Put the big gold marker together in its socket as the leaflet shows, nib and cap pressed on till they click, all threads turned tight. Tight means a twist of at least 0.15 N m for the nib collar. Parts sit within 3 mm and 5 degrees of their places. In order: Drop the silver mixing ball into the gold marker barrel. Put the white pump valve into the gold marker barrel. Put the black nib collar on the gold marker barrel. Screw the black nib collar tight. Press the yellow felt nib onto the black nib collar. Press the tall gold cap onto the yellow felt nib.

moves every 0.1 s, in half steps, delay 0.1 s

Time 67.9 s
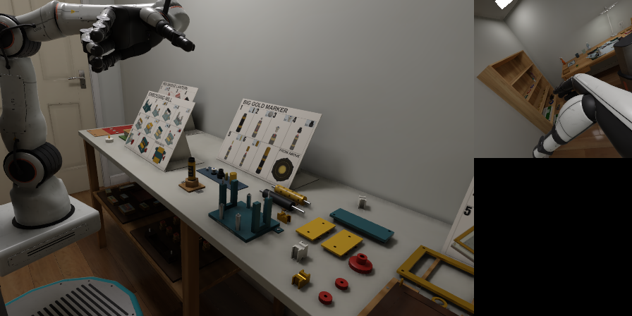C519 R458495399548535420414500448136t521485675i530648677m506649678r482650673l460647646e352492460

hold
B498496500
B493485500
R501500498 B487472500
B481460500
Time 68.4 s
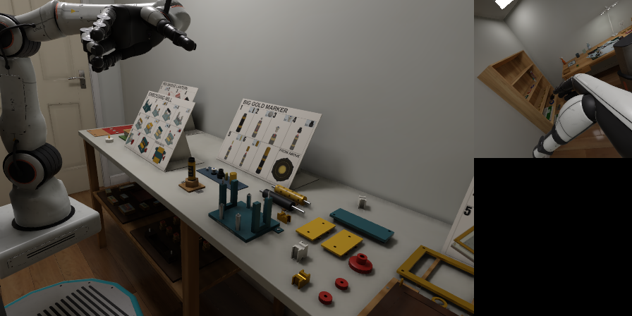C519 R460494396548535420414500448136t521484675i530648677m506649678r482650673l460647646e354492457

B478453500
B476450500
B477451499
B480458499
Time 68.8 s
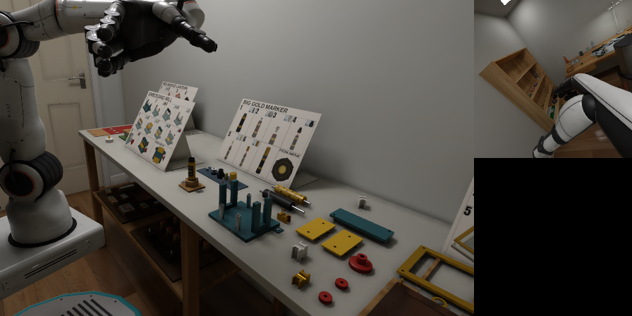C519 R472495375548535420414500448136t521484675i530648677m506649678r482650673l460647646e365492439

B485468500
B491481500
hold
hold
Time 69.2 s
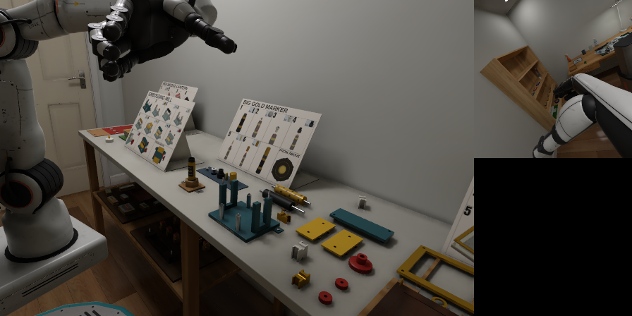C519 R479495363548536420414500449136t521484675i530648677m506649678r482650673l460647646e373492425

hold
hold
hold
hold
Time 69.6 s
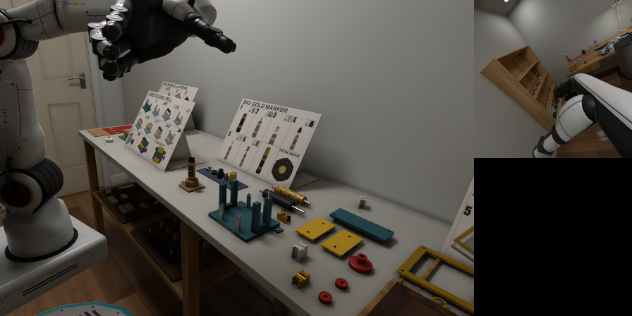C519 R478495364548535420414500449136t521484675i530648677m506649678r482650673l460647646e373492425

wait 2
Ri498500500m500482499r500493501l500499500
Ri495500500m500444486r500461498l502479508
Ri493500499m502421452r502417467l507436502
Ri494500499m503439433r503420431l510413467
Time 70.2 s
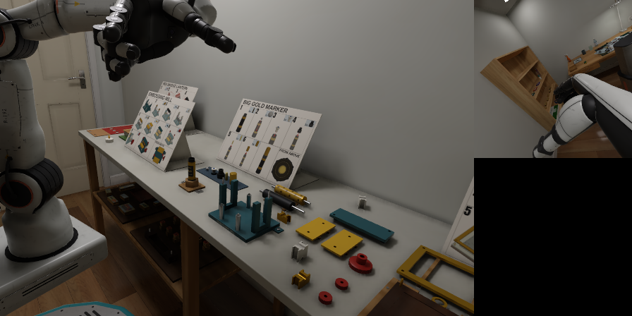C519 R478495364548535420414500449121t521485675i526648677m505606670r482621673l461632652e373492425

Rm503473447r503456428l507437435
Rr501491463l502478442
Rm500499494r501500492l500501471
Rr500500497l501501493
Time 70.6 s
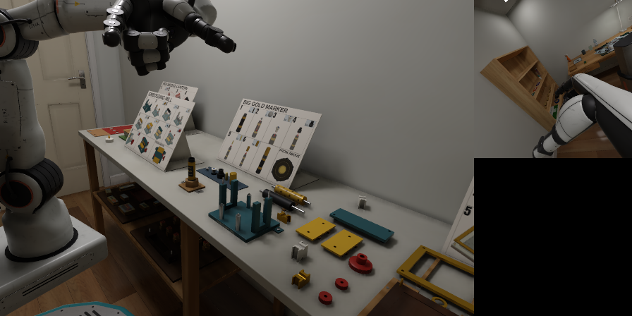C519 R478495364548535420414500449099t521484675i522648676m509562607r485556599l469555589e373492425

Rm500500499l501500497
Rr500500497
Rr500501498
Rr500501498
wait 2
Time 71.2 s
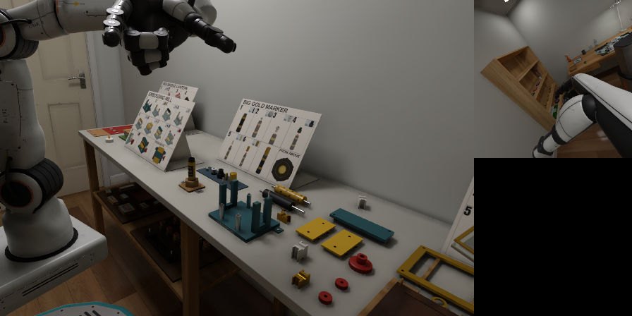C519 R478495364548535420414500449099t521484675i522648676m509562605r486557594l470555584e373492425

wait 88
R499510523503492509500t500505501i500488502
R498522547508484521500t500510501i500482502
R496530568513478533500t500512501i500483501
R497536579517472541500t500513500i500487500
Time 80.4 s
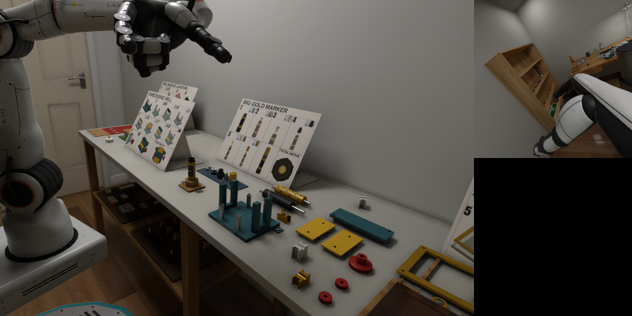C519 R478498371550544425419492442084t522492676i522633678m509562605r486557594l470555584e371492425

R498538581518468543500t500512500i500487500
R498538575516466543500t500512500i500487500
R501536571516464543500t500513500i500487495
R500534569516462543500t500512500i500488487
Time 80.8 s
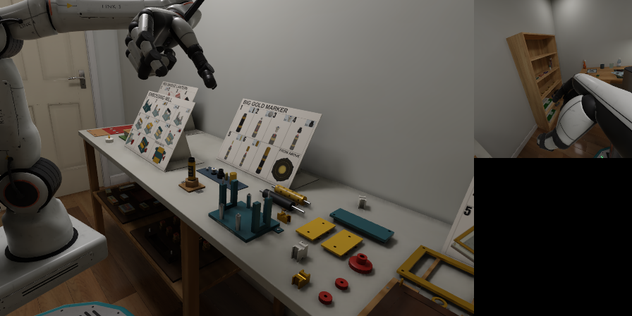C519 R477508389547567443441477423060t522508677i522616678m509562605r486557594l470555584e366492423

R501534565514460542500t500510500i502488480
R501532563515460540500t500509495i502490485
R503532564515460540500t500510486i502490492
R503532564513458538500t501509483i501491499
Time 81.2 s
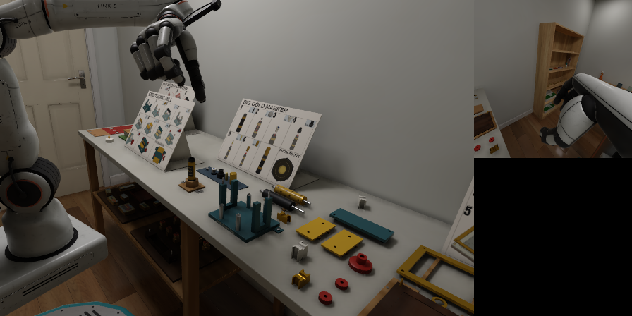C519 R477516404536586463474471408037t522522674i524599657m509562605r486557594l470555584e364493422

R504534562514456536500t500506486i500495500
R502532561514454536500t501508491i500497500
R502532561512454535500t502511495
R504534562513454533500t502510498
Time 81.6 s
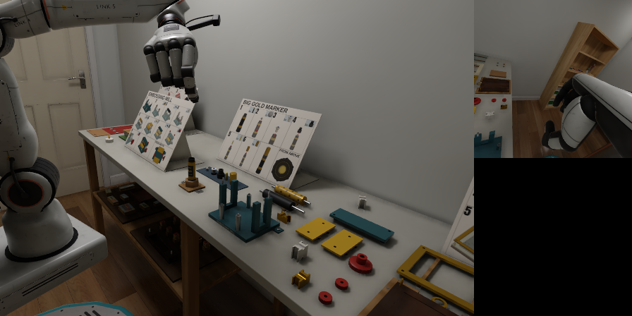C519 R477525419519596480513478403023t523533656i524593657m509562605r486557594l470555584e363493421

R504534560511452531500t500498502i501497499r500500499
R504534562512450529500t500505497i502489496m500500497r500501496l500500497
R502534561513450527500t500502499i500499500m500500501r500500499l501500500
R504536562513450525500t501507497i500497499m500500499r500500499l501500500
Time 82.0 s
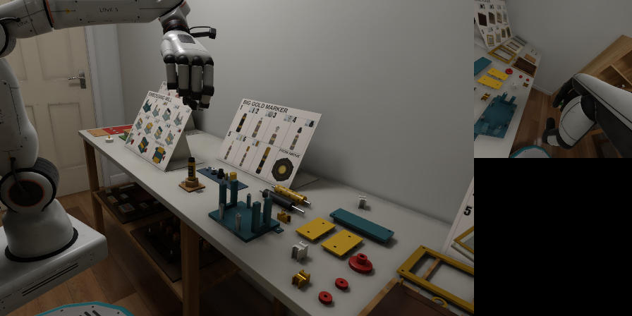C519 R477533433499600490550492414012t524540654i526586654m509562604r486557592l470556583e364493422

R503538566512450523500t501500501i499506502m500500502r500500502l500500502
R503538566512448521500t500500501l500500501
R502538568513448519500
R502540568514446517500
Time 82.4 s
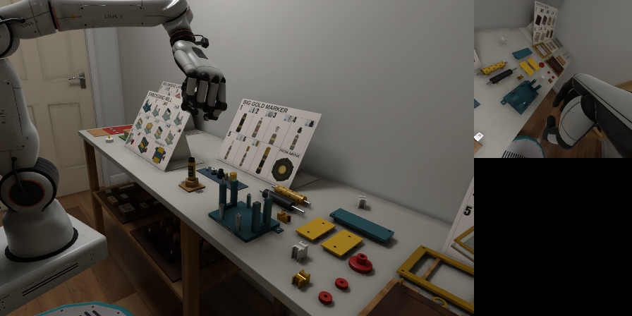C519 R476541448483598494579510440013t525542655i525591656m509562605r486557594l470555584e366493422

R501540570514446515500
R501542571515446513500
R500544573514446509500
R500546575515446507500
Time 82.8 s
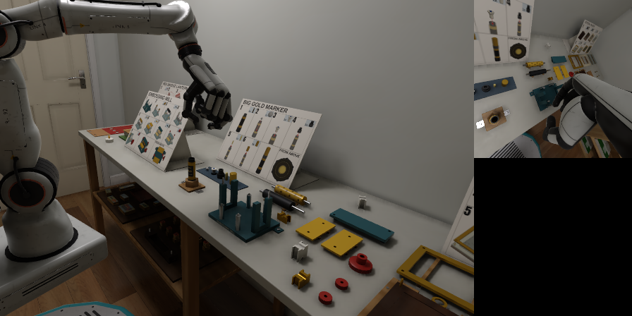C519 R476550463473596493594525478013t524542655i525592657m509562606r486557594l470555584e369492424

R499546579517446505500
R497548583518446502500
R497552585518448497500
R496556587518448495500
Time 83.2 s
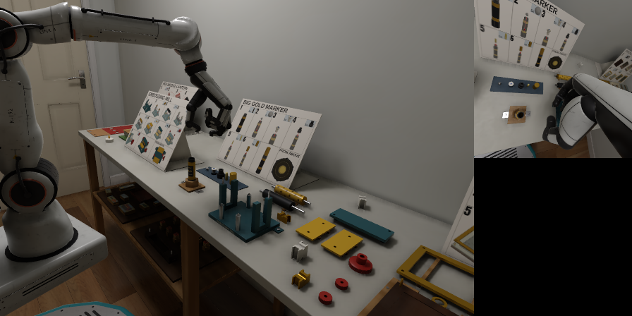C519 R475561481473596491593529521013t524542655i525592657m509562606r486557594l470555584e372492425

R496556587517452493500
R496558587518456489500
R494558586516460488500
R495562584515462486500
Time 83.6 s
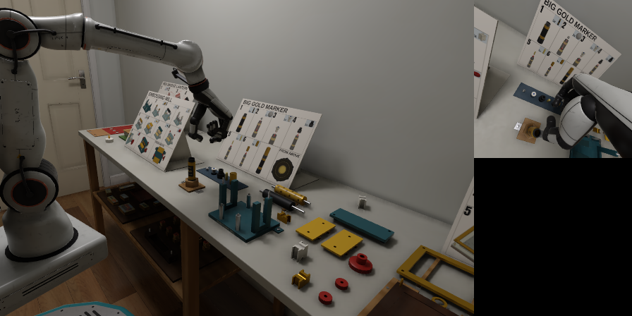C519 R475574501481598491580521556013t524542655i525592657m509562606r486557594l470555584e376493428

R495562582515468486500
R494566582515472486500
R495568578513474485500
R496568568511478485500
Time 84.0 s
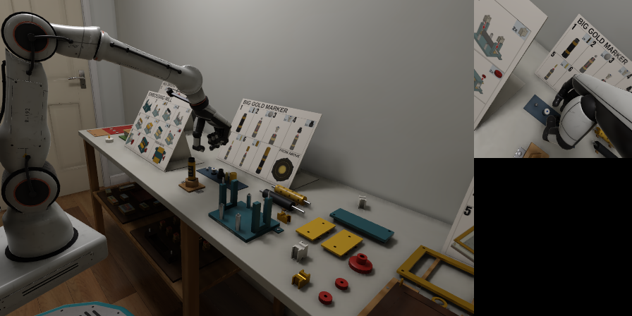C519 R474588519492600495565509575013t524542655i525592657m509562606r486557594l470555584e381493433

R498560547510486488500
R496548526509492492500
R499524510506496495500
R499506502
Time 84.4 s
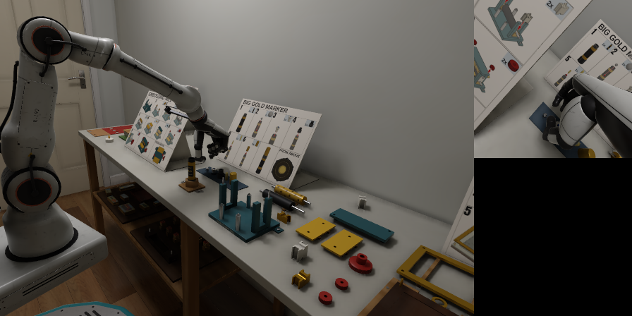C519 R474600528499600498557502582013t524542655i525592657m509562606r486557594l470555584e386495438

hold
hold
hold
hold
hold
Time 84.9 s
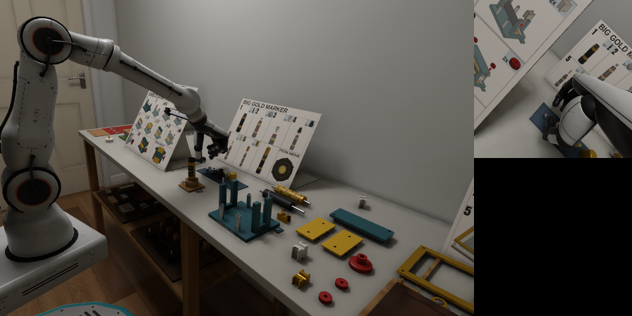C519 R474600529500600499557501582013t524542655i525592657m509562606r486557594l470555584e386495438

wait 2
R498510499t500504500i500495500
R498524499t501507498i501494498m500500498r500500499l500500499
R498532499t500503500i500498500m500501500r500499500l501500500
R500530500t500502499i500497499m500501500r500500499
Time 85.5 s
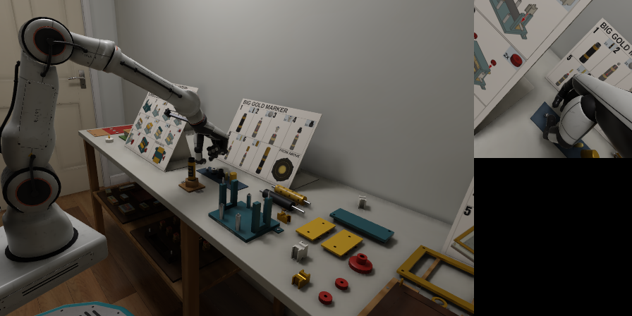C519 R474603529500600499557501582008t525546654i525588656m509561605r486557594l470555584e387495439

R500528500t501509496i502490496m500500497r500501497l501501497
R499524497t500499500i500499500m500500501r500500501l500500501
R499514497i499503502l500500501
Rt499494503r500500502
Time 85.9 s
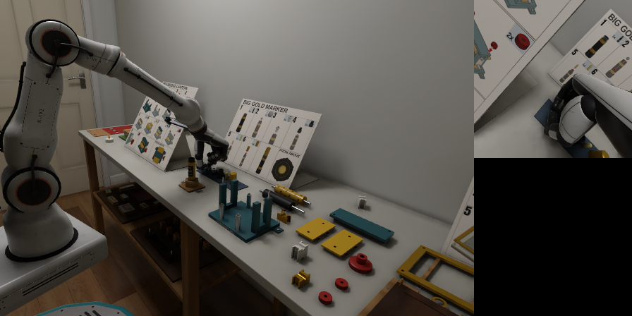C519 R474610529500600499557501582000t525552652i526582654m509562603r486557592l470556583e390496440

hold
Rt500500501
Rt500505500i500497500
Rt500507500i501495500
Rt500505500i501495500
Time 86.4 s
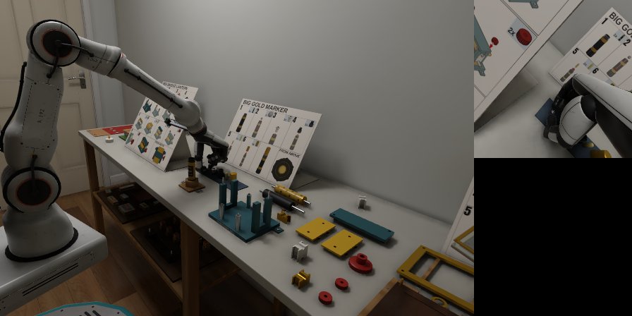C519 R474610529500600499557501582006t524547655i525587657m509562606r486557594l470556584e390496441

Rt500503500i501495500
Rt500497500i500495500
Ri500495500
Rt500501499i500499499m500500499
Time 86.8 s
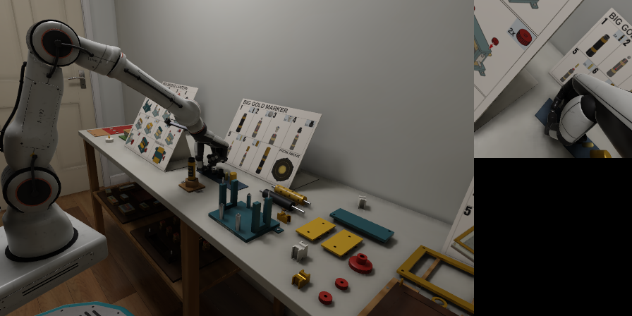C519 R474610529500600500557501582000t524551655i526581657m509562606r486557594l470556584e390496441

Rt500505498i500498497m500500497r500500497l500500498
R499498497m500499495r500500496l501500496
R498486499t500503499i500498499m500500495r500500496
R499472497502500501500m500500495r500500496l501501496
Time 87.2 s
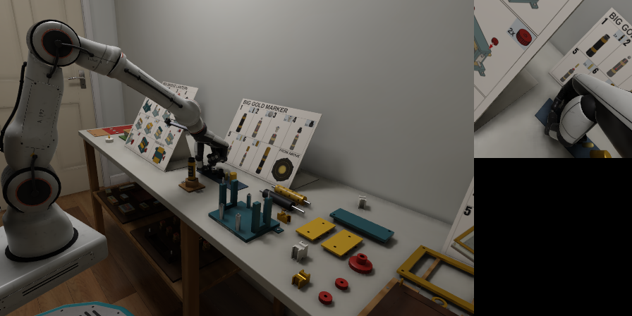C519 R474610529500600499557501582000t524552654i526579656m509562603r486557591l470556582e390496441

R500458494505504504500m500500496r500500496l501501496
R498450485509508511500i501497499m500500496r500500496
R496444472513512519500m500500496r500501496l500501497
R495440456518516522500t501503499m500501496
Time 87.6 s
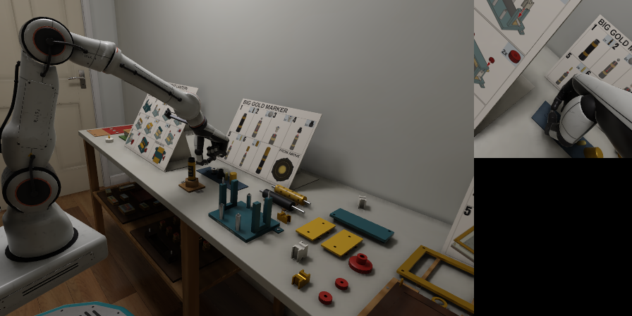C519 R473602528496600503559500580000t524552654i526579656m509562597r486557586l470557578e387495437

R493444450521518525500t501504499i500497499m500501497r499501497l500501498
R489452446521518525500t501505498i500496498m500501497r499501497l500501498
R490460445521518525500m500501497l500501498
R488462444524518524500t501505498i501495498m500501497r500502498l500501498
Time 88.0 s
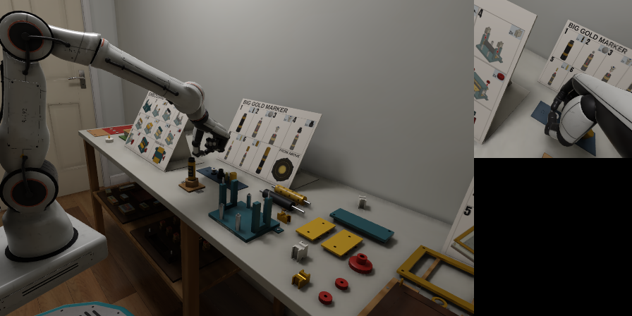C519 R471590519481596520569499572000t524552654i526579656m509563592r486558583l469558575e380493430

R488466444524518524500t501506498i501494498r500502498
R487470441525518522500
R486472437525518522500
R483476434525516520500
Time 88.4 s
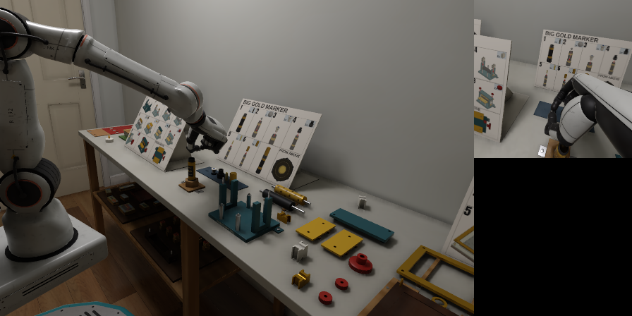C519 R468582507470586541579499561000t525552655i526579657m509564589r486560580l469559573e373492425

R481484431524514518500r499501499
R481496433522514517500
R487514454515510513500
R494526477508504507500
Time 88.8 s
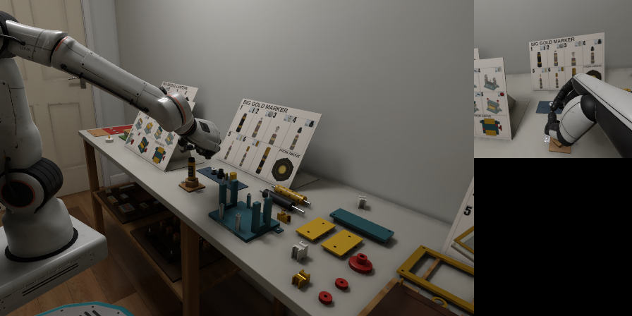C519 R464578494466572560586499550000t525552655i526579657m509564589r485560580l469559573e366492424

R498522493
hold
Rt500505497i501496497
Rt500503498i500497498m500500501
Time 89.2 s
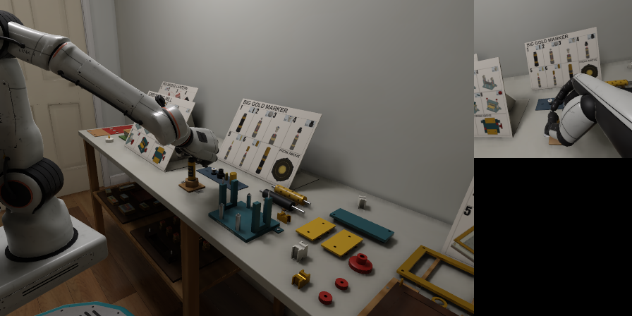C519 R464581491465569564587500548000t525552655i526579657m509564589r485561580l469559573e367492424

Rm500499503r500500502l501499502
Ri500498499m500499504r500499503l501499503
Rr500499503
hold
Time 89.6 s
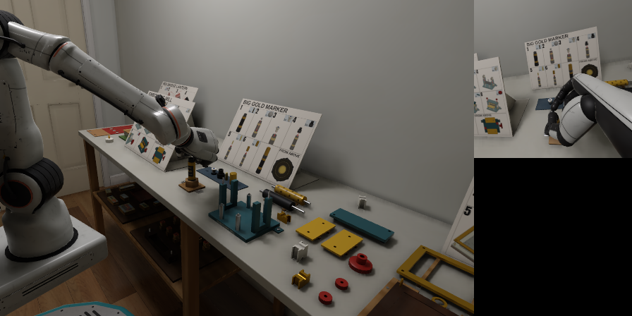C519 R464581491465569563587500549000t524552655i526579657m509563592r485560582l469558574e368492424

Rm500500502r500500501l501499501
R500504500
R500508500
R500508500
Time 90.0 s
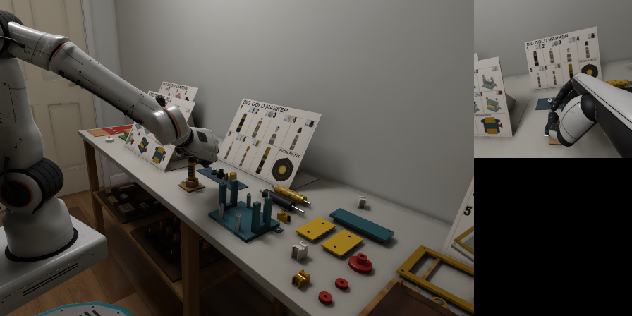C519 R464582491465569563587500549000t524552655i526579657m510563594r486559584l469557576e368492424

R500506500
hold
hold
hold
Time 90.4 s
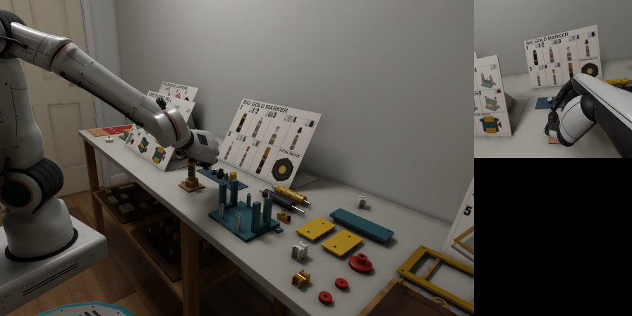C519 R464583491465569563587500549000t524552655i526579657m510563595r486559584l470557576e369492424

Rt500501499i500499499
Rt500501500i500499500
Rt500499500i500501500
Rt500498500i500502500
Rt500497500i500503500
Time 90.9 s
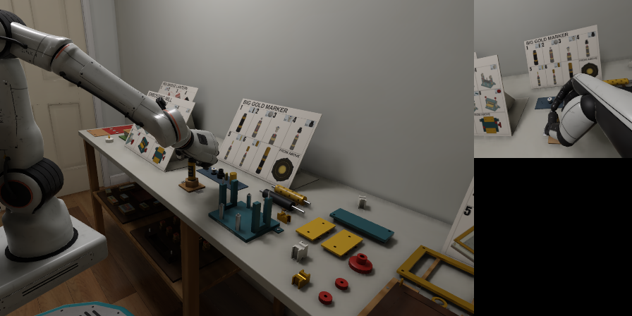C519 R464583491465569563587500549000t524552655i526579657m510563595r486559584l470557576e369492424

Rt500493500i499508500m500500503r500499503l500499502
Rt500488500i498513500r500501505l501498504
Rt500491501m499500503r500501505l501497504
Rt500495500m499499507r500501504l501498504
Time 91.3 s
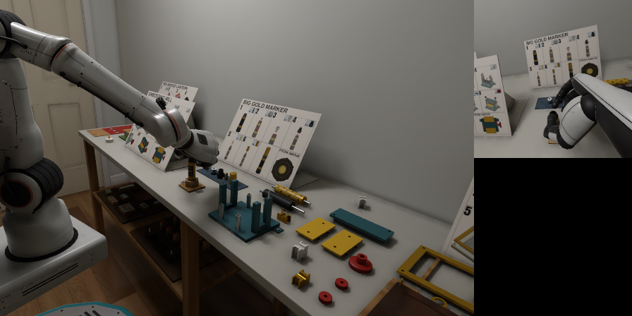C519 R464583491465569563587500549010t524544655i525588657m510563597r486559587l469556578e369492424

Rm500499507r500500503l500500503
Rr500499502
Rm500500502r500499502l500501502
hold
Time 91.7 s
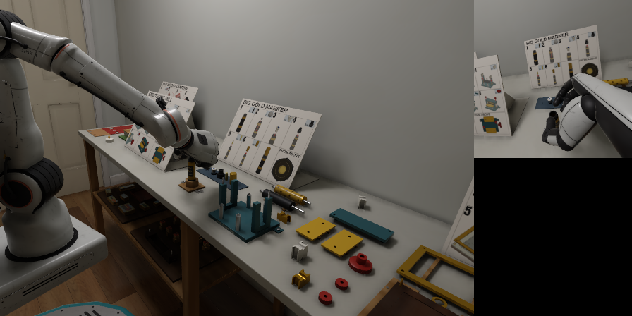C519 R464583491465569563587500549018t524539654i524594657m509562604r486559591l469555583e369492424

Rr500499501
Rm500500501r500499501l501500501
R500498500r500499501
Rr500499501
hold
R500488500498500499500
R501468503496498499500
R508462515492494493500
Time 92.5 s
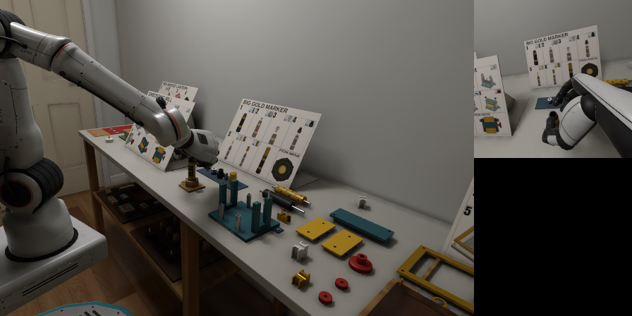C519 R464582491465569563587500549017t524539655i524594657m509561605r486557594l470555585e368492424

R520472536485490489500
R528486551479488485500
R531498556476486482500
R528508553475486478500
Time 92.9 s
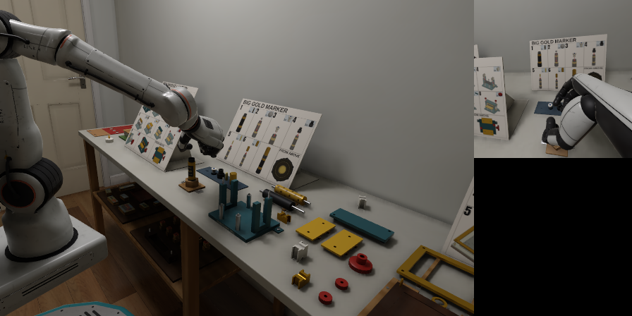C519 R468577498466578552584499555017t524539655i524594657m509561605r486557594l470555585e369492424

R524514549476486476500
R524518545478486476500
R522520543478486476500
R520524544480486475500
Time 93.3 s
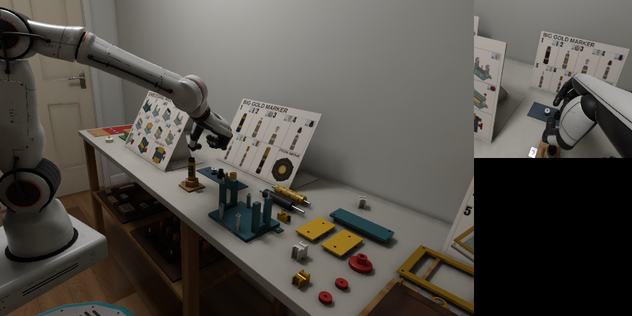C519 R474580508475591533576498565017t524539655i524594657m509561605r486557594l470555585e376493427

R518528543481486473500
R517536539481486473500
R516542536482484471500
R511548531485486474500
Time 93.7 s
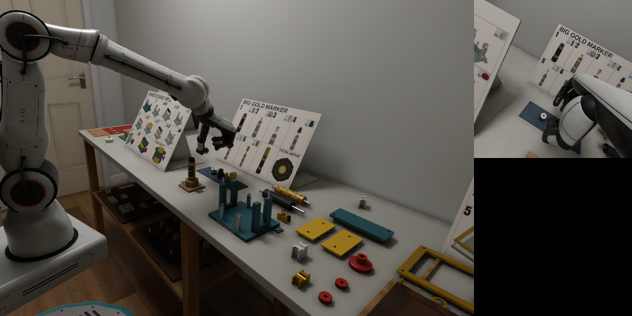C519 R479587516489598515568496573017t524539655i524594657m509561606r486557594l470555585e382493431

R506548521489490480500
R501536509494492486500
R498518499
hold
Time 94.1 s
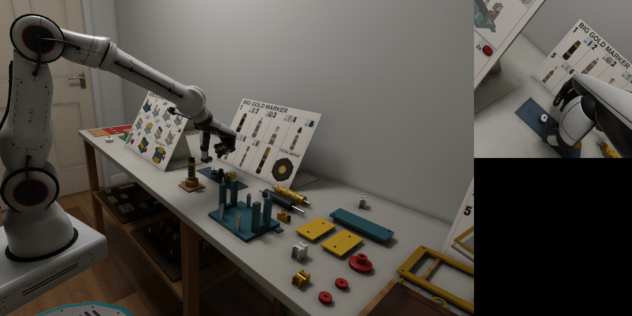C519 R482597521503600506560494580017t524539655i524594657m509561606r486557594l470555585e385494434

hold
hold
hold
hold
R498518499t500503500i500497500
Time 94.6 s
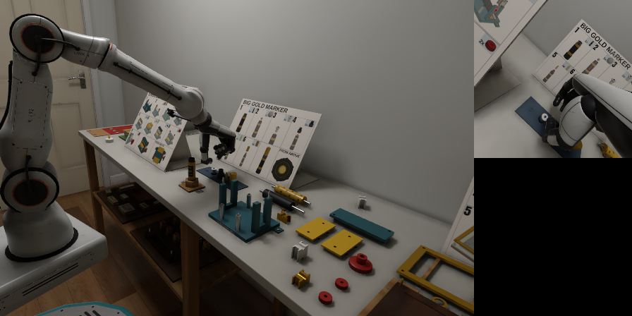C519 R482597521504600506560493580017t524539655i524594657m509561606r486557594l470555585e385494434

R497536501i500497499m500500499
R497542501t501510497i502490496m500500496r500500497l500501497
R500534500t500499500i500499500m500501500r499500500l500501500
R499522497t500506498i501493498m500500499r500500498l500500499
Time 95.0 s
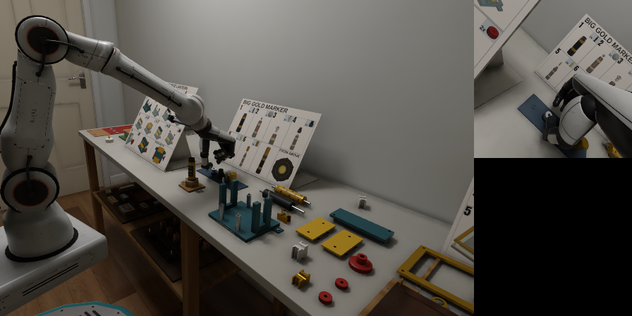C519 R482604521504600506560493580011t524543654i525590655m509561604r486557593l470555584e387495436

Rt499497502i499503502m500500503r500500502l500500502
Rt500502500i500497499m499500500r501500500l501500500
Rt500496502i499504501m500501502r500500501l501500501
R500500500t500500502i500498501
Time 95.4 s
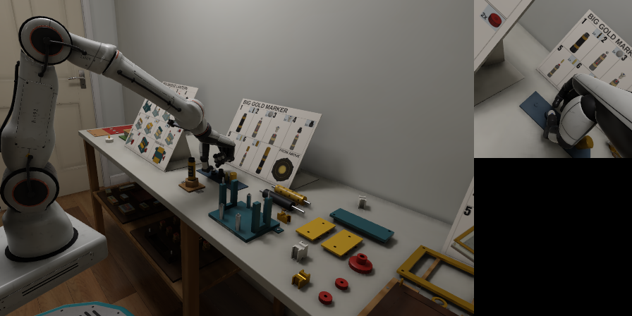C519 R482606521504600506560493580008t524546653i525588656m509561605r486557593l470556584e388495436

Rt500503502i500497501m500500501
Rt500504501
Rt500504501i501495500
Ri500495500
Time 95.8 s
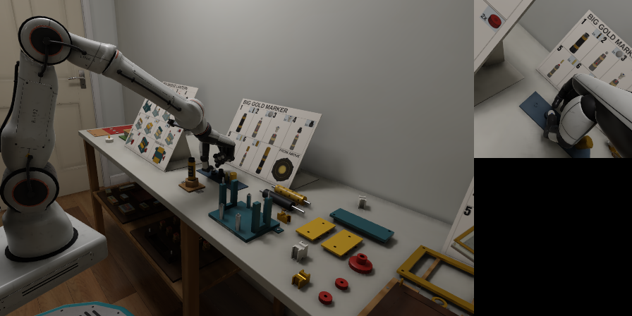C519 R482606521504600506560493580005t524548654i525586657m509562605r486557593l470556585e388495436

Rt500502501i500495500
Rt500502501i500495500
Rt500503501i501495500
Rt500503501i501494500
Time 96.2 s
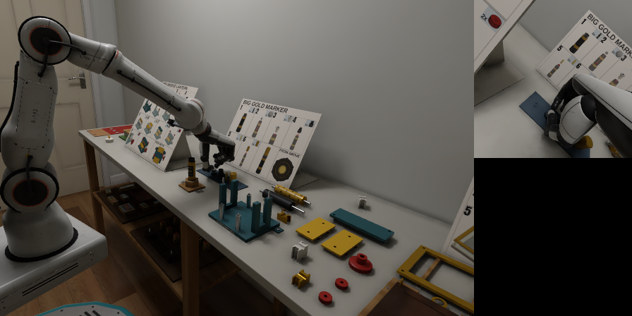C519 R482606521504600506560493580000t524549654i526581657m509561605r486557593l470556585e388495436

Rt500503501i500499500
Rt501500500i500498498
Rt501502499i501496497m500500498r500500498l500500498
R500502500i501495497m500500495r500500496l500500496
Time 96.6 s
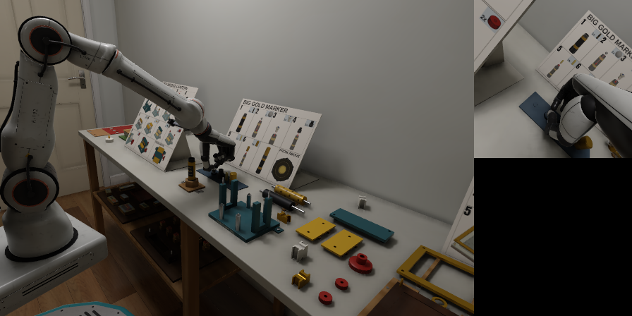C519 R482606521504600506560493580000t524552654i526579658m509561605r486557593l470556585e388495436

R498490499i501495498r500500496
R498476499t500503499i500494497m500500495r500500496l501501496
R499462497t501505498i501494497m500500496r500500496l501501496
R496452492t500506497i501494497m500500496r500501496
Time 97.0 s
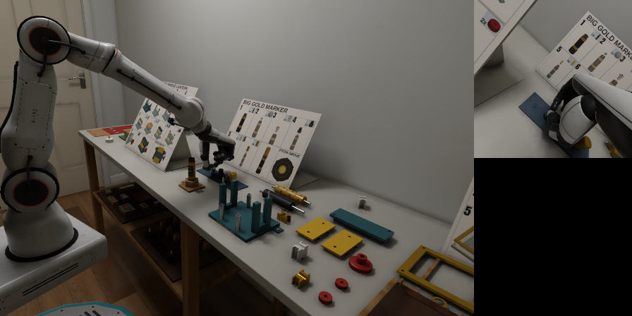C519 R482604521504600506560493580000t525550654i526578657m509562600r486557589l470556580e387495436

R488436479498498499500t500507497m500500496r500501496l500501497
R478418464498496499500m500500496r500501496l500501497
R469414446500496500500m500500496r500501496l500501497
R462422434499496502500m500501496l500501497
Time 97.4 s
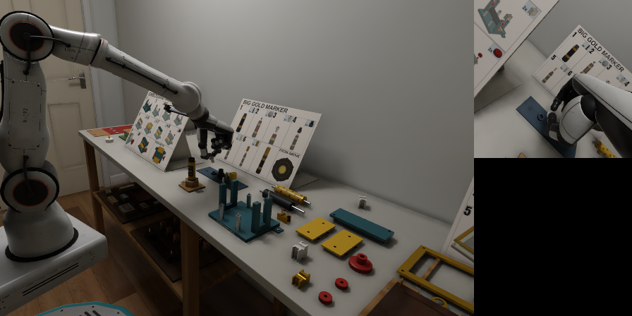C519 R479590517505600506558492581000t524550654i526577657m509562594r486558584l470557576e379493430

R457434424499494502500m500501497r499502498l500501498
R455448421499494504500
R457470424497496503500t501506497m500501498r499502498l500501499
R462490434497496503500
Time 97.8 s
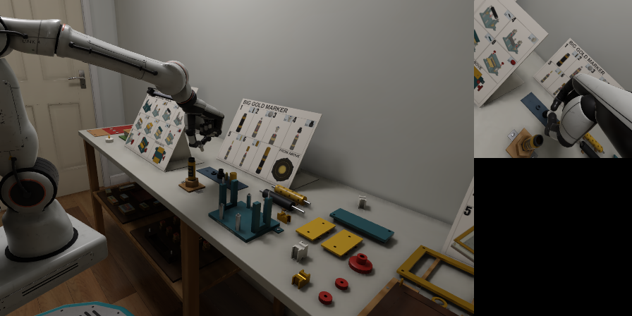C519 R470575501505600507556491583000t524551654i526577657m509563590r486560581l469559573e362493421

R474512456
R489526482
R497520495
R501508498
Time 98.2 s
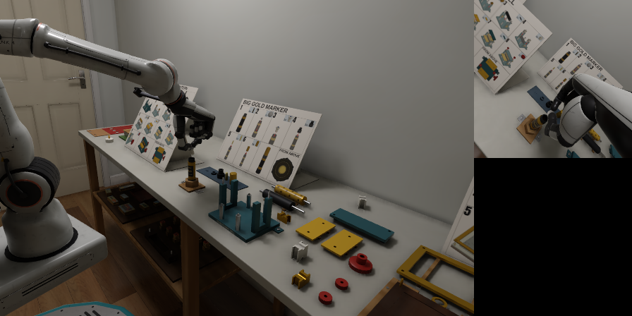C519 R465576491505600507554492584000t524550654i526577657m509564589r486560579l469560572e354494418

hold
hold
hold
R501500503493500510500
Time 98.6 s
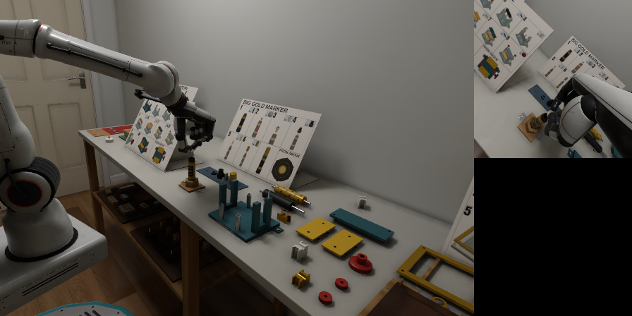C519 R465578491504600506554493584000t524550654i526577657m509564589r486560579l469560572e355494418

R503500503487500523500
R507500504485500529500
R509500505484500531500
R507500504485500529500
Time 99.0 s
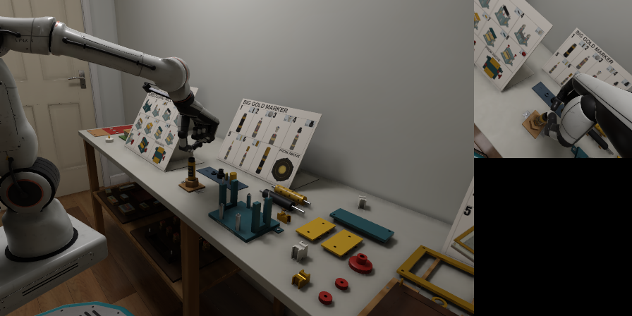C519 R465578491490599498554507584000t524550654i526577657m509564589r486560579l469560572e364493422

R506500502488500524500
R502500501493500515500
hold
R500498500
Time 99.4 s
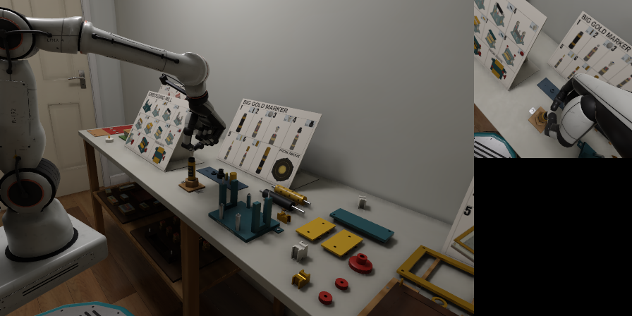C519 R465578491473596490552523582000t524551654i526577657m509564589r486560579l469560572e376493427

hold
hold
hold
R498504499
R500508500
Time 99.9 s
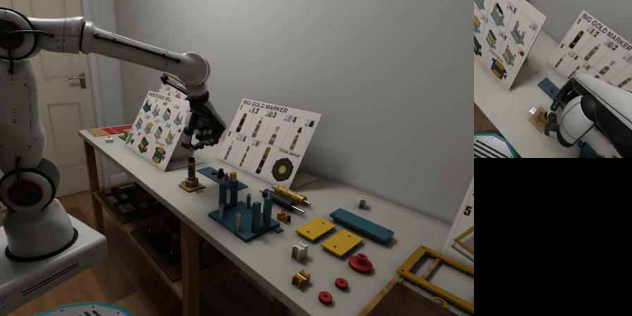C519 R465578492473596490551524582000t524551654i526577657m509564589r486560579l469560572e376493427

R500512500
R500514500
R498516499
R498516499t501507497i501495498r500501500
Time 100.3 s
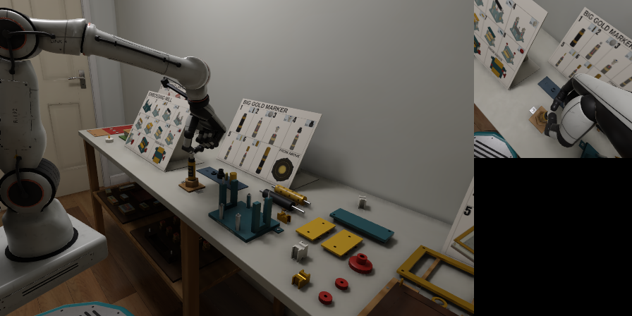C519 R465581492473596489551524582000t524551654i526577657m509564589r486560579l469560572e377493427

R500512500501500498500
R500508500
hold
hold
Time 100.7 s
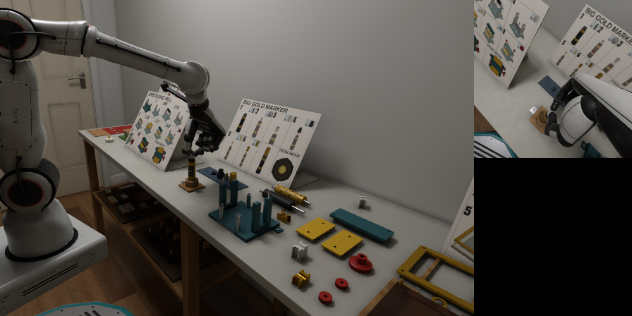C519 R465584492473596490552523582000t524551654i526578657m509564589r486561580l469560572e377493427

hold
hold
hold
hold
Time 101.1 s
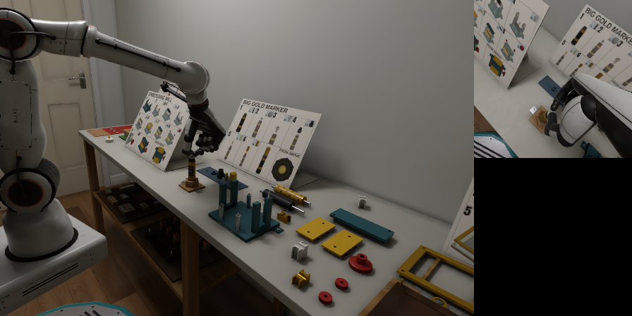C519 R465584492473596490552523582000t524551654i526578657m509564589r486561580l469560572e377493427

hold
hold
hold
Rt501505498i501496498
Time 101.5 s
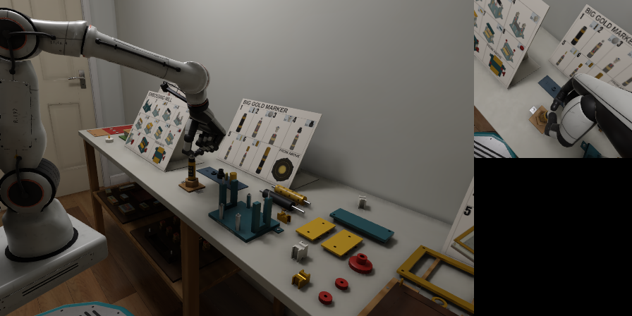C519 R465583492473596490552523582000t524551654i526578657m509564589r486561580l469560572e377493427

Rt500501499i500499499
Rt500499500i500501500
Rt500498500i500502500
Rt500497500i500503500
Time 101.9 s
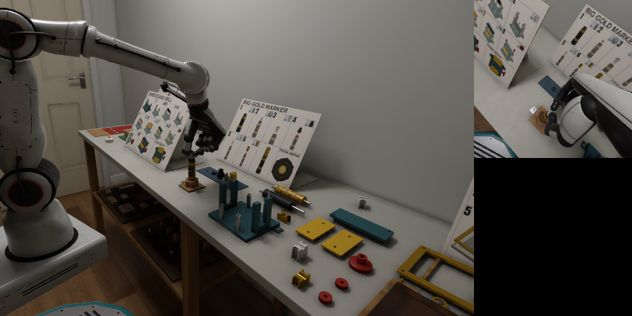C519 R465583492473596490552523582000t524551654i526578657m509564589r486561580l469560572e377493427

Rt500496500i499505500m500499503r500499502l500499502
Rt500491500i498510499m500499508r500500505
Rt500491501i498511499m500497510r500498505l501497507
Rt500495500m500499510r500495506l502496506
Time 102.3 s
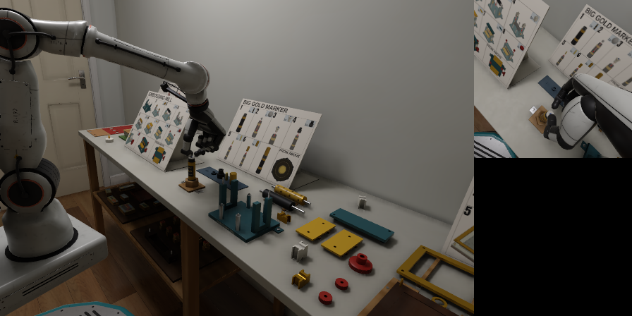C519 R465583492473596490552523582010t524544654i525587657m509562594r486560583l468558574e377493427

Rt500499500m500500508r500497506l501498507
Ri500501500r500498505l501500505
Rm500501503
R498496499r500500503l501500502
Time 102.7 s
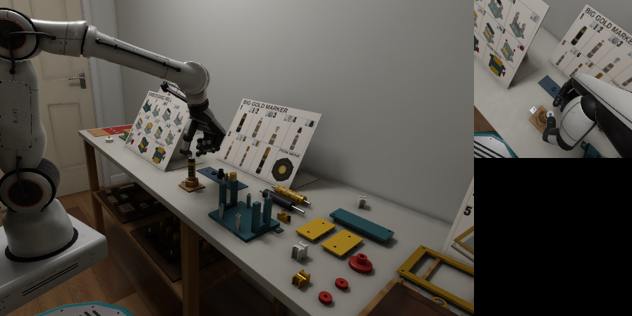C519 R465583492473596490552523582015t524541654i524593656m509562604r486556590l470556583e377493427

R498484499l500500502
R500470500501500498500r500501502
R505456504502502492500r500501502
R506452508505502489500
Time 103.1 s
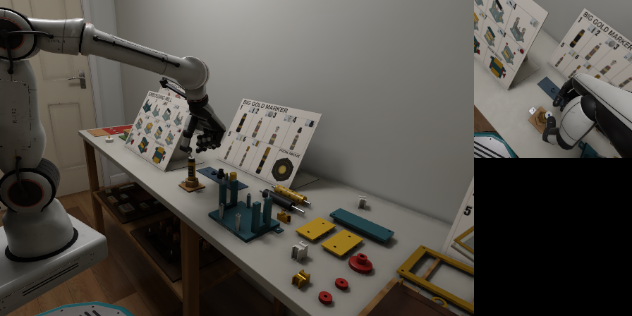C519 R465579492475596490552522582015t524541654i524593657m509562605r486557593l469556585e376493427

R508460509505502491500
R510474509502502494500
R507488504
R502496501501500498500
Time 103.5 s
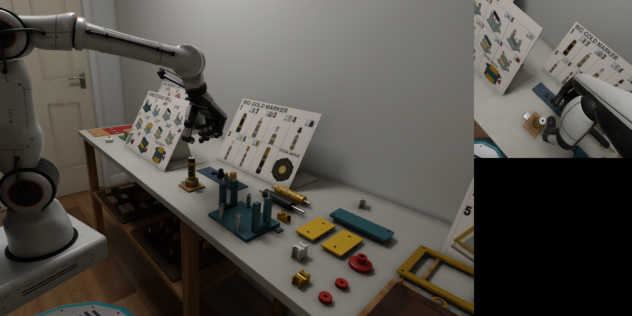C519 R468572494481598493555517582015t524541654i524593657m509562605r486557594l469556585e373492426

hold
hold
Ri500500501
Rt501496506i499507509m499500507
Rt500479518i499524519m498503530
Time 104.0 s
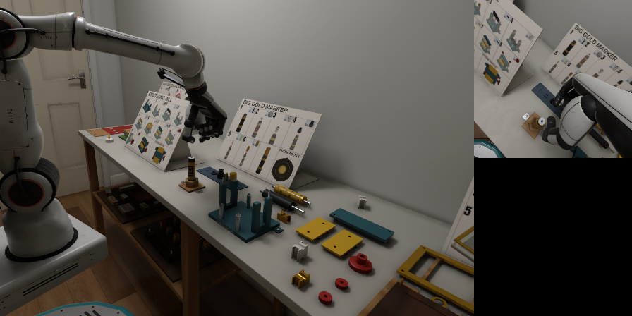C519 R468572494481598493555516582016t524541655i524593658m509562605r486557594l469556585e372492426

Rt500464522i502542519m496543563
Rt499458514i509543509m498575562
Rt498465502i508527500m500570535
Rt498480498i507511499m503541507
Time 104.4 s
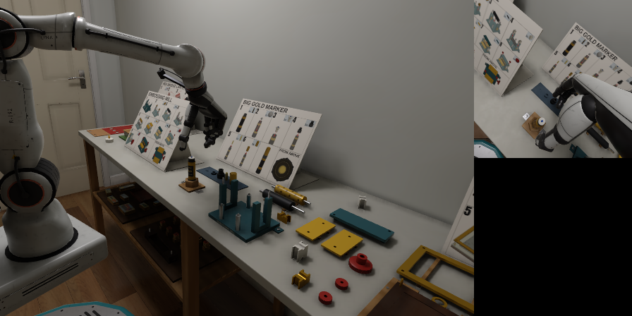C519 R468572494481598493555516582111t524498678i529642678m506618676r486557594l469556585e372492426

Rt498491498i503504499m503520500
hold
hold
hold
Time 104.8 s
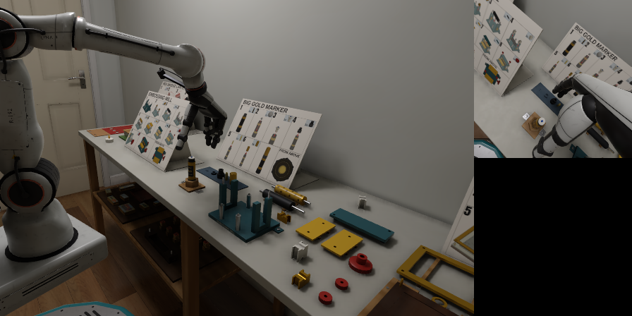C519 R468572494481598493555516582136t522484675i534649677m509649678r486557594l469556585e372492426

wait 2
R506502506t500510502i500491502m500496500
R515506513501500498500t500515502i500485502m500490500
R525510522501500496500t500515501i500485501m500488500
R530510526502502494500t500510500i500490500m500488500
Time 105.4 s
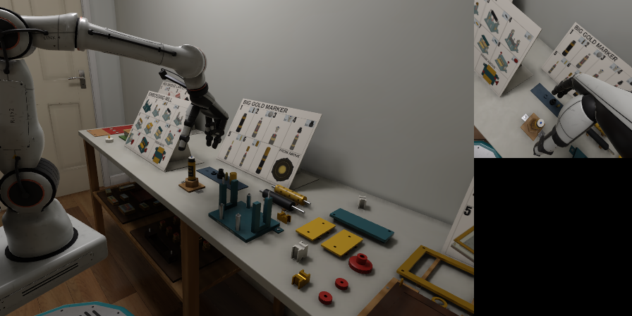C519 R469572496482598493555516582127t522494677i534639678m509644678r486557594l469556585e374492426

R533516529502502492500t500509500i500491500m500488500
R534522532505502491500t500511500i500490500m500488500
R536526532505502489500t500511500i500490500m500488500
R535530530505500489500t500509500i500490500m500488500
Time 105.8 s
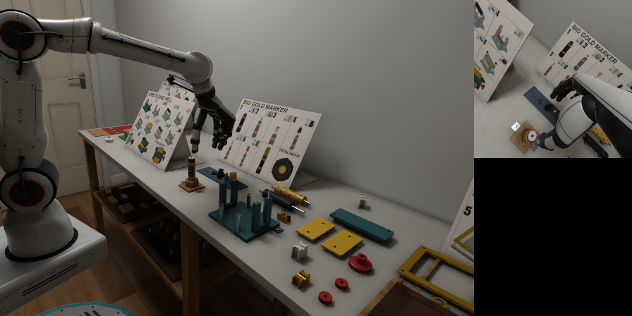C519 R477576502486599495556512582097t522508677i533625679m509628678r486557594l469556585e380493429

R531534528504500489500t500509500i500490500m500488500
R526538525504502489500t500508500i500489500m500488500
R521544519505502489500t500509500i500488500m500488500
R516548515505502489500t500509500i500489500m500488500
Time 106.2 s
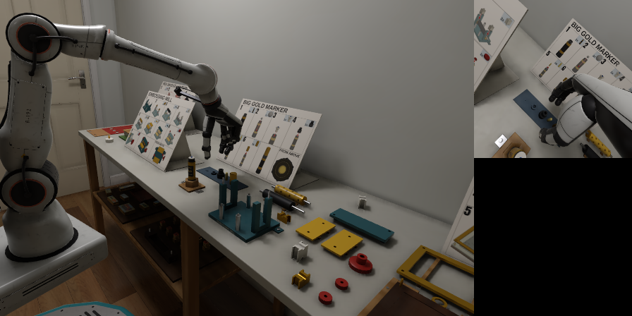C519 R484584509493600497557507582071t522520677i533612679m509612678r486557594l469556585e386494433

R511544512505502491500t500509500m500495500
R505538506502500492500t500499500i500498500
R502530501502500494500t500509498i500494498m500494498r500500498l501500498
R500520500t500502500i500499500m500497500r500500499l501500500
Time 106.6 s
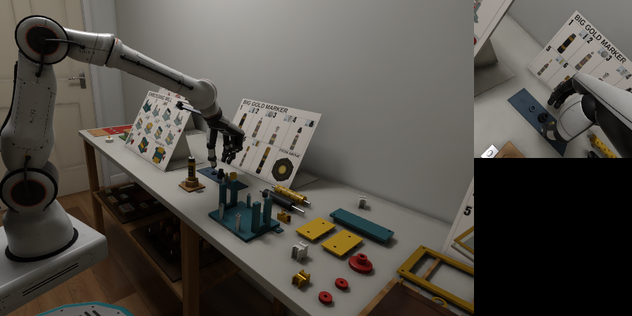C519 R488594512498600499558502581052t522529677i533601679m509603678r486557594l469556585e388495434

Rt500506499i500497499m500498499l501500500
Rt501516497i499493499m500493498r500500497l500500497
R498498499t500501500i500501500m500501500r500500501l500499500
Rt499496501l500500501
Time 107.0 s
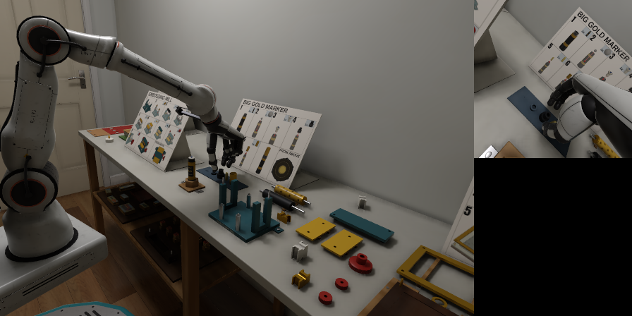C519 R488596512499600500558501581038t522537676i533596677m509597677r486557592l470556584e389495435

Ri501506501m500505502
hold
hold
R500516500t500502500i500499500
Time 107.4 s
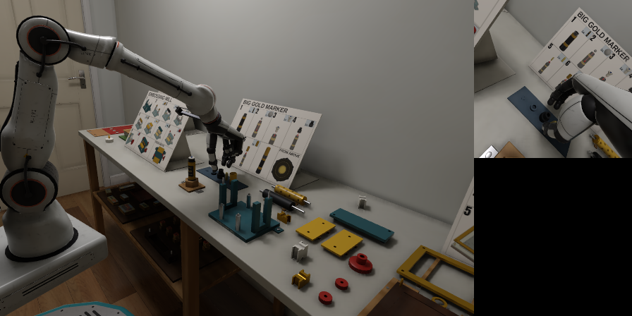C519 R488597512500600500558500581045t521533677i534600678m509600678r486557594l470556585e389495435

R501534503t501509499i499496500m500496499r500500498l500500499
R501542503t500502500i500498500m500497500r499500500l500499500
R500536500t500508499i500496499m500496499r500500499l500500499
R499520497t500497500i501500500m500500501r500500501l501500501
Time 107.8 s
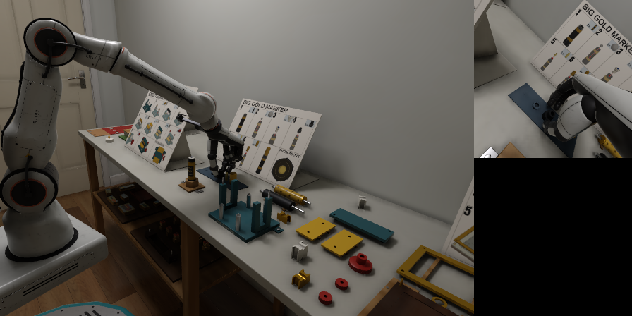C519 R488604513499600499558501581038t522538676i533597678m509597678r486557593l469555584e391496436

R499504497501500498500
Rt500495501i500501501
hold
Rt500501500i500498500m500497499
Rt500507500i500492500m500491500
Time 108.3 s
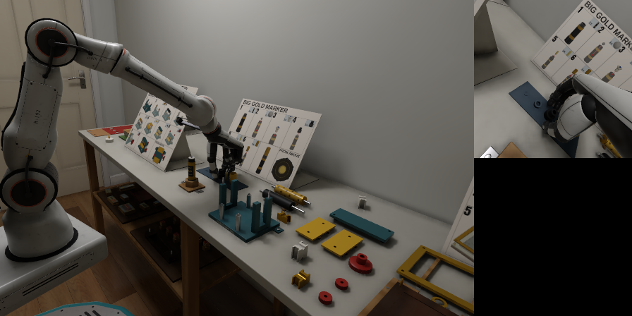C519 R488605512500600500558500581039t522536677i534596678m509597678r486557594l470555585e392496437

Rt500512500i500487500m500487500
Rt500512500m500490500
Rt500504500
Rt500502499i499498499m500498499l500500499
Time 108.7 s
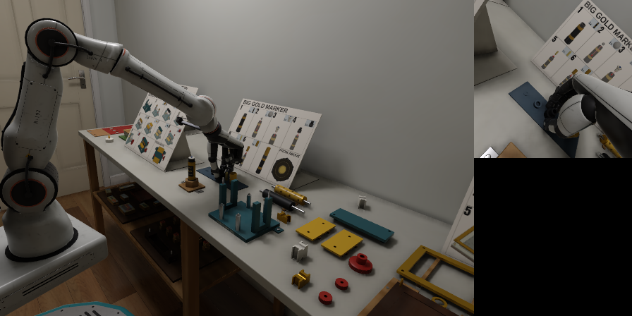C519 R488605512500600500558500581020t522545677i534587679m509586679r486557594l470555585e392496437

Rt500507497i499495498m500495497r500500497l500500497
Rt501513496i498493498m500493497r500500496l501500496
R498498499t501515496i499493498m500493497r500500496l501501496
R498480499500496500500i499493498r500500496l501501496
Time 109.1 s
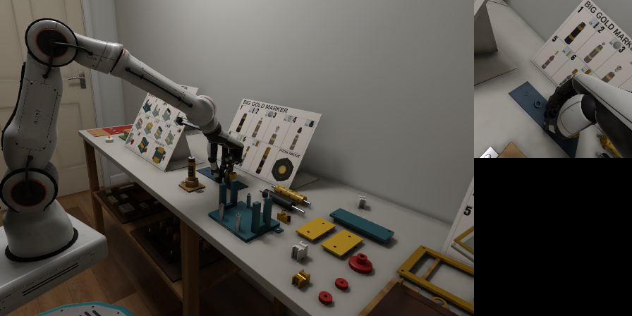C519 R488605512500600500558500581019t522545676i534585678m509585678r486557591l470556582e392496437

R497460497500490500500r500500496l501501496
R492440493499474497500m499493497r500501496
R485436489497458495500r500501496l500501497
R480438483498450493500
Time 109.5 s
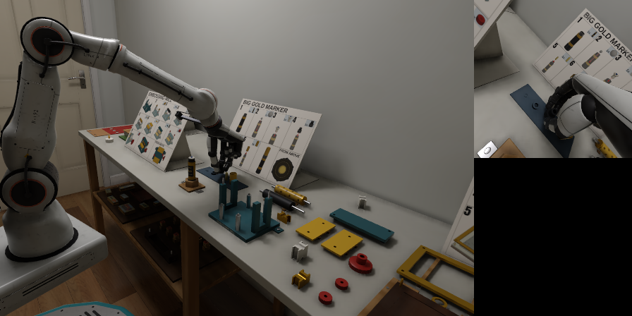C519 R487598512501600499550500587018t522545676i534585678m509585678r486557586l470557578e390495435

R475444478498446493500r499501496l500501497
R472450477497444495500
R470456474497444495500r499501497l500501497
R467460471499444496500
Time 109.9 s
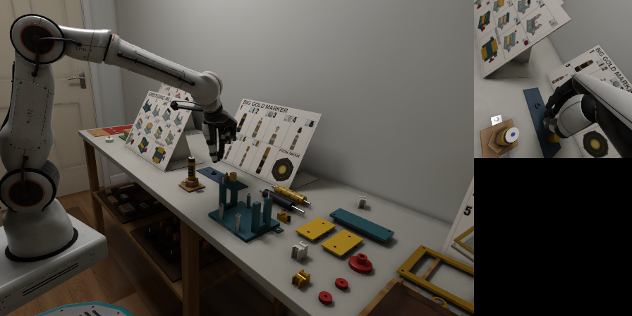C519 R483585508509600500512499599018t522546676i534585678m508585678r486558582l470558574e388494432

R466462468499444496500i498493498r500502498l500501499
R464466468499444496500
R464470466499444497500
R459472462501444498500
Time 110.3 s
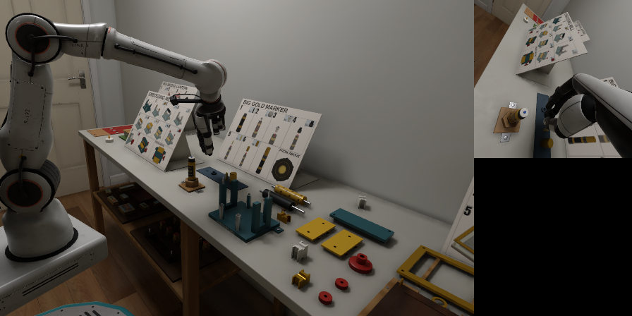C519 R476577502515599505469500595018t522546676i534585678m508585678r486560580l469559572e387494431

R458476460503446499500
R456486459501450498500
R457500462500456500500
R471516472499470502500
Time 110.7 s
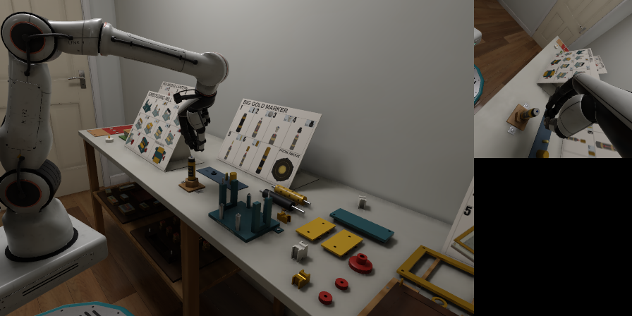C519 R467572494516598514434500575018t522546676i533585678m508585678r486560580l469559572e385494430

R488526486499482502500
R497520497
R498506499
hold
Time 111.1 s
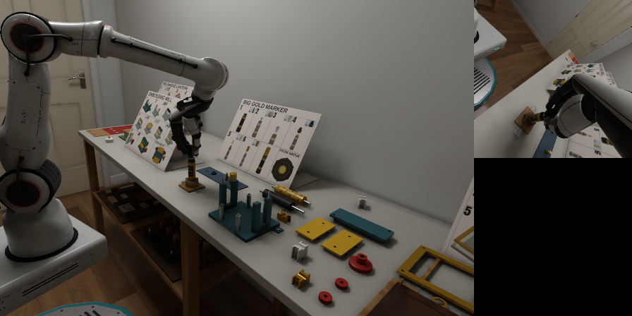C519 R463576490514598517423500564018t522546676i533585678m508585678r486560580l469559572e386494430

hold
hold
R499506497497500501500
R497514497495500503500
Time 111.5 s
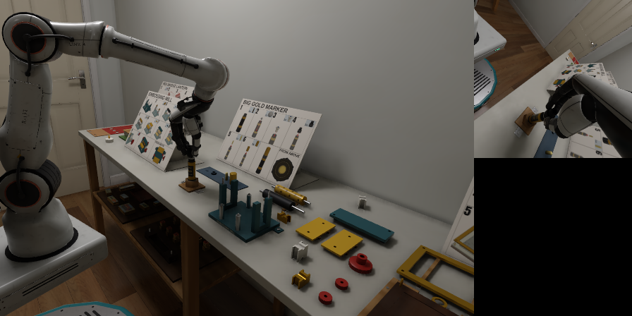C519 R463576490513598516423500564018t522546676i533585678m508585678r486560580l469559572e386494430

R499514497
R500506500
R501502503
R505500506498500499500
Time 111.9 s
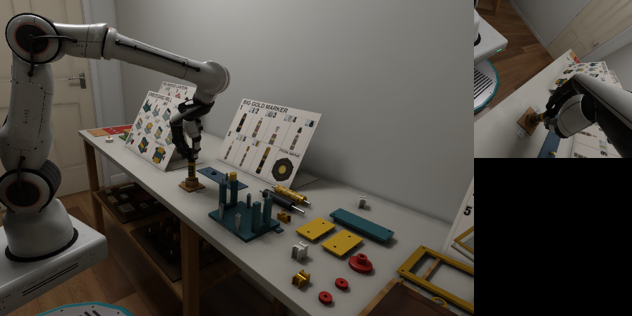C519 R463579490512598514423500564018t522546676i533585678m508585678r486560580l469559572e388494430

R508502509492500506500
R506504508483500514500
R505506506478500516500
R503508503480500517500t500514496m500494499r500502499
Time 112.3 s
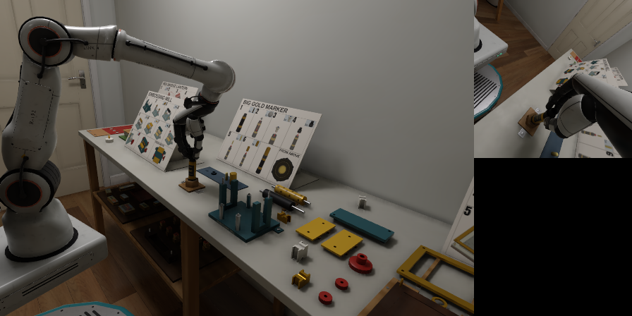C519 R464579491506600506423501564018t522545676i533585678m508584677r486560580l469559572e392496433

R502508501488500511500
hold
hold
hold
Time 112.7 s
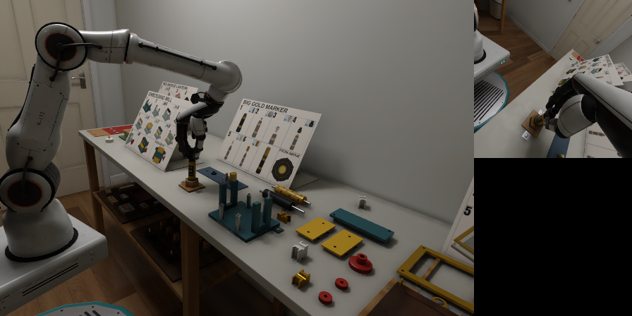C519 R464579491500600499423501564018t521546676i533585678m508585678r486561579l469559572e398498436

hold
hold
hold
hold
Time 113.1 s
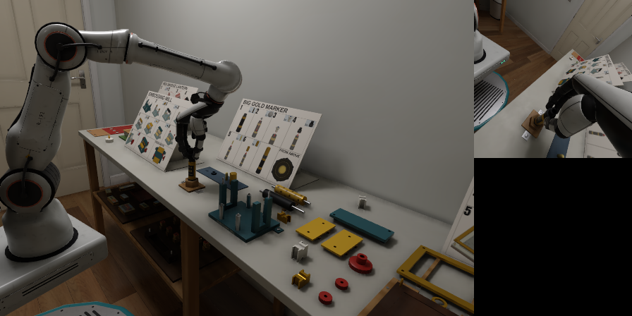C519 R464579491500600499423501564018t521546676i533585678m508585678r486562579l469559572e398498436

R500500500
R499492497501500498500
R492488491517500486500
R486484483531500474500
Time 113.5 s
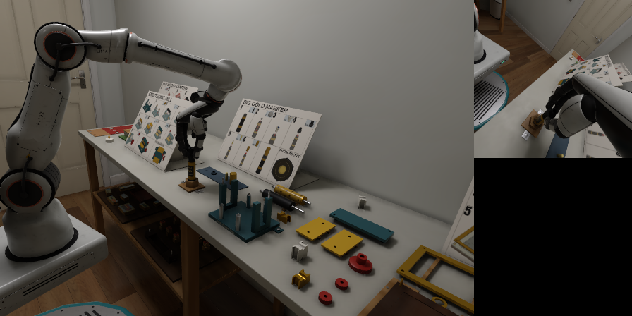C519 R464578491501600500423501563018t521546676i534585678m508585679r486562579l469559572e398498436

R488484486524500478500
hold
R500500500
hold
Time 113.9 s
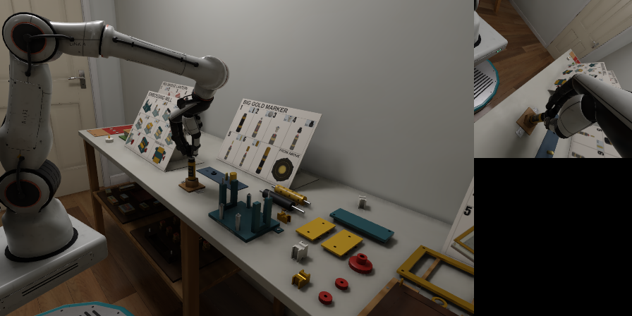C519 R463576489513598514423501564018t521546676i534585678m508585679r486562579l469559572e387494430

hold
R500508500501500503500
R503516499
R503516499501500503500
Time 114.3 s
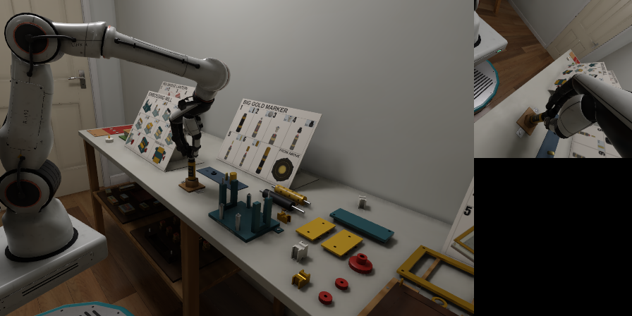C519 R463577490512598514423500564018t521546676i534585678m508585679r486562579l469559572e387494430

R500508500
R503504503
R506500506497500501500m500492496
R506502508491500508500
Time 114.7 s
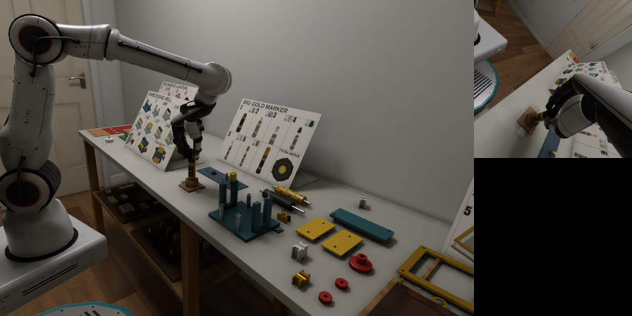C519 R464579490511598514423499564018t521546676i534585678m508585679r486562579l469559572e389495431

R504502508483500514500
R505504506478500516500
R503504503481500515500
R500502500489500509500
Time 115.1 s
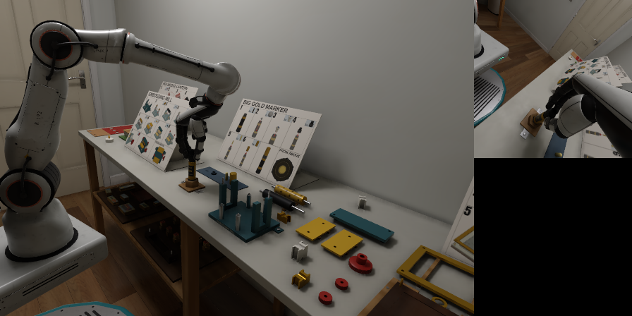C519 R464580491501600502423500564018t521546676i534585678m509585678r486562579l469559572e397497435

hold
hold
hold
hold
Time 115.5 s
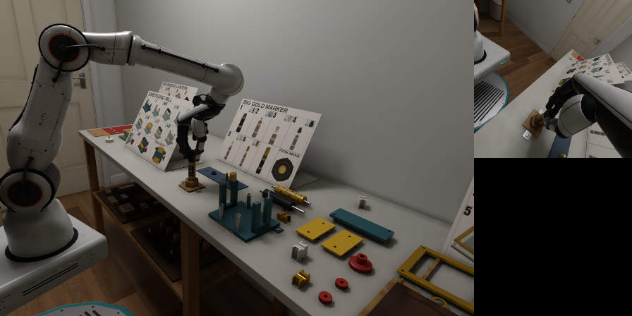C519 R464580491498600498423500564018t521546676i534585678m509585678r486562579l469559572e400498436

R500502500
R498504499500504500500
R498502499503522499500
R499502497504544495500
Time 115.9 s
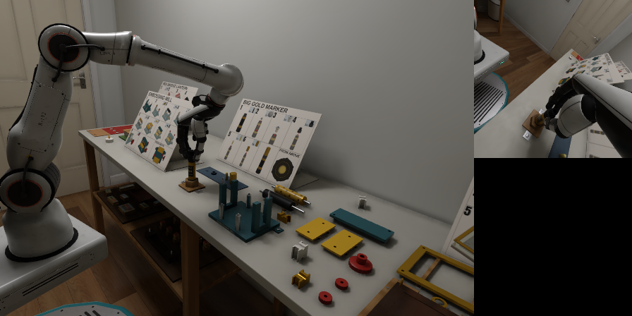C519 R464581491498600498425499566018t521546676i534585678m509585678r486562579l469559572e400498436

R497502495502568494500
R497502495501590496500
R499502497503594497500
R499502497503590497500
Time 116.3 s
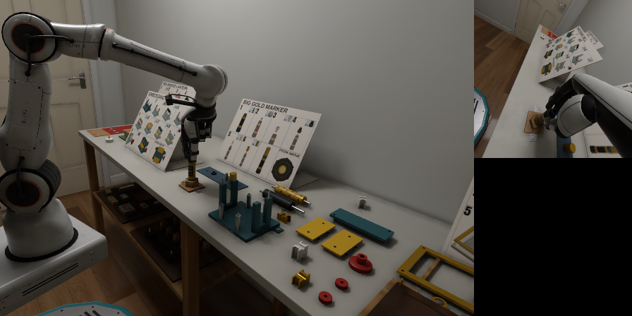C519 R464581491499600499472501596018t521546676i534585678m509585678r486562579l469559572e386494430

R499502497501580496500
R499502497501572496500
R499502497501566496500
R499502497499560496500
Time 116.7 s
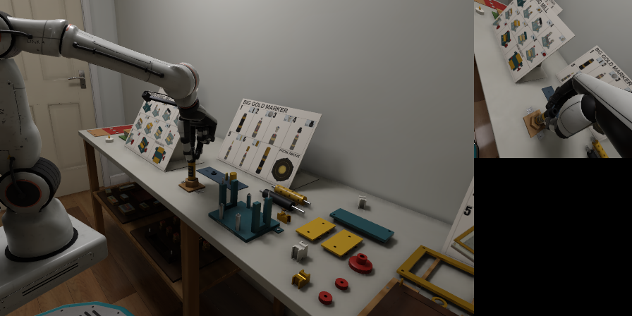C519 R464581490498600500530501596018t521546676i534585678m509585678r486562579l469559572e367492424

R498502499499552496500
R498504499499546496500
R499504497499546496500
R501502498499546497500
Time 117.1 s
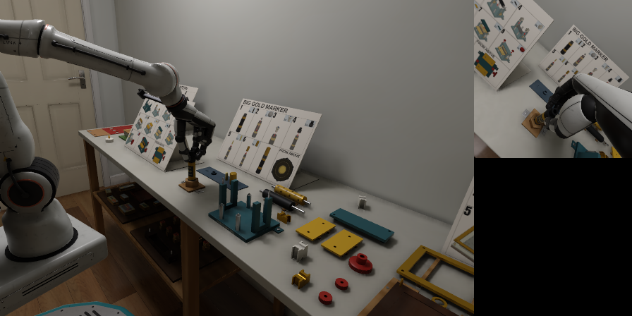C519 R464581490499600500564501577018t521546676i534585678m509585678r486562579l469559572e357494418

R500502500501542498500
R500502500499542497500t502514497
R498504499498542499500
R500502500498542499500
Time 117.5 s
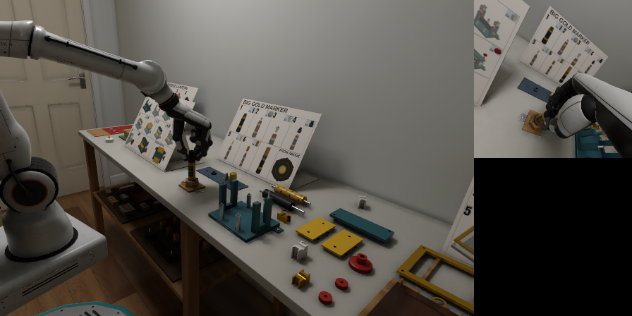C519 R464581490500600500586500551018t521546676i534585678m509585678r486562579l469559572e353495414

R501502498498544499500
R501504498498548499500
R500504500498552499500
R502502501498554499500
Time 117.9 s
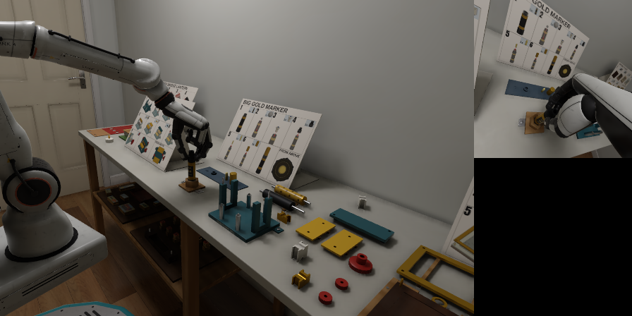C519 R463581490499600501598500519018t521546677i534585678m509585678r486562579l469559572e355495412

R502502501498564499500
R500502500498582499500
R500502500497594501500
R502502501497598501500
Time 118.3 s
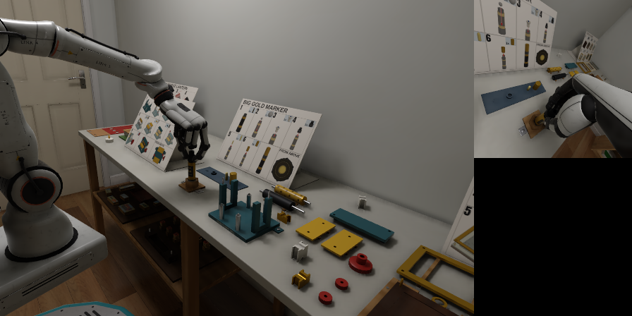C519 R463581490500600502593500464018t521546677i534585678m509585678r486562579l469559572e364493417

R501502503497598503500
R501502503497600503500
R502502501497600503500
R500504500497600503500t503514496
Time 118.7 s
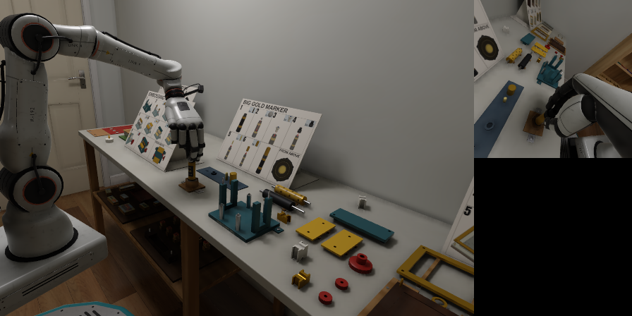C519 R464581491501600501543501410018t521546677i534585678m509585678r486562579l469559572e379494436

R500504500499600504500
R500502500499600504500
R501502498501600504500
R503504499501598503500
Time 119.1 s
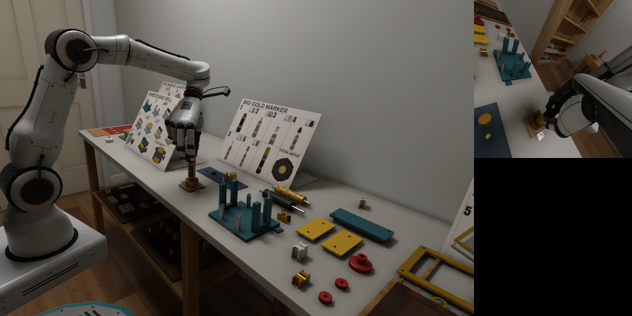C519 R464581491501600500469500405018t521546677i534585678m509585678r486562579l469559572e395500450

R501502498501582503500
R501502498501558503500
R501502498501532503500
R498500499501512503500
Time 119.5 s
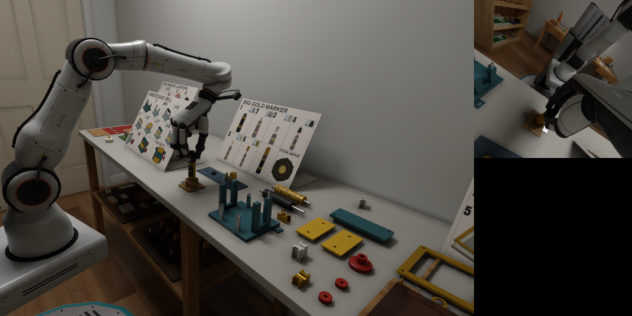C519 R464581491501600499424500435018t521546677i534585678m509585678r486562579l469559572e405504452

R498502499
hold
Rt502513496i499493498m500493497
Rt501506498i500497499m500497499
R501502498502498501500t500499500i500501500m499500500
Rm500501500
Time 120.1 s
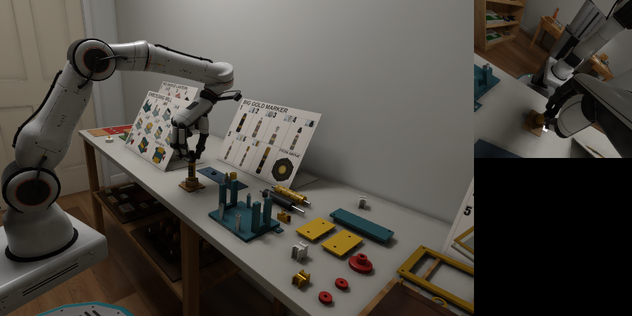C519 R464581491500600500422500437018t522545676i534585678m509585678r486562579l469559572e406505452

R499500497500498500500t500499500i499502500m500502500
Rt500498500i500502500m500502500
R498500499500498500500t500497500i500503500m500503500
R500500500500484500500t500492500i500509500m500509500r500499502l500500503
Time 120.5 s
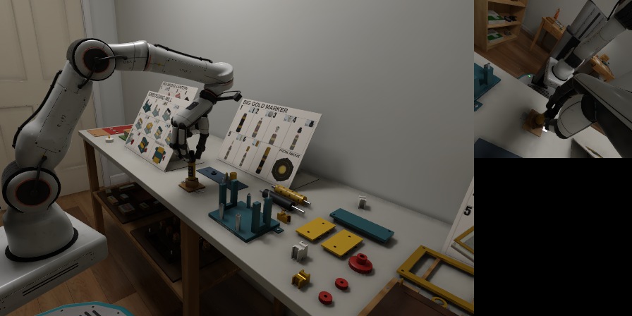C519 R464581491500600500423500436023t521543677i534588679m509587678r486562579l469559572e406504452

R501498498500464500500t500495500i500507500r500497509l501497507
R498498499500440500500m500505500r500498506l500498505
R496498499501416498500r500498509l501498507
R496496499501402498500r500498507l501499506
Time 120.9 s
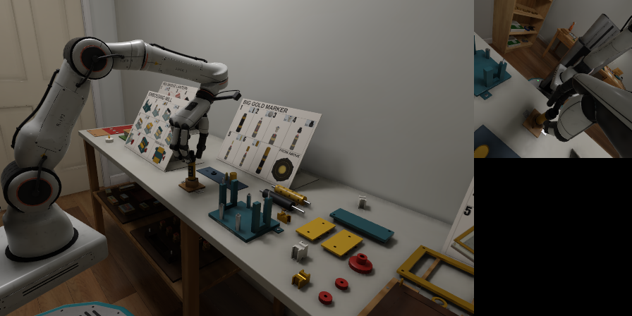C519 R464581491499600500443500418037t521537677i534596679m509596678r486559586l469557578e402503453

R497494497498400499500l501498504
R499496497498400499500r500500503l500500502
R498498499501400498500l500500501
R498496499501400498500
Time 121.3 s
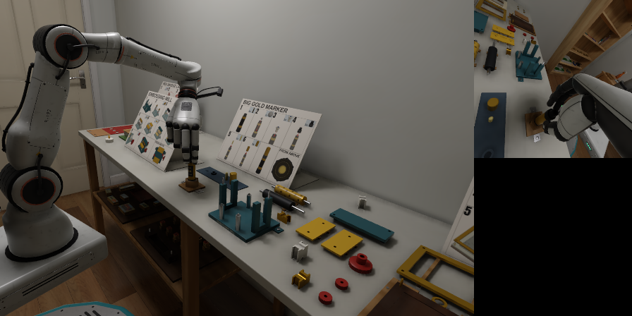C519 R464581491499600500515500401037t521537677i534596679m509596678r486557593l469555584e388497445

R499496497501400498500
R499496497501400496500
R497496497503398497500
R497496497503406499500
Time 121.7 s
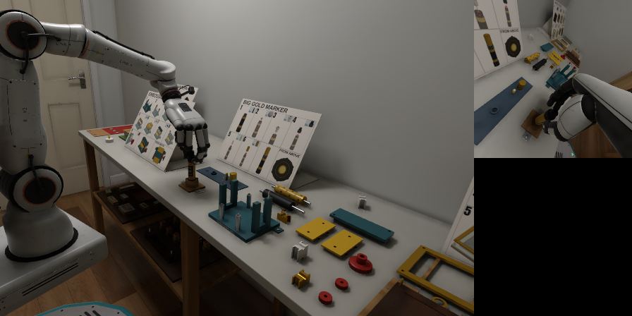C519 R464581491499600499580500440037t521537677i534596679m509596678r486558594l469556584e373492428

R499498497503418499500
R499498497503426497500
R499498497503438497500
R501496498503450499500
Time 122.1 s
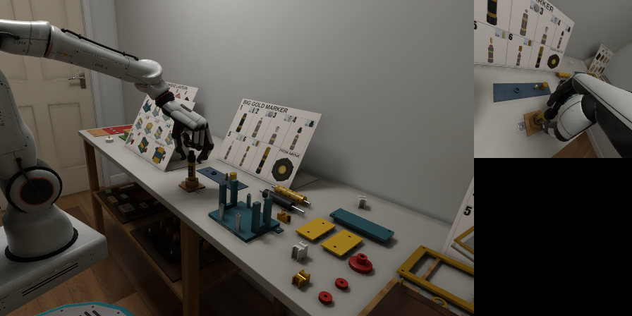C519 R464582491499600498600501502037t521537677i534596679m509596678r486558594l469556584e360494414

R501498498504454499500
R501498498504456499500
R501498498503456499500
R501498498502458501500
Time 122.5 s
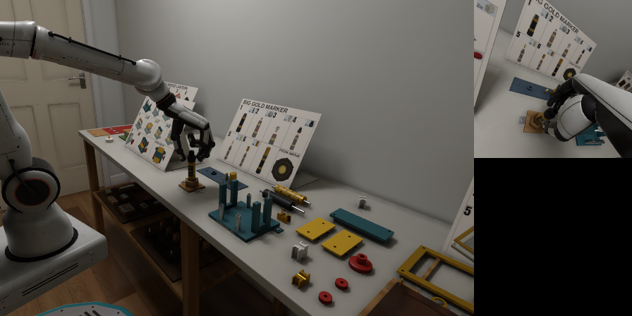C519 R463581490500600499592501539037t521537677i534596679m509596678r486558594l469556584e354495413

R501498498502460501500
R503498499502460501500
R502498501502458501500
R500500500504456501500
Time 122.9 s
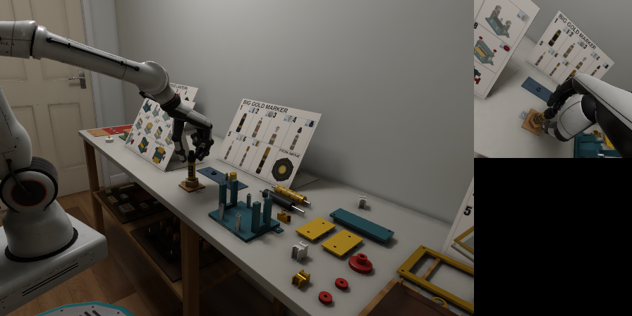C519 R464581490500600498575501566037t521537677i534596679m509596678r486558594l469556584e354494416

R500498500504454501500
R502498501502452501500
R502498501501452503500
R503500499501446503500
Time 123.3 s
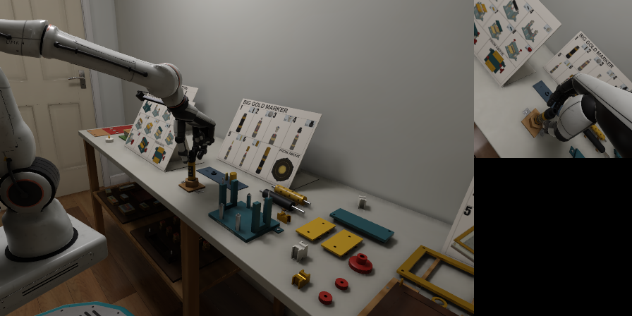C519 R464581490501600499547500588037t521537677i534596679m509596678r486558594l469556584e359493420

R503500499501436503500
R500500500501430504500
R500498500499422504500
R502498501499414504500
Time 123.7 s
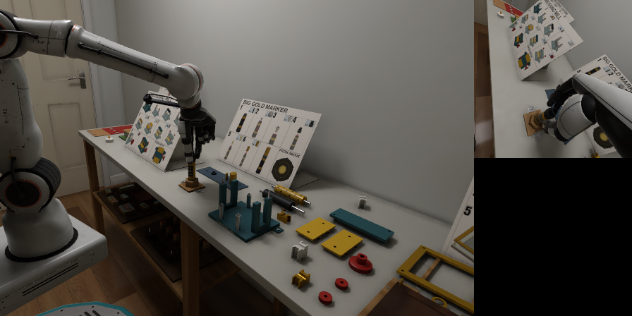C519 R464581491501600500502500600037t521537677i534596679m509596678r486558594l469556584e372492425

R502500501499408504500
R502500501499406504500
R502500501498418506500
R499500502498444506500
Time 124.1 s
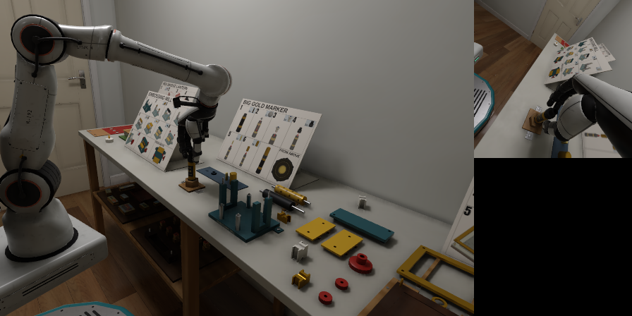C519 R464581490503600501437501578037t521537677i534596679m509596678r486558594l469556584e392495432

R499500502496468505500
hold
hold
hold
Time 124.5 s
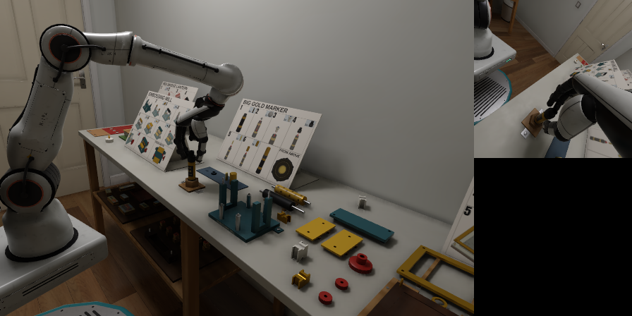C519 R464581491501600500417500556037t521537677i534596679m509596678r486558594l469556584e400498437

hold
hold
Rt500506500i500492499m500494499
Rt500511500i500487499m500488499
Rt500511500i500494500m500489500
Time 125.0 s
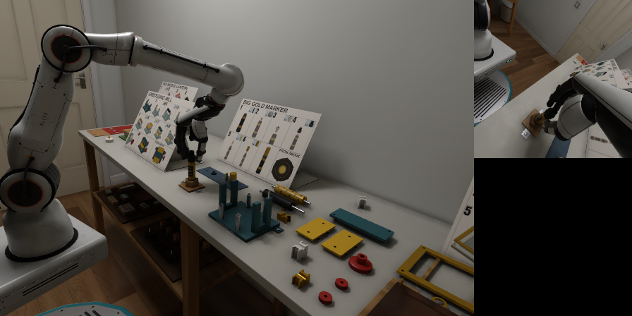C519 R464581491500600500418500557030t521540677i534591678m509592678r486558594l469556584e401499437

Rt500504500i500495500m500496500
Ri499497499
Rt501507497i499494498m500498498r500500497l501500498
Rt501513496i499493498m500495498r500500496l501501496
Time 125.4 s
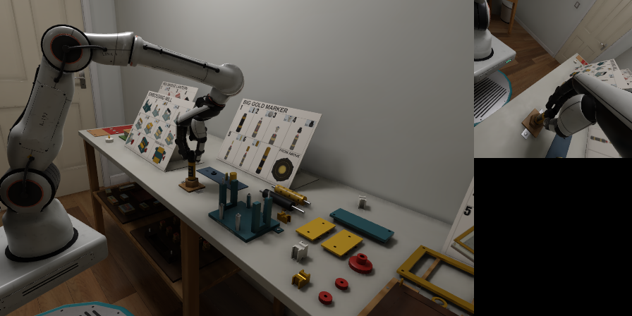C519 R464581491500600500418500557021t521544677i534587678m509586678r486558594l469556584e401499437

Ri499493498m500495498r500500496
R499498497500510500500t501513497m500495498r499500496l501501496
R499498497500532500500i498492498m500495498r499500496l501501497
R499498497501556498500r500501496l501501497
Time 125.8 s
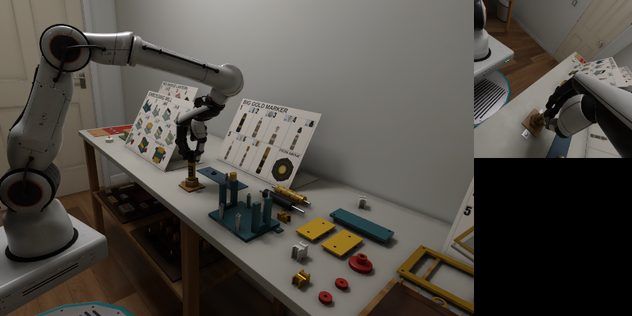C519 R464581491499600499421500562019t521546676i534586678m509586678r486557588l470557579e400498437

R499498497501578498500t502514496i498491497m500494497r500501496l500501497
R497498497503590497500r500501496l500500497
R497498497503592497500r500501496l500501497
R499498497501590496500m500494498r500501497l500501497
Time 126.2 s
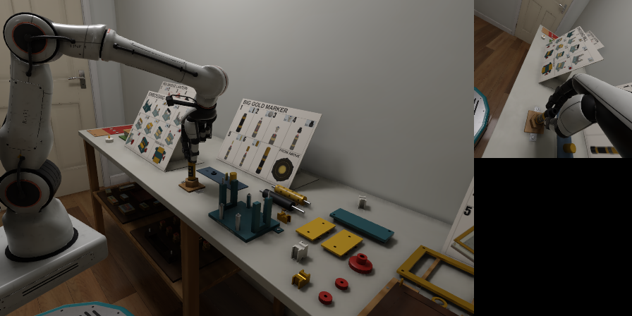C519 R464581491499600499470501595018t520546676i534586678m509585677r486558583l469558575e387494430

R498498499501582496500
R498498499502572494500t503514496r499502498l500501498
R498498499502568494500
R498498499502558494500
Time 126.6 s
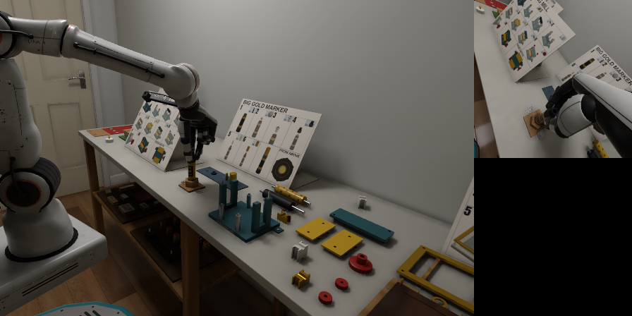C519 R464581490498600499530501596018t521546676i534586678m509585677r486560580l469560572e368492424

R498498499501550496500
R498500499499548497500
R498500499499548497500
R500498500499544497500
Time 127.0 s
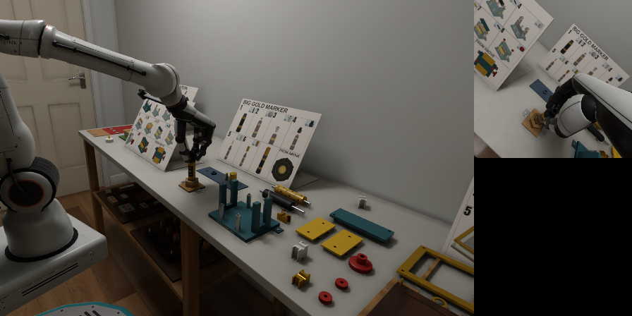C519 R464581490499600500564501576018t521546676i534586678m509585677r486561580l469560572e357494419

R500498500499542497500
R500500500499540497500
R500500500501542498500
R500498500499542497500
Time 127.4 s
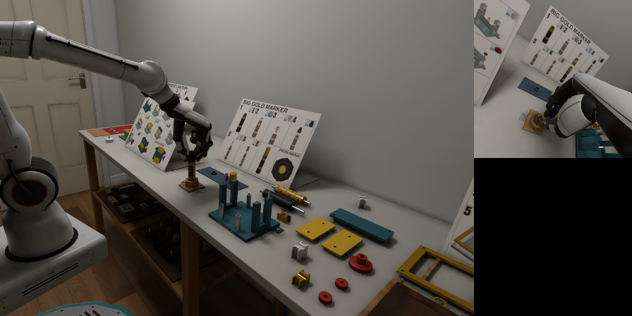C519 R464581490499600500586501552018t521546676i534586678m509585677r486561580l469560572e354495414

R500498500499544497500
R500498500498546499500
R500498500498548499500
R502498501498550499500
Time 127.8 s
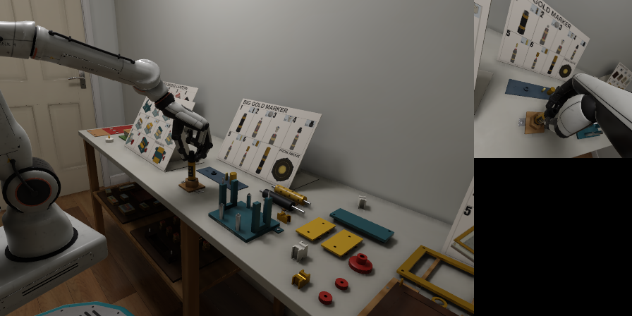C519 R463581490499600501598500520018t521546676i534586678m509585677r486561580l469560572e355495412

R502498501498562499500
R502498501498576499500
R502498501497586501500
R502498501497596501500
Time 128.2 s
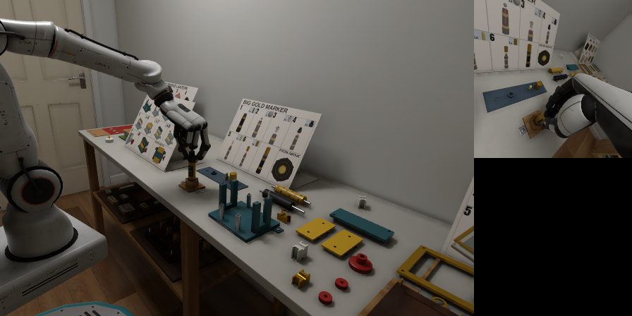C519 R463581490500600501595500468018t521546676i534586678m509585677r486561580l469560572e363493417

R502500501497600501500
R499500502497600503500
R499500502499602504500
R500500500499602504500
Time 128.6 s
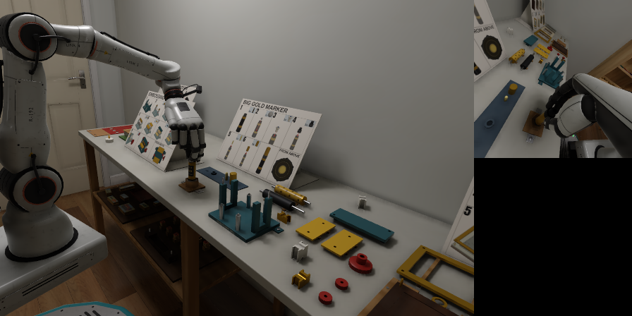C519 R464581491501600501547500412018t521546676i534586678m509585677r486561580l469560572e378493435

R500502500499602504500
R500502500499600504500
R500502500501602504500
R500502500501602504500
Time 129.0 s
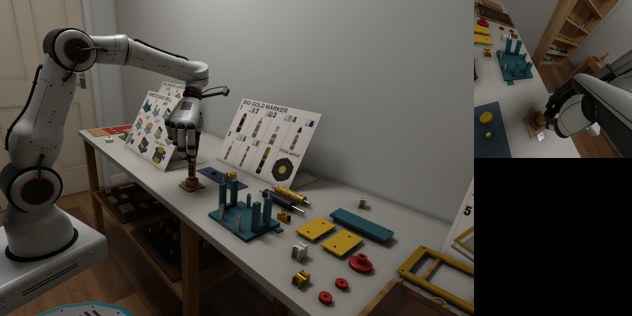C519 R464581491502600500471500404018t521546676i534586678m509585677r486561580l469560572e394499450

R500502500501586504500
R500502500503560503500
R498500499503534503500
hold
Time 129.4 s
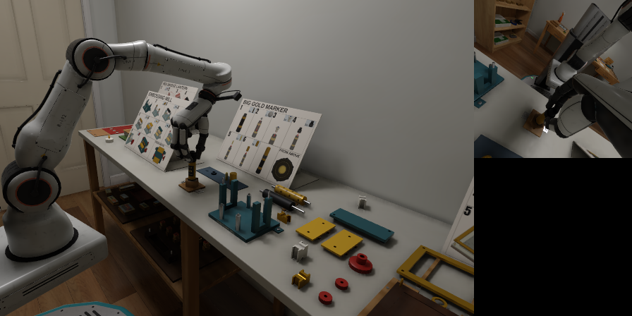C519 R464581491501600499425500434018t521546676i534586678m509585677r486561580l469560572e405504453

R498500499502502501500
hold
R499498497
hold
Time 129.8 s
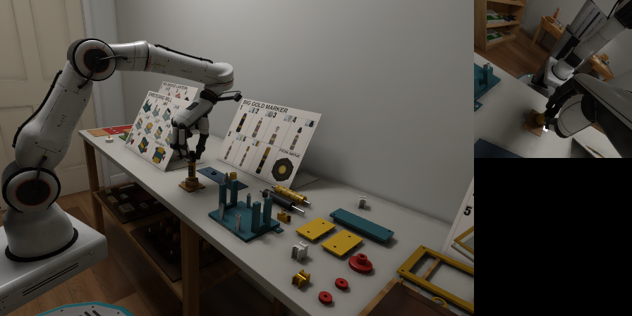C519 R464581491500600500423500437018t521546676i534586678m509585677r486561580l469560572e406505452

Rt501511497i499493498m500496498
Rt500504499i500498499m500499499
Rt500499500i500501500m500501500
R498498499500498500500t500499500i500501500m500501500
Rt500498500i499502500m500502500
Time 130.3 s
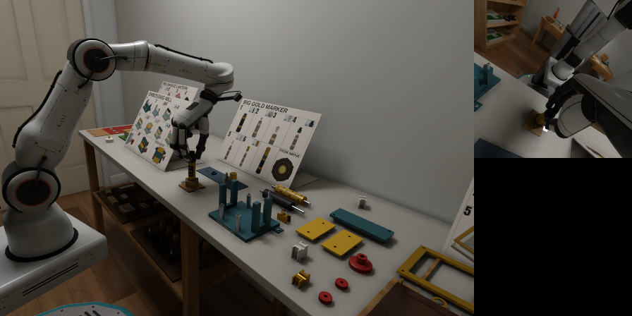C519 R464581491500600500423500436021t521544677i534587678m509586677r486561580l469560572e406505452

R499498497500498500500t500498500i500502500m500502500
R499498497500494500500t500494500i500506500m500506500r500499502l500499502
R499498497500478500500t500494500i500507500m500507500r501496505
R498500499500456500500m500506500r500498508l500498505
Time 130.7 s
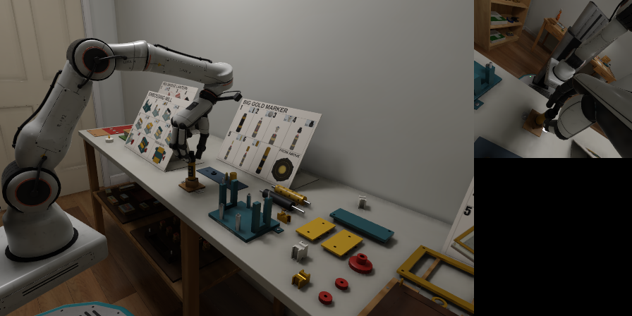C519 R464581491500600500426500433030t521540677i534592678m509591677r486560581l468559573e405504452

R498498499500430500500r500499506l501497508
R498498499501408498500r500500504l501499505
R499496497499400497500r500500503l500501504
R496496499499400497500r500500503l501500502
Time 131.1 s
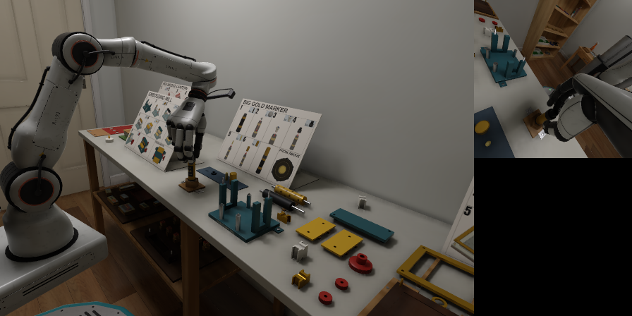C519 R464582491499600501475501403037t521537677i534596678m509595677r486557588l469557580e398501451

R498496499499398497500r500500503
R499496497499400497500r500500503l501499502
R499496497501398498500r500500503
R497498497501400498500l500499502
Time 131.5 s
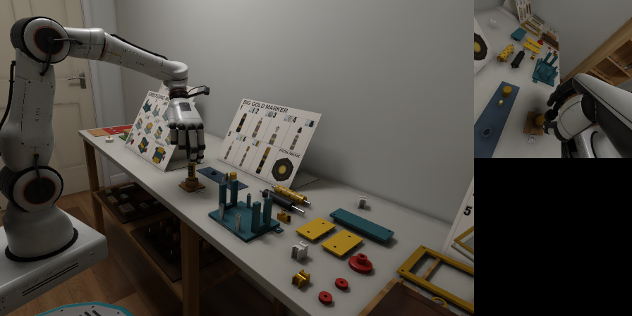C519 R464581491499600500550500413037t521537677i534596678m509595677r486557592l470556583e383495440

R497498497501400498500
R498496499503402499500
R499496497503412499500
R499498497503422497500l501500500
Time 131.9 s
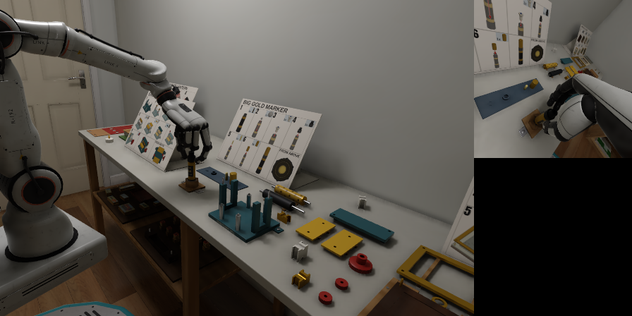C519 R464581491498600499596501472037t521537677i534596678m509595677r486557594l469555585e368492421

R498498499503430497500
R499496497503442499500
R501498498503452499500
R501498498504454499500
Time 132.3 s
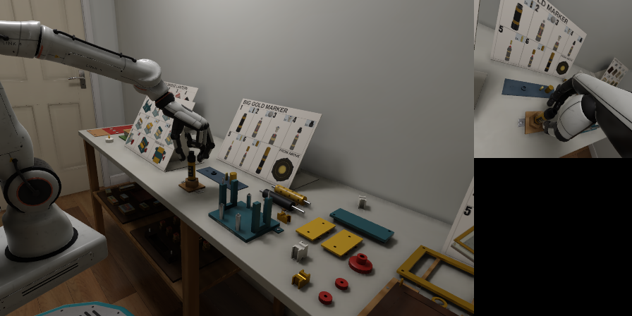C519 R463581490499600498598501521037t521537677i534596678m509595677r486557594l470556585e358494413

R501498498504456499500
R501498498503458499500
R501498498503458499500
R503498499502458501500
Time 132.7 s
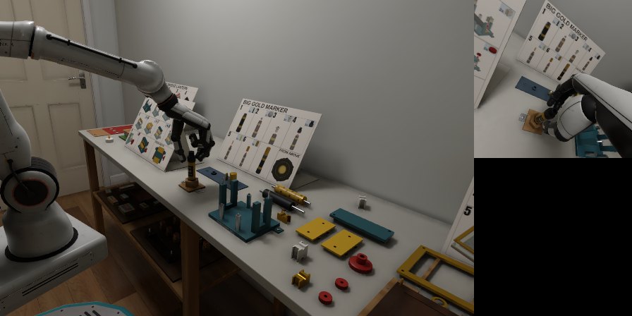C519 R463581490500600499585501553037t521537677i534596678m509595677r486557594l470556585e354495413

R503498499502460501500
R500500500502460501500
R500500500502456501500
R502498501501452503500
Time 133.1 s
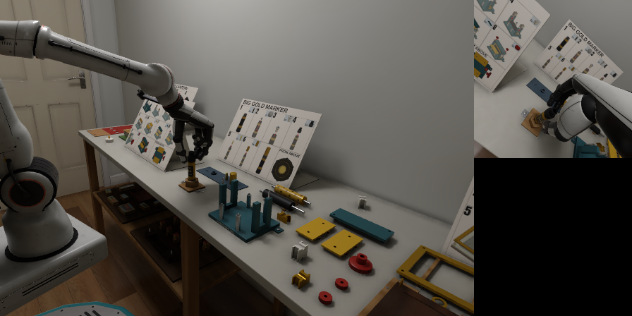C519 R464581490501600499564501577037t521537677i534596678m509595677r486557594l470556585e355494417

R502498501503450503500
R503500499503450503500
R501500498501442503500
R500500500499434502500
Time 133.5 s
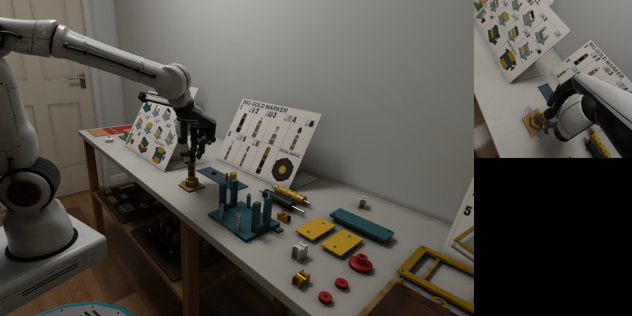C519 R464581490501600500529500596037t521537677i534596678m509595677r486557594l470556585e363493422

R502500501499428502500
R502500501499418504500
R502500501499412504500
R500500500499408504500
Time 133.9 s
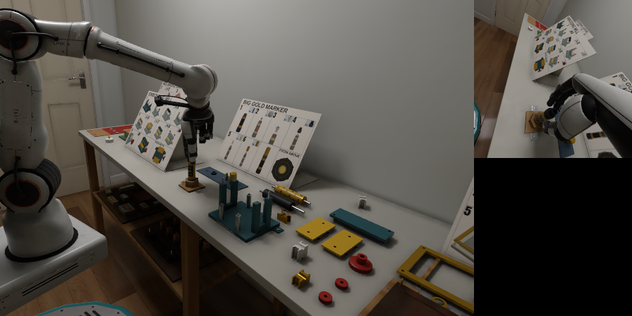C519 R464581491502600500471501596037t521537677i534596678m509595677r486557594l470556585e379493427

R500500500498408506500
R502500501498430506500
R502502501496454505500
R498500499497476503500
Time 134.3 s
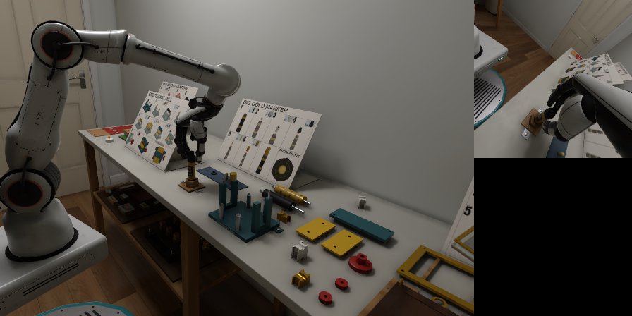C519 R464581491501600502422500562037t521537677i534596678m509595677r486557594l470556585e397497435

hold
hold
hold
hold
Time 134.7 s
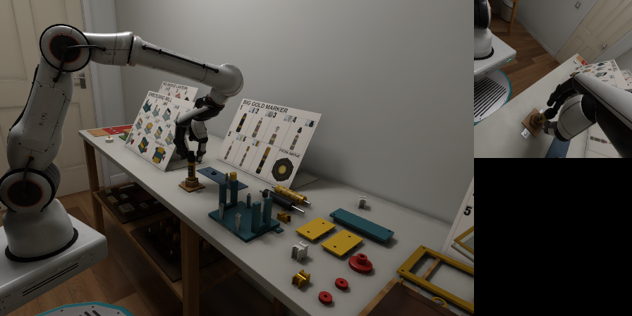C519 R464581491500600501418500557037t521537677i534596678m509595677r486557594l470556585e400498437

hold
R499500497
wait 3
Rt500505500i500494500m500496500
Rt500511500i500489500m500490500
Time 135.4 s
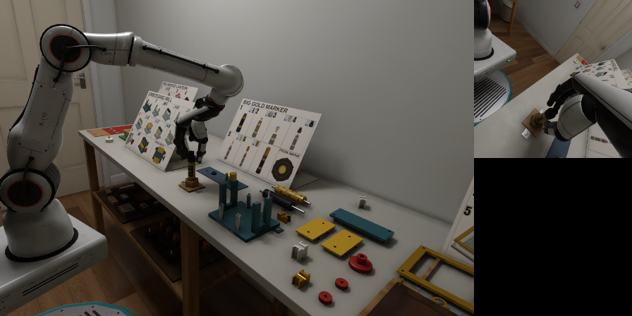C519 R464581491500600500418500557037t521537677i534596678m509595677r486557594l470556585e400498437

Rt500512500i500488500m500489501
Rt501503499i499498499m500499500
Rt501507497i499497498m500499498r500500497l500500497
Rt502513496i499495498m499496497r500500496l501500496
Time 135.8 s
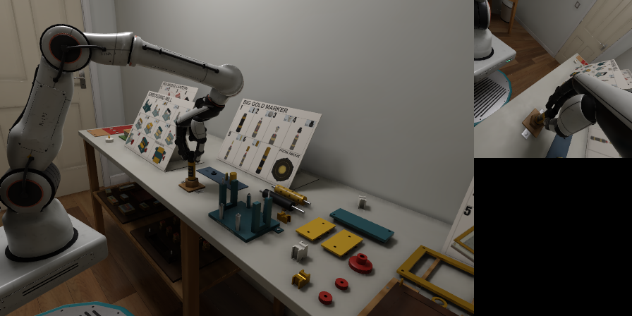C519 R464581491500600500418500557021t521545677i534587678m509588678r486557594l470556584e400498437

R498500499500510500500t501513496i499493498m499494497r500500496
R498498499500530500500m500494498r500500496l501501496
R499498497500552500500t501511497i498492498r500500496
R497498497501576498500r500500496l501501497
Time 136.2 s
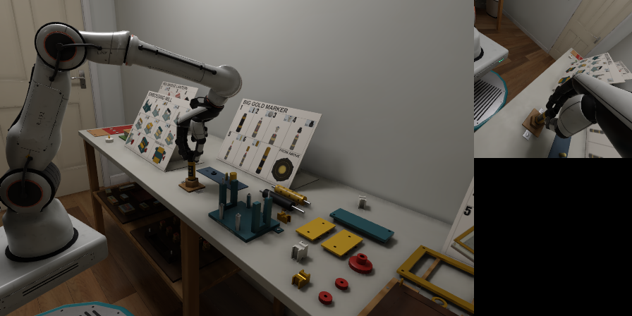C519 R464582491500600500428500569018t521547675i534587678m509587677r486557588l470556579e398498435

R497496497501590498500i499493498r500501496l500501497
R497496497503594497500
R499498497503590497500t502512497r499501496l500501497
R498498499501580496500
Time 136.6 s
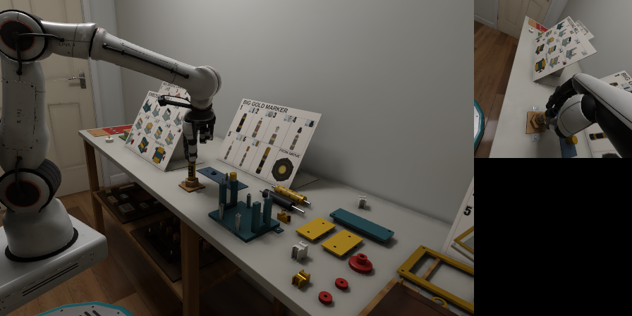C519 R464582490498600499486501599018t521547676i534586678m509587677r487558584l470558576e382493428

R498496499501574496500r499501497l500501497
R498496499502568494500
R499498497502560494500r500502498l500501499
R498498499499552496500
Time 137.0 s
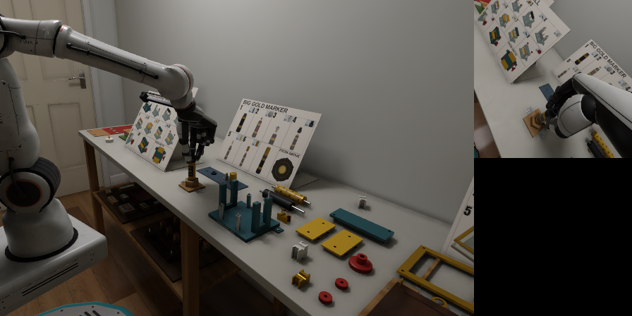C519 R464582490499600500539501592018t521547676i534586678m509587677r486559580l469559573e364493422

R498498499499548497500
R498498499499546497500r499502499
R500498500499544497500
R500498500499544497500
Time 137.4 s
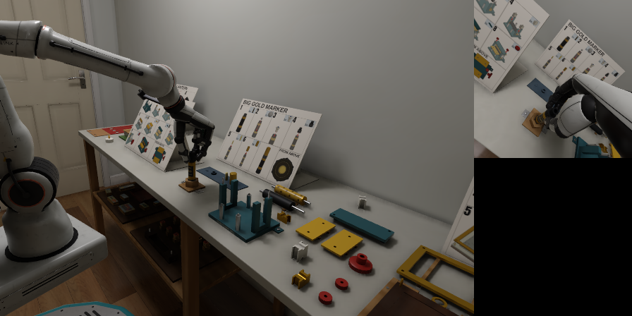C519 R464582490499600500570501572018t521547676i534586678m509587677r486561579l469559572e356494417

R500498500499542497500
R498498499499540497500
R500498500499542497500
R500498500498544499500
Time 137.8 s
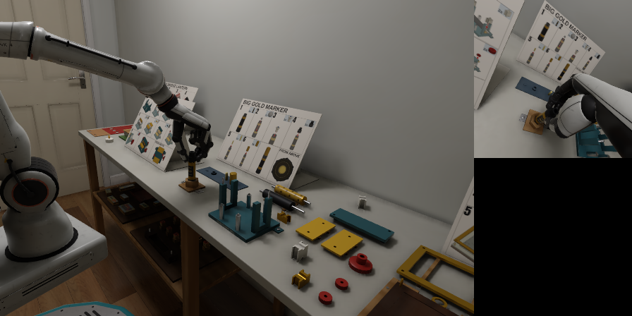C519 R463582490499600500589500545018t521547676i534586678m509587677r485561579l469559572e353495413

R500498500498546499500
R500498500498548499500
R500498500498550499500
R502498501498560499500
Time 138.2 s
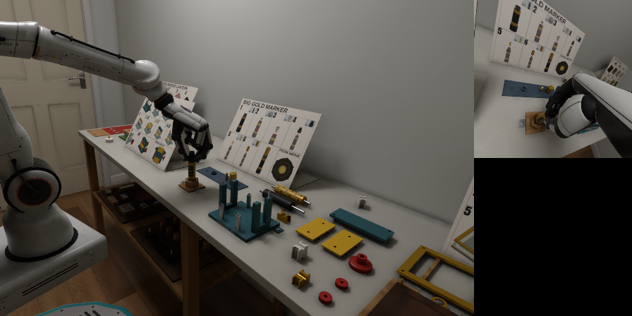C519 R463582490500600501599500511018t521547676i534586678m509587677r485561579l469559572e356494412

R502498501498574499500
R502498501497586501500
R500500500497594501500
R499500502497600503500
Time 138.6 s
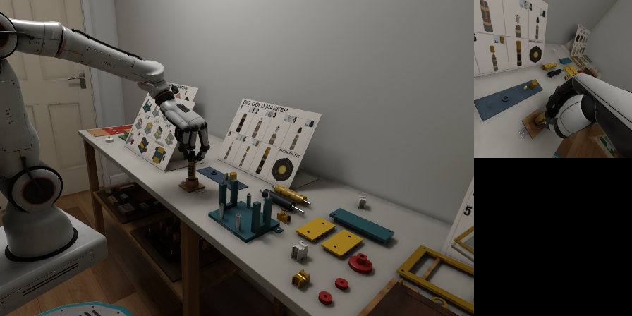C519 R464581490501600502588500453018t521547676i534586678m509587677r485561579l469559572e366493420

R499502502497600503500
R499502502497600503500
R500502500499602504500
R500504500499600504500
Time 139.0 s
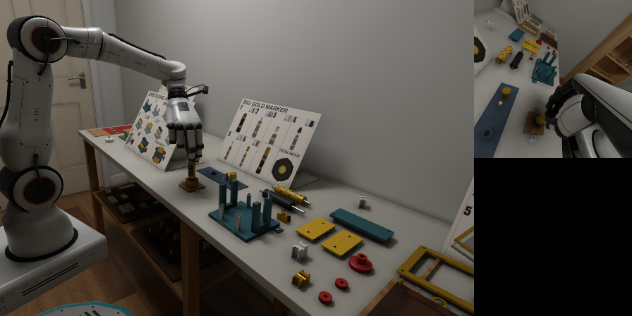C519 R464581491502600501531500405018t521547676i534586678m509587677r485561579l469559572e382494439

R500504500499600504500
R500502500501602504500
R500502500501602504500
R500502500501590504500
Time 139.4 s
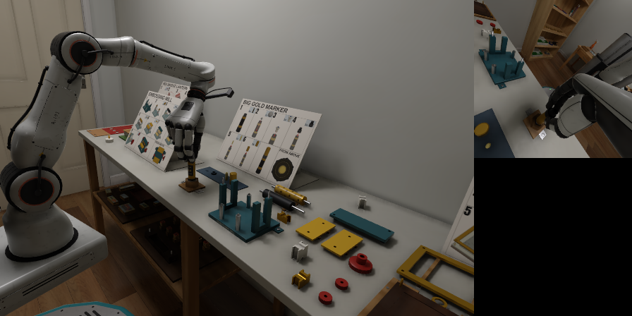C519 R464581491501600500455500411018t521547676i534586678m509587677r485561579l469559572e397501451

R501502498501562503500
R499500497504536501500
R496498499504516501500
R498498499
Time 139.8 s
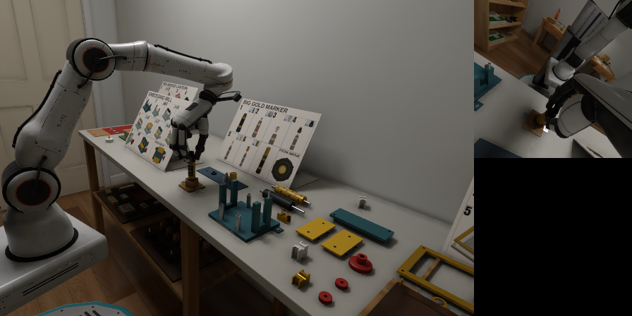C519 R464582491500600500423500437018t521547676i534586678m509587677r485561579l469559572e405504452

hold
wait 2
R499498497500498500500t501507498i499497499m500497499
Rt500501500i500499500m500499500
R498498499500498500500t500499500i500501500m500501500
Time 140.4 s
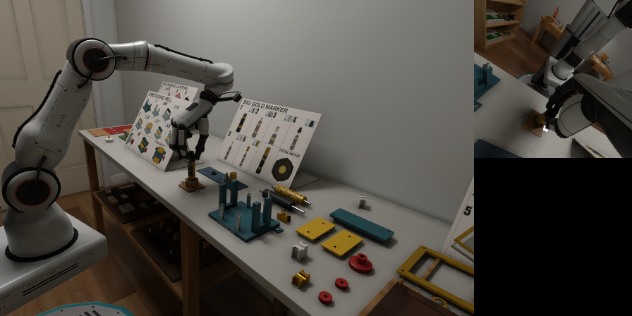C519 R464582491500600500423500437018t521547676i534586678m509587677r485561579l469559572e406504452

Rt500499500i500502500m500502500
R498498499500498500500t500498500i500502500m500502500
R499498497500494500500t500498500i500503500m500503500
R499498497500478500500t501494500i500506500m500506500r500499502l500499502
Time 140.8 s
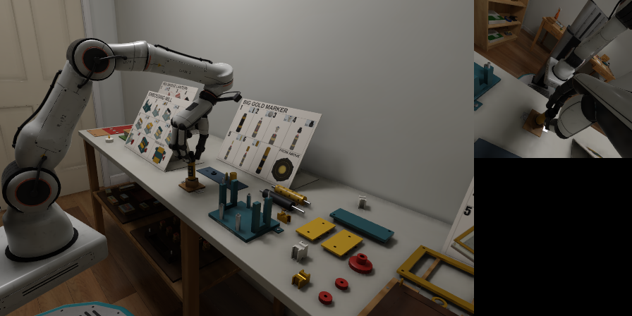C519 R464582491500600500424500435023t520545676i534588678m509589677r485561579l469559572e405504452

R499498497500456500500t501494500i500506500r500497509l500499505
R498498499500430500500r500498506l501498505
R498498499501410498500r501496506l501497508
R498498499499400497500r501498505l501498506
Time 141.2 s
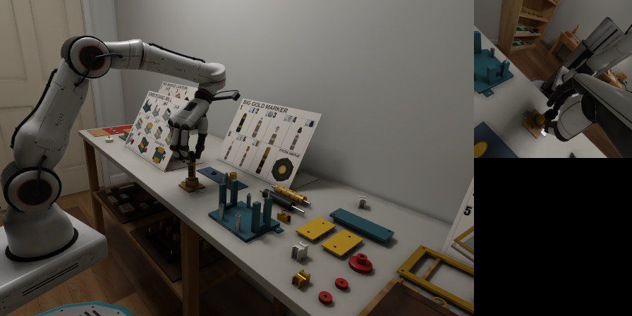C519 R464582491499600500448500414035t521538676i534595678m509595677r485558586l469558577e401503452

R499496497499400497500r500498504l501499505
R499496497498398499500r500500503
R497496497499398497500r500501502l501500502
R497498497501400498500r500501502
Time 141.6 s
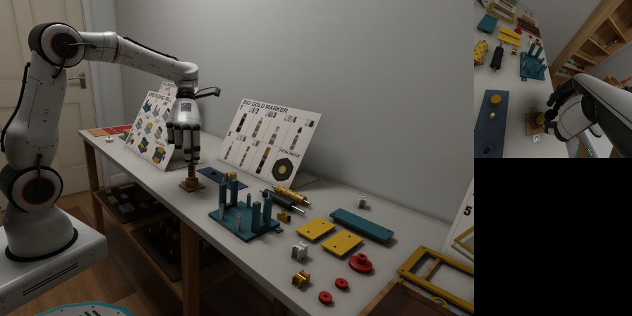C519 R464582491499600500523500403036t521538676i534595678m509595677r486556591l470556583e387496444

R499498497501400498500r500501502
R499496497501400498500
R496496499503402499500
R499498497503410497500
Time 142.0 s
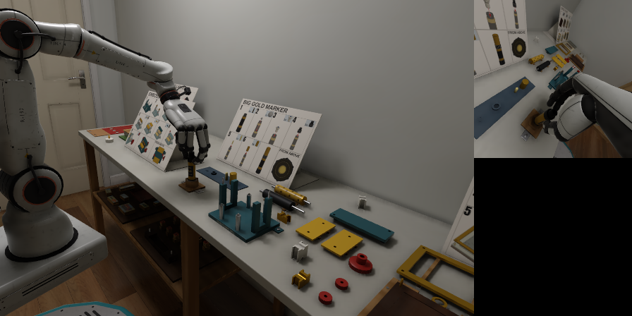C519 R464582490498600499584501446036t521538676i534595678m509595677r486557593l470556585e371492426

R499498497503420497500
R499498497503430499500
R499498497503442499500
R501498498504452499500
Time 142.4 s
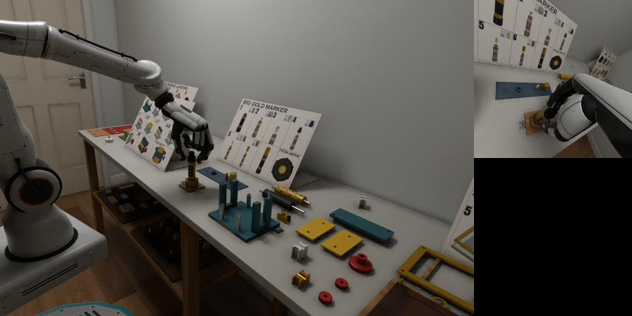C519 R463582490499600498600501507036t521538676i534595678m509595677r486557594l470556585e359494414

R501498498504456499500
R501498498503456499500
R501498498503458499500
R501498498502458501500
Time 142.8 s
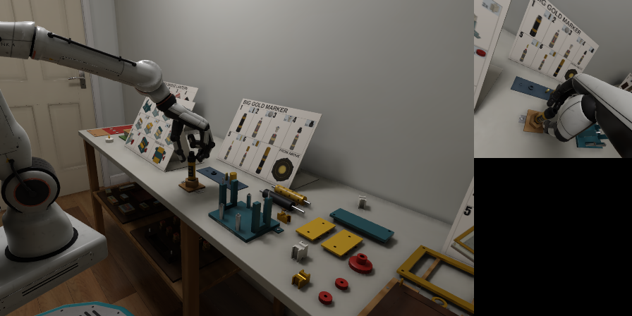C519 R463582490500600499591501542036t521538676i534595678m509595677r486557594l470556585e354495413

R501498498502458501500
R503500499502460501500
R503500499504460501500
R501500498504456501500
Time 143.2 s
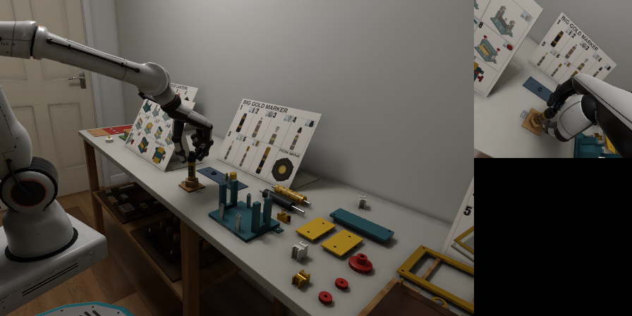C519 R463582490500600498573501569036t521538676i534595678m509595677r486557594l470556585e354494416

R500498500502452501500
R502498501501452503500
R502500501501450503500
R500500500501442503500
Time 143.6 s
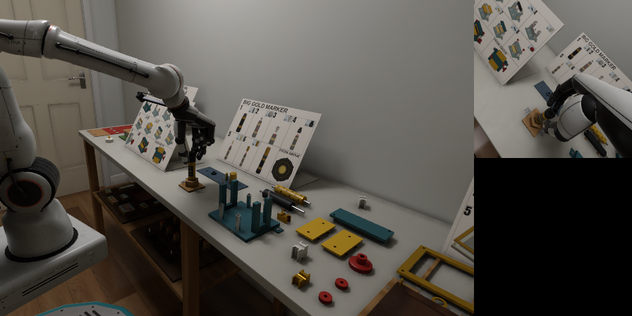C519 R464582490501600499544500590036t521538676i534595678m509595677r486557594l470556585e360493420

R500500500501434503500
R503500499499428504500
R503500499499418504500
R502500501499412504500
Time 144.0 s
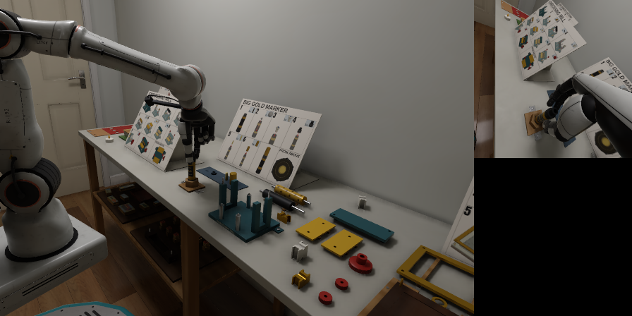C519 R464582490502600500495500600036t521538676i534595678m509595677r486557594l470556585e374492426

R500500500499406504500
R500500500498408506500
R502500501498430506500
R501502503496454505500
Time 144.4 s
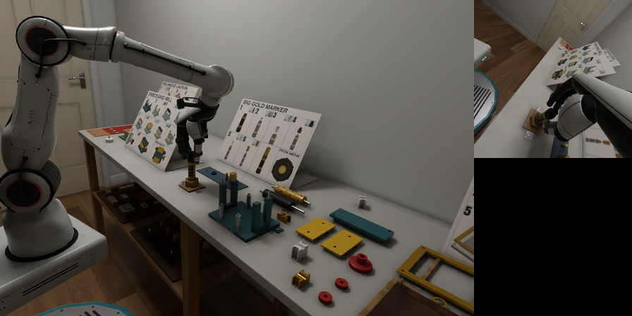C519 R464581490502600501432501573036t521538676i534595678m509595677r486557594l470556585e394496433

R498500499497476503500
R498500499
hold
hold
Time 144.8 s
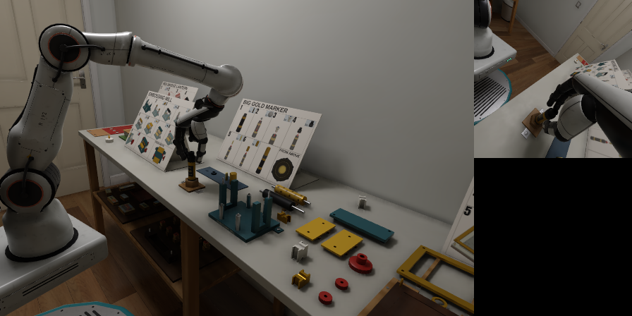C519 R464582490501600501417500556036t521538676i534595678m509595677r486557594l470556585e400498437

Rt500504500i500495500m500496500
Rt500510500i500490500m500490500
Rt500511500i500488500m500489500
Rt500510500i499495500m500490500
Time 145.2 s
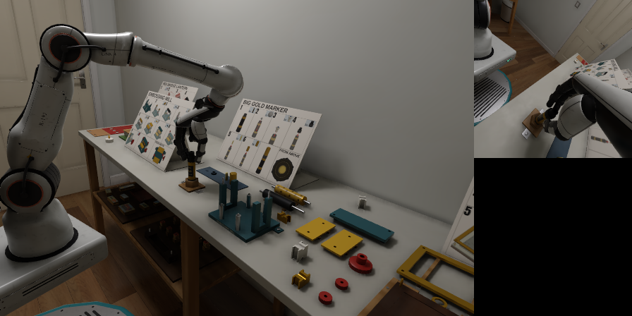C519 R464582491500600500418500557027t521542676i534590678m509591678r486557594l470556585e400498437

Rt500502499m500499499
Rt502514496i498494498m499495497r500500497l500500497
Rt503524491i498488495m499489494r500500496l500500496
Rt503528490i498486495m499486494r500500496l501500496
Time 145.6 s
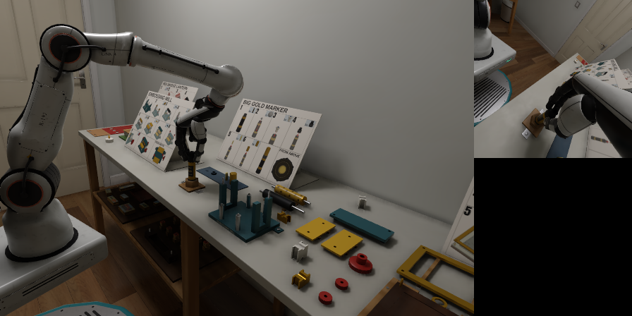C519 R464582490500600500418500557019t521546676i534586678m509587678r486557592l470556583e400498437

R498498499500510500500t502526491i498486495r500500496l501501496
R498498499500528500500t501518494i498489497m500489496r499500496l501501496
R499498497500552500500t502520494m500488496r499500496
R499498497501578498500t503523492i497488496m499487495r500501496l500501497
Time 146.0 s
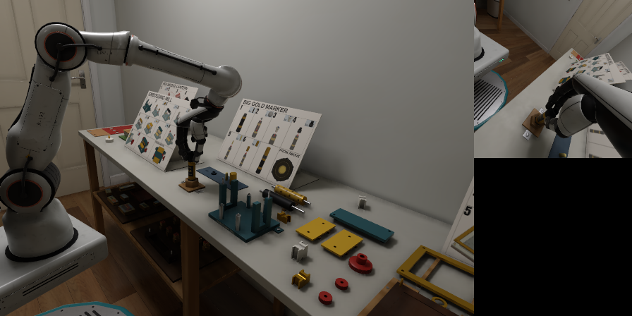C519 R464582491500600500427500569017t521547676i534585678m509587678r486557587l470557578e398498436

R499498497501590498500t504528490i497486495m499485494r500501496l500501497
R497498497503592497500r500501496l500501497
R499498497503588497500r499501497l500501497
R499498497501582496500r499502498
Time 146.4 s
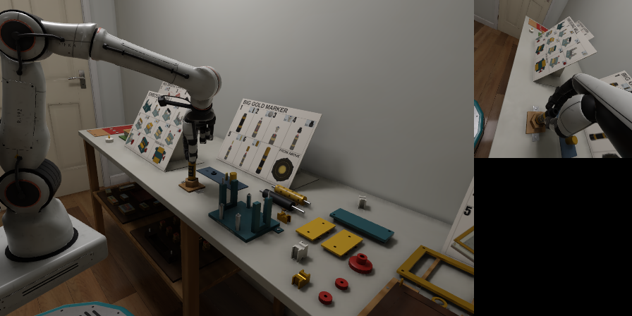C519 R464582490498600499486500599017t521547676i534584678m509587678r486558582l470558574e382493428

R498498499501574496500
R496498499502568494500r500502499l500501499
R499498497500560494500
R499500497499550496500
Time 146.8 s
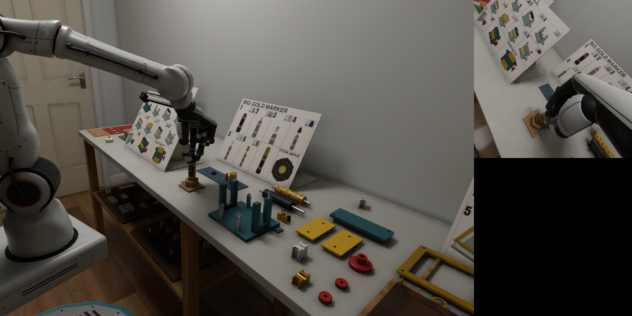C519 R464582490499600500540500592017t521547676i534584678m509587678r486560580l469559572e364493422

R498500499499546497500
R498500499499546497500
R498500499499544497500
R498500499499542497500
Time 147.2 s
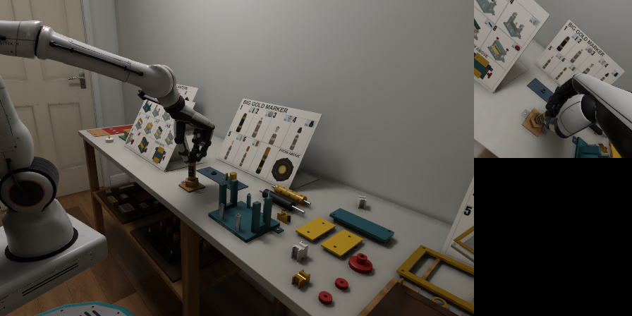C519 R464582490499600500570500572017t521547676i534584678m509587678r486560580l469560572e356494417

R500500500499540497500
R500498500498540499500
R500498500498542499500
R500500500498544499500
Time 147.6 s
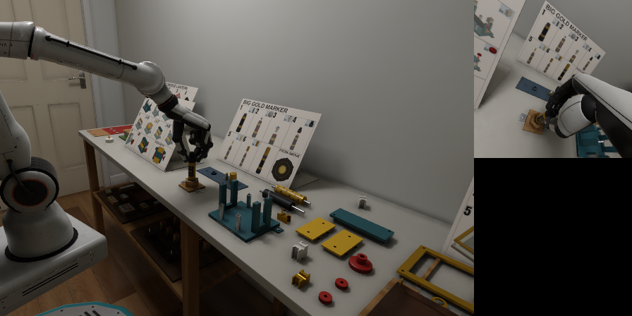C519 R464582490499600500589500546017t521547676i534584678m509587678r486560580l469560572e353495414

R500500500498546499500
R500498500498548499500
R500498500498548499500
R500498500498558499500
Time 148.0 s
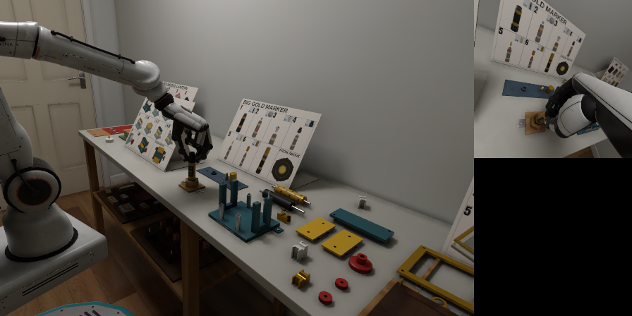C519 R463582490500600501599500512017t521547676i534584678m509587678r486560580l469560572e356494412

R500500500497572501500
R502500501497584501500
R502500501497594501500
R500500500497600501500
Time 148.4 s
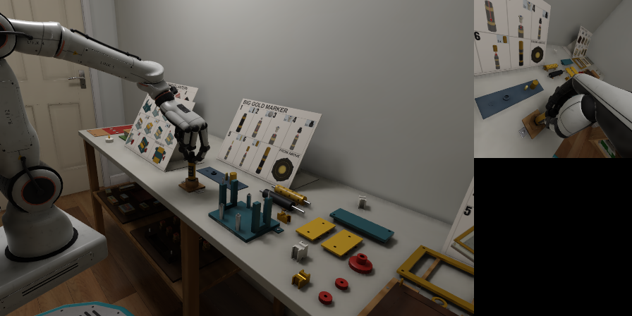C519 R464582490501600501590500456017t521547676i534584678m509587678r486560580l469560572e366493419

R499502502497600503500
R499502502499602504500
R500502500499602504500
R498502499499594504500
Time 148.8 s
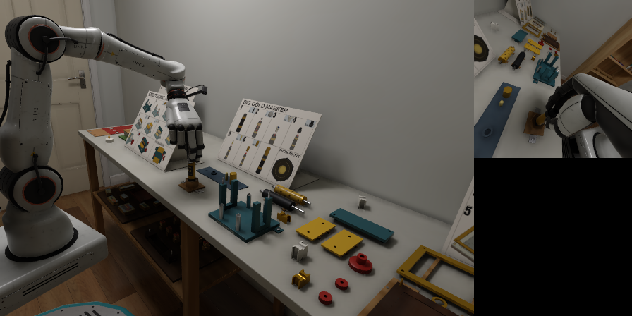C519 R464581490502600501534500406017t521547676i534584678m509587678r486560580l469560572e381494438

R497504501499576504500
R500504500501558504500
R498502499501552504500
R498502499501550504500
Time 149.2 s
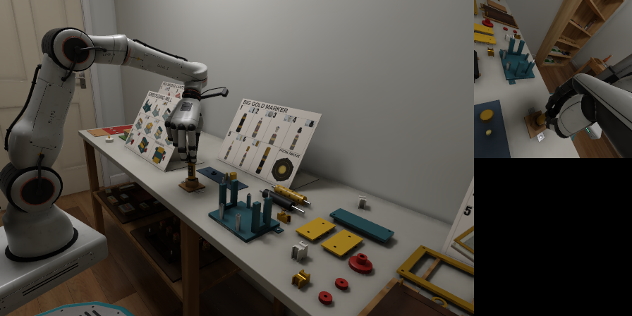C519 R464582490501600500480500402017t520547676i534584678m509587678r486560580l469560572e394499449

R498502499501550503500
R498502499501550503500t506527491m499484493r500501499
R498502499501550503500
R498502499504550501500
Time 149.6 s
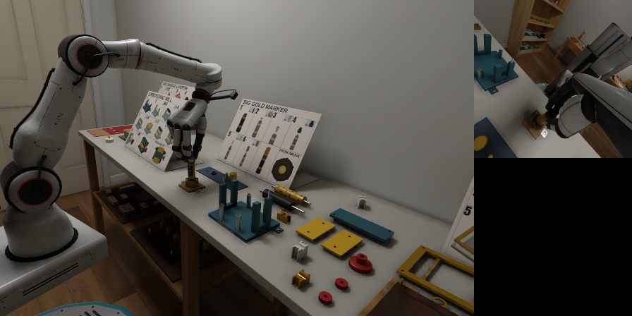C519 R464582490501600499445499416016t517547676i534583677m509587678r486561579l469560572e401503452

R498500499504544501500t510527491
R497500501501534503500
R497500501501520503500t513528490i498490496
hold
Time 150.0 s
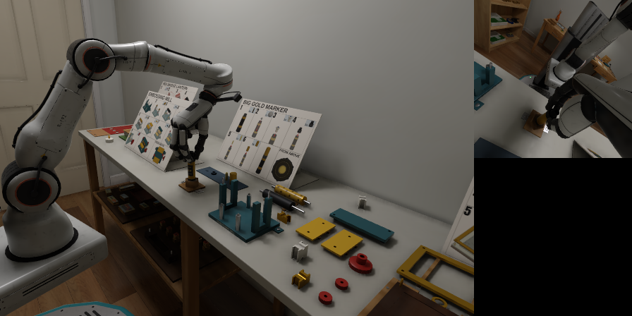C519 R464582490500600499424499436016t515547676i534582677m509587678r486561579l469560572e405504452

hold
hold
Rt509518495i498493498m499489495
R496500499502500501500t502504499i499498499m500497499
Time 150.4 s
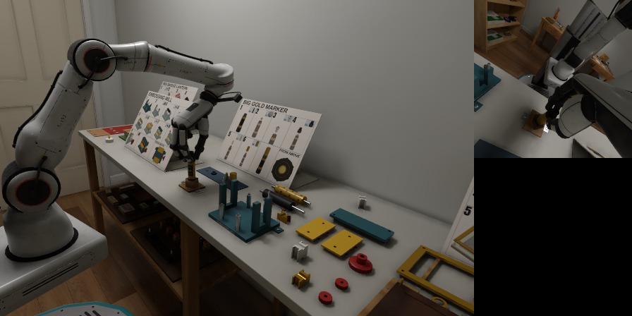C519 R464582490500600499423499436016t515547676i534582677m509587678r486561579l469560572e406505452

Rt500499500i500501500m500501500
R498500499501496498500t500499500m500502500
R500500500501478498500t501499500i500502500m500502500
R498498499500456500500t501499500i500503500m500502500
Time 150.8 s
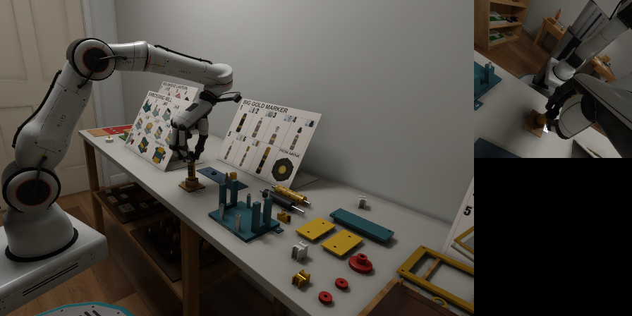C519 R464582490500600500425500433020t514545676i535584677m509589678r486561579l469560572e405504452

R496496499500430500500t502494500i500509500m500506500r500499502l500499502
R498496499500412500500t504491501i500512501m500508500r500495505l501496504
R498494499500404500500t504493501i499509501m500506500r500497508l500498506
R499490497499400497500t504497501m500502500r500499505l502497505
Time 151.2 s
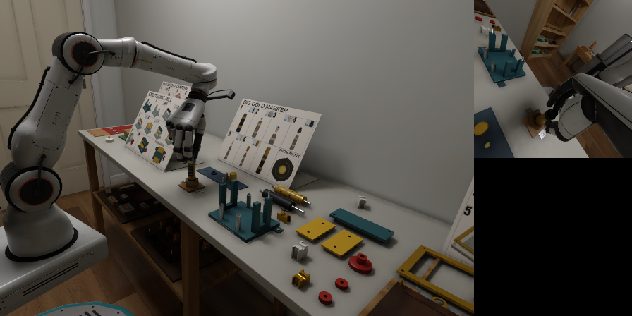C519 R464582491499600501473500404036t518537676i534594678m509596678r486557583l469557575e398501451

R499486497499400497500t502499500r500500503l501499507
R499484497499402497500i500501500r500500503l501499506
R499482497501402498500t501500500l500501504
R498480499501402498500r500500503l500500502
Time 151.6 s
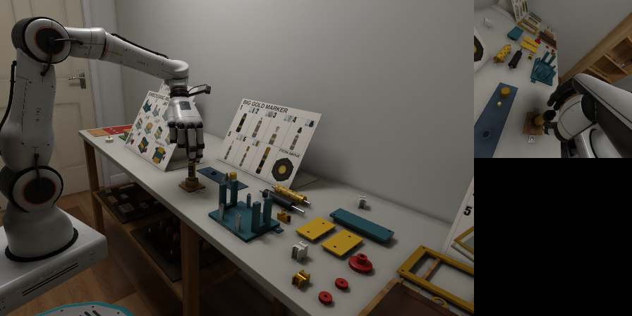C519 R464580490499600500546500411040t520536677i534597678m509597678r486557589l470555583e383495440

R499476497501400498500r500500503
R497472497501402498500r500500503l501500501
R497470497503410497500r500500503
R499472497503416497500
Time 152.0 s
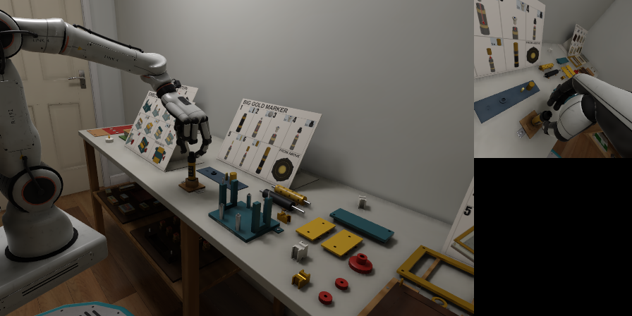C519 R463575490499600499594501467040t521536677i534597678m509597678r486557593l470555585e368492421

R501468498503430499500
R501464498503450499500
R501470498503470497500
hold
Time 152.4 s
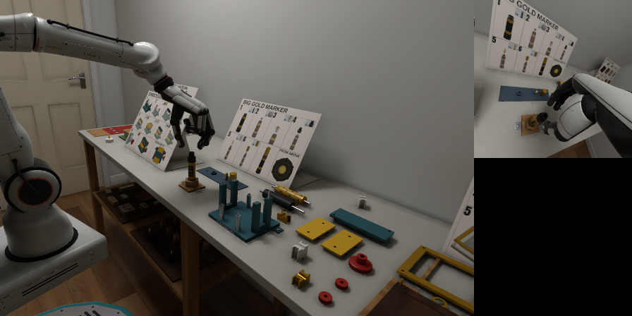C519 R463569490499600499599501514040t521536677i534597678m509597678r486557594l470556585e357494412

R501496498
hold
hold
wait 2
R502500501
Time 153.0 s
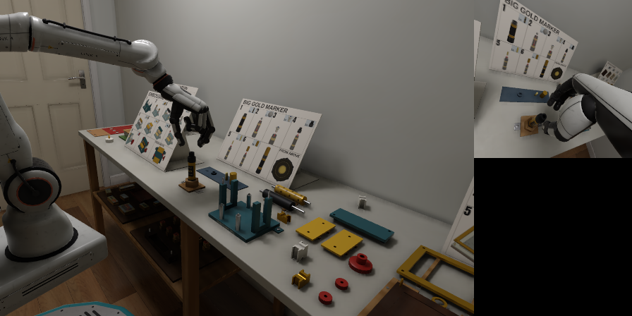C519 R463568490500600500599500516040t521536677i534597678m509597678r486557594l470556585e355495411

hold
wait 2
Rt500498500i500503501m500499499
Rt500486502i498517503m499485489
Rt500468502i496530502m499469466
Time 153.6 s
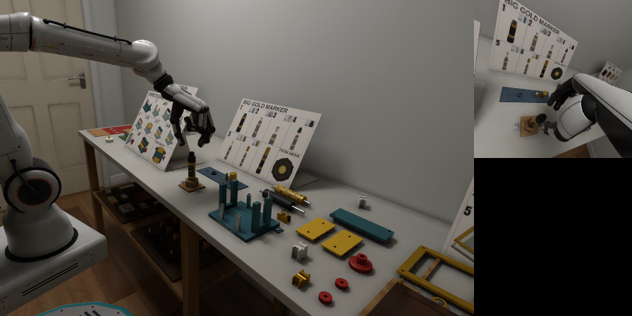C519 R464568490500600500599500516042t521535677i534599679m509596677r486557594l470556585e355495411

Rt501463500i492537499m500471446
Rt500464496i490530496m502482449
Rt500478496i492520495m501494469
hold
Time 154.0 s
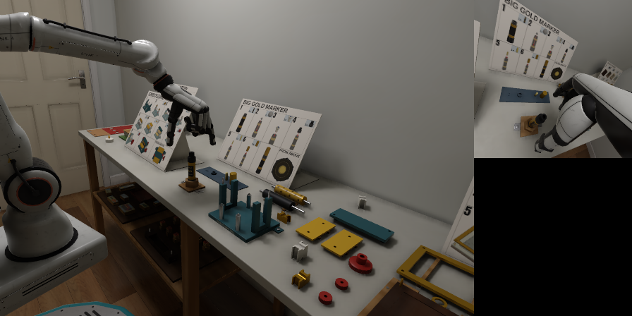C519 R464568490500600500599500516090t521491677i524642678m508562617r486557594l470556585e355495411

Ri499504499m500500493
Rm500501495
hold
Rm500501499
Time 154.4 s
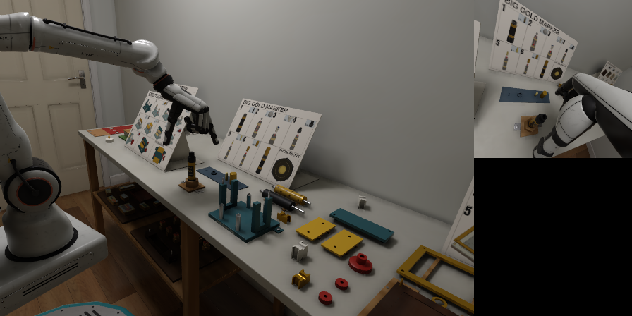C519 R464568490500600500599500516099t521485675i521649676m509561606r486557594l470556585e355495411

R502498501t500507502i500498501
R514496509494494500500t500513502i500493502
R531494520486488498500t500516501i500489502
R547496531478480495500i500488501
R553498537473474492500t500508500i500489500
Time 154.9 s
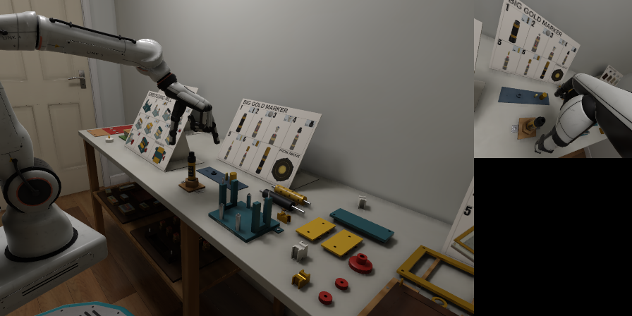C519 R467567492501600495598500520082t521497677i521641678m509562606r486557594l470556585e359494414

R555504540470470489500t500510500i500490500
R551512537469468486500t500512500i500490500
R544520533469470484500t500510500i500490500
R539526531472470483500t500509500i500490500
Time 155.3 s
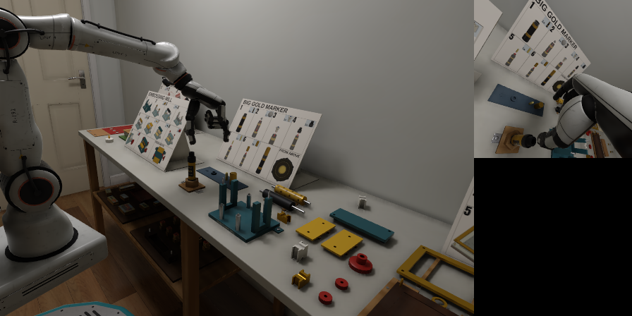C519 R479568500511596474591501541062t521510677i522626678m509562606r486557594l470556585e371492426

R533534527472468481500t500509500i500490500
R530542524473468479500t500509500i500489500
R524550518474468477500t500509500i500489500
R517556514476470476500t500509500i500488500
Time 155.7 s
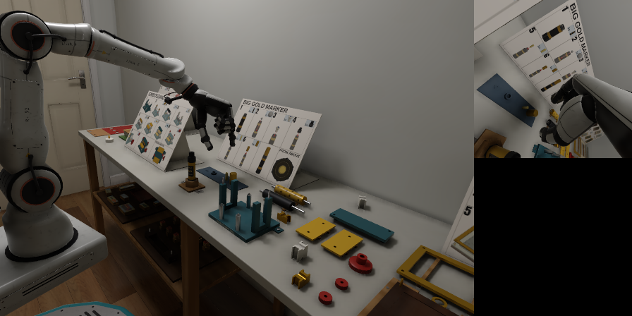C519 R489575505531585458579501561044t521522677i522613678m509562606r486557594l470556585e378493433

R509566511479470475500t500510500i500488500
R504570508480470475500t500509500i500494500
R499560504487476481500t500504500i499496500
R496544501493484489500t500501499i500495499
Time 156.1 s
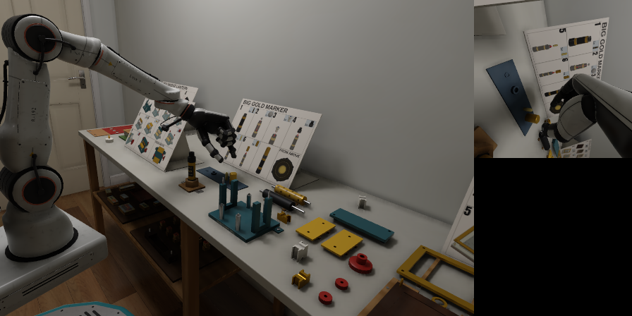C519 R493588508555569453564501576026t521533677i522599679m509562606r486557594l470556585e381494437

R497524497497492495500t500501500i500498500
Rt500501500i500499500
hold
R498498499500500500500
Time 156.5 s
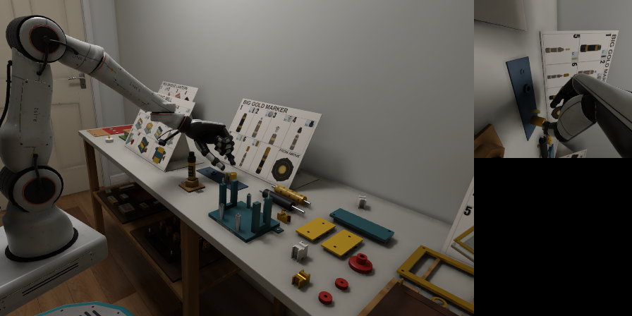C519 R493594508562565455559500581023t521535677i522597679m509562606r486557594l470556585e381494438

hold
hold
R501498498
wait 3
R497510497t500505500i500494500
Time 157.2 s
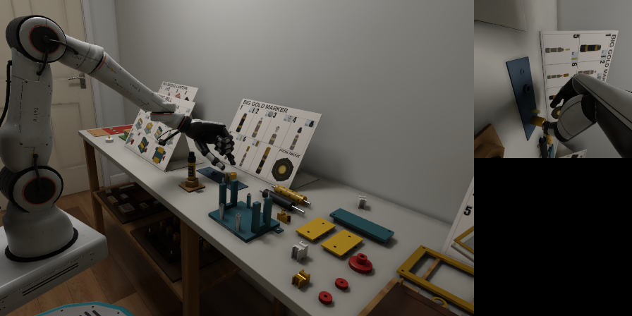C519 R493594508562565455559500581023t521536677i522597679m509562606r486557594l470556585e381494438

R495522496
R496528499t500505500i500494500
R498528499t500504499i500495499
R499528497t501512497i501486496m500500496r500500497l500500497
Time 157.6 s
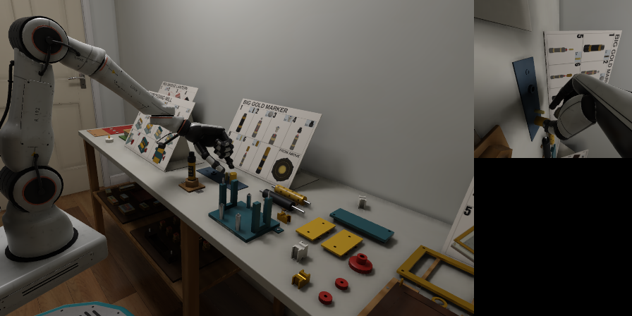C519 R492598508562565455559500581015t521540677i522592679m509562606r486557594l470556585e383495440

R501524498t500501500i500497499m500500499r499500500l500500499
R500512500i499504501m500500501r500500501l500500501
hold
R498498499
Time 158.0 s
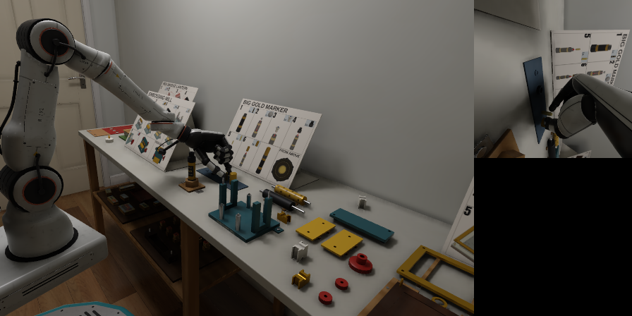C519 R492603508562565455559500581008t522544676i522586677m509562605r486557593l470556584e385495442

hold
Rt500503500i500497500
Rt500505500i501495500
Rt500505500i501495500
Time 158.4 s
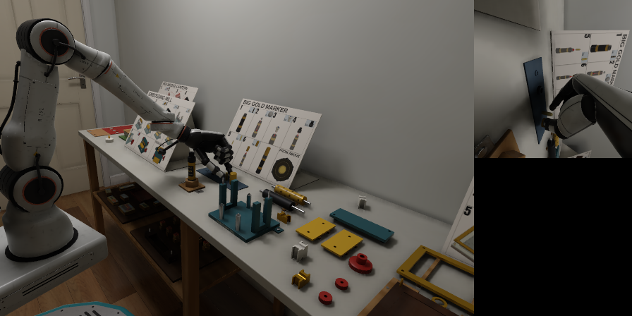C519 R492603508562565455559500581009t521544677i522588678m509562606r486557594l470556585e384495442

Rt500504500i501495500
Rt500504500i500495500
Rt500504500i500495500
Rt500504500i500495500
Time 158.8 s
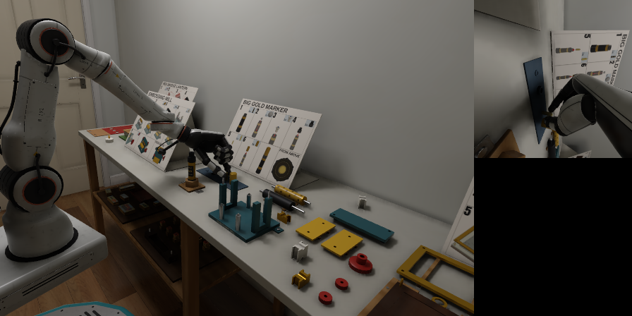C519 R492603508562565455559500581000t522550677i523581678m509562606r486557594l470556585e384495442

Rt500504500i501495500
Rt500503499i501495499m500500499r500500499l500500499
Rt501511496i502489495m500500496r500500496l500500497
Rt502518493i503482492m500499495l501501496
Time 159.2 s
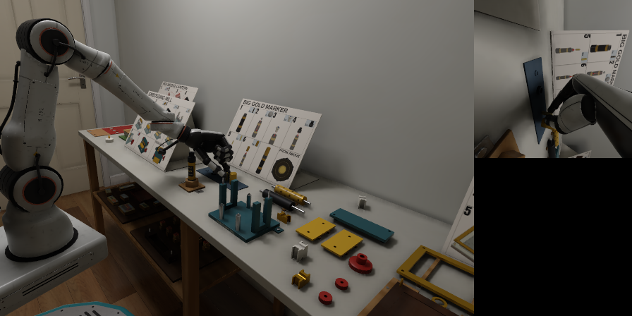C519 R492603508562565455559500581000t522552677i523578679m509562605r486557594l470556584e384495442

Rt502519493i503482492m500500495r500500496l501501496
R501496498m500500495r500500496l501501496
R501480498i503482493m500500496r500500496
R499460497500502500500m500500496r499501496l501501497
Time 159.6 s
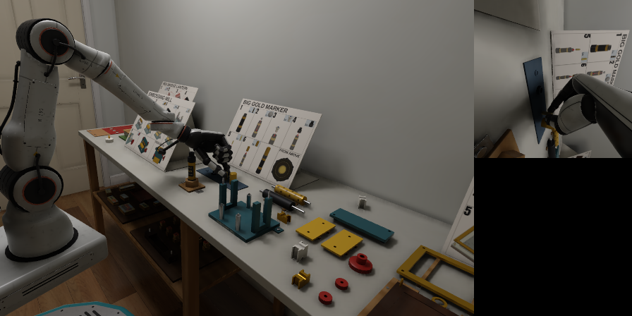C519 R492602508562565455559500581000t522554676i524578678m509562598r486557588l470557579e384495442

R491438495500508500500m500500496r499501496l500501497
R482424490500516500500m500500496r500501496l500501497
R467416484500522500500i502481493m500500496r500501496l500501497
R455418478500526500500m500501496l500501497
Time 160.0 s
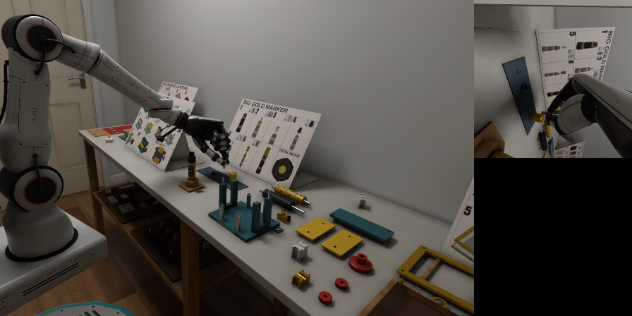C519 R490588506558565451565500576000t522554675i524578678m509562593r486558583l469558575e380494437

R446422473500528500500r499502498
R439428468497530501500m500502498r499502498
R433436467497530501500
R431448466497528501500
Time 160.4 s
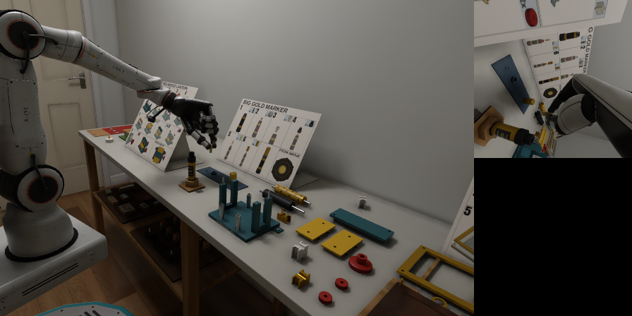C519 R477572499548565441578499562000t522554676i523578678m509564590r486560580l469559573e374493430

R435466465497522501500
R448488471497516501500
R468510482497512501500
R486524491
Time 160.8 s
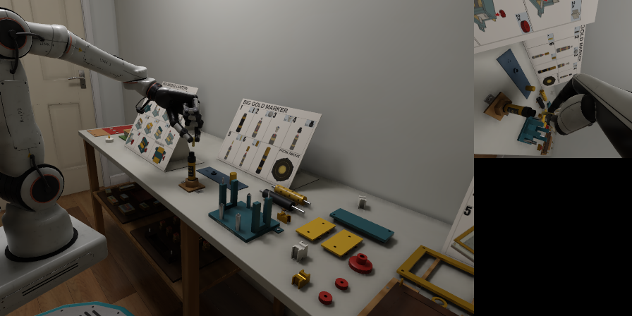C519 R464566493540565435586499551000t522554676i523578678m509565589r485560580l469559573e370492424

R497518497
R501506498497504501500
hold
hold
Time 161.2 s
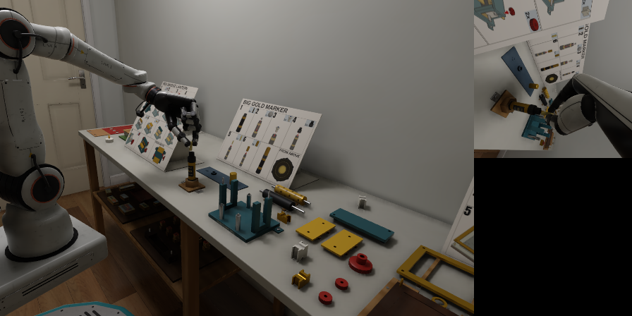C519 R463569492537564433587500548000t522554676i523578678m509565590r485560580l469559573e371492426

hold
R498502499505500489500
R496506499508498480500
R497506497507498485500
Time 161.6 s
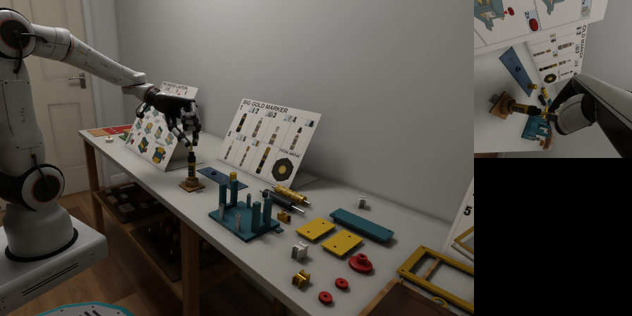C519 R463570492540564435587494548000t522554676i523578678m509565590r485560580l469559573e371492426

R499506497
R501510498
R501510498
R501506498
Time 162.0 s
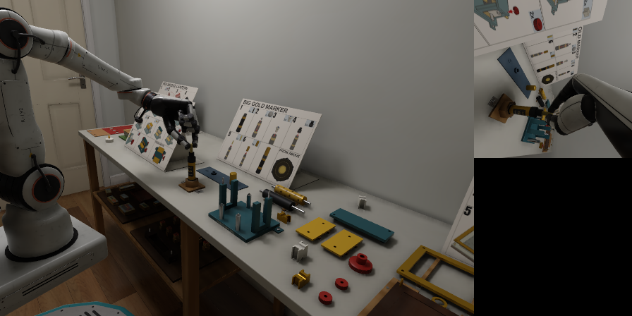C519 R462572492544563436587489549000t522554676i523578678m509565590r485560580l469559573e370492424

hold
hold
hold
hold
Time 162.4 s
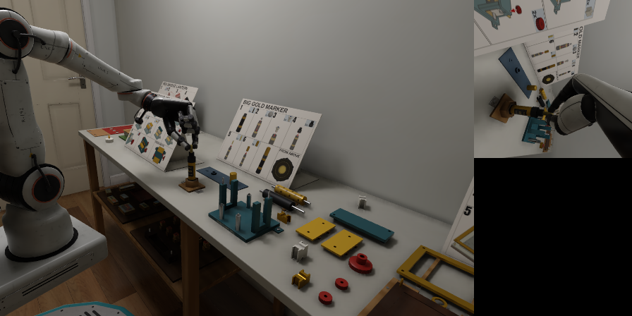C519 R463572492544563436587489549000t522554676i523578678m509565590r485560580l469559573e370492425

hold
hold
R500504500
R500510500t503519494i504479492r500502499
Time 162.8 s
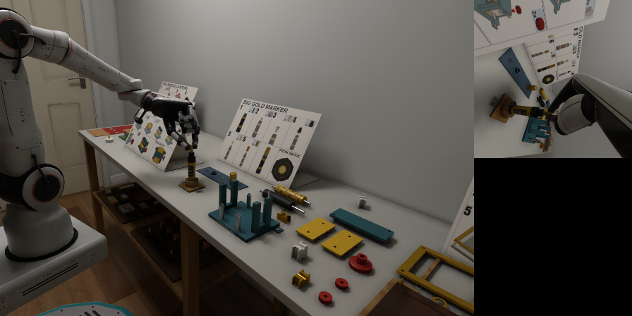C519 R463572492544563436587489549000t522554676i523578678m509565590r485560580l469559573e370492425

R501514498i504479491
R501514498i504478491
R501514498
R499516497
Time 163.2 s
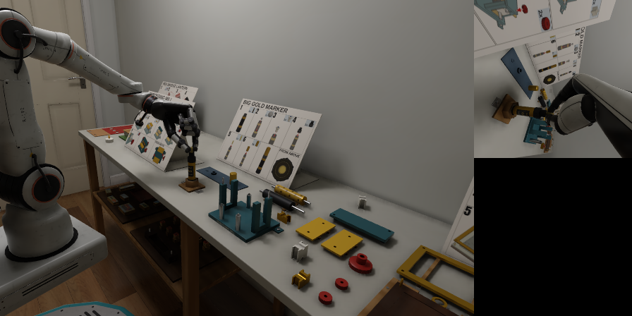C519 R463574492544563436587489549000t521554676i524578678m509565589r486561579l469559573e371492426

R499518497
R499520496
Rt507519493
Rt505519493i503479491
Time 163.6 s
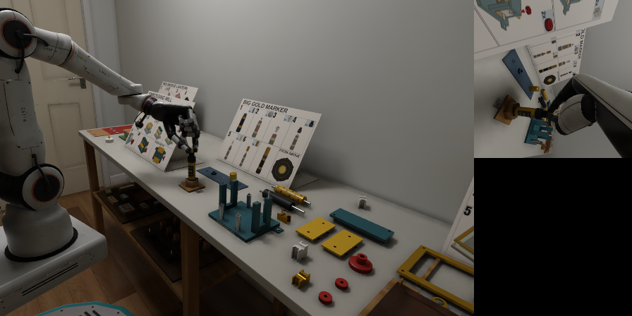C519 R463575493544563436586488549000t518554675i523578678m509565589r486561579l469559573e371492427

hold
hold
hold
hold
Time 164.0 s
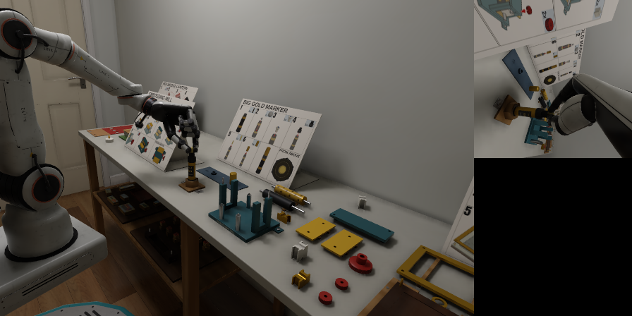C519 R463576493544563436586488549000t517555675i523579678m509565590r486561579l469559573e371492427

hold
hold
hold
hold
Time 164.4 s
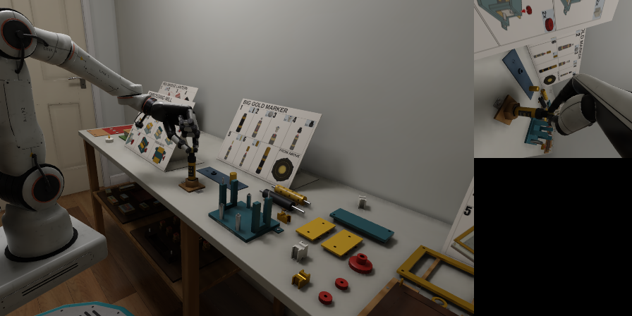C519 R463576493544563436586488549000t517555675i523579678m509565590r486561579l469559573e371492427

hold
hold
hold
hold
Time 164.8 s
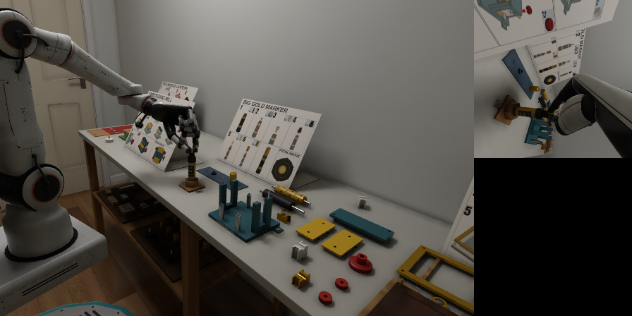C519 R463576493544563436586488549000t517555675i523579678m509565590r486561579l469559573e371492427

hold
R499508496t505513496i503485494
R499502496t502504499i501495499
R501500496t500499500i500501500
R501496496t500499500i500501500
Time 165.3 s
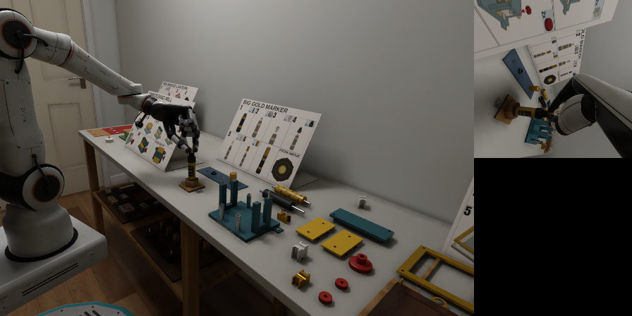C519 R462575492544563436587489549000t517554675i523580678m509565590r486561579l469559573e371492426

R503478497t500498500i500501500
R509458499500498500500t500498500i500502500
R530456505499494502500t501493500i499507499m500500503r500499502l500499502
R555468511499490504500t502487501i498513500m500498506r500496505l501497504
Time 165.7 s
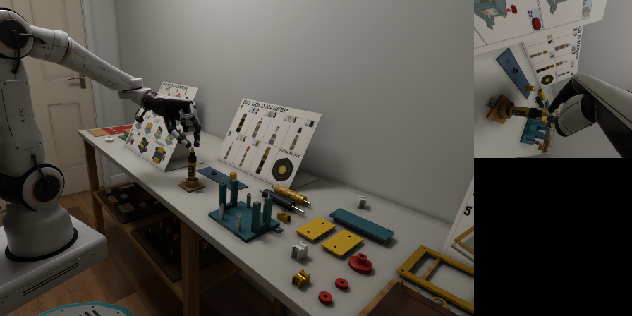C519 R464569493545563437586489550001t517551675i523581678m509565590r486561579l469559573e370492424

R581496517496484505500t503483501i498517500m500498510r500495506l501497508
R595520519496480505500t503487501i499514500m500499506r500498508l500499505
R595544519497478503500m500502505r500500506l501500504
R586558518499476504500t501497500m500500503r500500503l501500502
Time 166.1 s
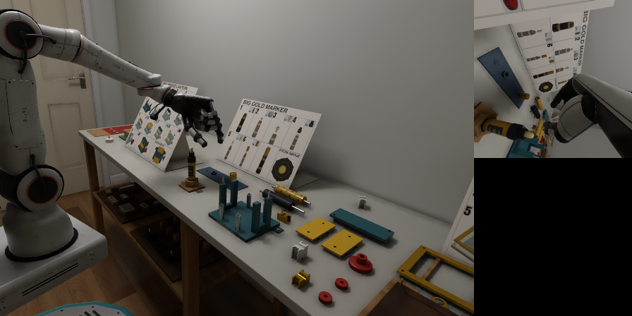C519 R483570497548564440580496559026t521534676i521600678m509563599r486557588l469556580e373493429

R575572515499476504500m500500503r500500503l501500502
R559580512499478502500m500500503r500500503l500500503
R536576507499484502500m500500503r500500503
R514558502500488500500r500500502
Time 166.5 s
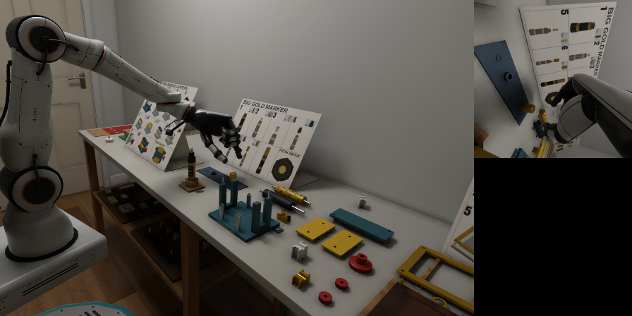C519 R498587500554564445571501570029t521532676i521602678m509563603r486557592l469556583e382494438

R503530499m500499502l501499501
R498510499
hold
hold
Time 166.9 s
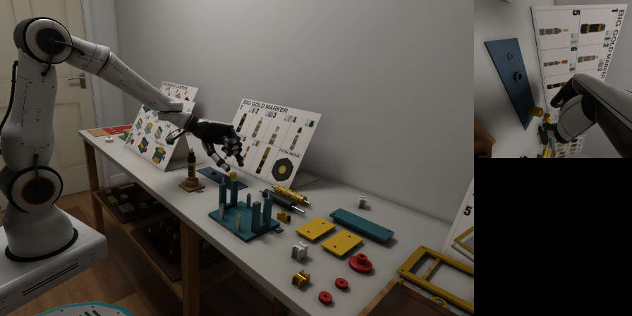C519 R499592501556564447568500573028t521532676i521602678m509562605r486557594l470555585e384495440

hold
R499516497t500504500i500496500
R496534499
R496540499t500504500i500496500
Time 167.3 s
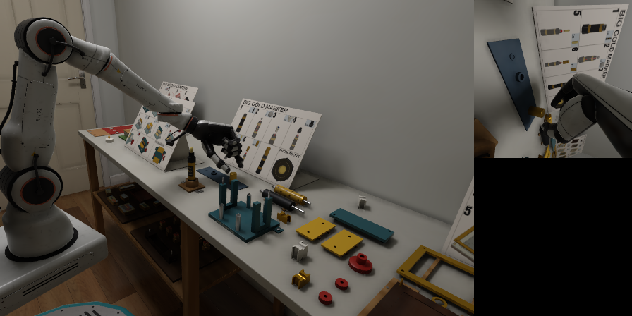C519 R499595501556564448568500573025t521534676i521600678m509562605r486557594l470555585e384495440

R498534499t500502500i500497500
R499520497t501514497i502485497m500500497r500501497l500501498
Rt500501500i500498500m499500500r500501500l500501500
Rt501512497i501489497m500500498r500500498l500500498
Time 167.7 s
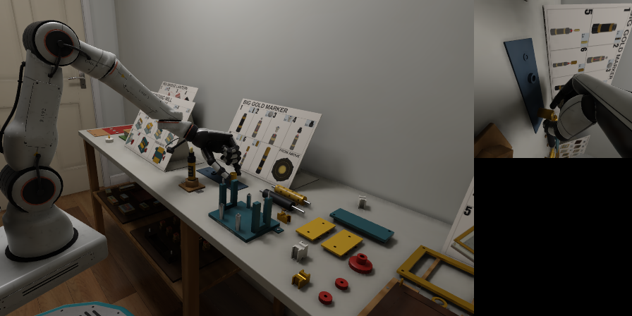C519 R499601501556564448568500573011t522543675i523590676m509562604r486557592l470556583e387496443

Rt499493502i498507502m500500502r500500502l500499501
R500500500
Rt499491502i498508502r500500502
Rt500497500i500502500
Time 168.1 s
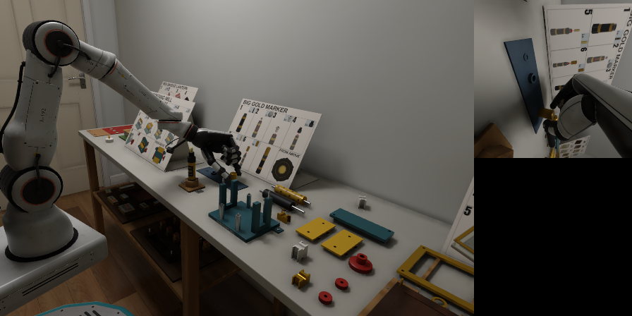C519 R499601501556564448568500573019t521538677i521595678m509562605r486557594l469555584e387496443

Rt500506500i500494500
Rt500513500i501488500
Rt501510500i501490500
Rt501509498i501491498m500500498r500500498l501501499
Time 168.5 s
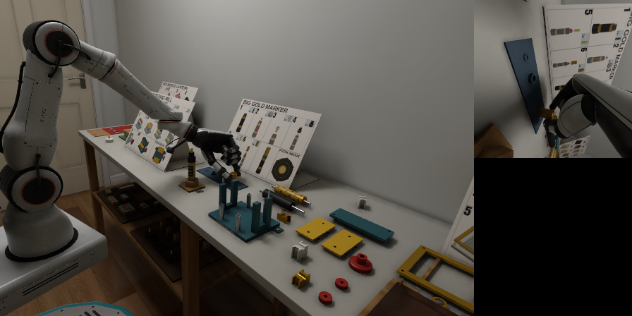C519 R499601501556564448568500573009t521545677i522589679m509562605r486557594l469555584e387496444

Rt502517494i503483494m500500495r500500496l501501497
Rt502526491i504474490r500500496l501501496
R499492497t502526491m500500495r500500496l501501496
R499474497t502527491i504474490m500500496r500500496l501501496
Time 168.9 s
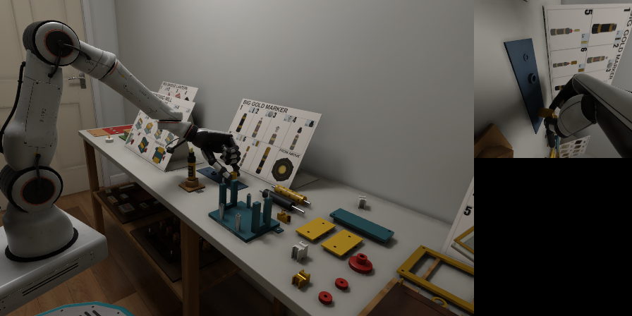C519 R499601501556564448568500573006t521546676i522587678m509562601r486557590l470556581e387496443

R492452498500502500500m500500496r500500496
R480430496497506497500m500500496r500501496l500501497
R464418495495510494500t503527491m500500496r499501496l500501497
R448414492494512494500m500500496r499501496l500501497
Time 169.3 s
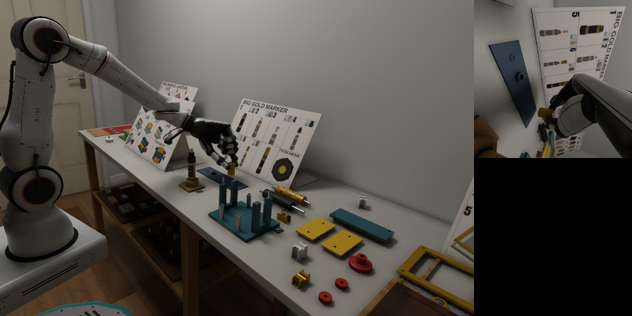C519 R496589500556562445570500572006t521547676i522586678m510563596r486558585l470558577e383495440

R438416491491514495500m500500496r499501496l500501497
R432420489491518495500m500500496
R426424488492518493500
R420430488489518495500m499501498r500502499l500501499
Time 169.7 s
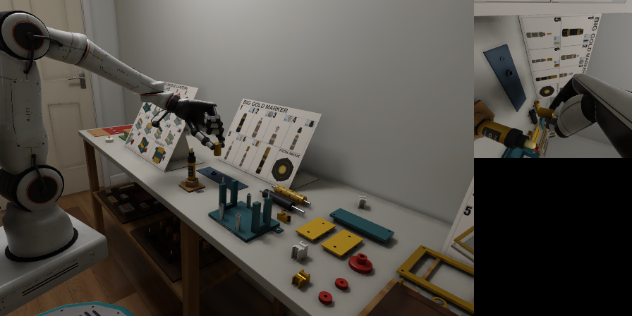C519 R482571498553557437577499564006t521547676i522587678m510563591r486559581l469559573e375493432

R420442488489516496500
R426464490490514497500
R438488489492512498500
R463516493r500501499
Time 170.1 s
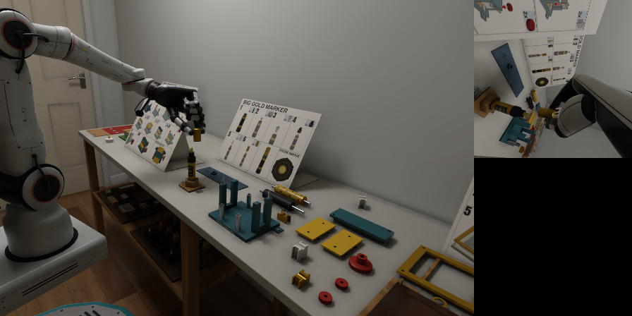C519 R465560495550551430582499557007t521547676i522587678m509564589r486560580l469560572e371492427

R482532497496506501500
R494538498
R501532498
R501516498
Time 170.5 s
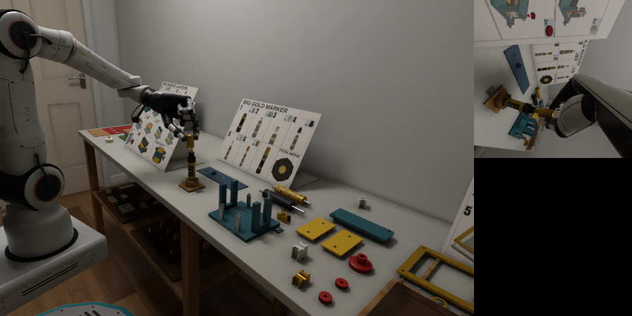C519 R461566494547550427584500555007t521547676i522587678m509564589r486561579l469560572e372492429

hold
hold
hold
hold
R501504496503500497500
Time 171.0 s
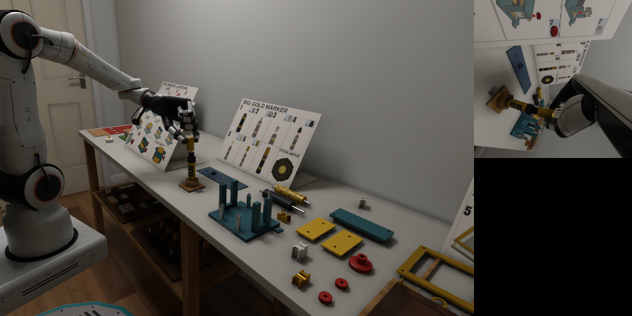C519 R461568494547550427584500555007t521547676i522587678m509564589r486561579l469560572e372493430

R502508494504498493500
R499508496502498492500
R499506497
R504504495
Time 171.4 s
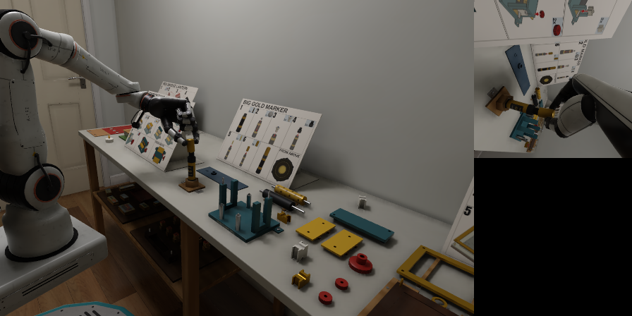C519 R461569494550549429583496555007t521547676i522587678m509564589r486561579l469560572e372493429

R507502490501500503500
R505498489508500507500
R505498491516500509500
R504498493520500510500
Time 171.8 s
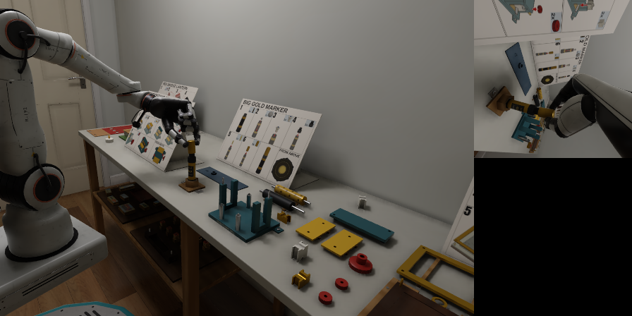C519 R462570492548553430583496555007t521547676i522587678m509564589r486561579l469560572e372492428

R502498494519500512500
R501496496512500508500
R501498498
hold
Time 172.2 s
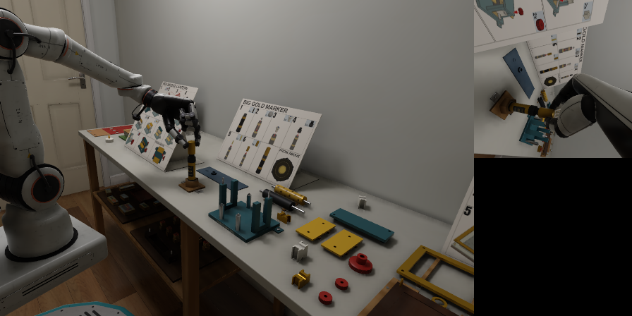C519 R463570492544564437584496554007t521547676i522587678m509564589r486561579l469560572e369492422

hold
hold
R501508498t504534487i506467486
R501514498t504535486i506466485
R501516498t504536486i506465485
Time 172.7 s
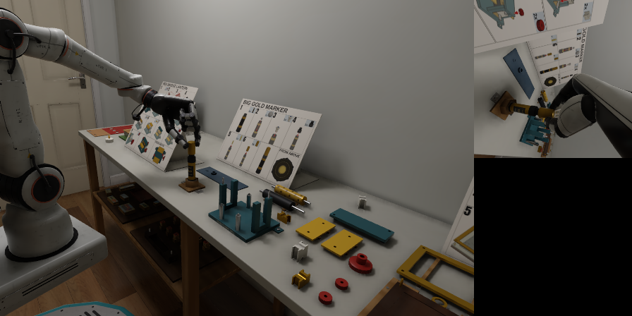C519 R463571492544564437584496554007t521547676i522586678m509564589r486561579l469560572e369492422

R500514500
R499516497
R499518496t508535486i499465484
R499518496
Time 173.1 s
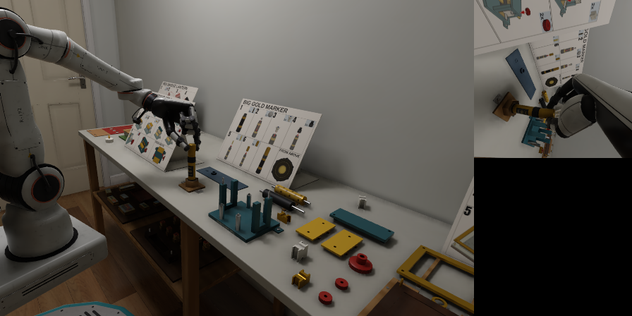C519 R463573492545563437584495554005t517548676i530586678m509564589r486561579l469560572e370492423

R499518496t514535486
Ri506466486
hold
hold
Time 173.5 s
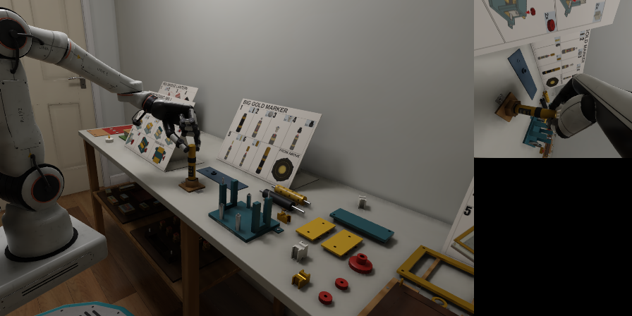C519 R462575492545563437584495554006t516547676i523586678m509564589r486561579l469560572e370492424

Rt507535486i500464484
hold
hold
hold
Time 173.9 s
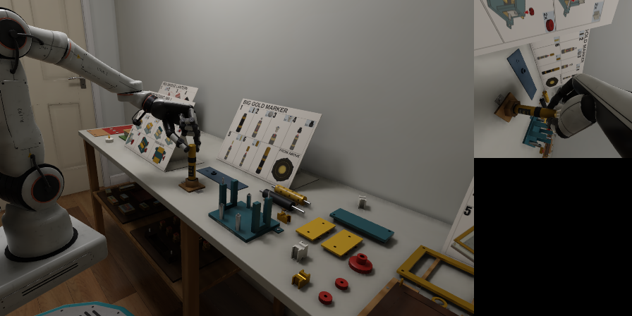C519 R463575492545563437584495554005t516548675i527586678m509564589r486561579l469560572e370492424

hold
R500506494t505518495i500481494
R500502494t501500500i500499500
R501500496t500499500i500501500
R501496498t500499500i501501500
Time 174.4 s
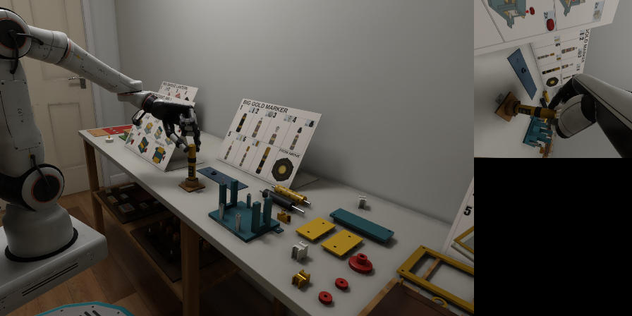C519 R462575492545564437584495554008t515546676i526588679m509564589r486561579l469560572e370492423

R497482501t500499500i500501500
R491462508t500498500i500502500
R482446524t502491500i498509499m500499506r500500504l501497503
R474438538t505487500i497512499m500498510r500498505l500498504
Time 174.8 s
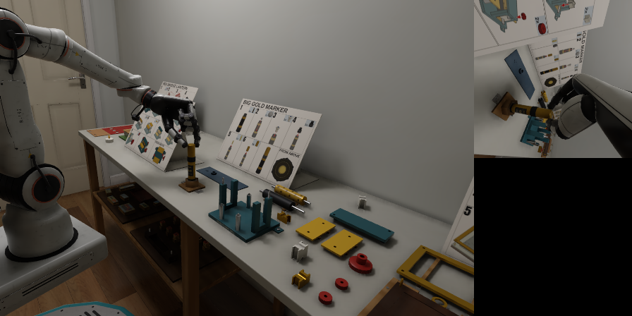C519 R461569494544564437584496554011t515544676i527590679m509564589r486561580l469560572e369492423

R469438545t505491501i496508500m500498511r500497510l501497508
R470442543i497502500m500500508l500499505
R477456533m500500506r500500505
R485470522t501500500i499499500r500500503l501500502
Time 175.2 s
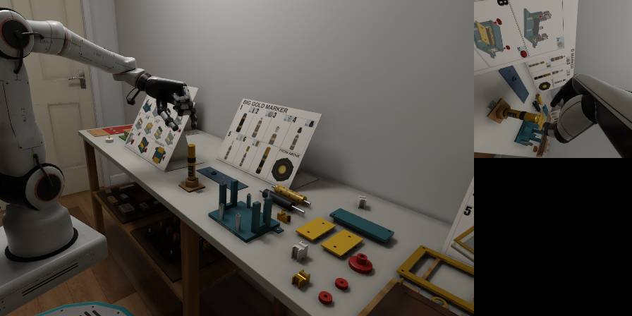C519 R455556503544564437584495555026t520533677i522600678m509562602r486558590l469556580e370492425

R492486512r500500503l501500502
Rl501500502
R501500498m500501501r500499502l500500502
Rl500500502
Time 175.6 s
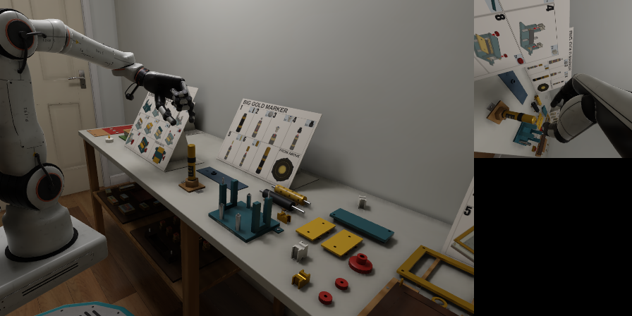C519 R453554506544564437584496554026t521533677i522600678m509561604r486558593l470556582e371492427

hold
Rl501499501
hold
hold
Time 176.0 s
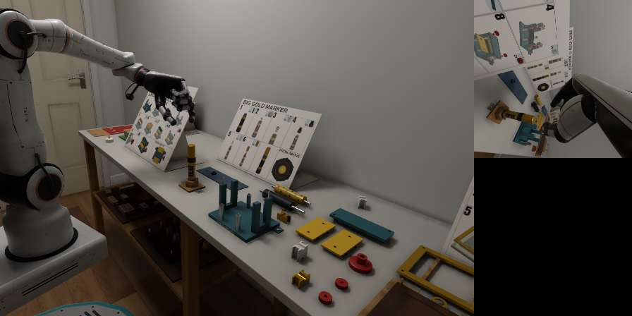C519 R453554505544564437584496554026t521533677i522600678m509562605r486557594l470556584e371492427

hold
hold
hold
hold
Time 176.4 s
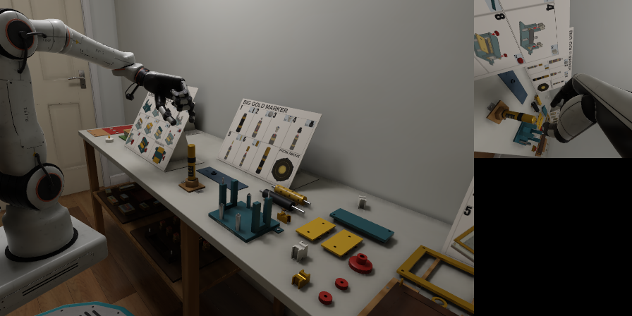C519 R453554505544564437584496554026t521533677i522600678m509562605r486557594l470555584e371492427

done
